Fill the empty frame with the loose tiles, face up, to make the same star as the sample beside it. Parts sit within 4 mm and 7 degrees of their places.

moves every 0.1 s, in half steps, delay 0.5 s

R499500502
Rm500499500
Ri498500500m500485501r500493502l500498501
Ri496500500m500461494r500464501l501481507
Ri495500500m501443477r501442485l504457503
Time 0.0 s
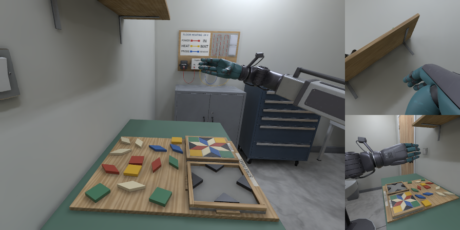C518 R540507429424504435437472573093t515490622i521603619m504605623r487605619l472601598e610522423

Rm502450466r503440464l509440482
Rm502472471r504463462l509453467
Rr503485473
Rm501497494r501497492l502495488
Rm500499498r500499497l502499498
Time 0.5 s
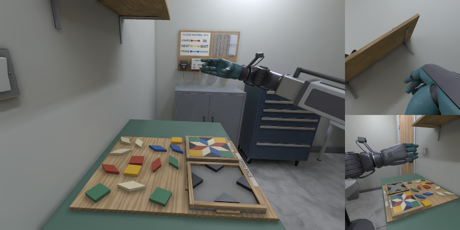C518 R541507429424504435437472573085t515490622i518603619m504576621r487581623l472589604e610522423

R495502496r500499498l501499498
R487506484500496496500
R474512463503490488500r500500498l501500497
R459522436506484481500
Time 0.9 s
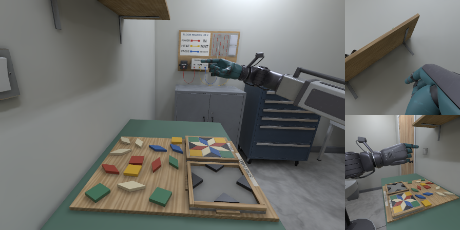C518 R541507429424504435437472573065t515490622i516603619m506537588r491532582l481533574e610522423

R449530412506478474500r500500499l501500499
R444540389507474466500r500500498
R443548371510472459500
R446556357513472451500r500500499
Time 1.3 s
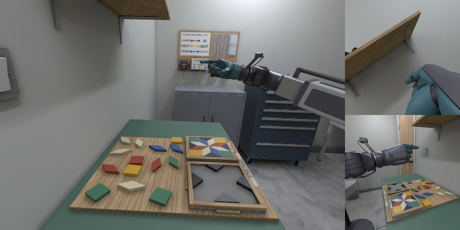C518 R539508426425506434435473571065t515490622i516603619m506536587r491531580l481532572e609522422

R455562350517474447500
R467566348522478442500
R481564352525484439500
R496558362531490439500
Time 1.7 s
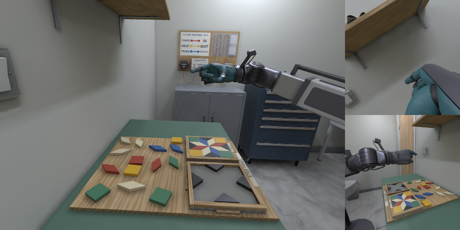C518 R528518401444527422418488555065t515490622i516603619m506536587r491531579l482532571e597518410

R509548376536498443500
R518536393541506448500
R524522408544512455500
R529508423546518462500
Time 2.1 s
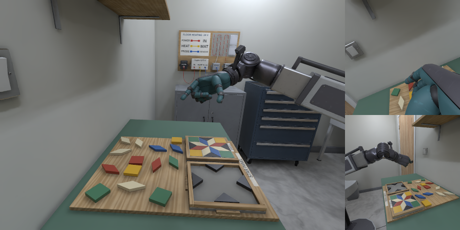C518 R522531372470553421410513543065t515490622i516603619m506536587r491531579l482532571e586513393

R534498434547520470500
R533486445546522478500
R532474453544524488500
R532466459540522492500
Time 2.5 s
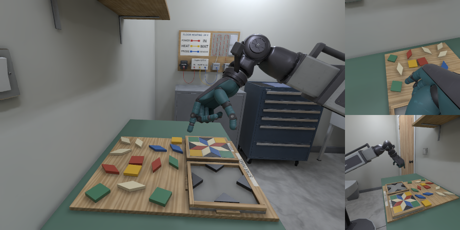C518 R527542344498582443423535553065t515490622i516603619m506536587r491531579l482532571e574502357

R531464465534522497500
R528466473528520501500
R524468479523516503500
R517474485516512502500
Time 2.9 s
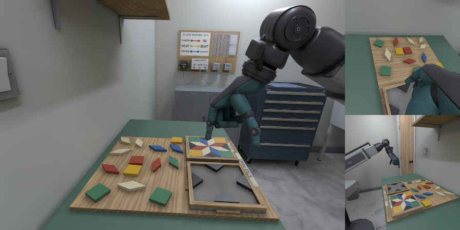C518 R535539332505596474440524576065t515490622i516603619m506536587r491531579l482532571e575496329

R510484491510508502500
R503494497
R500498500502500501500
R498500504500500500500
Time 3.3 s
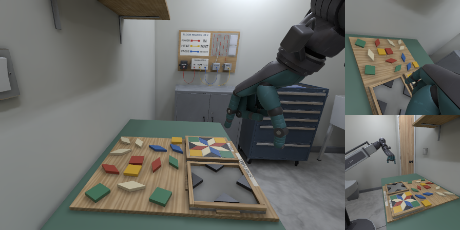C518 R542532326502600495452505588065t515490622i516603619m506536587r491531579l482532571e578492313

hold
hold
hold
hold
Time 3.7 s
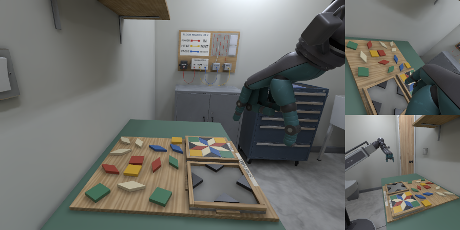C518 R543530325500600500455500589065t515490622i516603619m506536587r491531579l482532571e580492309

R498500506
hold
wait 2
R488510508t500504500i500497501
R472524515t500507500i499494502
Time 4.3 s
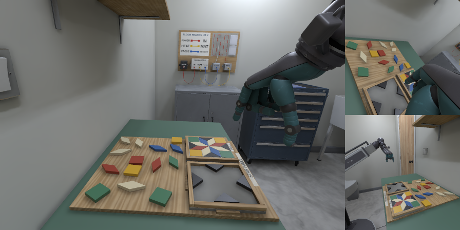C518 R543530325500600500455500589065t515490622i516603619m506536587r491531579l482532571e579492309

R449544525500502500500t500510500i499491502
R431562532500504500500t500510500i500490502
R417572540500504500500t500511500i500491502
R410574541499504502500t500511500i500495501
R407574542499504502500t500510500i500495501
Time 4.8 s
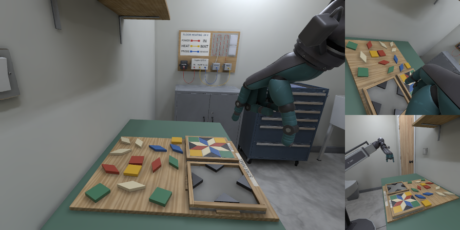C518 R541531326500600500455500589062t515492622i516602619m506536587r491531579l482532571e577494310

R409572543501504503500t500507500i500493501
R409570543501504503500t500506500i500491501
R409568543499504502500t500504500i500493500
R410566541499504502500t500504500i500497500
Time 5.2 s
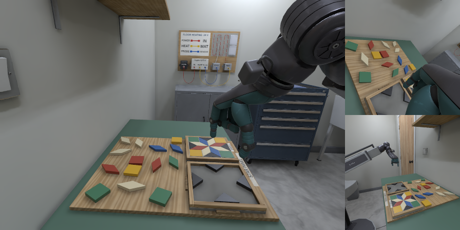C518 R528543331501600500457500590045t515503622i515591622m506536587r491531579l482532571e566502314

R409562543502504501500t500503500i500498500
R409556543502504501500t500499500i500497500
R410552541499504502500t500500499
R416554537499504502500t500498500i499500500
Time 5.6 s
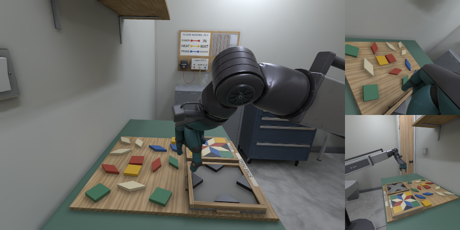C518 R509559340500600500460500592031t515514622i515583623m506536587r491531579l482532571e547514320

R427552535t501509498i501491499m500499498r500500497l501500499
R449540525501502503500t500499500i500499500m500500499r500500499l501500500
R470526516t500500501l500500501
R485510509t499498501i499504500m500500501l500500501
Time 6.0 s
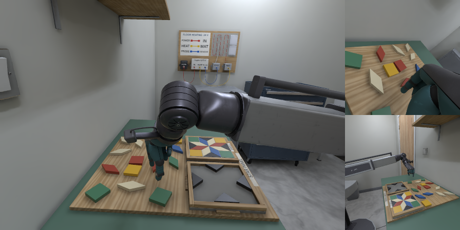C518 R489572348501600500463500593025t515518622i516578623m506536587r491531579l482532571e527525326

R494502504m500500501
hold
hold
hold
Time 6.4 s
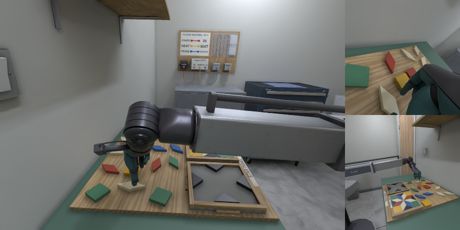C518 R474583354501600500465500594018t516521621i516572623m506536586r491531578l482532570e512534331

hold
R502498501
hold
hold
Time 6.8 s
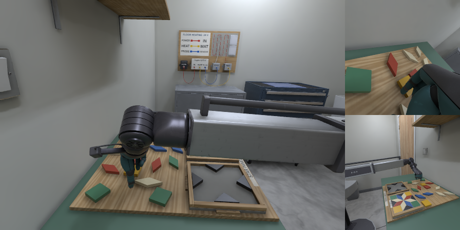C518 R472584355500600500465500594023t515519622i515576623m506536587r491531578l482532570e510536332

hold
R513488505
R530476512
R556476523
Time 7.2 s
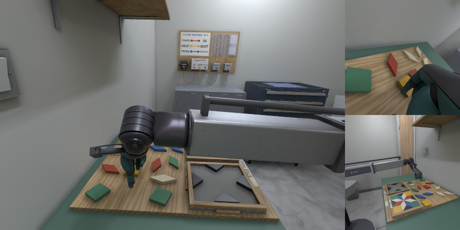C518 R472584355500600500465500594023t515519622i515576623m506536587r491531578l482532570e510536332

R577488529
R585504530500502500500
R579516530
R557518523
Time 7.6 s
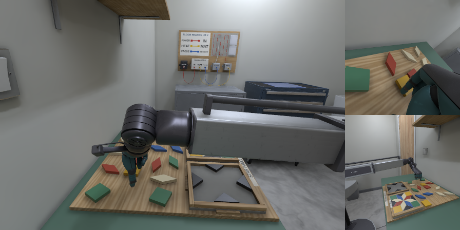C518 R475582356500600500465500594023t515519622i515576623m506536587r491531578l482532570e513534333

R535516514
R515508506
R503502503
hold
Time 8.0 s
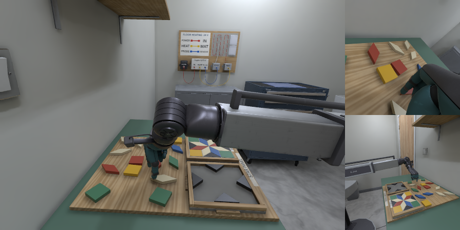C518 R490581361499600500466499594023t515519622i515576623m506536587r491531578l482532570e526533337

hold
R498512504
R498522504
R498526504
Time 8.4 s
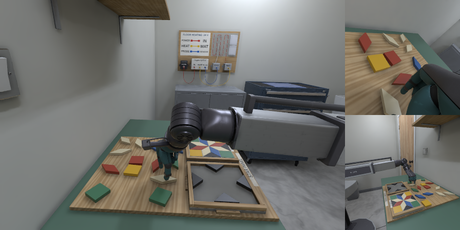C518 R496584364500600500466500594023t515519622i515576623m506536587r491531578l482532570e534536339

R499522502
R499516502
R499510502
hold
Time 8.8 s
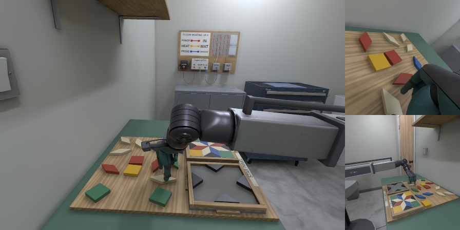C518 R496586364500600500466500594023t515519622i515576623m506536587r491531578l482532570e534537339

hold
hold
Rt500504500i500497500
Rt500506500i500496500
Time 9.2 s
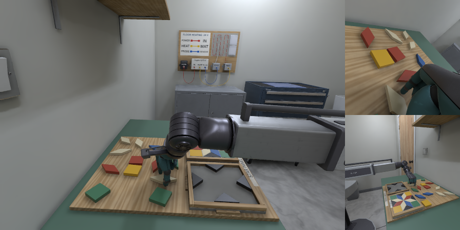C518 R496590364500600500466500594023t515519622i515576623m506536587r491531578l482532570e534541339

hold
Rt500505500i500496500
hold
Ri500496500
Rt500504499i500497500m500500499l501500500
Rt501508498i501493499m500498496r500499496l501500497
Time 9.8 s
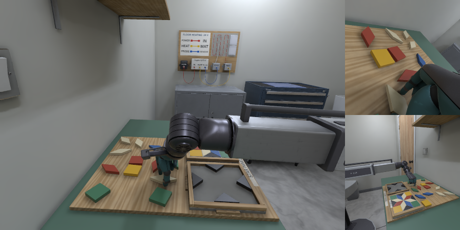C518 R496590364500600500466500594017t515523622i515573623m506536587r491531578l482532570e534541339

R501494503l502499496
R501482503t501510498i501491499m500498496r500499496
R510470502498502499500m500498496r500499496l502499496
R525462502498508499500t501509498m500498496r500499496l501499496
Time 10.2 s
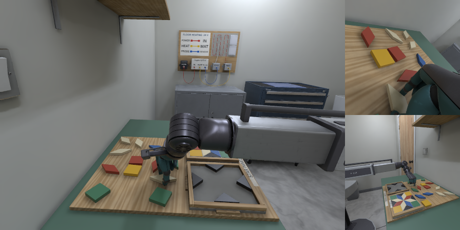C518 R496590364500600500466500594014t515525622i515571623m506536587r491531578l482532570e534541339

R555462503500518500500m500499496r500499496l501499496
R591464505500530500500t500506498i500493499m500499496r500499496l501500498
R612478505500536500500t500505499i500495500m500500497l500501499
R615498504501538498500t500504499i500496500m500501499r500500498l500501501
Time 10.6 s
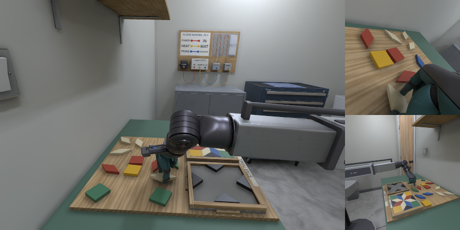C518 R496588364500600500466500594011t515526622i515571623m506534582r492530575l483531566e534540339

R595512504501532498500m500501502r500501500l500501503
R565516505499522497500t500503499m500501503r500501502l500501504
R535512504499512497500i500497499m500501504l500501504
Rm500501504r499500502l500501504
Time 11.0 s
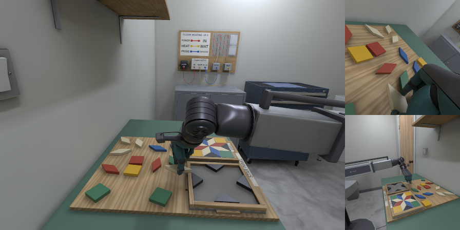C518 R514580365499600500485500599011t515526622i515571623m506532577r492529570l483530561e547532338

R502502501i500498500r499500502
R499500502m500501502l500500503
Rt500503500m500501502r500501501
R499504502i501498500l500500502
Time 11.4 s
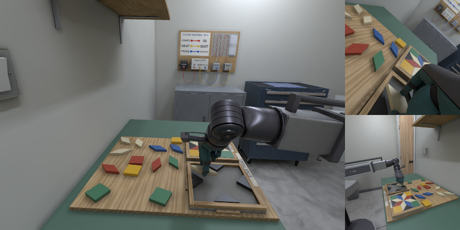C518 R529582365499600500503500600012t515525622i515571623m507534580r492530572l483531564e557535338

R500510500501500498500
R500514500501498498500t500503499m500500501
R499514502r500500501l501501501
R499512502
R499514502i500499500
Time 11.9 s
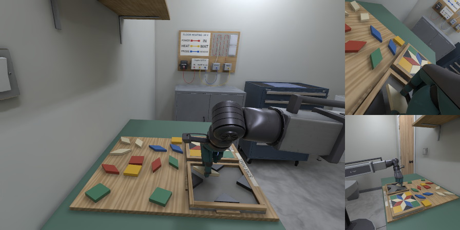C518 R529582365500600500503500600013t515525622i515571623m507535583r491530575l482531567e557535338

R499514502l500500501
R499510502
R501506503m500501501
hold
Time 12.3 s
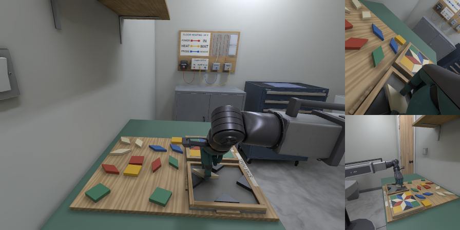C518 R529585365501600501502499600013t515525622i515571623m507535584r491531577l482532568e557537338

hold
hold
hold
hold
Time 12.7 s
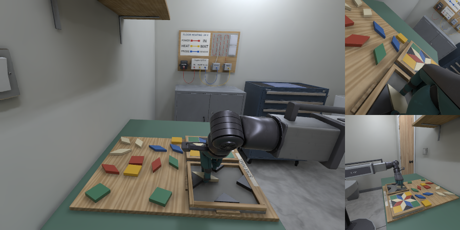C518 R529588365501600501502499600013t515525622i515571623m507535585r491531577l482532569e557539338

R498502504
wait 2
R499500502t501502500
R499498502t500501500i500499500
Rt500499500i500501500
R499498502
R499488502t500499500i500501500
R499478502t500499500i500502500
R490468498500492500500t500497500i500504500
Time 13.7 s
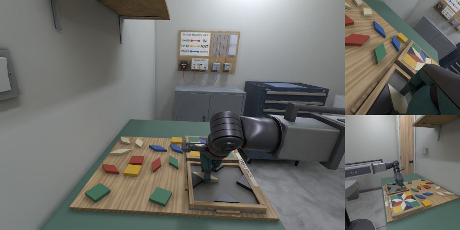C518 R529588365501600501502499600014t514525622i515571623m507536585r491531577l482532569e557539338

R477464493500482500500t500494500i500505500m500500501r500500501l500500501
R457474484500466500500
R438490477499452502500t501497500i500501500l500501502
R425498472499442502500
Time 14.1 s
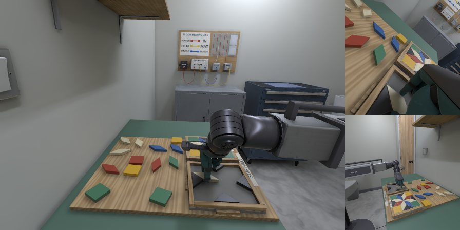C518 R529585365501600501502499600016t514524622i515573623m507536585r491531577l482532569e557537338

R420500469500438500500
R418500469499436502500
R418500469499436502500
R420500469499436502500
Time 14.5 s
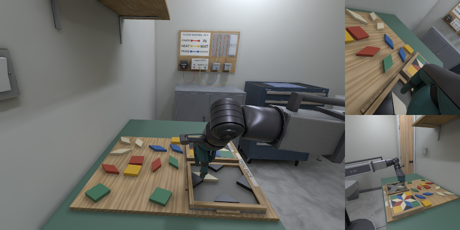C518 R521580361501600501479499598023t514518622i515577623m507536586r491531578l482532570e554533336

R420500469497436501500
R420500469497436501500
R418500469497436503500
R418500469498436504500
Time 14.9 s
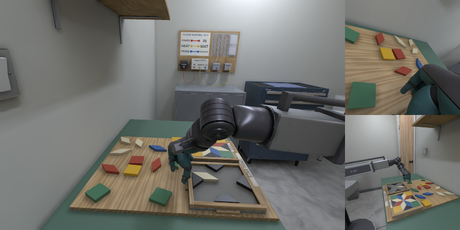C518 R505580355501600501441500581023t515518622i515577623m507536586r491531579l482532570e550533335

R418500469499434502500
R418500469497436501500
R420500469497436501500
R425500472497440501500
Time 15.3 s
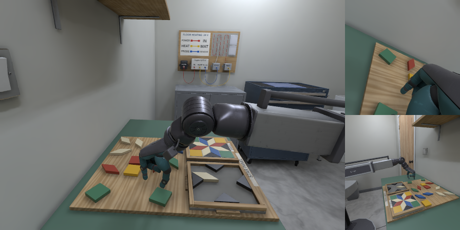C518 R488580347501600501411501545023t515518622i515577623m507536586r491531579l482532570e540532337

R434502475497448501500
R453508483497464501500
R471512491497478501500
R488508497
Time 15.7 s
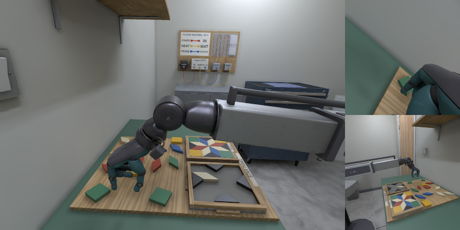C518 R469580338501600501400501493023t515518622i515577623m507536586r491531579l482532570e521532343

R497502501499496502500
hold
hold
hold
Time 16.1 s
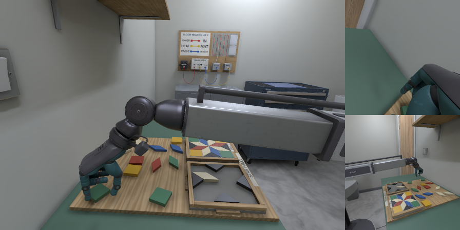C518 R458582334500600500406501465023t515518622i515577623m507536586r491531579l482532570e508533346

R499500502
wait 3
B501498500
B504493500
B509484500
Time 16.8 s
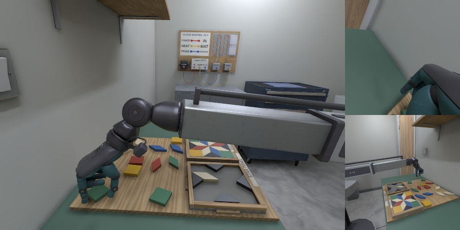C518 R458582334500600500407500464023t515518622i515577623m507536586r491531579l482532570e507534347

B514475500
B519467500
B523459500
B527453500
B530448500
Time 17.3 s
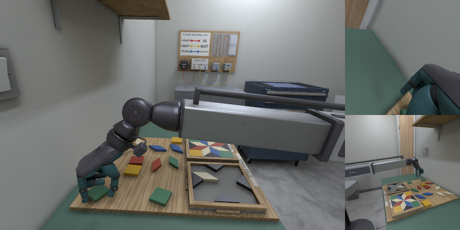C518 R457582335500600500407500464023t515518622i515577623m507536586r491531579l482532570e507534351

B532444500
B533442501
B533441501
B533441500
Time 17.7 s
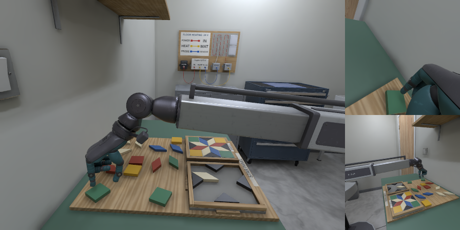C518 R456582350500600500407500464023t515518622i515577623m507536586r491531579l482532570e506534364

B532443500
B531446500
B528451500
B524457500
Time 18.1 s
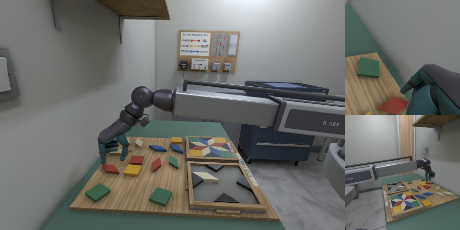C518 R453582377500600500407500464023t515518622i515577623m507536586r491531579l482532570e503534391

B520464500
B516472500
B511481500
B506490500
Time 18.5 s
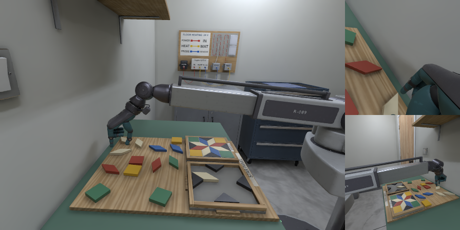C518 R450582405500600500407500463023t515518622i515577623m507536586r491531579l482532570e499534419

hold
hold
hold
hold
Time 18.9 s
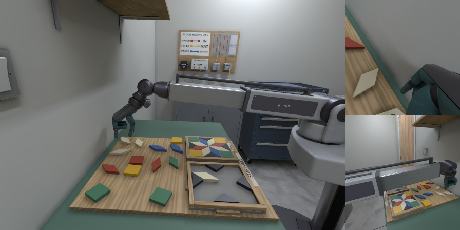C518 R448582424500600500407500463023t515518622i515577623m507536586r491531579l482532570e497534437

hold
hold
hold
hold
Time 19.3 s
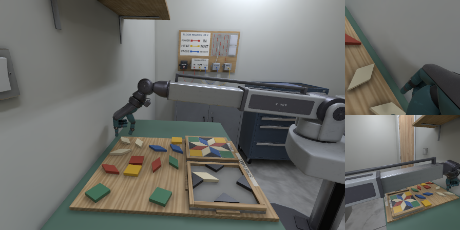C518 R448582426500600500407500463023t515518622i515577623m507536586r491531579l482532570e497534440

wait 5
R502506505
R505514509
R505520509
R504522506500502500500
R502522505
R501522503
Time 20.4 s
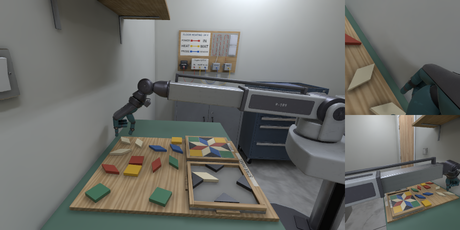C518 R448582427500600500407500463023t515518622i515577623m507536586r491531579l482532570e497534440

R501518503
R502512501
R499506502
R499502502
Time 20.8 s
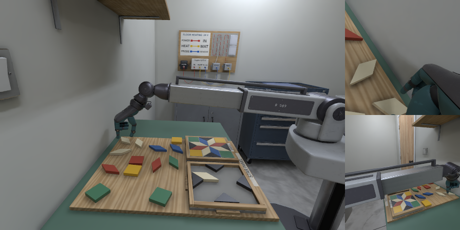C518 R449587428500600500407500464023t515518622i515577623m507536586r491531579l482532570e498538441

hold
hold
hold
hold
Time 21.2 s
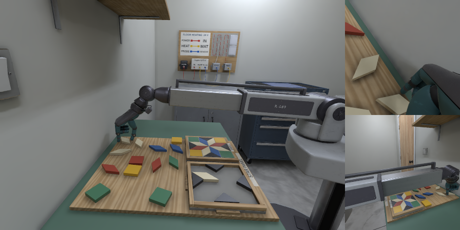C518 R449590428500600500407500464023t515518622i515577623m507536586r491531579l482532570e498541441

R502498501
hold
hold
hold
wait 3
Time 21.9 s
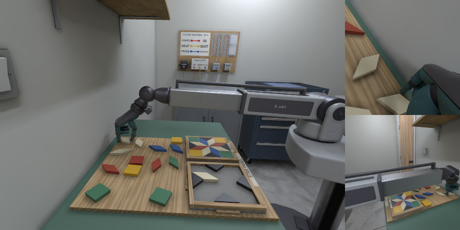C518 R449590428500600500407500464023t515518622i515577623m507536586r491531579l482532570e499541441

hold
Rt500503500i500491500
Rt500506500
hold
Rt500505500i500498500
R499496502t500502499i500495499r500500499
R499486502t500507498i501490499m500499497r500499497l501499498
R503474499m500498496r500499496l502499496
R516464493500504500500t501508498m500498496r500499496
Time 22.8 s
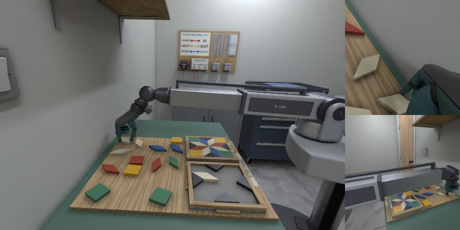C518 R449590428500600500407500464016t515522622i515569623m507536586r491531579l482532570e499541441

R534458481500512500500m500498496r500499496l502499496
R560462464500522500500t501507498i501494499m500498496r500499496l501499496
R583470450500530500500t500506499i500496500m500499496r500499496
R600482439500534500500t500505499r500499496l500500498
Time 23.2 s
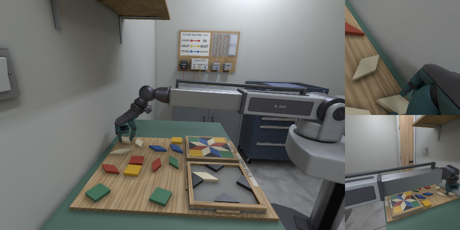C518 R449588428500600500407500464014t515523622i515567623m507536585r491531577l482532569e499538441

R606494435498538499500m500500498r500500497
R606500435498538499500l500501500
R606500435501538498500l500501501
R606500435501538498500
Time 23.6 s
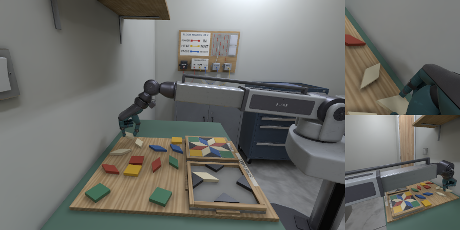C518 R456581424500600500404500473013t515522622i515566623m507533580r492530573l483531564e507533435

R606500435499538497500
R606500435499538497500
R606500435501538498500
R607500434501538498500
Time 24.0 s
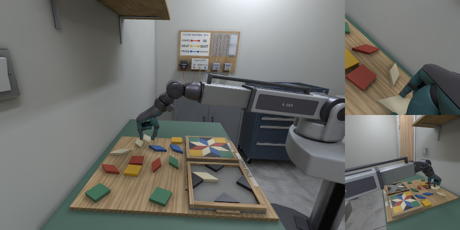C518 R481579409499600500400499503013t515521622i515566623m507533577r492529570l483531562e537532413

R607502434499538497500
R606502435499538497500
R604502436499538497500
R595506442499534497500
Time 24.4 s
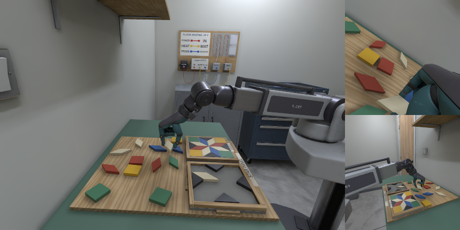C518 R505579395499600500405499531013t515521622i515566623m507533577r492529570l483531562e559532396

R581512449500530496500
R557514465500522496500
R532514479499512497500
R515508491
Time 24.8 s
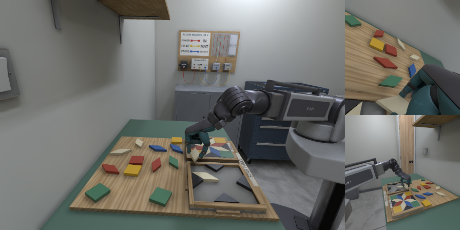C518 R528579381498600500418499557013t515521622i515566623m507533577r492529570l483531562e577533379

hold
R499500502501500498500
hold
R497502503
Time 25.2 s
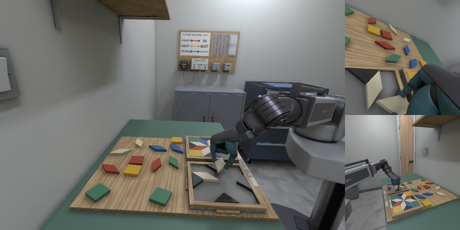C518 R543581372498600500430499571013t515521622i515566623m507533577r492529570l483531562e585534371

R493508506499502497500
R493514508
R496514505500502500500
R499510502
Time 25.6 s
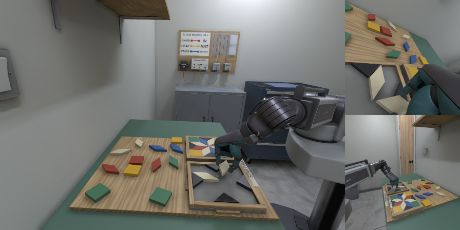C518 R545582371499600500431499573013t515521622i515566623m507533577r492529570l483531562e586535369

R499506502
R498504504
hold
hold
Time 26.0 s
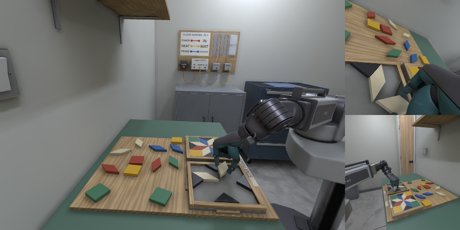C518 R544584371500600500432500573013t515521622i515566623m507533577r492529570l483531562e585536370

R499498502t500504499i500497499
R499496502t500501500i500499500r500500499
Rt500499500i500499500r500500501
R499496502i500501500r499500500
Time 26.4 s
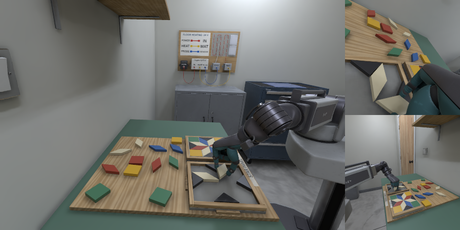C518 R544586371500600500432500574013t515521622i515566623m507533577r492529570l483531562e585538369

R499488502t500499500r500500499
R497480503t500499500i500501500r500500499
R484476508t500497500i500504500m500501502r500500501l500500501
R466476514t500495500i500509500m500501503r500501503l500500502
R436484526500498500500t500497500m500501503
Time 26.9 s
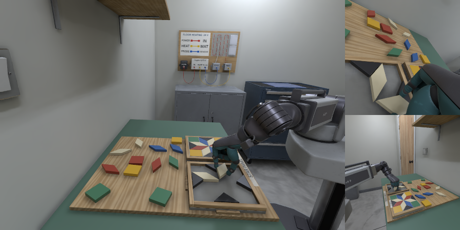C518 R544585371500600500432500574015t515520622i515567623m507533577r492529571l483531563e585537369

R408494536t500499500m500501503r500501503l500500502
R390500542500498500500t500502500m500501503r500501503l500501502
R384500546m500501503r500501504l500501506
R382500547499498502500m500501503
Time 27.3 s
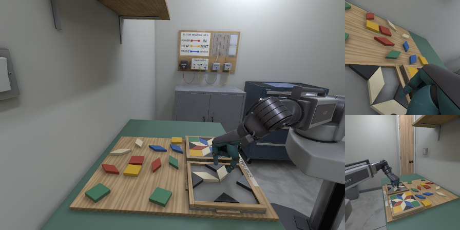C518 R543582372500600500432500574017t515519622i515569623m507533578r492529571l483531563e584534370

R380500546m500501503
R380500546501498503500m499501503
R380500546501496503500
R380500546
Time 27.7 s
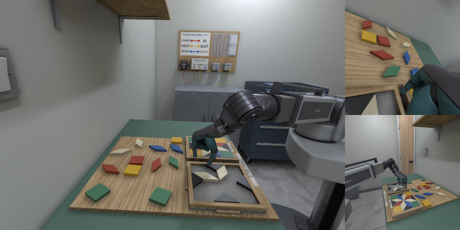C518 R525580378501600500431500573024t515517622i515577623m507535582r492531575l482531565e567532374

R380500546499498502500
R382500547499498502500
R382500545
R390508542499498502500
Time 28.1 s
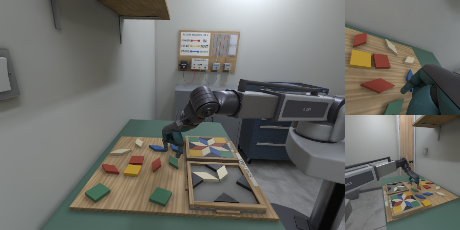C518 R496580388501600500430500572023t515518622i515577623m506536586r492532578l482532570e538532382

R405518537
R432520528
R458514518
R481508510
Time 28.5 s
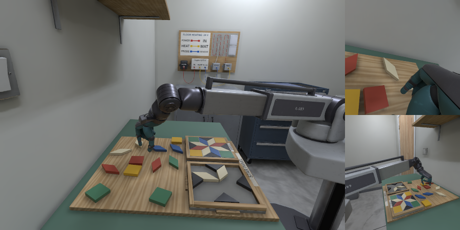C518 R474580396501600500429500570023t515518622i515577623m506536586r492532578l482532570e519532387

hold
hold
hold
R500510500500498500500
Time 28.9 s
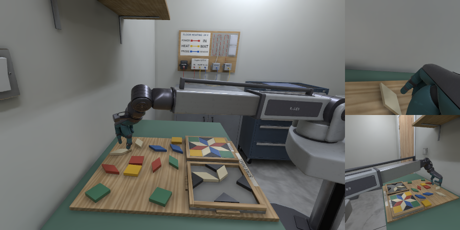C518 R452583403501600500428501570023t515518622i515577623m506536586r492532578l482532570e498534393

R498522499
R498526499500498500500
R500524500
R499516502
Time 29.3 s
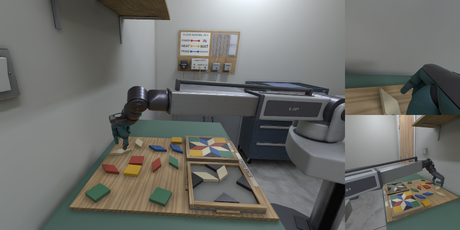C518 R451584404500600500428500570023t515518622i515577623m506536586r492532578l482532570e498535394

R499510502
hold
hold
hold
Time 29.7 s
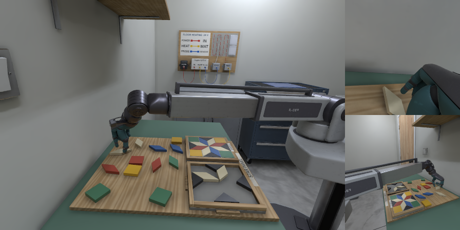C518 R451588403500600500428500569023t515518622i515577623m506536586r492532578l482532570e498538393

Rt500503500i500496500
Rt500505500i500494500
Ri500494500
Rt500504500i500495500
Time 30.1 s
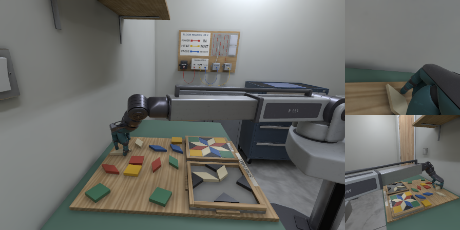C518 R451590403500600500427500569023t515518622i515577623m506536586r492532578l482532570e498541393

Rt500504500
Rt500501500i500496500
Rt501506498i501492499m501499498r500499497l500500499
Rt501507498i501491499m501498496r500499496l501499496
R499494502t501508498i501491499m500498496r500499496
R499482502t501509498m500498496r500499496l501499496
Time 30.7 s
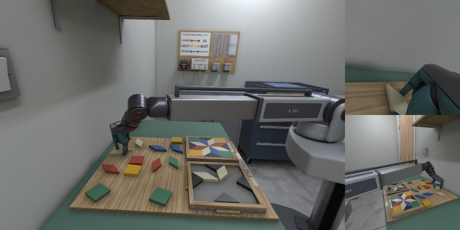C518 R451590403500600500427500569016t515523622i515571623m506536586r492532578l482532570e498541393

R508468497500498500500t500508498m500498496r500499496l501499496
R520460489500494500500t500507498i500494499m500499496r500499496
R543460474500490500500t500506499i500495499m500499497r500499496l501500498
R572464456500482500500i500496499m500500498
R593472441500476500500m500501499l500501501
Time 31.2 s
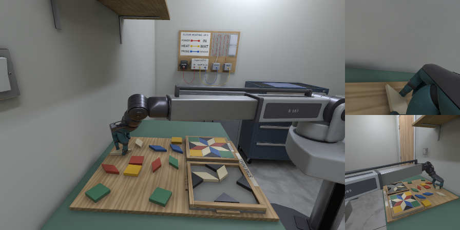C518 R451590403500600500427500569013t515523622i516568623m507534583r492531575l483531567e498540393

R603486434498474499500t501506499m500501500
R605498433498474499500t500505499i500497500m500501501r499501500l500501502
R605500433500474500500m500501502l500500503
R606500431500474500500r500501501
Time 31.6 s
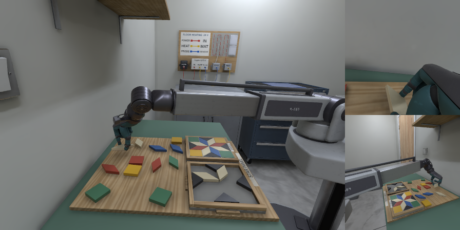C518 R457582399500600500424500564012t515523622i515567623m506533578r492529571l483530562e508532390

R606500431499472497500m500500502
R606500431499472497500
R606500431498474499500
R606500431498474499500
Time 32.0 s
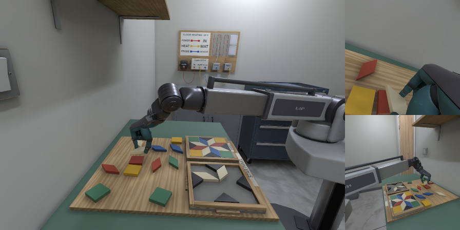C518 R480579385499600500413499548013t515522622i515568623m507534578r492530571l483531563e533532383

R606500431499472497500
R600504435499474497500
R591510440499476497500
R572514451499480497500
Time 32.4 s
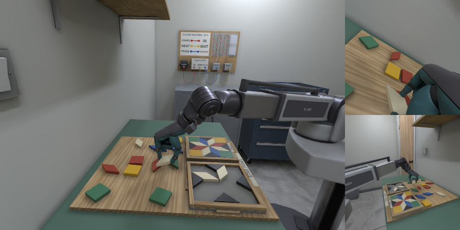C518 R500579372499600501405499532013t515523622i515568623m507534580r492530572l482531565e551532378

R547514470499488497500
R524510484498494499500
R509504495
hold
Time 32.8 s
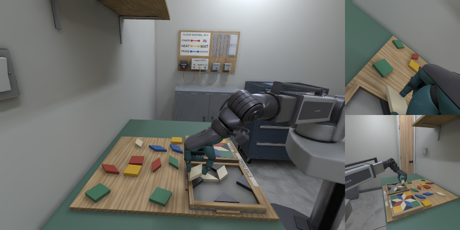C518 R526580356499600500401499511013t515523622i515568623m507534581r492530572l482531565e577533370

hold
hold
hold
R497508503
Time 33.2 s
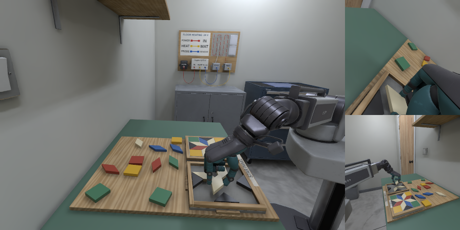C518 R535582350499600500400499503013t515523622i515568623m507534581r492530572l482531565e583535369

R497514503
R497514503
R497510501
R499512502
R499514502
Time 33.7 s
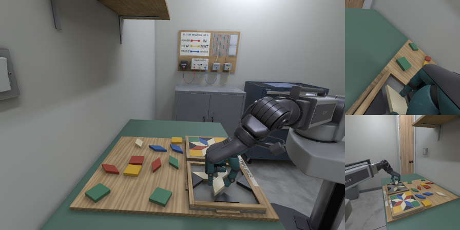C518 R535582350499600500400500503013t515523622i515568623m507534581r492530572l482531565e583535369

R499512502
R499508502
hold
hold
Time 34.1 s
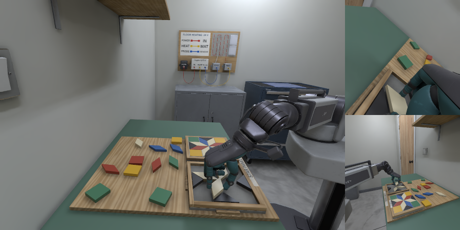C518 R535585350500600500400500503013t515523622i515568623m507534581r492530572l482531565e582538369

R498500504i501496500m500500499
Rt501506499
Rr500499499
Rt500506499r500499498l501501500
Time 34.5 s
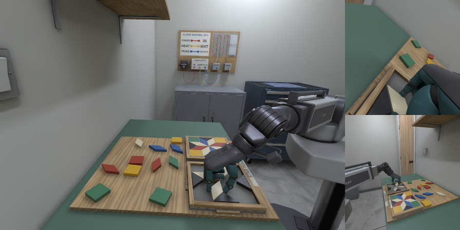C518 R535588349500600500400500503013t515523622i515568623m507534581r492530572l482531565e582540369

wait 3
R498498504t500503500i500498500r500500499
Rt501500500i500499500r500500501
R499496502t500499500i500501500r500500501
R499496502i500501500r500500499
R499488502t500499500i500502500r500500499
R496478505
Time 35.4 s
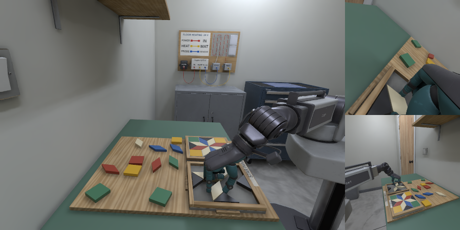C518 R535588350500600500400500503013t515523622i516568623m507534580r492530572l483531564e582540369

R487468512500498500500t500496500i500505500m500500501r499500500l500500501
R471464523500494500500t500495500i500507500m500501503r499501503l499500502
R446474543500490500500t500497500l500500504
R424488560500488500500t500500499m500501503r500501503l500500504
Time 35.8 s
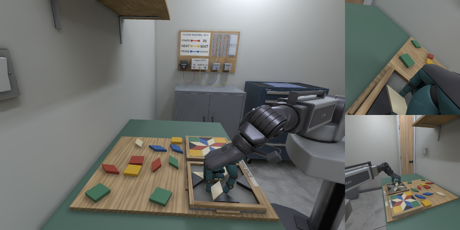C518 R535588350500600500400500503015t515521622i515569623m507534580r492530572l483531564e582539369

R409496571500486500500m500501503r500501503l500501504
R402498577500484500500t500501500m500501503
R401500578500484500500m500501503l500501502
R402500577499484502500
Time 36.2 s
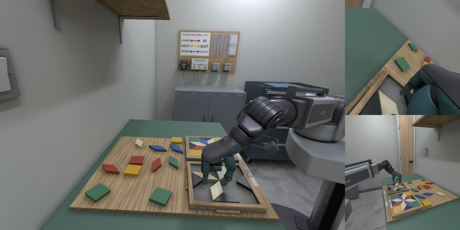C518 R530581353500600500400500500023t515517622i515575623m507535582r491530574l482531565e577533373

R410508571499486502500
R423514561500488500500
R443516544500492500500
R465512529501494503500
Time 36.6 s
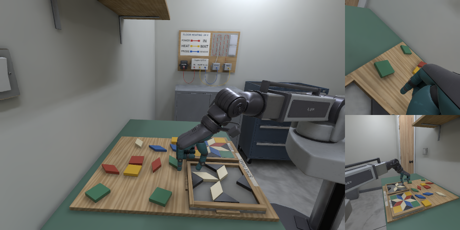C518 R513580365500600500400500490023t515518622i515576623m507536585r491531578l482532569e562533383

R485508515
hold
hold
hold
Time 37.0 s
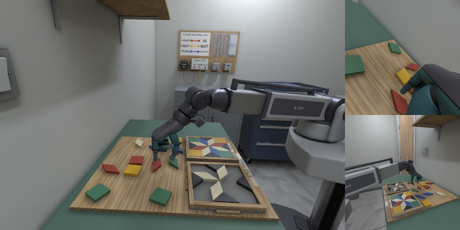C518 R494582380501600500402501479023t515518622i515577623m507536587r491532578l482532570e544534397

hold
hold
R500498500
hold
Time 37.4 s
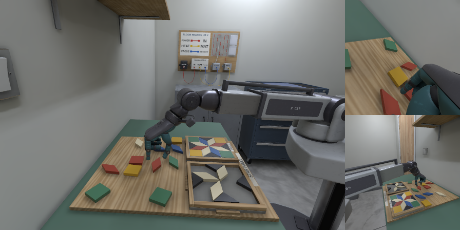C518 R489583383500600500403500477023t515518622i515577623m507536587r491532578l482532570e539535400

hold
hold
hold
hold
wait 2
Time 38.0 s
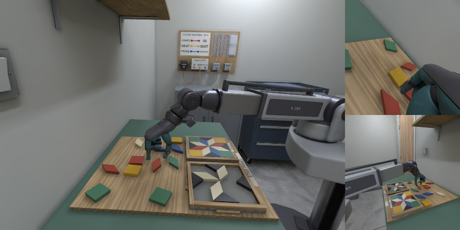C518 R489583383500600500403500477023t515518622i515577623m507536587r491532578l482532570e539535400

R499506502
R498512504
R498516504498502499500
R498518504
R499518502
R499518502
R499516502
R499512502
hold
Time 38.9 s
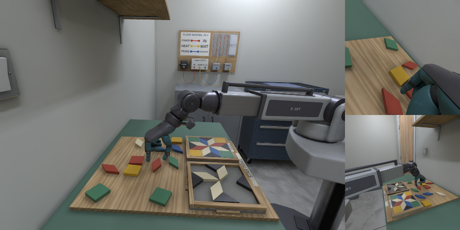C518 R489586383500600500403500478023t515518622i515577623m507536587r491532578l482532570e539538400

hold
hold
hold
hold
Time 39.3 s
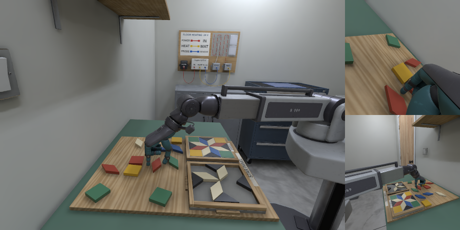C518 R489590383500600500403500478023t515518622i515577623m507536587r491532578l482532570e539541400

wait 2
Rt500501500i500492500
Rt500505500
hold
Rt500505500
Rt500504500
Rt500502499i500495499
Rt501506498i501490498m500499497r500499497l501500498
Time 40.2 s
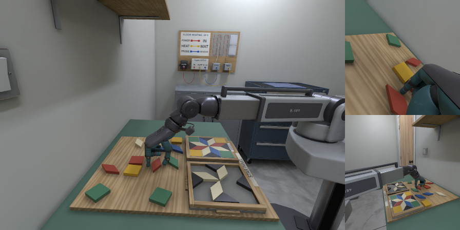C518 R489590383500600500403500478022t515518622i515575623m507536587r491532578l482532570e539541400

Rt500507498i501489498m500498496r500499496l502499496
Ri501492499m500498496r500499496
R498488504m500498496r500499496l501499496
R501476503m500498496r500499496l501499496
R510466496500508500500t501508498m500499496r500499496l501499496
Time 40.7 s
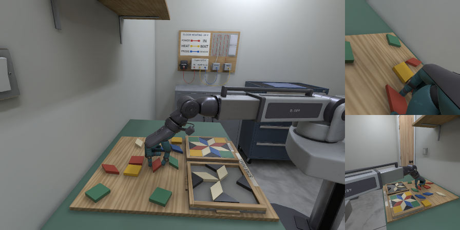C518 R489590383500600500403500478015t515523622i515569623m507536587r491532578l482532570e539541400

R522460488500516500500m500499496r500499496l501500497
R544460471500532500500m500499496r500499496
R566466456500550500500m500499496r500499496l500501498
R578480446500560500500
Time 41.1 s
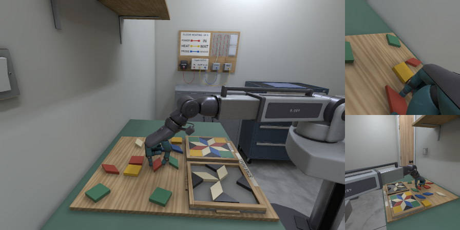C518 R489589383500600500403500478013t515522622i515567623m507534582r492530573l483531565e539539400

R584492443500564500500m500500497r500500497
R586500442501566498500
R587502440501566498500
R581506444501560498500m500500499r500500497
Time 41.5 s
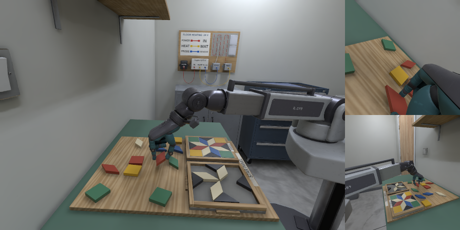C518 R496581378500600499400500495012t515523622i515567623m507532577r492529569l483531560e549533390

R571512453501554498500
R550514467501540498500
R532514479501524498500
R515510489499512497500
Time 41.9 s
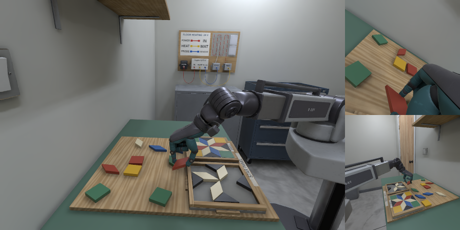C518 R514579366499600500409499542012t515523622i515567623m507532574r492529567l483531559e564532369

hold
R499500502
hold
hold
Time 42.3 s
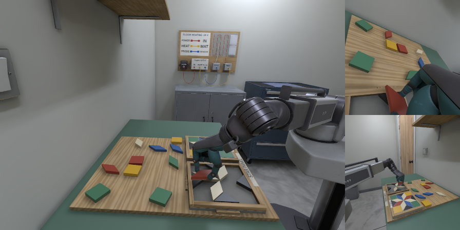C518 R528581357498600500429499570012t515523622i515567623m507533573r492529566l483531559e571534356

R498504504
R496512505
R496514505
R498510504
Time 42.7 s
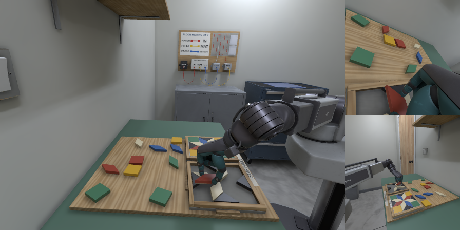C518 R529582356499600500431500573012t515523622i515567623m507533573r492529566l483531559e570534355

R499506502
R499504502
R499502502
R499500502500502500500
hold
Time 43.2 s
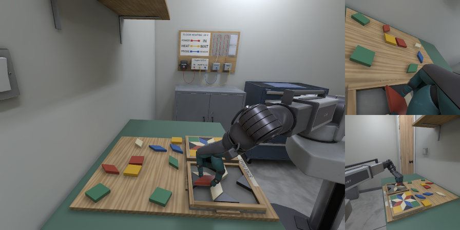C518 R529584357500600500431500573012t515523622i515567623m507533573r492529566l483531559e570536356

hold
Rt501504499i501496499r500500499
R498496504t500501500i500499500r500500499l501500500
Rt500499500i500501500r499500500l500500499
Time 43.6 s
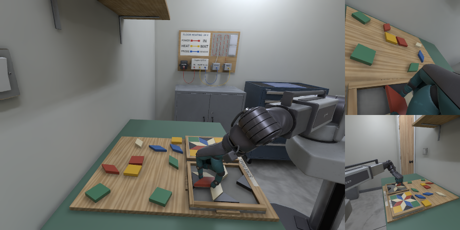C518 R529585357500600500431500573012t515523622i515567623m507533573r492529566l483531559e570537355

R499496502r499500500l500500501
R499488502t500499500i500501500r500500499l500500501
R498480504500498500500t500499500r501500500
R486476507500494500500t500495500i500506500m500501503r500500503l500500504
R469478511500490500500t500492500i500510500m500502507l500501505
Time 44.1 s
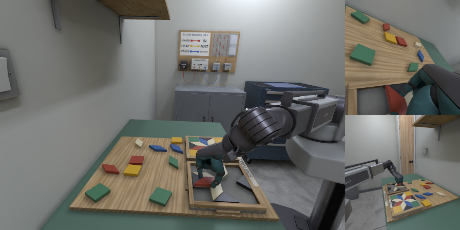C518 R529585357500600500432500573013t515522622i516568623m507533573r492529566l483531559e570537355

R442486520500482500500t500490500i499512500m500501506r499500503l500501508
R420494528500474500500t500492500i499509499m500501503r500501503l500501505
R405500532500468500500t500496500m500501503r500501503
R398500534500464500500t500500501i500502500m500501503r500501503l500501502
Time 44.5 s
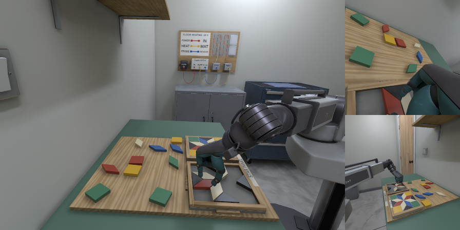C518 R529582357499600500431500572015t515521622i515570623m507532573r492529566l482531559e569534356

R395500535499464502500t500501500r499501503l500501502
R395500535499464502500m499501503r499501503l500501502
R395500535499464502500m499501503r500501503
R395500535499466502500m500501503
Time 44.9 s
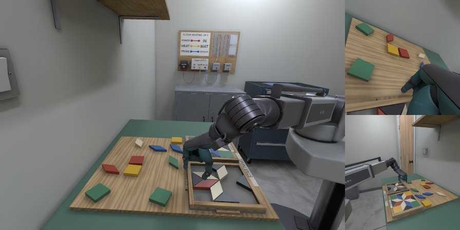C518 R518580360500600500423500563032t515511622i515582623m507534579r492529571l482532565e561532360

R405508532499468502500m500501503l501500503
R417516529497472501500r500500501
R439518523497478501500l500500501
R462514515499486502500l500500501
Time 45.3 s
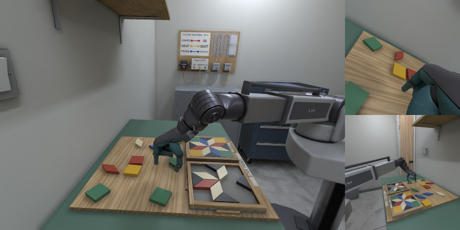C518 R493580367501600501407500538033t515511622i515583623m506535583r491531576l481533568e539532373

R483508506
hold
hold
hold
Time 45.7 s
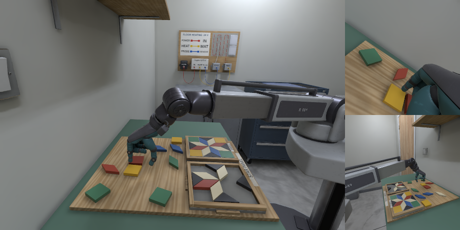C518 R473582373501600500401501516034t515511622i515584623m506536586r492531578l482533570e523534382

R498512504
R498524504
R498526504
R498524504
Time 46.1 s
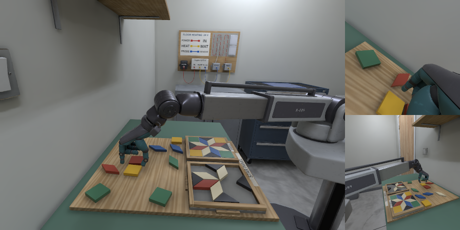C518 R470584374500600500401500512034t515511622i515583623m506536586r492531578l482533570e521535383

R499518502
R499510502
hold
hold
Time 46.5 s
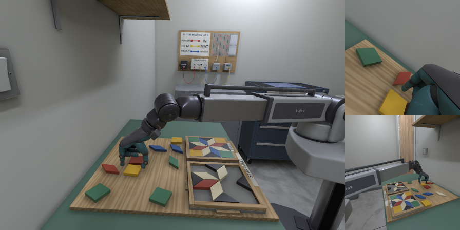C518 R470588374500600500401500512034t515511622i515583623m506536586r492531578l482533570e521538383

hold
Rt500503500i500498500
Rt500504500i500497500
Rt500504500i500496500
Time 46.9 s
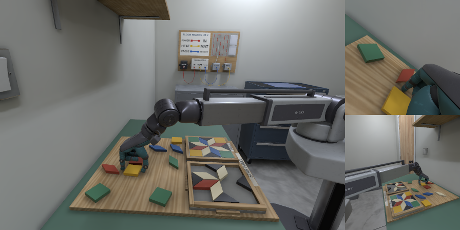C518 R470590374500600500401500512034t515511622i515583623m506536586r492531578l482533570e521541383

Ri500496500
Rt500502500i500495500
Rt500502500
Rt500502500i500498500
Rt500501500i500497500r500500499
Rt501506499i501492499m500499497r500499496l501499497
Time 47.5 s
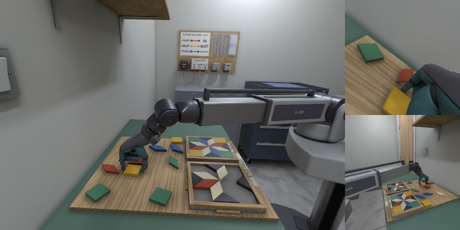C518 R470590374500600500401500512028t515515622i515580623m506536586r492531578l482533570e521541383

Rm500498496l501499496
R501494503t501508499i501492500m500498496r500499496
R501480503i500493500m500498496r500499496l501499496
R505468498m500498496r500499496l501500496
R516462492500498500500m500499496r500499496l501500496
R538460481t500505499i500495499m500499496r500499496l501500497
R563462467500496500500t500503500i500496500l501500499
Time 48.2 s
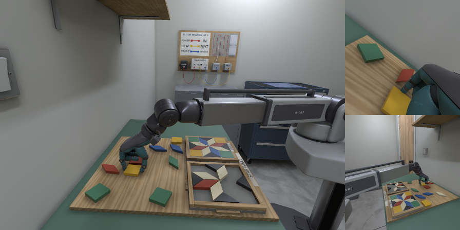C518 R470590374500600500401500512024t515516622i516575623m506535583r492530575l482532567e521541383

R583474456i500497500m500500499r500501498l500500501
R593488452498496499500t500507499i501493500
R594496450498494499500t500506499m500501499r500501498l500500501
R594500450500494500500t500504499i500495499m500501500
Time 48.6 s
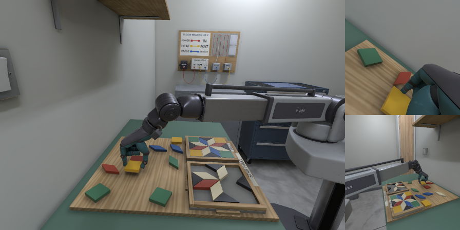C518 R471585373500600500401500512023t515516622i515576623m506533579r492529571l483531563e523536383

R594500450501496498500t500503499i500497499m500501501r499500500l501500502
R594500450499496497500t500502500i500498500m500501503r499500501l501500503
R591502453498496499500t500507499i500494500m500500502
R582508458501496498500t501508499i501492500m500499499r500500498l501500500
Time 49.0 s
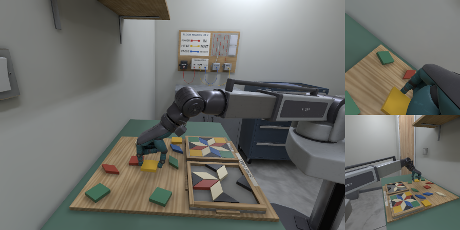C518 R491579363499600500400499509023t515516622i515576623m506533577r492530569l483531562e544532375

R564512466501496498500t501510499i501491499m500499497r500499496l501500498
R541514478t501508499
R522510489t500506499i500494499r500500497
R508504497t500509499i500492500
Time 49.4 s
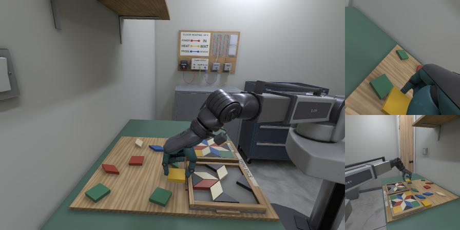C518 R511579352499600500400499505025t515515622i515576623m507534578r492530571l483531563e563532367

Rt500510499i500491500m500500499r500500498l501500500
R498498504498498499500i501490499m500500498r500500497
Rt500507499i501492499m500500499r500500498
Rt500506499i501494499m500500501r499500500l501500501
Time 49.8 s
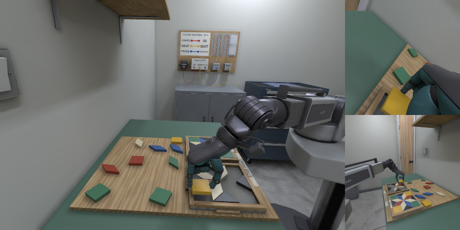C518 R523581346499600500400499503023t515516622i515575623m507533576r492529569l483531561e571534364

R497504503t500504499i500496500m500501504r499500502l501501503
R496510505t501507499i501494500m500501505r499501503l500501504
R496512505t501509498i501491499m500500502r500501500l501500502
R498512504t501508499i501491499m500500499r500500497l501500500
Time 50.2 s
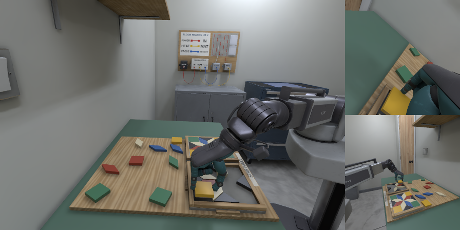C518 R525582345500600500400500503023t515516622i515575623m507533574r492529567l483531560e572534364

R498510504t500506499i500493499
R498506504t500508499i500491500
Rt501510499m500500498r500500497l501500499
Rt500509499m500499497r500500497
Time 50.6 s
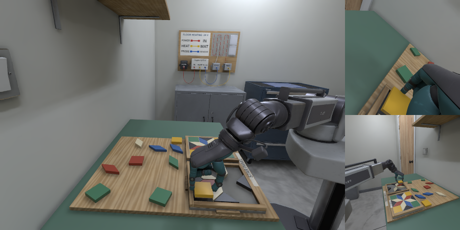C518 R524583346500600500400500502024t515516622i515576623m507533577r492530570l483531562e572535364

R499500502t500507499i501493499m500499498
Rt500506499i501495499m500500501r500500499l501500501
Rt500505499i501496499m500501503r500500501l501500503
Rt500503500i500498500m500500501l500500501
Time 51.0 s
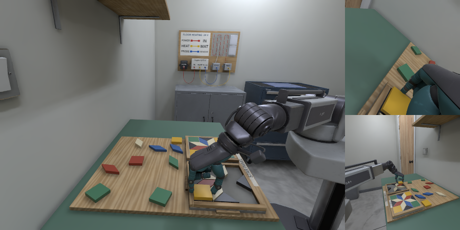C518 R524585346500600500400500502023t515516622i515575623m507533576r492530569l483531561e572537364

R499496502t500501500i499500500m500500498r500500499l500500499
Rt500499500
R499496502i500501500m500500499r500500499
R501492503t500499500
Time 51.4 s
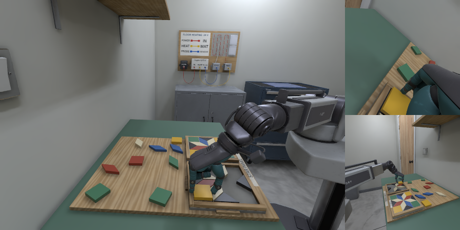C518 R524585346500600500400500502023t515516622i515575623m507533575r492530568l483531560e572537364

R500484504t500499500i500501500
R494478510500498500500t500495500i500505500m500500502r500500501l500500502
R485476520500494500500t500493500i500509500m500501503r499500503
R470482542500488500500t500495500i500507500m499503505l501500505
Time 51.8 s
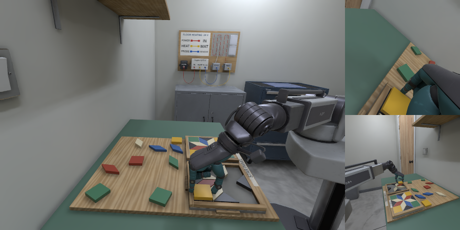C518 R524585346500600500400500502025t515515622i514576623m507533574r492529568l482530560e572537364

R450490570500480500500t500499500i500502500m499503505r499501503l500501507
R436498588500476500500t500502500m500500507r500501503
R429500599500474500500t500503500m500501507r500501503l500502505
R426500602500472500500t500503500i500499500r500501503
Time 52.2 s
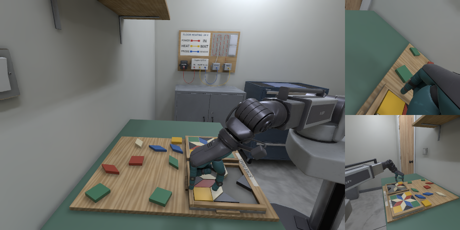C518 R523582347500600500400500501030t515511622i515579623m507533576r492529568l482530561e571533366

R426498602499470502500t500503500r500501503
R426500602499470502500l500501502
R426500602500472500500m500500501
R425500603500472500500r500500501
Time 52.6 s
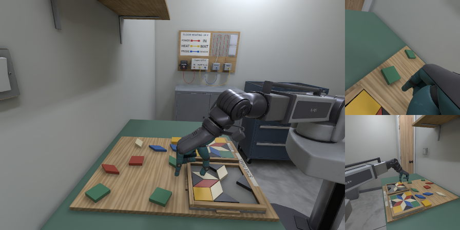C518 R514580359500600500401500488036t515509622i515584623m506535581r492530573l482531566e563532378

R428498602502470501500
R428498602501470503500
R427500600499472502500
R430506597500474500500
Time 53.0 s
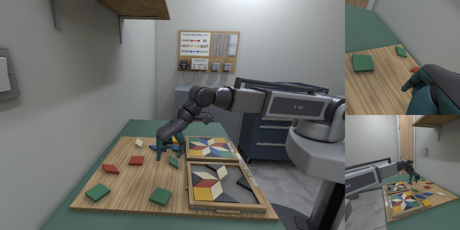C518 R496580383500600499406500465033t515512622i515583623m506536586r492532577l482532569e542532406

R436514588500476500500
R450518570500480500500
R468516547502486501500
R483510526
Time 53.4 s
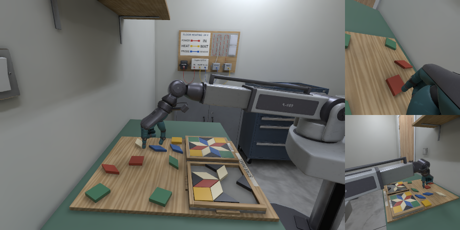C518 R480580404500600500417500445032t515512622i515583623m506536587r492532578l482533570e523532428

R494504510500498500500
hold
hold
hold
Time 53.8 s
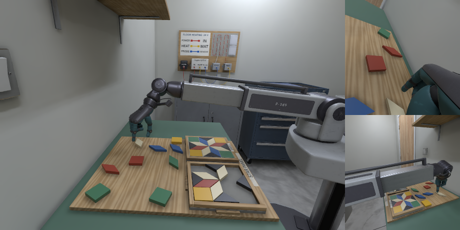C518 R468582420500600499426500433032t515512622i515583623m506536587r492532578l482533570e510534441

R501500503t500503500i500496500
R501504503t500504500i500495500
R501508503i500495500
R501510503t500503500
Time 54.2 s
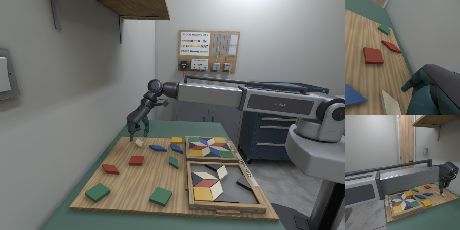C518 R465584423500600500428500430032t515512622i515583623m506536587r492532578l482533570e507535444

R501512503
R499516502
R499518502i500496500
R501518503t501510498i501486499m500499497r500499497l501499499
R501514503t501500500i500501500m500500499r499500500l501500501
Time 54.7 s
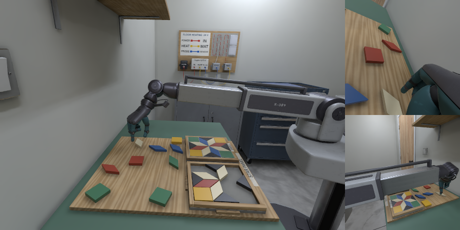C518 R466585423500600500428500430026t515516622i515578623m506536587r492532578l482533570e508537444

R499508502t500499500i500505500m500500501
R499504502i499508500r500500501
Ri500503500m500500501
hold
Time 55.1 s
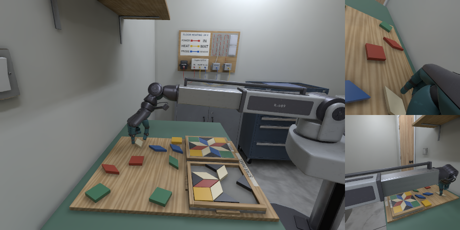C518 R465589423500600500428500430023t515518622i515575623m506536587r492532578l482533570e508540444

hold
Rt500504500i500496500
Rt500505500i500495500
Rt500505500
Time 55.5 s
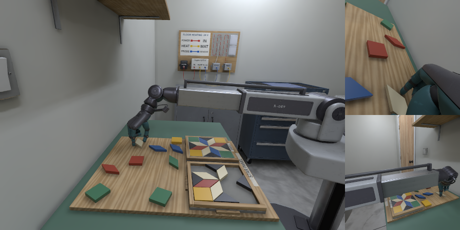C518 R465590423500600500428500430022t515519622i515576623m506536587r491532578l482532570e508541444

Rt500504500i500496500
Rt500503500i500496500
Rt500501500i500498500r500500499
Rt500506498i500494499m500499497r500499496l501500498
Rt500507498i500493499m500498496l501499496
R501492503t501508498i501492499m500498496r500499496l502499496
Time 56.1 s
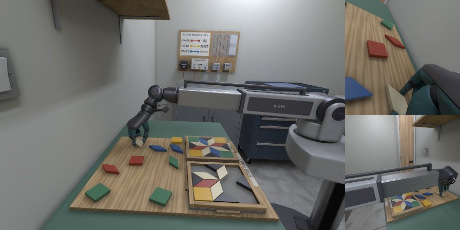C518 R466590423500600500428500430015t515524622i516572623m506536587r492531579l482532571e508541444

R501480503m500498496r500499496l502499496
R506468496m500498496r500499496l501499496
R517462485500496500500m500499496r500499496l501499496
R539460468500490500500m500499496r500499496l501500497
R563464450500484500500m500499496r500499496l501500498
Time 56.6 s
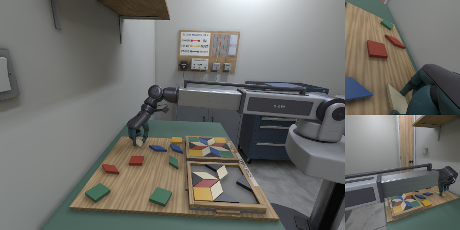C518 R466590423500600500428500430012t515525622i515570623m506535584r492531575l483531567e508541444

R581472434500478500500m500499496r500499496l500500498
R590488427500476500500
R594496424498474499500m500500497r500500497l500501499
R594498424498474499500
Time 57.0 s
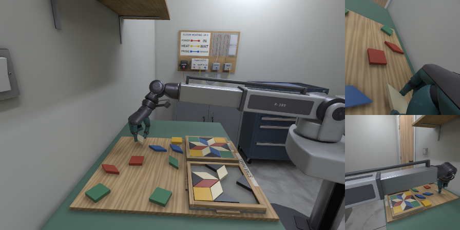C518 R470583420500600500431500428011t515525622i516570623m507533579r492529571l483530562e511534441

R595500422499474497500
R596500423499474497500m500500499r500500497
R594500424498474499500
R595500422498474499500
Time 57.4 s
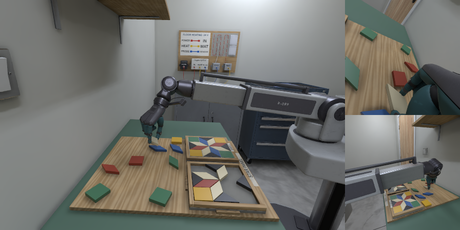C518 R486579406499600501442500419011t515525622i516570623m507532575r492528568l483530560e522531433

R595500422499474497500
R595500422499474497500
R595500422498474499500
R594500424498474499500
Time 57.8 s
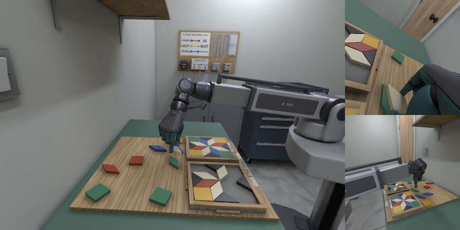C518 R507579390500600500458500409011t515525622i516570623m507532573r492529566l483531559e538532421

R590504427499476497500
R581510434499478497500
R564512448498482499500
R542514465498488499500
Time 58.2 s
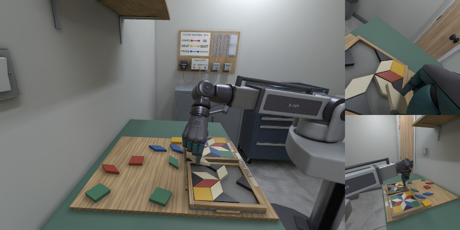C518 R530579371499600500479500402011t515525622i516570623m507532573r492529566l483531559e557532406

R523510481
hold
hold
hold
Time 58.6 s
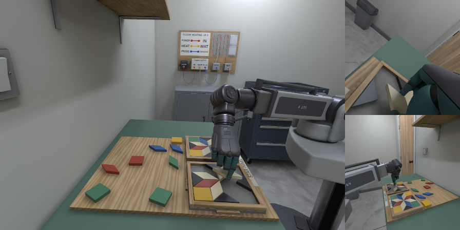C518 R548581357500600500495500400011t515525622i516570623m507532573r492529566l483531559e569534395

R499500502
R499502502500498500500
R498508506
R496516509
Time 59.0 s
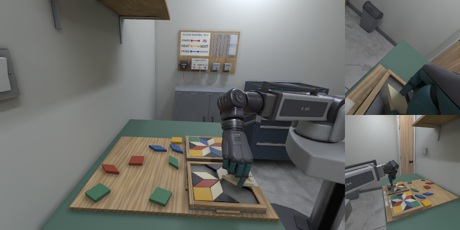C518 R551582354500600500497500400011t515525622i516570623m507532573r492529566l483531559e571535393

R497516507
R498512504
R501512503
R501514503
R499512502
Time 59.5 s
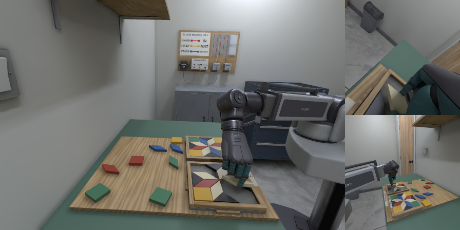C518 R551584355500600500498500400011t515525622i516570623m507532573r492529566l483531559e570536393

R499508502
hold
hold
hold
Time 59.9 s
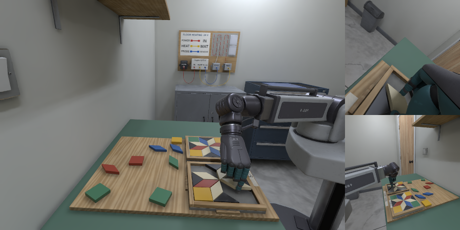C518 R551586355500600500498500400011t515525622i516570623m507532573r492529566l483531559e571538393

R498498504t500506499i500495499
R498496504t500502500i500498500r500500499
Rt500499500i500501500r500499500l499500500
R499496502r499500500l500500499
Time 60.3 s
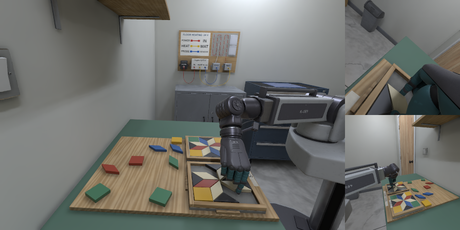C518 R551588355500600500498500400011t515525622i516570623m507532573r492529566l483531559e571540393

R499488502t500499500r500500499l501500500
R497478503t500499500i500501500r500501500l501500500
R485468505500502500500t500497500i500503500
R468464509500508500500t500496500i500505500m500501506r500501504l500500502
R438472514500516500500t500496500m500502506r499501506l500499506
R412486520500522500500m500501505r499501506l500499508
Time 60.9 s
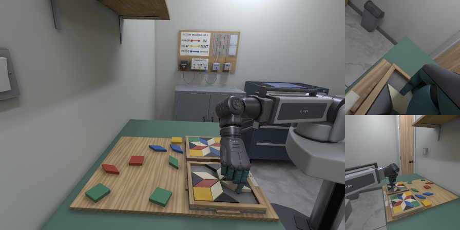C518 R551588355500600500498500400013t515524622i516571623m507532573r492528566l482531558e571539394

R393494523500526500500m500501503l500500506
R388498526500528500500i499500500m500501503r500501503l500500504
R387500527500530500500m500501503r500501503l500501503
R388500526499530502500m500501503r500501503
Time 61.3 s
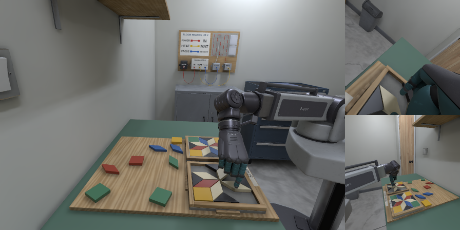C518 R546581356500600500494500400018t515521622i516575623m507533576r492529568l483531559e565533394

R385500527499528502500m500501503l500501502
R386500525499528502500m500501503r500500501l500501502
R385500527501530503500m499501503r500500501l500501502
R385500527501530503500m499501503l500501502
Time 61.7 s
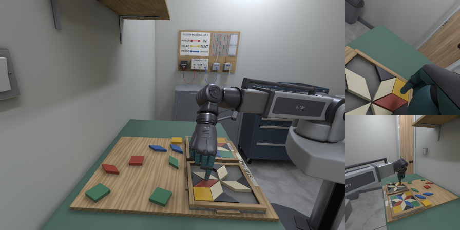C518 R526580360501600500477500403021t515519622i515576623m507534580r491530574l482530566e552532396

R386500525499530502500
R386500525499530502500
R386500525502528501500
R388502526502528501500
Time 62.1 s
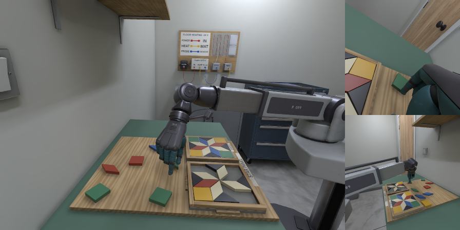C518 R502580364501600499457500410022t515519622i515576623m507535584r491531577l482531568e534532398

R397508525499528502500
R409516521499524502500
R436518515501516503500
R461514510501510503500
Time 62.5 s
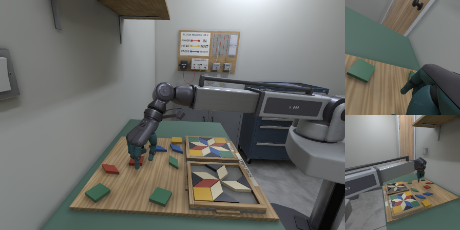C518 R478580369501600499438500421022t515519622i515576623m506536586r491531578l482532570e516532400

R483508504499506502500
R495502502
hold
hold
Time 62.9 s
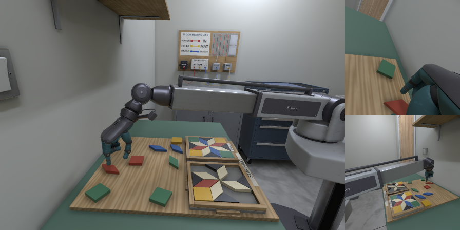C518 R453582374501600500423501436022t515519622i515576623m506536587r491531578l482532570e495534400

R501512503
R501524503
R500526504
R501524503
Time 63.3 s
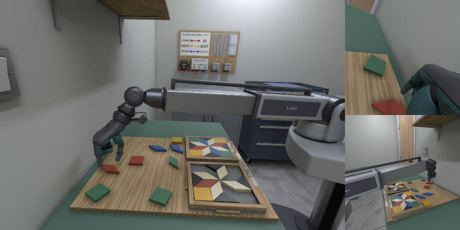C518 R450583374500600500421500439022t515519622i515576623m506536587r491531578l482532570e494535400

R501516503
R501510503
hold
hold
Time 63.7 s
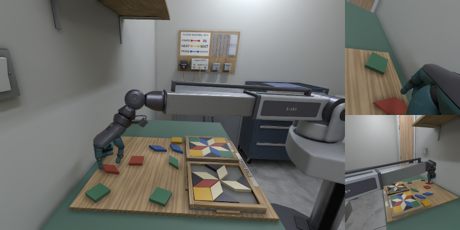C518 R450588375500600500421500439022t515519622i515576623m506536587r491531578l482532570e494538400

hold
Rt500503500i500496500
Rt500505500i500495500
R499500502i500494500
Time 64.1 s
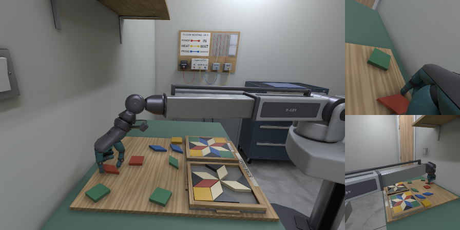C518 R450590375500600500421500438022t515519622i515576623m506536587r491531578l482532570e494541400

Rt500504500i500495500
Rt500503500
Rt500501500i500496500
Rt500506498i501492499m500499497r500499496l501500498
Rt500507498i501491499m501498496l502499496
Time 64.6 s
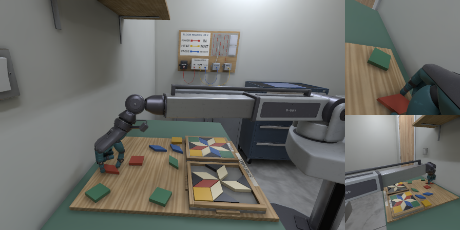C518 R450590375500600500421500438016t515523622i515572623m506536587r491531578l482532570e494541400

R499492502t500509498i501490499m501498496r500499496
R499480502t501509498i501491499m500498496r500499496l501499496
R508468501500498500500i501492499m500498496r500499496l501499496
R522460498500494500500t501508498i501494499m500499496r500499496
R547458496500488500500t501507499i501495499m500499496r500499496l501500498
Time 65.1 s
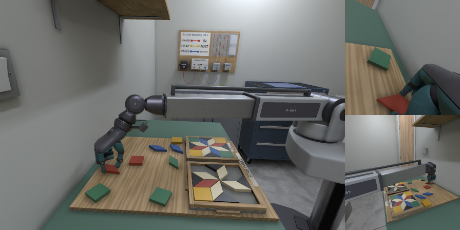C518 R450590375500600500421500438013t515523622i515568623m506535585r492531577l482532569e494541400

R575464492500482500500t501506499m500500497r500500496l500501499
R598474488500476500500i500496499l500501500
R609486488500472500500m500501500r500500499l500501502
R613496488499472497500t500506499m500501501
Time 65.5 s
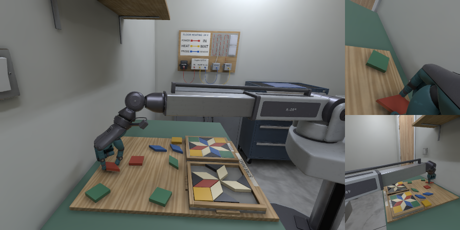C518 R451587375500600500421500438012t515523622i515567623m506533581r492530573l483530564e495538400

R615500489499470497500t500509498i501493499r500500499
R613500488501470498500i501492499m500500498r500500497l501500500
R613500488501472498500t501509498m500499497l501500499
R613500488499472497500i501491499m500499496r500500496l501500498
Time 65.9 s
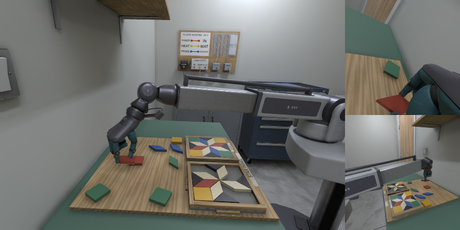C518 R465579373499600500430500429013t515523622i515568623m507533577r492529569l483531561e507531401

R613500488499470497500
R614500486499470497500r500500497
R614500486501470498500t501508498i501493499
R613500488501472498500t500506499i500495500m500500501r499500499l500500501
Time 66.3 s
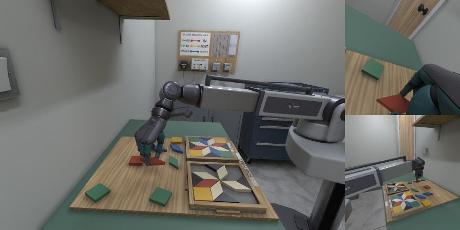C518 R490579370499600500447500415012t515524622i515568623m507534577r492530570l483531562e526531402

R613500488499472497500t500505499i500496500m500500503r499500501l500500503
R609504488499472497500t500504499m500501504r499500502l500500504
R597510490499474497500i500497500m500501504r500500503l501500504
R577514492499480497500m500501504r500501503l501501504
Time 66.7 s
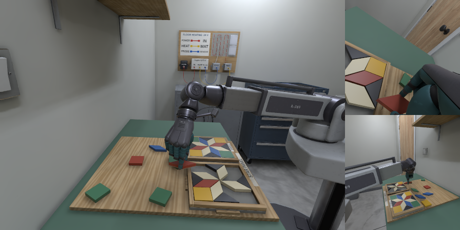C518 R518579367500600500468500405012t515524622i515568623m507533573r492529567l483531559e549532401

R552514495499486497500t500505499
R529510499501492498500t501508498i501495499
Ri501494499m500500499r500499498l501500500
Rt500509498i501493499m500499497r500499496l501500499
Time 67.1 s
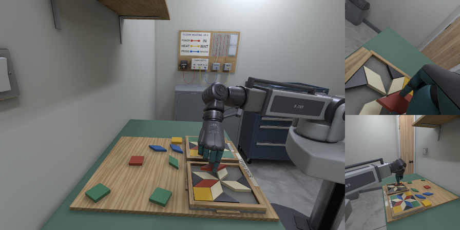C518 R542580365499600500488500401013t515523622i515568623m507533577r492529569l483531562e567533401

Ri501491499m500499496l501500498
R499500502m500499496r500499496l501500497
R498504504m500500496r500499496
R498510506497500501500i501492499r500500496
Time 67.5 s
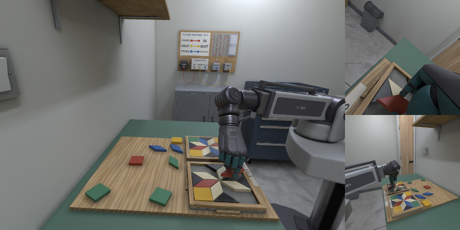C518 R552582364500600500497500400013t515523622i515568623m507534580r492530572l483531564e572535400

R498512506t501507498i501494499m500500499
R498512504t501506499i500495499m500500501r499501499l500500501
R498508504i500496499m500500503r499500501l500500503
R498506504m500500503
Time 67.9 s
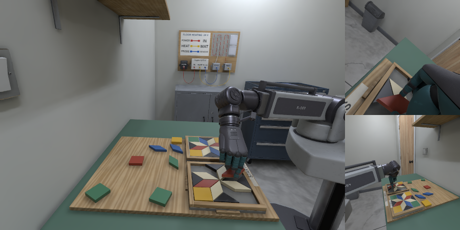C518 R552582364500600500497500400012t515524622i515568623m507533575r492529569l483531561e572535400

Rt501509498i501492499m500500501l501500502
Rm500500499r500500498l501500500
R499500502i501491499m500500497r500500497l501500499
hold
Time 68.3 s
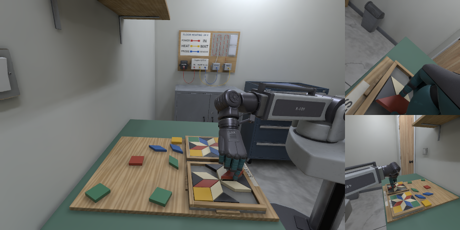C518 R551585364500600499497499400012t515523622i515568623m507533574r492529568l483531560e572538401

hold
R499498502t500505499i500496499r500500499
R499496502t500501500i500501500m500500501r500500501l500500501
Rt500499500
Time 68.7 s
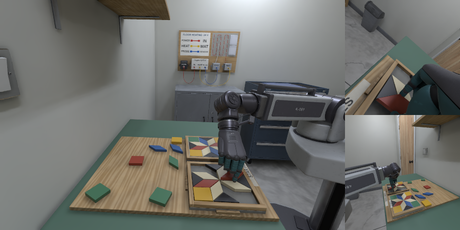C518 R551586364500600499497499400012t515524622i515568623m507533576r492529569l483531561e572538401

R499496502i500501500
R499488502t500499500i500501500
R498478506t500499500i500502500
R490474513500502500500t500496500i500506500m500500501
R478476528500506500500t500495500i500507500m500501503r500501503l500500504
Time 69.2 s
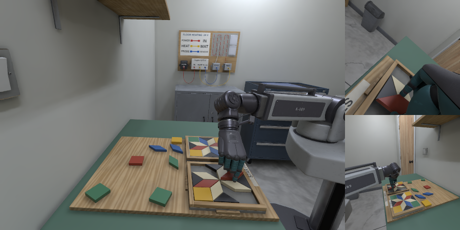C518 R551585364500600499497499400014t515523622i515569623m507533575r492529569l482531561e572538401

R458486550500512500500t500497500m499502505r499501506l500501506
R439494570500518500500m499502509r499501507
R429498583500522500500t500501500m500501506l500502504
R425500588500522500500m500501506r500501503l500501502
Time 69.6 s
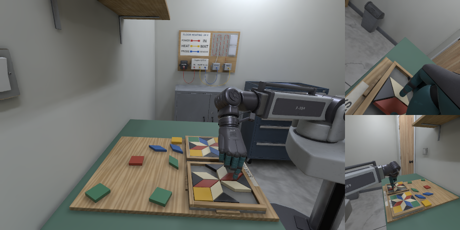C518 R551582365500600499497499400016t515522622i515571623m507533575r492529569l482531561e572536401

R422500589502522501500m500501503l500501502
R422500591502524501500l500500503
R424500592502524501500
R424502590500522500500
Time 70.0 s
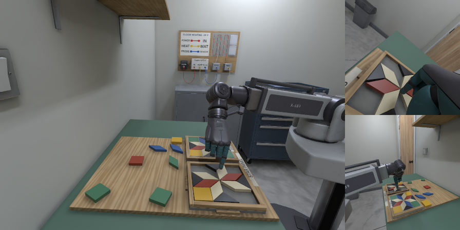C518 R539580378500600499485499401023t515518622i515577623m506535583r491530576l482532567e563533412

R430508582500520500500
R438516572502518501500
R455518553502514501500
R474514532502508501500
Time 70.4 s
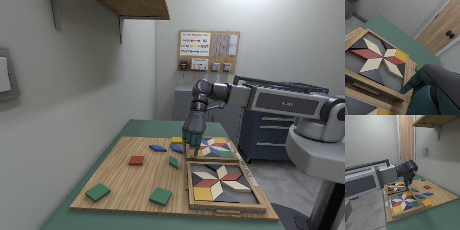C518 R522580397500600499468499405023t515519622i515577623m506536586r491531578l482532570e552533426

R489508517502504501500
hold
hold
hold
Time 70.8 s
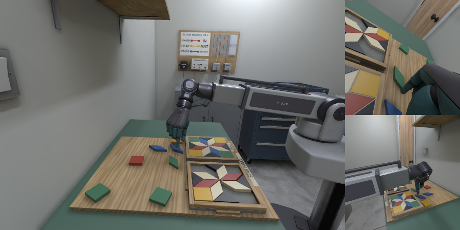C518 R510582410500600499457500410023t515519622i515577623m506536586r491531578l482532570e544534436

hold
hold
hold
hold
R499506502
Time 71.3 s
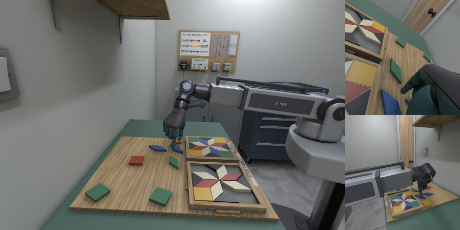C518 R507583413500600500455500411023t515519622i515577623m506536586r491531578l482532570e541535439

R497512501500502500500
R497516501
R499516502
R499518502
R498518504
R500516504
R501512503498502499500
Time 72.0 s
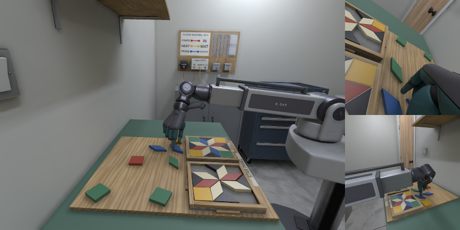C518 R507586413500600500454500411023t515519622i515577623m506536586r491531578l482532570e541537438

hold
hold
hold
hold
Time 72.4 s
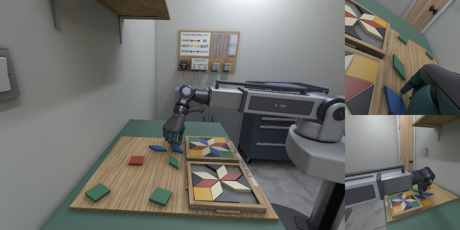C518 R507589413500600500454500411023t515519622i515577623m506536586r491531578l482532570e541540439

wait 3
Rt500501500i500491500
Rt500505500
hold
Rt500504500i500498500
Rt500500499i500496500
Rt500505499i501491499m500499499r500500498l501500499
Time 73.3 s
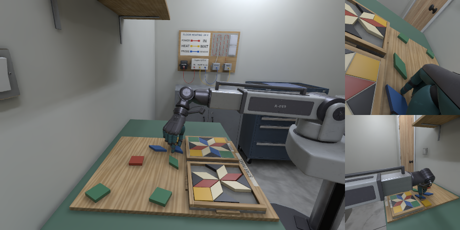C518 R507590413501600500453500412023t515519622i515577623m506536586r491531578l482532570e541541439

R499498502t500507498i501490498m500498496r500499496l501499496
R499488502t500510498i501492499r500499496l502499496
R499476502500502500500t501510498m500498496r500499496l502499496
R494466489500516500500i501492499m500498496r500499496l501500496
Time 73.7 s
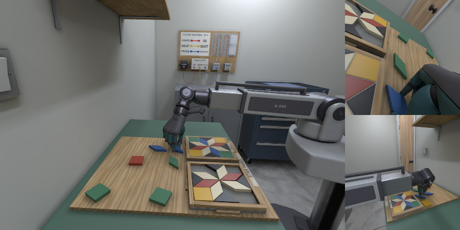C518 R507590413501600500453500412015t515522622i515569623m506536586r491531578l482532570e541541439

R487462473500534500500t501508499m500499496r500499496l501499496
R486464466500542500500m500499496r500499496l501500497
R485472468499540502500t501507499i501494499m500499496r500499496l500500498
R490484481499526502500t501506499i501496500m500500497l500501500
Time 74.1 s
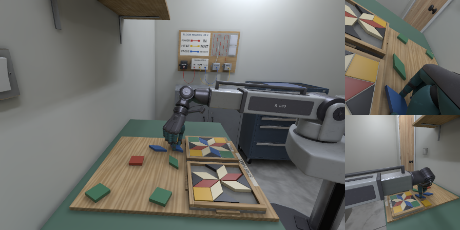C518 R507588413500600500452500412013t515522622i515567623m506534582r491530574l483531565e541539439

Rt500505499i500497500m500501499r500501498l500501502
Rt500504499i500498500m500501502r500501500l500501503
Rm500501504r500501502l500500504
Rm500501504r500500502l500500504
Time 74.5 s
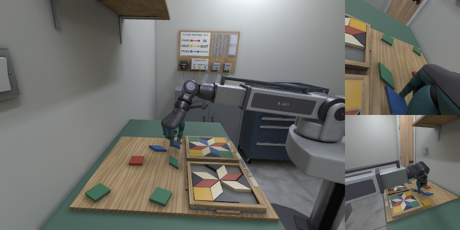C518 R504581406500600500430500428013t515521622i515566623m507533577r492529570l484531561e545533430

Rt501507499i501496500
Rt501509498i501494499m500500499r500500498l501500501 B497501500
Rt501510498i501493499m500499497r500500497l501500499 B489505500
Rt501508499r500499496l501500498 B476510501
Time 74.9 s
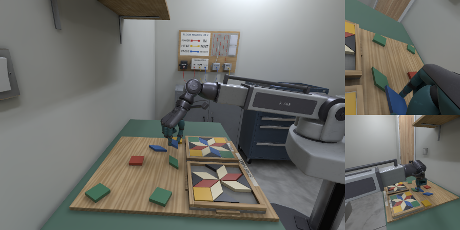C518 R504580405500600500427500431014t515521622i515566623m507534578r492530571l483531563e546533429

Rt501509498i501491498m500499497r500499496l501500498 B463515501
Rt501508499i501492499m500500497r500499496l501500498 B453519501
Rt500507498i500493499m500500498r500500497 B448522501
Rt501509498i501492499 B445523501
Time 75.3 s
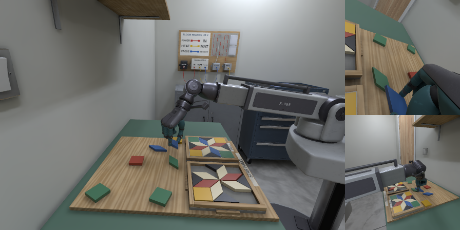C518 R505580404500600499428500431013t515522622i516567623m507534579r492530572l483531564e548533427

Rt501508498m500500499r500500498 B447522501
Rt501506499i501495499 B453520501
Rt500505499i500496499m500500501r499501500l500500502 B462516501
Ri500497499m500500503r499501501l500500503 B473512501
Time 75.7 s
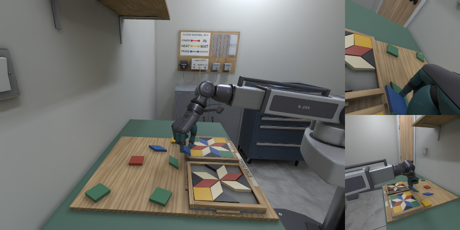C518 R517580391500600499428500431013t516522622i515567623m507533576r492529569l483531561e557533417

Rt500505499m500500504r499501502l500501504 B486506500
Rm500501504r500500502l500501504
Rt500506499
Ri500496500
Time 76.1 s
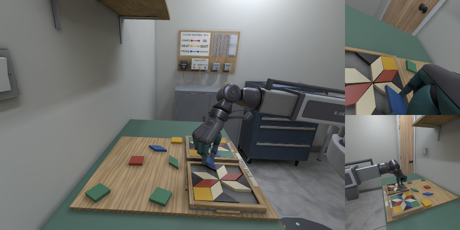C518 R535580372500600500428500431013t516521622i515566623m507533575r492529568l483531560e577533396

Rl501500501
hold
Rm500500499l501500500
hold
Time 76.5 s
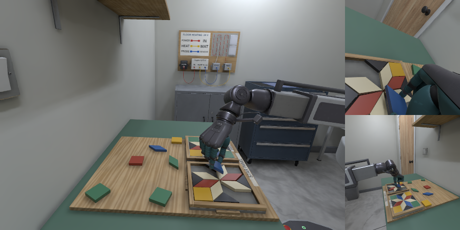C518 R537580370500600500428500431014t516521622i515566623m507534579r492530572l482531564e580533393

hold
R496504505
R490510509
R487516510
R491520507
R496518505
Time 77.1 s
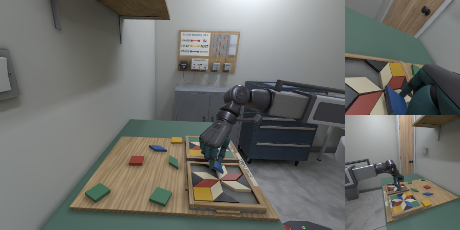C518 R538580369500600500428500431014t516521622i515566623m507534579r492530572l483531564e580533393

R498514504
R499508502
R499504502
hold
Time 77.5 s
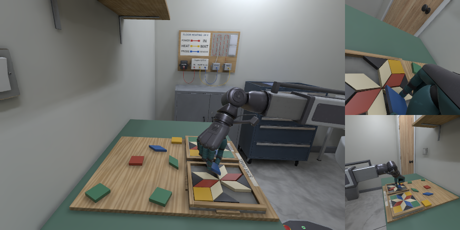C518 R536583370500600500428500431014t516521622i515566623m507534579r492530572l483531564e578536394

hold
R499500502t500503500i500498500
R499498502t500500501i500499500r500499500
Rt500499500i500501500r500500501
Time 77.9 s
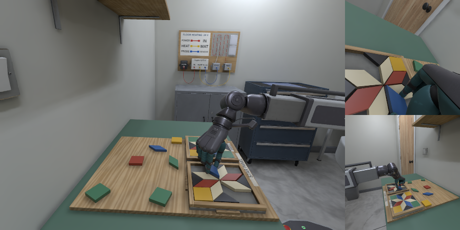C518 R536585371500600500428500431014t515521622i515566623m507534579r492530572l483531564e578537394

R501496503r500501500
R501488503t500499499i500501500r500500499
R498480504t500499499i500502500r500500499
R488478513t500496500i500507500m500500502r500500501l500500502
R475480524t500496500i500509500m500501503r499501503
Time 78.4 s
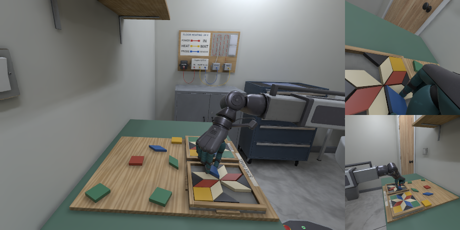C518 R535585371500600500428500431015t515521623i515567623m507534579r492529572l483531564e578537394

R455486542t500498500m500501503l500500502
R435494560t500501500i500503500m500501503r500501503l500501502
R421500571t500502500m500501503l500501502
R417500576m499501503r500500502l500501504
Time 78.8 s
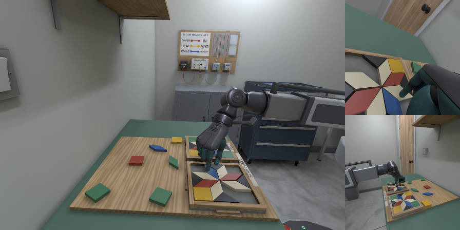C518 R535582371500600500428500431019t515519622i515570623m507534579r492530573l483531564e577534395

R417500576
R416500578m500501502
R414500577502502501500
R417500576
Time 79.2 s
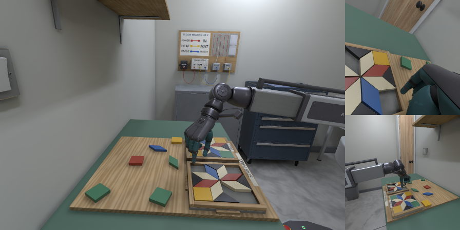C518 R522580383500600499428500431024t515518622i515577623m507535583r492531577l482532567e564533404

R426508571m500500501
R436516560
R454518544
R472512527
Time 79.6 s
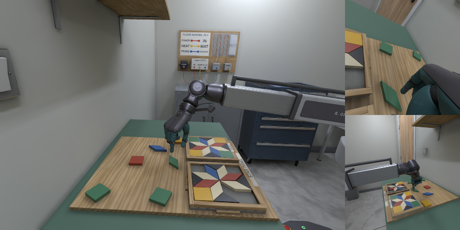C518 R503580398500600500428500431023t515518622i515577623m506537586r491531578l482532570e545532418

R488506514
hold
hold
hold
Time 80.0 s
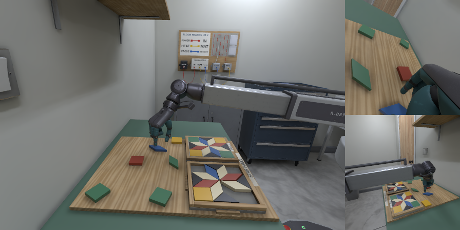C518 R489583411501600500428500431023t515518622i515577623m507537587r491531578l482532570e531534429

R500512500
R500522500
R502526501
R501522503
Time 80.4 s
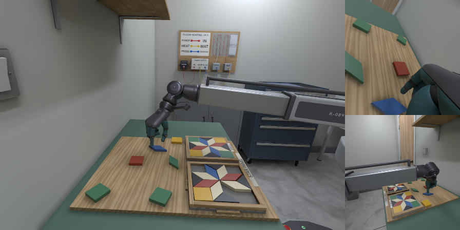C518 R487584413500600500428500431023t515518622i515577623m507537587r491531578l482532570e529535430

R501516503
R499510502
hold
hold
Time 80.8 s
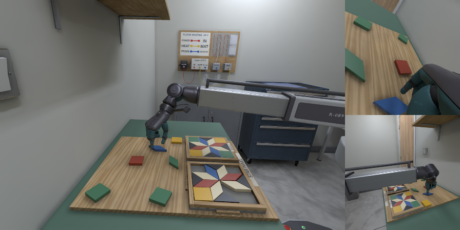C518 R487588412500600500428500431023t515518622i515577623m507537587r491531578l482532570e529539430

hold
Rt500503500i500497500
Rt500505500i500495500
hold
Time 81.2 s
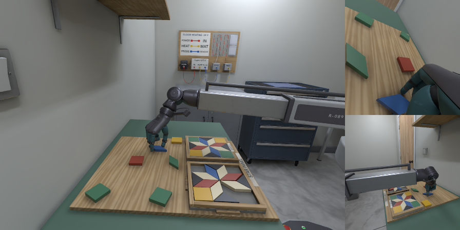C518 R487590412500600500428500431023t515518622i515577623m507537587r491531578l482532570e529541430

Rt500504500i500495500
Rt500504500i500496500
hold
Rt500503499i500496499m500499499r500500499
Rt500507498i501492499m500498496r500499496l501499497
R501492503m500498496l501499496
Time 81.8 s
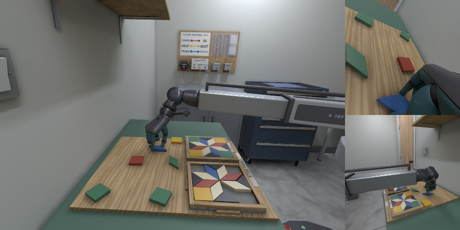C518 R487590412500600500428500431017t515522622i515572623m507537587r491531578l482532570e529541430

R501480503t500508498i501492499m500498496r500499496
R506470496500504500500m500498496r500499496l501499496
R516462483500508500500m500498496r500499496l501499496
R535460462500514500500m500499496r500499496
R555464438500522500500t501507498m500499496r500499496l501500497
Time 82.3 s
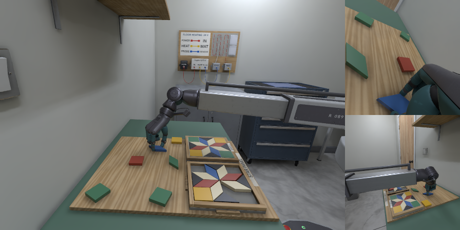C518 R487590412500600500428500431013t515524622i515569623m507535585r492531577l483531568e529540430

R572474419498528499500m500499496r500499496
R579488411498530499500
R583496408500532500500m500500497r500500497l500501499
R582498406500534500500
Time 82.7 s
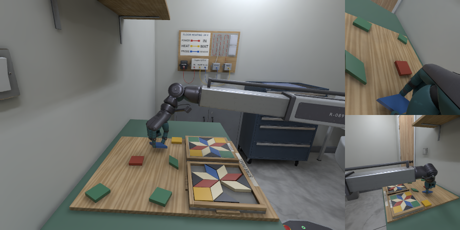C518 R489585411500600500426500433012t515524622i515569623m507533580r492529573l483530563e531536428

R582500406500534500500
R581500408500532500500m500500498r500500497
R581498408498532499500
R583500407498534499500
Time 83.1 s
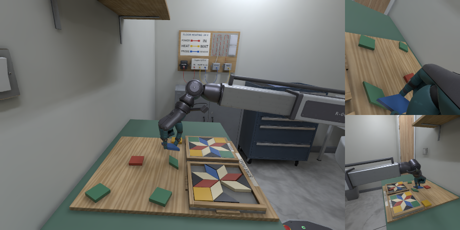C518 R503579395500600500414500449011t515524622i515569623m507532576r492528569l484530560e550532411

R578504411499532497500
R569508420499528497500
R555512438500522500500
R536514459500516500500
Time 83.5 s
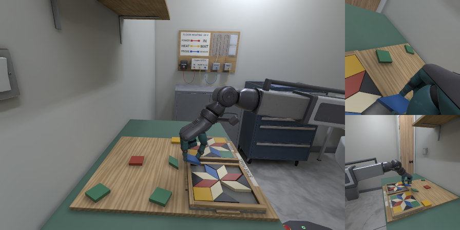C518 R524579372500600500403500475011t515524622i515569623m507532573r492529567l483531559e577532383

R520510478
R507504494499502497500
R499500502
hold
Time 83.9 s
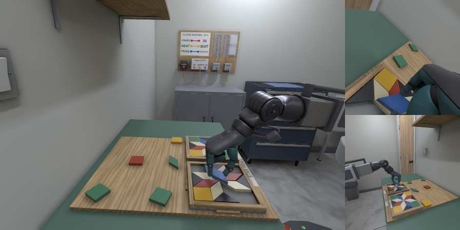C518 R540580354500600500400500497011t515524622i515569623m507532573r492529567l483531559e593534364

hold
R499506502
R499512502
R499512502
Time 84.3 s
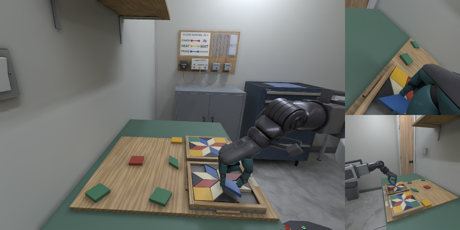C518 R544582349500600500400500502011t515524622i515569623m507532573r492528567l483531559e595535361

R499510502
R499508502
R498506504
hold
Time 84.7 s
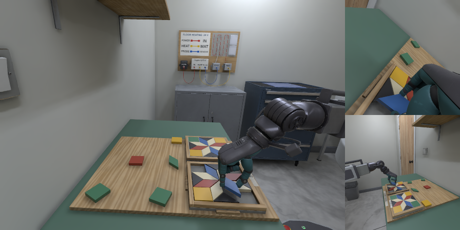C518 R544583349500600500400500502011t515524622i515569623m507532573r492529567l483531559e595535361

hold
hold
Rt500504499i500496499r500500499
R499498502t500499500i500499500r500500499l500500499
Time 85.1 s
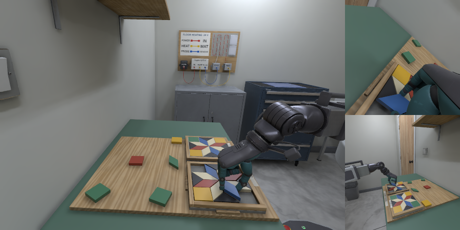C518 R544585349500600500400500502011t515524622i515569623m507532573r492529567l483531559e595537361

Ri500501500r499500500l500500499
R499498502499500502500r499500500l500500501
Rt500499500i500501500r501500500l500500501
R499500502i500501500r501500500
Rt500495500i500505500m500500501
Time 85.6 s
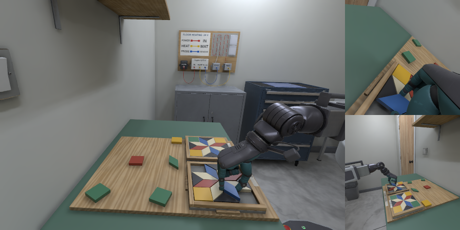C518 R544586349500600500400500502013t515523622i515569623m507532573r492529567l483531558e595537361

Rt500492500i500509500m500501503r499501504l500500502
Rt500490500i500512500m500502510r499501506l500499506
Rl500500505
Rm500502506r500501503l500500506
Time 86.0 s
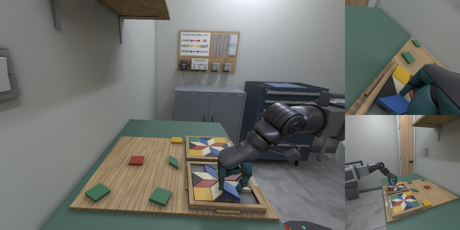C518 R544585349499600500400499502014t515522622i515571623m507532572r492529567l483531558e595537361

Rm499502506r500501503l500500505
Rr500501503l500500504
Rr500501503
R499492502m500501501r500501502l500501502
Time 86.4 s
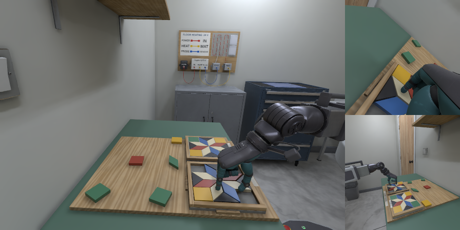C518 R544585349499600500400499502031t515513622i515583623m507534581r492529572l483530563e595537361

R499482502
R492476503l500501502
R480476502500504500500
R457482500500510500500l500501502
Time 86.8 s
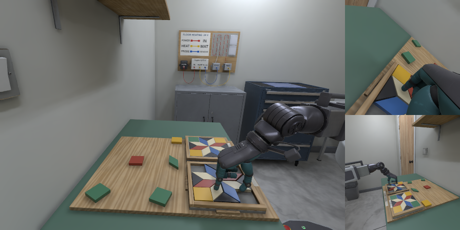C518 R544585349499600500400499502033t515511622i515584623m506536586r492531576l482530567e595537361

R430492497500516500500
R408500497500520500500
R398500497500522500500
R394498496500522500500
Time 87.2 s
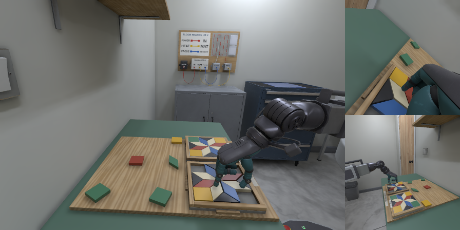C518 R542581349499600500400499504034t515511622i515584623m506536587r492531578l482531569e593534361

R394500496500522500500
R399504498499522502500
R408512497499520502500
R428516497499516502500
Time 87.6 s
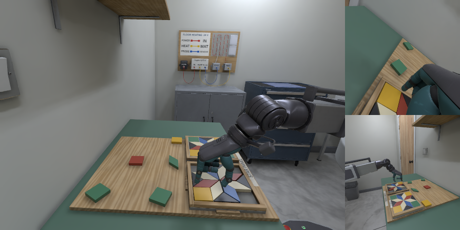C518 R527580348500600500401500515034t515511622i515584623m506536587r492532578l482532570e581533357

R451516499499510502500
R474510500499506502500
R490504503
R499500502
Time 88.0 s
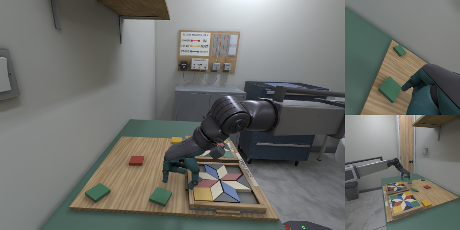C518 R502581346501600500406501533034t515511622i515584623m506536587r492532578l482532570e553533349

hold
hold
R502512501
R502522501
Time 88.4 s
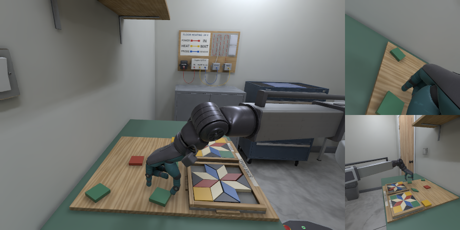C518 R495584345500600500407500538034t515511622i515584623m506536587r492532578l482532570e546535347

R501526503
R499522502
R499516502
R499510502
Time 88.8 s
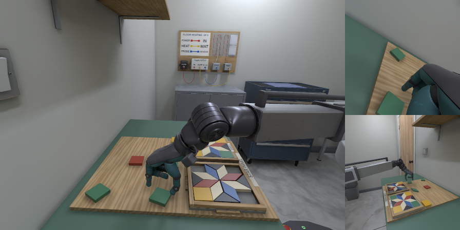C518 R496585345500600500407500538034t515511622i515584623m506536587r492532578l482532570e546536347

hold
hold
hold
Rt500502500i500497500
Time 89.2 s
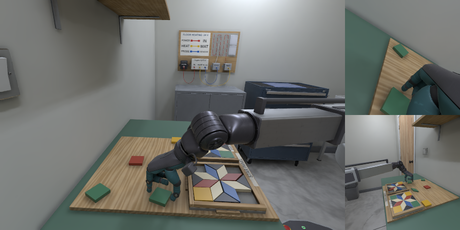C518 R496590345500600500407500538034t515511622i515584623m506536587r492532578l482532570e547540347

Rt500504500i500496500
Ri500496500
Rt500503500i499495500
hold
Rt500502500i500497500
Rt500502500i500501500
Rt500501500i500497500
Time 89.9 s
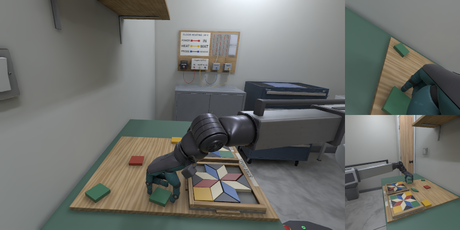C518 R496590345500600500407500538030t515514622i516581623m506536587r492532578l482532570e547541347

Rt501505499i501492499m500499497r500499496l501500497
Rm500498496l502499496
R499494502t501507499i501491499m500498496r500499496
R499480502t500508499i500493500m500498496r500499496l501499496
R510468502500498500500m500498496r500499496l501499496
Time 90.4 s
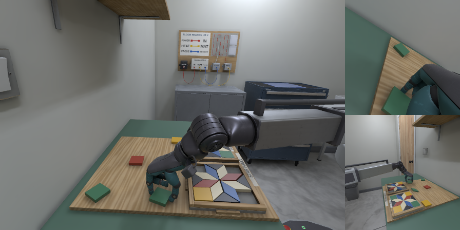C518 R496590345500600500407500538026t515516622i515577623m506536586r492532578l482532570e547541347

R523462501500496500500m500499496r500499496
R552460500500492500500m501499496r500499496l501500497
R585464498500486500500m501499496r500499496
R611476498500480500500
R624490499501478498500t501505499i501494499m500500497r500500497l500501499
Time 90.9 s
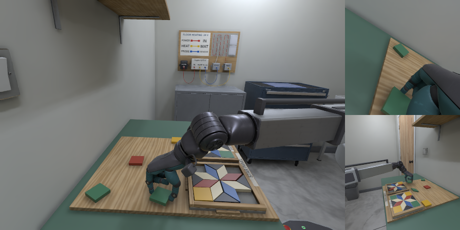C518 R496589345500600500407500538024t515516622i516575623m506534582r492530574l483531566e547539347

R626498499501478498500t500504500i500495500m500501499l500501501
R628500498498478499500t500506500m499501501r499501499l500501502
R622502498498478499500t501508499i501493499m500500501
R613508499501480498500t501506499r500500498l501500500
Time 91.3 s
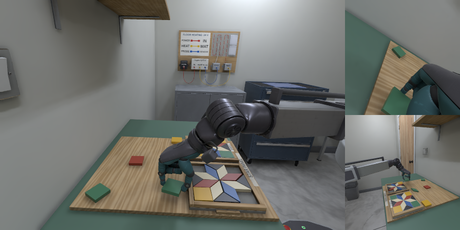C518 R510580345499600500405499530023t515516622i515576623m507532576r492529569l483530561e565532350

R587514499501484498500t500504499i500495499r500500499l501500501
R558514500499490497500t500506499i500494500m500500501l501500502
R530512501499494497500t500508499i500494500l501500501
R510506502t501508499i501493500m500500499r500500498l501500500
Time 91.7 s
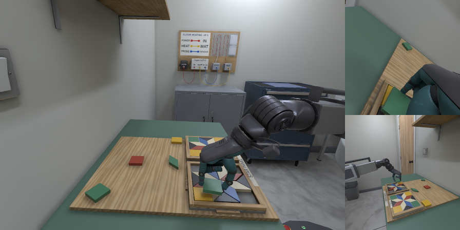C518 R534579345499600500401499516024t515516622i515576623m507533575r492529568l483531560e585532354

Rt501509498i501491499m500500498r500500497l501500499
Rt501509499r500500496
Rt500508499i500492499
R499502502i500491499m500500499
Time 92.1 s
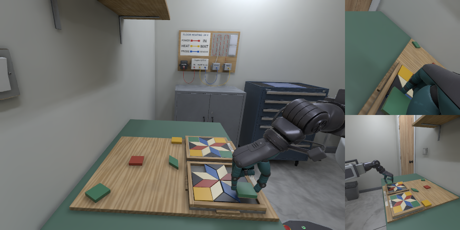C518 R554582344499600500400499504023t515516622i515576623m507533576r492530569l483531561e605535358

R498508504500498500500
R500512504l501500500
R500510504m500500499
R499508502
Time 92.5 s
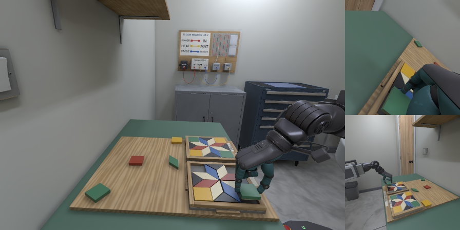C518 R555582344500600500400500503023t515516622i515575623m507533574r492530567l483531560e605535358

R499506502
hold
hold
hold
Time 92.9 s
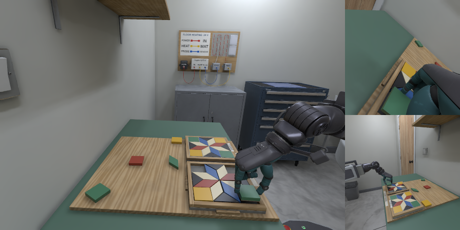C518 R555584345500600500400500502023t515516622i514575623m507533573r492530566l483531559e605537358

Rt500505500i501496500r500500499
Rt499500500i501500500r500500501l501500500
R498498504t500499500i500501500r499500500l499500500
R498496504r500500499l499500500
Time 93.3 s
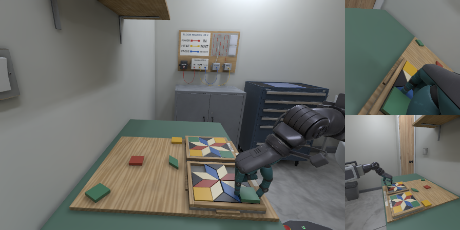C518 R555585345500600500400500502023t515516622i514575623m507533573r492529566l483531559e605537358

R499486502t500499500i499501500r500500499l501500500
R499478502t500499500l501500500
R503476514499508497500t500495500i500506500m500501503r500500503l500500506
R508476529499518493500t500497500i501506500m499500507r499501506l500501506
R516486552498532488500m499500508r499501506l500501504
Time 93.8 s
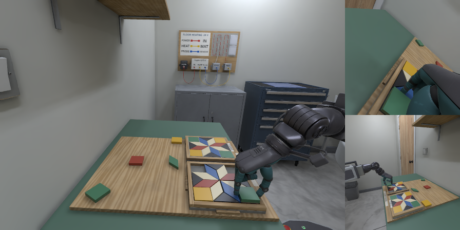C518 R555585345500600500400500502025t515515622i515577623m507533573r492529566l482531559e605537358

R521496571497546486500m499503510r499502505l501500505
R523500581496552483500r499501503l500500505
R523500576495550485500r500501503
R518500557496536488500m500501502r500500502
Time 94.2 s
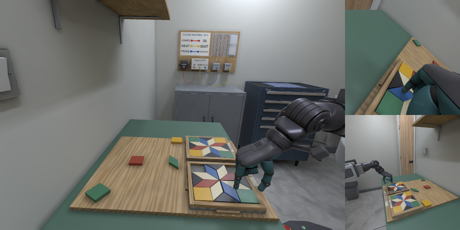C518 R555581346501600499400501506030t515512622i514580623m507533574r493529568l482530561e605534359

R511500537499522493500r500500502l500501502
R503500519500510496500
R500500506501504498500r500500501l500501502
hold
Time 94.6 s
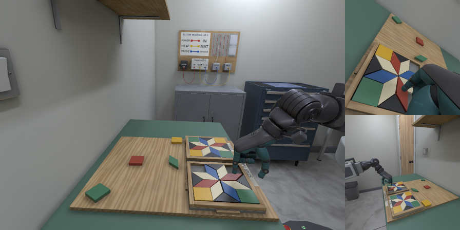C518 R561580363511599493410513542033t515511622i515583623m506536585r491531575l482531568e605530366

R499500502
R499502502
R498512504
R498524504
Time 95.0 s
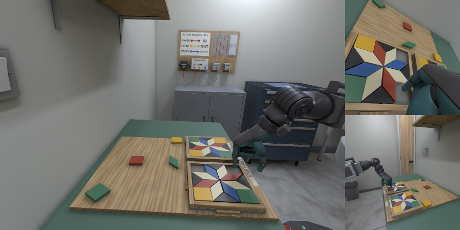C518 R562580367514599491415517551034t515511622i515583623m506536586r491531577l482531569e604530368

R498528504
R499524502
R499514502
R499508502
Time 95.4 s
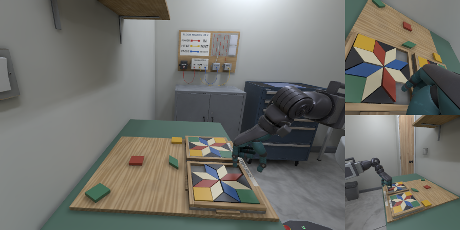C518 R562580367514599492416516551034t515511622i515583623m506536586r491531578l482532570e604530368

R500504500
R499502497
R500500496
R500498496
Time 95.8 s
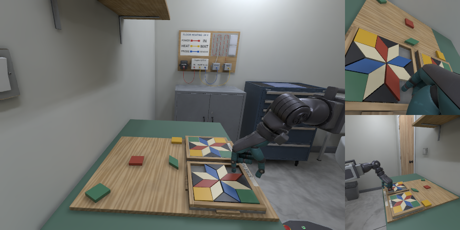C518 R562586367514599492416516551034t515511622i515583623m506536586r491531578l482532570e604535368

R500488500
R498478504
R498484504
hold
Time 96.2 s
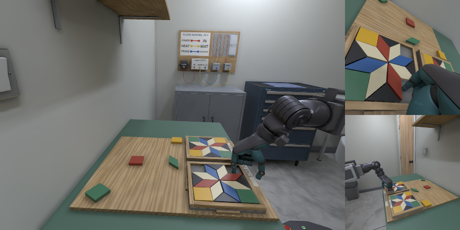C518 R562586366514599492416516551034t515511622i515583623m506536586r491531578l482532570e604535367

hold
R489488515500506500500
R476476531499512502500
R457482558501524503500
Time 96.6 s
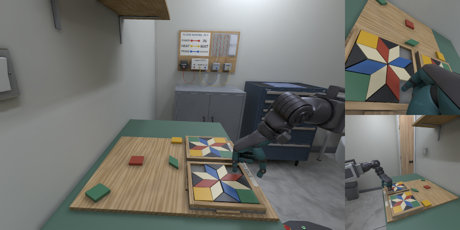C518 R562583366514599492416516551034t515511622i515583623m506536586r491531578l482532570e604533367

R439494581505536504500
R427500595505542504500
R424502603505544504500
R423502605507546505500
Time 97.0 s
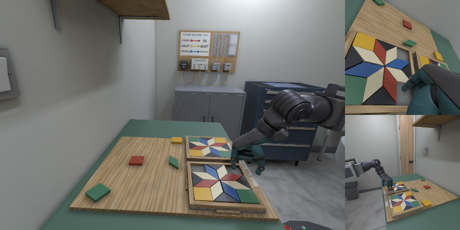C518 R560581369513599491418516555034t515511622i515583623m506536586r491531578l482532570e602531369

R422500602509546506500
R420500601509546506500
R421500604507546503500
R421500604508546501500
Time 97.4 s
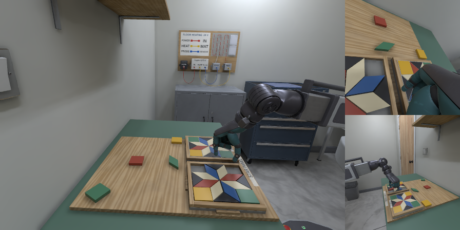C518 R547580385508599490434513574034t515511622i515583623m506536586r491531578l482532570e590530375

R422502602510546502500
R425510593507542503500
R436516582506538502500
R454518561506528500500
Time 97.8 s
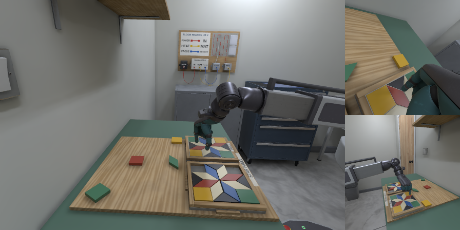C518 R530580406502600493462507592034t515511622i515583623m506536586r491531578l482532570e570531386

R472516536504516500500
R488508519
hold
hold
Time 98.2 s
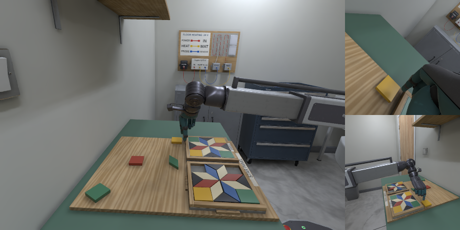C518 R513581426500600497493502600034t515511622i515583623m506536586r491531578l482532570e546532399

hold
R500510500
R502522501
R502526501
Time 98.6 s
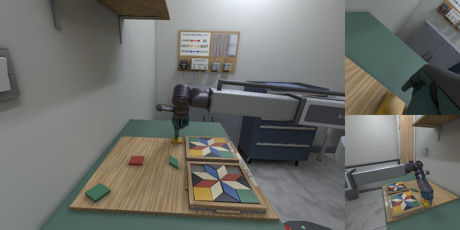C518 R508584433500600500504500600034t515511622i515583623m506536586r491531578l482532570e535535405

R502522501
R500516500
R499510502
hold
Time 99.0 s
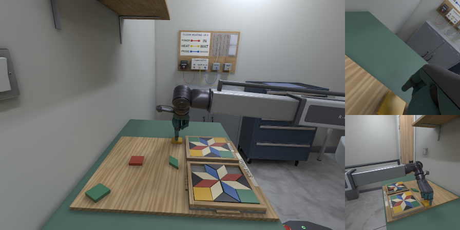C518 R508585433500600500504500600034t515511622i515583623m506536586r491531578l482532570e535536405

hold
R501500503
hold
hold
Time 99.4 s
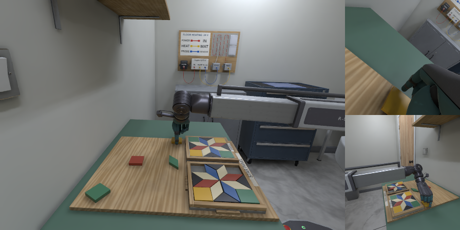C518 R508590433500600500504500600034t515511622i515583623m506536586r491531578l482532570e536540405

hold
Rt500504500i500495500
Rt500505500i500493500
hold
Ri500496500
hold
Rt500498500i500499500
Rt500502499i500495500m500500499r500500499l501500500
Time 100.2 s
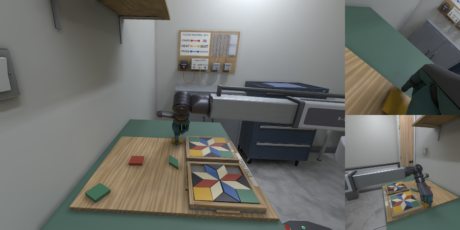C518 R508590433500600500504500600031t515513622i515581623m506536586r491531578l482532570e535541405

Rt501506499i501491500m500498496r500499496l502500497
R501492503l502499496
R501480503t500509499i500491499m500498496r500499496l502499496
R504470495m500498496r500499496l501499496
R512462486t500507499i500494499m500499496r500499496
R529460466t501506499r500499496
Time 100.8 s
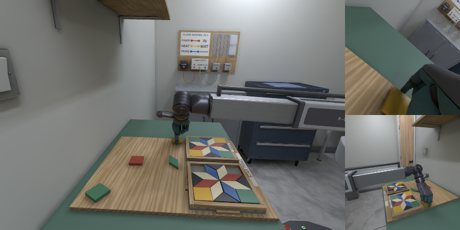C518 R508590433500600500504500600027t515515622i515576623m506536586r491531578l482532570e535541405

R547464444t501509499i501492500m500500497r500499496l500501499
R560476427t501510499i501491500m500500497r500499496l501501498
R567490420i501490499m500500497r500500496
R569498416t500507499i501492499
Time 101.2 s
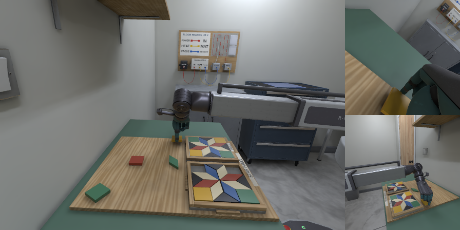C518 R508587432500600500504500600024t515515622i515574623m506533581r492530574l483531565e536538404

R569500416t500506499i500494499l500500501
R567500415t500505500i500495500m500500502r499500500l500500503
R568500413t500506499i500494499m500501503r499500502l500500504
R570500414t500509499i501491499m500500502r499500500l501500502
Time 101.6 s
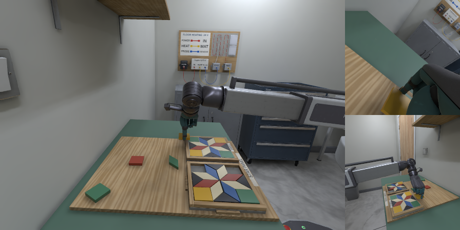C518 R519579419500600500504500600023t515515622i515574623m506533576r492529569l483531561e549532390

R570500414t500507499i501493499r500500498
R566504419t500508499i501492500r500500498
R558510426t501510498i501491499m500500498r500500497l501500499
R546514441m500500497r500500497
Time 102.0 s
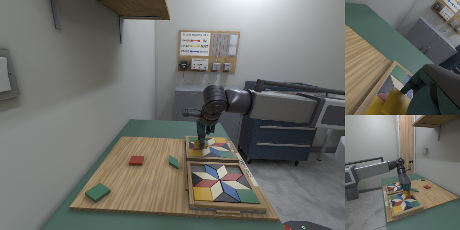C518 R533579403499600501504499600024t515515622i515575623m506533576r492529569l483531561e560532379

R531514461t501507499i501493499r500500497
R516510481t500505500i500494500m501500500r500500499l501500501
Rt500508499i500491499m500500501r500500499
R500502500t501509499i501490499m500499500r500500498l501500500
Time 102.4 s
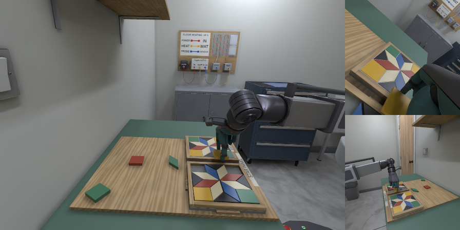C518 R548580385499600501504499600024t515515622i515574623m507533578r492529570l483531562e575532364

Rt500507499i501493499m500500499
Rt500506499i501495499m500500501r500500499l500501501
R500504504500498500500m500501502r499500501l500501503
R500510506t501509499i501492500r499500500l500500502
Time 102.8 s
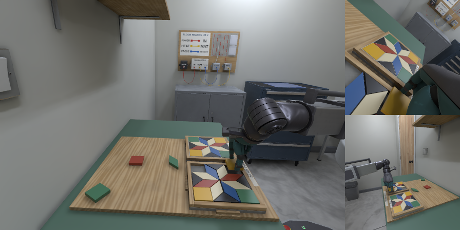C518 R556582375500600500504500600024t515515622i515575623m507533575r492529569l483531561e582535356

R500514506500498500500t501510499i501491500m500500499r500500498l501500500
R500512504i501490499m500499498r500500497l501500499
R498508504t500508499i500491499m500499497r500500497l501500499
R498504504t500506499i500493499m500500499l501500500
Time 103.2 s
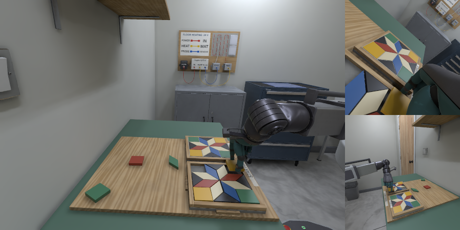C518 R556583375500600500504500600024t515515622i515574623m507533576r492529568l483531561e582535356

R499504502t501505499i500495499m500501502r500501500l501500502
Rt501504500i500496500m500501504r500500502l501500504
Rt501508499i501492499
Rt501509499i501490499m499500500r500500499l501500501
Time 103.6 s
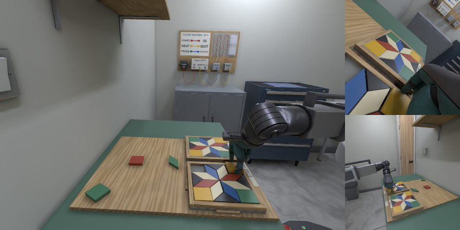C518 R556585376500600500502500600023t515516622i516574623m507533576r492529568l483531561e582537356

Rt501508499i501491499m500500498r500500497l501501499
Rt500504500i500496500m500500499r500500498l500500499
R499500502t500500501i500501500m500500501r500500501l500500501
R499498502t500499500
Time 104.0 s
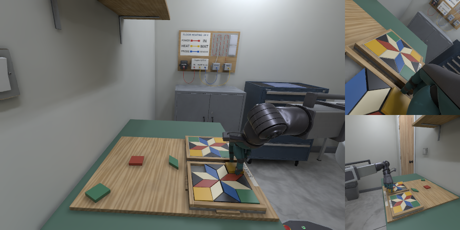C518 R556585376500600500502500600024t515515622i515575623m507533577r492530569l483531562e582537357

Ri500501500m500500501
R499494502t500498499
R498484504t500498500i500501500
R492478503500498500500t500495500i500507500m500501503r499500503l500500502
R480476501500492500500i500507500r499501503l500501505
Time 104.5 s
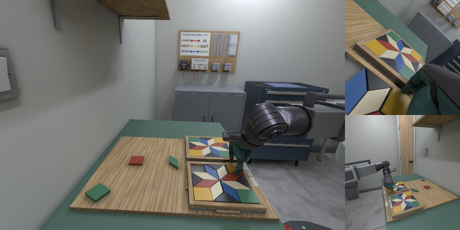C518 R556585376500600500502500600025t514515622i515576623m507534577r492529570l483531562e582537357

R457482495500482500500m499502504r499501503l500501506
R426492491500472500500t501500500r500501503l500502505
R405498489500462500500t501502500m500501503r500501503l500501502
R394500489499458502500m500501503l500501502
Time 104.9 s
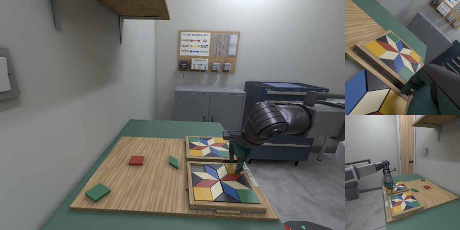C518 R556584376500600500502500600027t514513622i515577623m507534578r492530571l483531563e582536357

R391500488499456502500t500501500l500501502
R389500485499456502500m500501502
R389500487499456502500m500500502
R391500488499456502500
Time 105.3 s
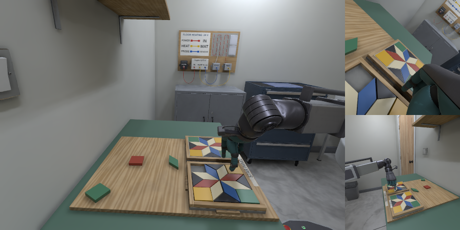C518 R544580374500600500486500599035t515510622i515584623m506535582r492531576l482532568e573533355

R391500486499456502500
R391500486499456502500m500500501
R395500487499458502500
R405502489498462504500
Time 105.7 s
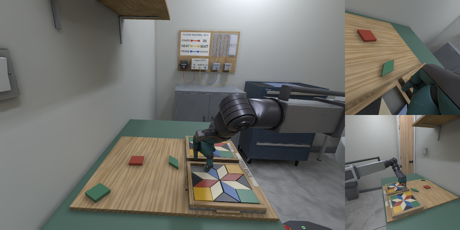C518 R521580370501600500456500590034t515511622i515584623m506536585r491532578l482533570e558532355

R423506492498468504500
R450510497499478502500
R475510498499488502500
R492504499
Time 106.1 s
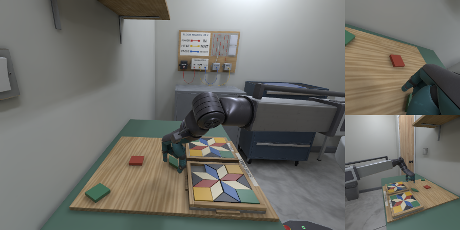C518 R497580366501600501429500571033t515511622i515584623m506536587r491532578l482533570e541532356

R499500502
hold
hold
B502503500
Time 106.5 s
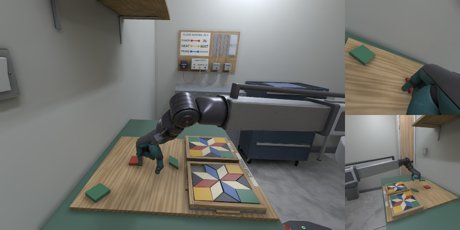C518 R484581364501600501417500556033t515511622i515584623m506536587r491532578l482533570e533533358

B510512500
B520524500
B529534500
B533540500
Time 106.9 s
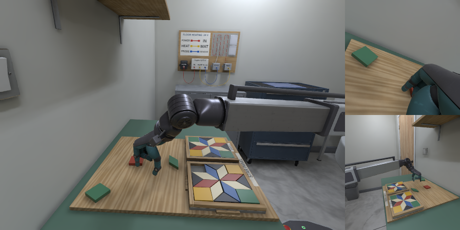C518 R483582364500600500416500554033t515511622i515584623m506536587r491532578l482533570e532534359

B535542501
B532539501
B526531500
B517520499
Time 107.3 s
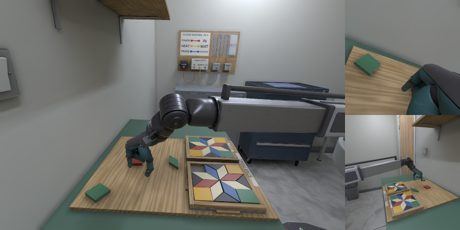C518 R475582360499600500416499554033t515511622i515584623m506536587r491532578l482533570e526534355

hold
hold
hold
hold
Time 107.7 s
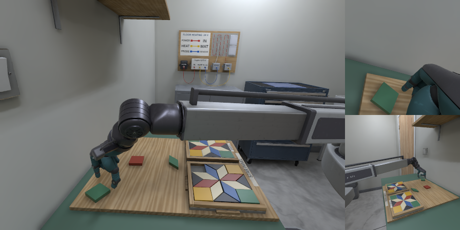C518 R453583348500600501416500554033t515511622i515584623m506536587r491532578l482533570e503534343

hold
hold
hold
R499506502
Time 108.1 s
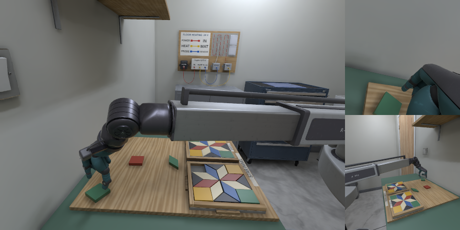C518 R451582348499600500416499554033t515511622i515584623m506536587r491532578l482533570e501533343

R500514500
R500520500
R499522502
R499524502
R499524502
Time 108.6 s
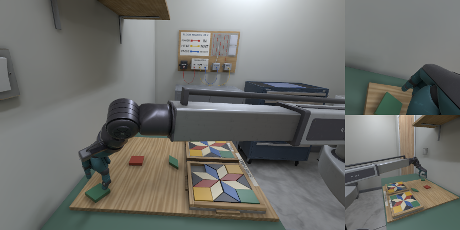C518 R451582348500600500416499554033t515511622i515584623m506536587r491532578l482533570e500534342

R501518503
R501512503
hold
hold
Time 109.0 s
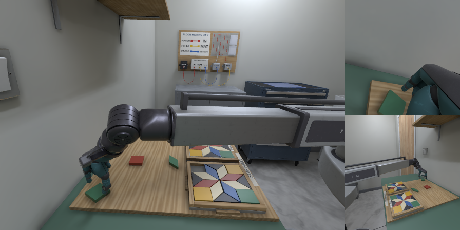C518 R451587348500600500416499554033t515511622i515584623m506536587r491532578l482533570e500538342

hold
Rt500503500i500498500
R499500502t500504500i500496500
Rt500504500i500496500
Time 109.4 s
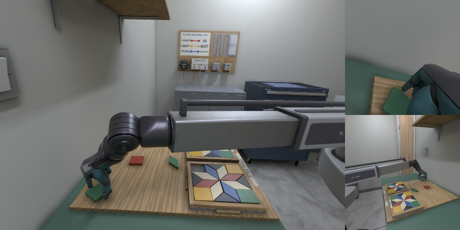C518 R451590348500600500416499554033t515511622i515584623m506536587r491532578l482533570e500541342

Ri500495500
Ri500496500
Rt500502500
Rt500502500i499500500
Rt500501500i500497500
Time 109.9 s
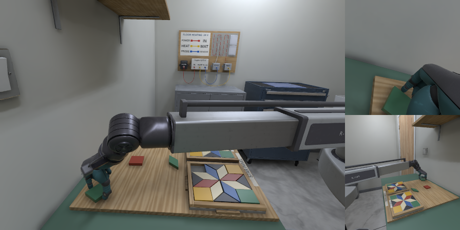C518 R451590348500600500416499554028t515515622i515580623m506536587r491532578l482533570e500541342

Rt501505499i501491499m500499496r500499496l501499498
Rm500498496l501499496
R499492502t501508499i501492500m500498496r500499496l502499496
R499480502t500509499m500498496r500499496l502499496
R509468504500502500500m500498496r500499496l501500496
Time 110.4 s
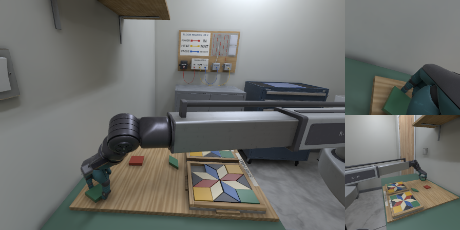C518 R451590348500600500416499554026t515516622i515578623m506536587r491532578l482533570e500541342

R522460509500508500500t500506499i500493499m500499496r500499496l501499496
R544460518500518500500t500504499i500495499m500499496r500499496l500500497
R573464528500528500500t500503500i500497500m500500498l501500500
R597474537500536500500t500506499i500496500m500501500r500500499l500501502
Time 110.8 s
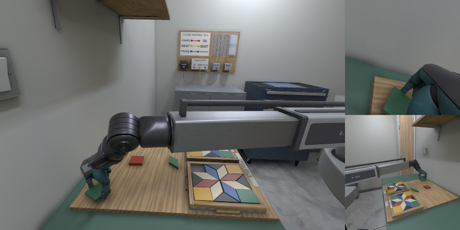C518 R450589348500600500416499554023t515516622i516576623m507534582r492530574l483531565e500539342

R608488542500542500500t501508499i501493500m500501499r500500498l500500501
R612498543499544497500t500506499m500500498r500500497
R612500543499546497500t500504500i500495500m500500499
R612500543501546498500t500503500i500496500m500500501r500500499l501500501
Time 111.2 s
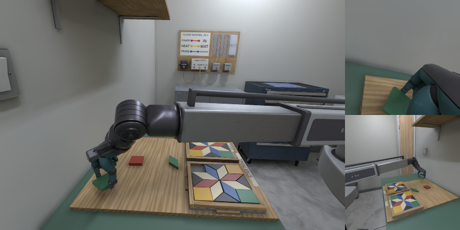C518 R460581351499600500424499564024t515516622i515576623m507533577r492529570l483531561e508533343

R612500543501544498500t501502500i500497500m500501503r500501501l501501503
R612500543499544497500t500502500i500498500m500501504r499501503l500501504
R614500544499546497500t500502500m500501504r499501503l500501504
R608502542502544496500i500499500m500501504r500500503l500500504
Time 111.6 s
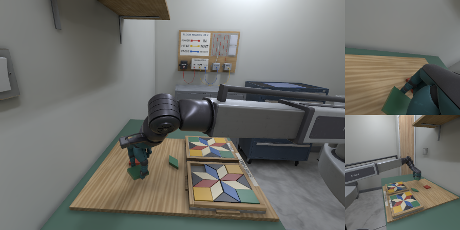C518 R480579359499600500444500583023t515516622i516576623m507533576r492529569l483531561e522532345

R599508538502540496500t500502500r500500502
R578514532501532498500m500501503l500500503
R551516523501520498500r500500501
R527512513499512497500
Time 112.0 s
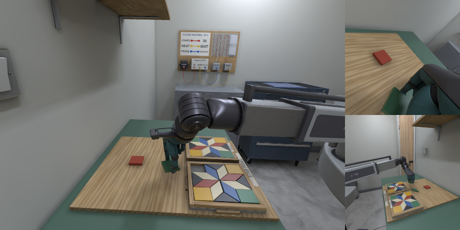C518 R508579369499600499478500598025t515515622i515576623m507534580r492530572l482531564e542532350

Rt500501500i500499500r500500501l501501502
Rm500500501
R499500502501500498500t500501499
hold
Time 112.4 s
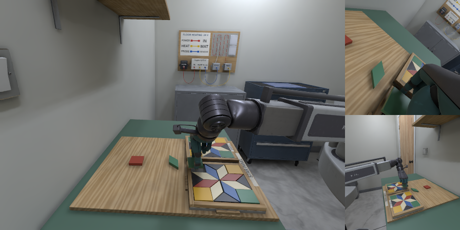C518 R524582376499600500501500600026t515515622i515576623m507535584r492530575l482531567e552534354

R499502502500498500500
R497510503
R496514505500498500500
R497512503
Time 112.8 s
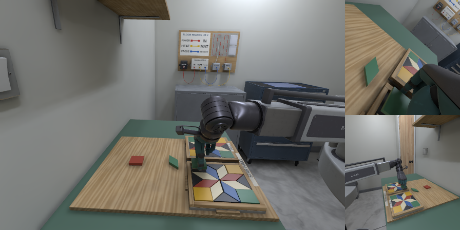C518 R526582376500600500503500600026t515514622i515576623m507535584r492531576l482532569e553535355

R499508502
R499506502
hold
hold
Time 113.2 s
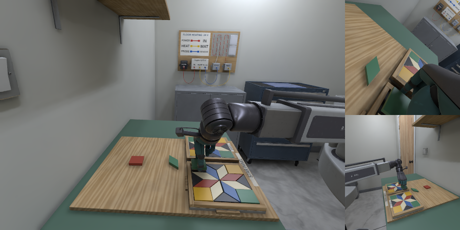C518 R525584376500600500502500600026t515515622i515576623m507535585r492531576l482532569e553536355

Ri500499500
R498498504t500499500i500499500
Ri500501500
R499496502t500499500
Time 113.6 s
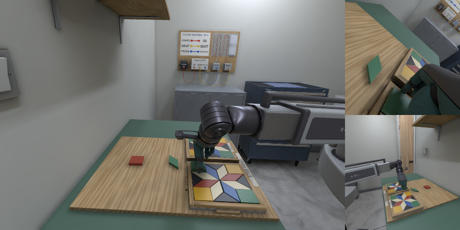C518 R525585376500600500502500600026t515515622i515576623m507535585r492531576l482532569e553537355

R499482502t500499500i500502500
R502466501500498500500t500496500i500504500m500500501r500500501l500500501
R507454494500494500500t500492500i500508499m500501501
R514448482500490500500t500490500i500510499m500501502r500501501l500501502
R524444467500484500500
R534440453500478500500t500497500
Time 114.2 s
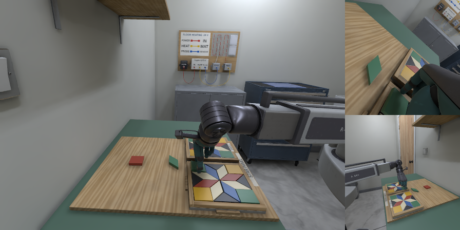C518 R525584376500600500502500600027t515514622i515577623m507535585r492531576l482532569e552536355

R543440442500472500500t500501500i500501500
R548442435498468499500
R551446432498466499500t500502500
R551450434500468500500t500502500
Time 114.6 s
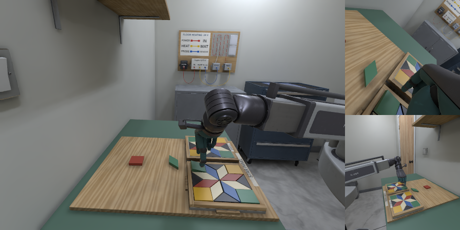C518 R527574373500600500496500600042t515504622i515586623m507536586r492531578l482532570e557527352

R544458440500470500500t500503500
R539466447499474497500
R528476462499480497500
R516484476498486499500
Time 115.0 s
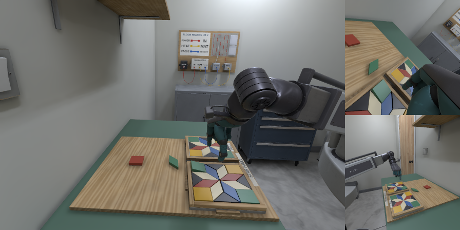C518 R537561360500600500475500597043t515504622i515588622m507536587r492532578l482532570e573517342

R508492490
hold
R499500502
hold
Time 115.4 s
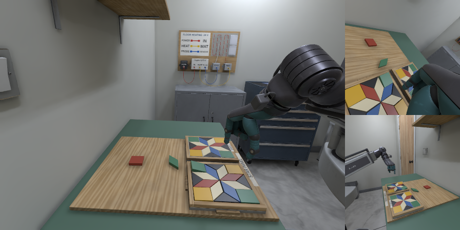C518 R547553348500600501455499589040t515507622i515588622m507536587r492532578l482532570e584511336

hold
hold
R498500504
hold
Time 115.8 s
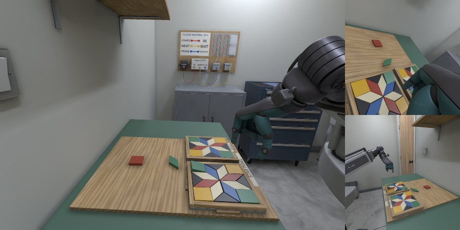C518 R549551345500600500451500587040t515507622i515588622m507536587r492532578l482532570e586510335

R498500504
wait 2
R489514511
R476530522
R456554538
R439572553
R428582561
R423582566
R429570562
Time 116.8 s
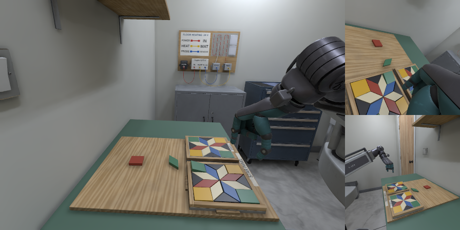C518 R548552346500600500451500587040t515507622i515588622m507536587r492532578l482532570e585511336

R439554555
R456534540
R470518525
R486504514
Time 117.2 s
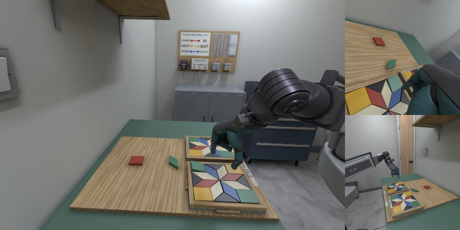C518 R536567356500600500452500587040t515507622i515588622m507536587r492532578l482532570e575522343

R495500507
hold
hold
hold
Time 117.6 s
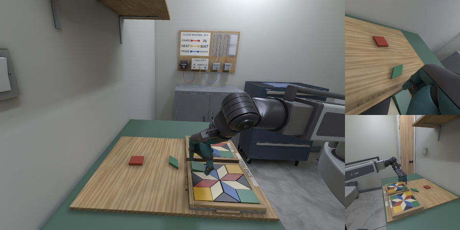C518 R523579366501600500452500587040t515507622i515588622m507536587r492532578l482532570e563532351

R500510500
R501520498
R501524498
R500520500
R499514502
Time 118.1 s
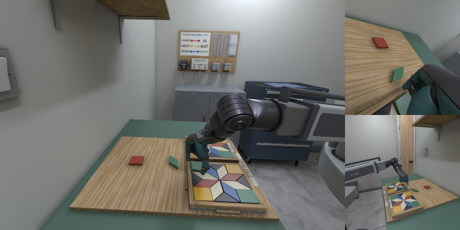C518 R521580368500600500451500587040t515507622i515588622m507536587r492532578l482532570e562533352

R499508502
R501504503
R503502503
R506500502
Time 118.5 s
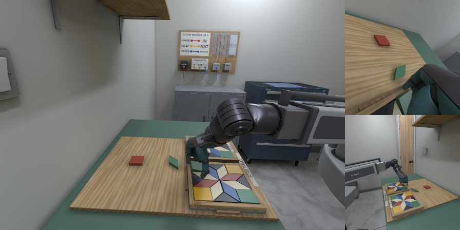C518 R521584367500600500451500587040t515507622i515588622m507536587r492532578l482532570e562536352

R506500502
R506500502
hold
R501500503
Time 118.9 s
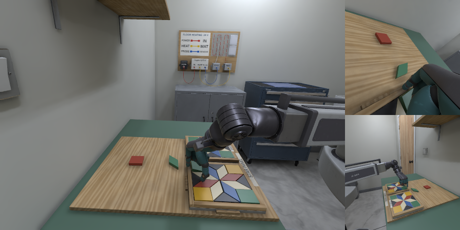C518 R522585367500600500451500587040t515507622i515588622m507536587r492532578l482532570e563537352

R501500503
hold
hold
R499482502t500497500i500503499
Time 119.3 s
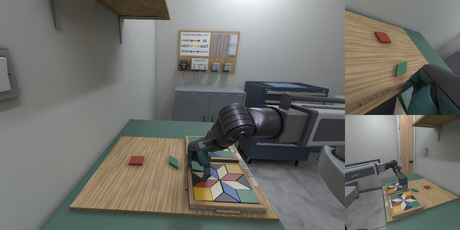C518 R523585367500600500451500587040t515507622i515588622m507536587r492532578l482532570e564537352

R499462502t500495500i500504499
R506450496t500496500
R515446489
R526444478
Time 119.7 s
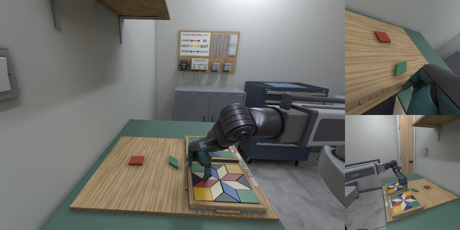C518 R523585367500600500451500587040t515507622i515588622m507536587r492532578l482532570e564537352

R537442468
R547440459
R553442455
R555446455
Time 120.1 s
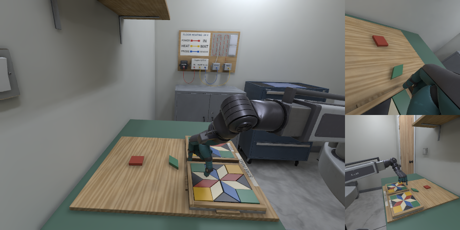C518 R524579367500600500451500587046t515503622i515592622m507536587r492532578l482532570e564532352

R552452457
R547458459
R543466464
R532476474
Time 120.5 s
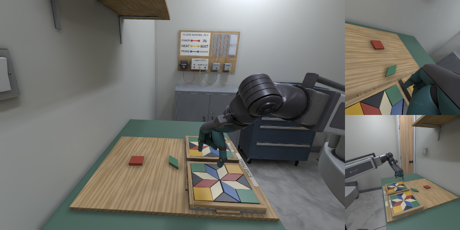C518 R532566360499600500451500587046t515503622i515592622m507536587r492532578l482532570e571522346

R519484484
R507492492
hold
R499500502
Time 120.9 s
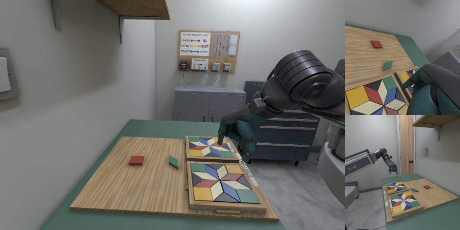C518 R543555350499600500451499587046t515503622i515592622m507536587r492532578l482532570e581513339

hold
hold
hold
hold
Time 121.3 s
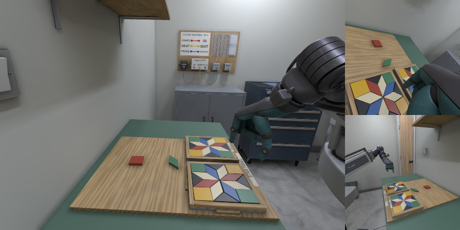C518 R549551345499600500451500587046t515503622i515592622m507536587r492532578l482532570e585510335

hold
hold
hold
hold
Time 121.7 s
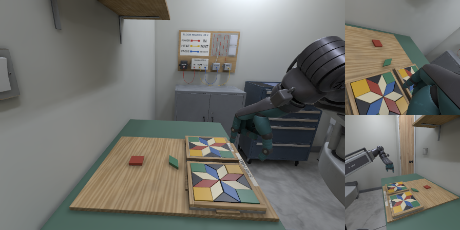C518 R549551345500600500451500587046t515503622i515592622m507536587r492532578l482532570e585510335

hold
hold
hold
hold
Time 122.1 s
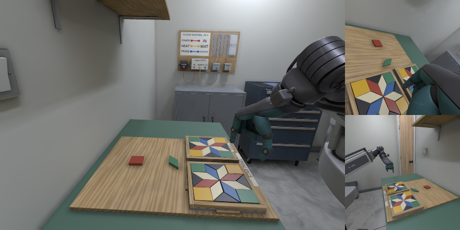C518 R549551345500600500451500587046t515503622i515592622m507536587r492532578l482532570e585510335

done
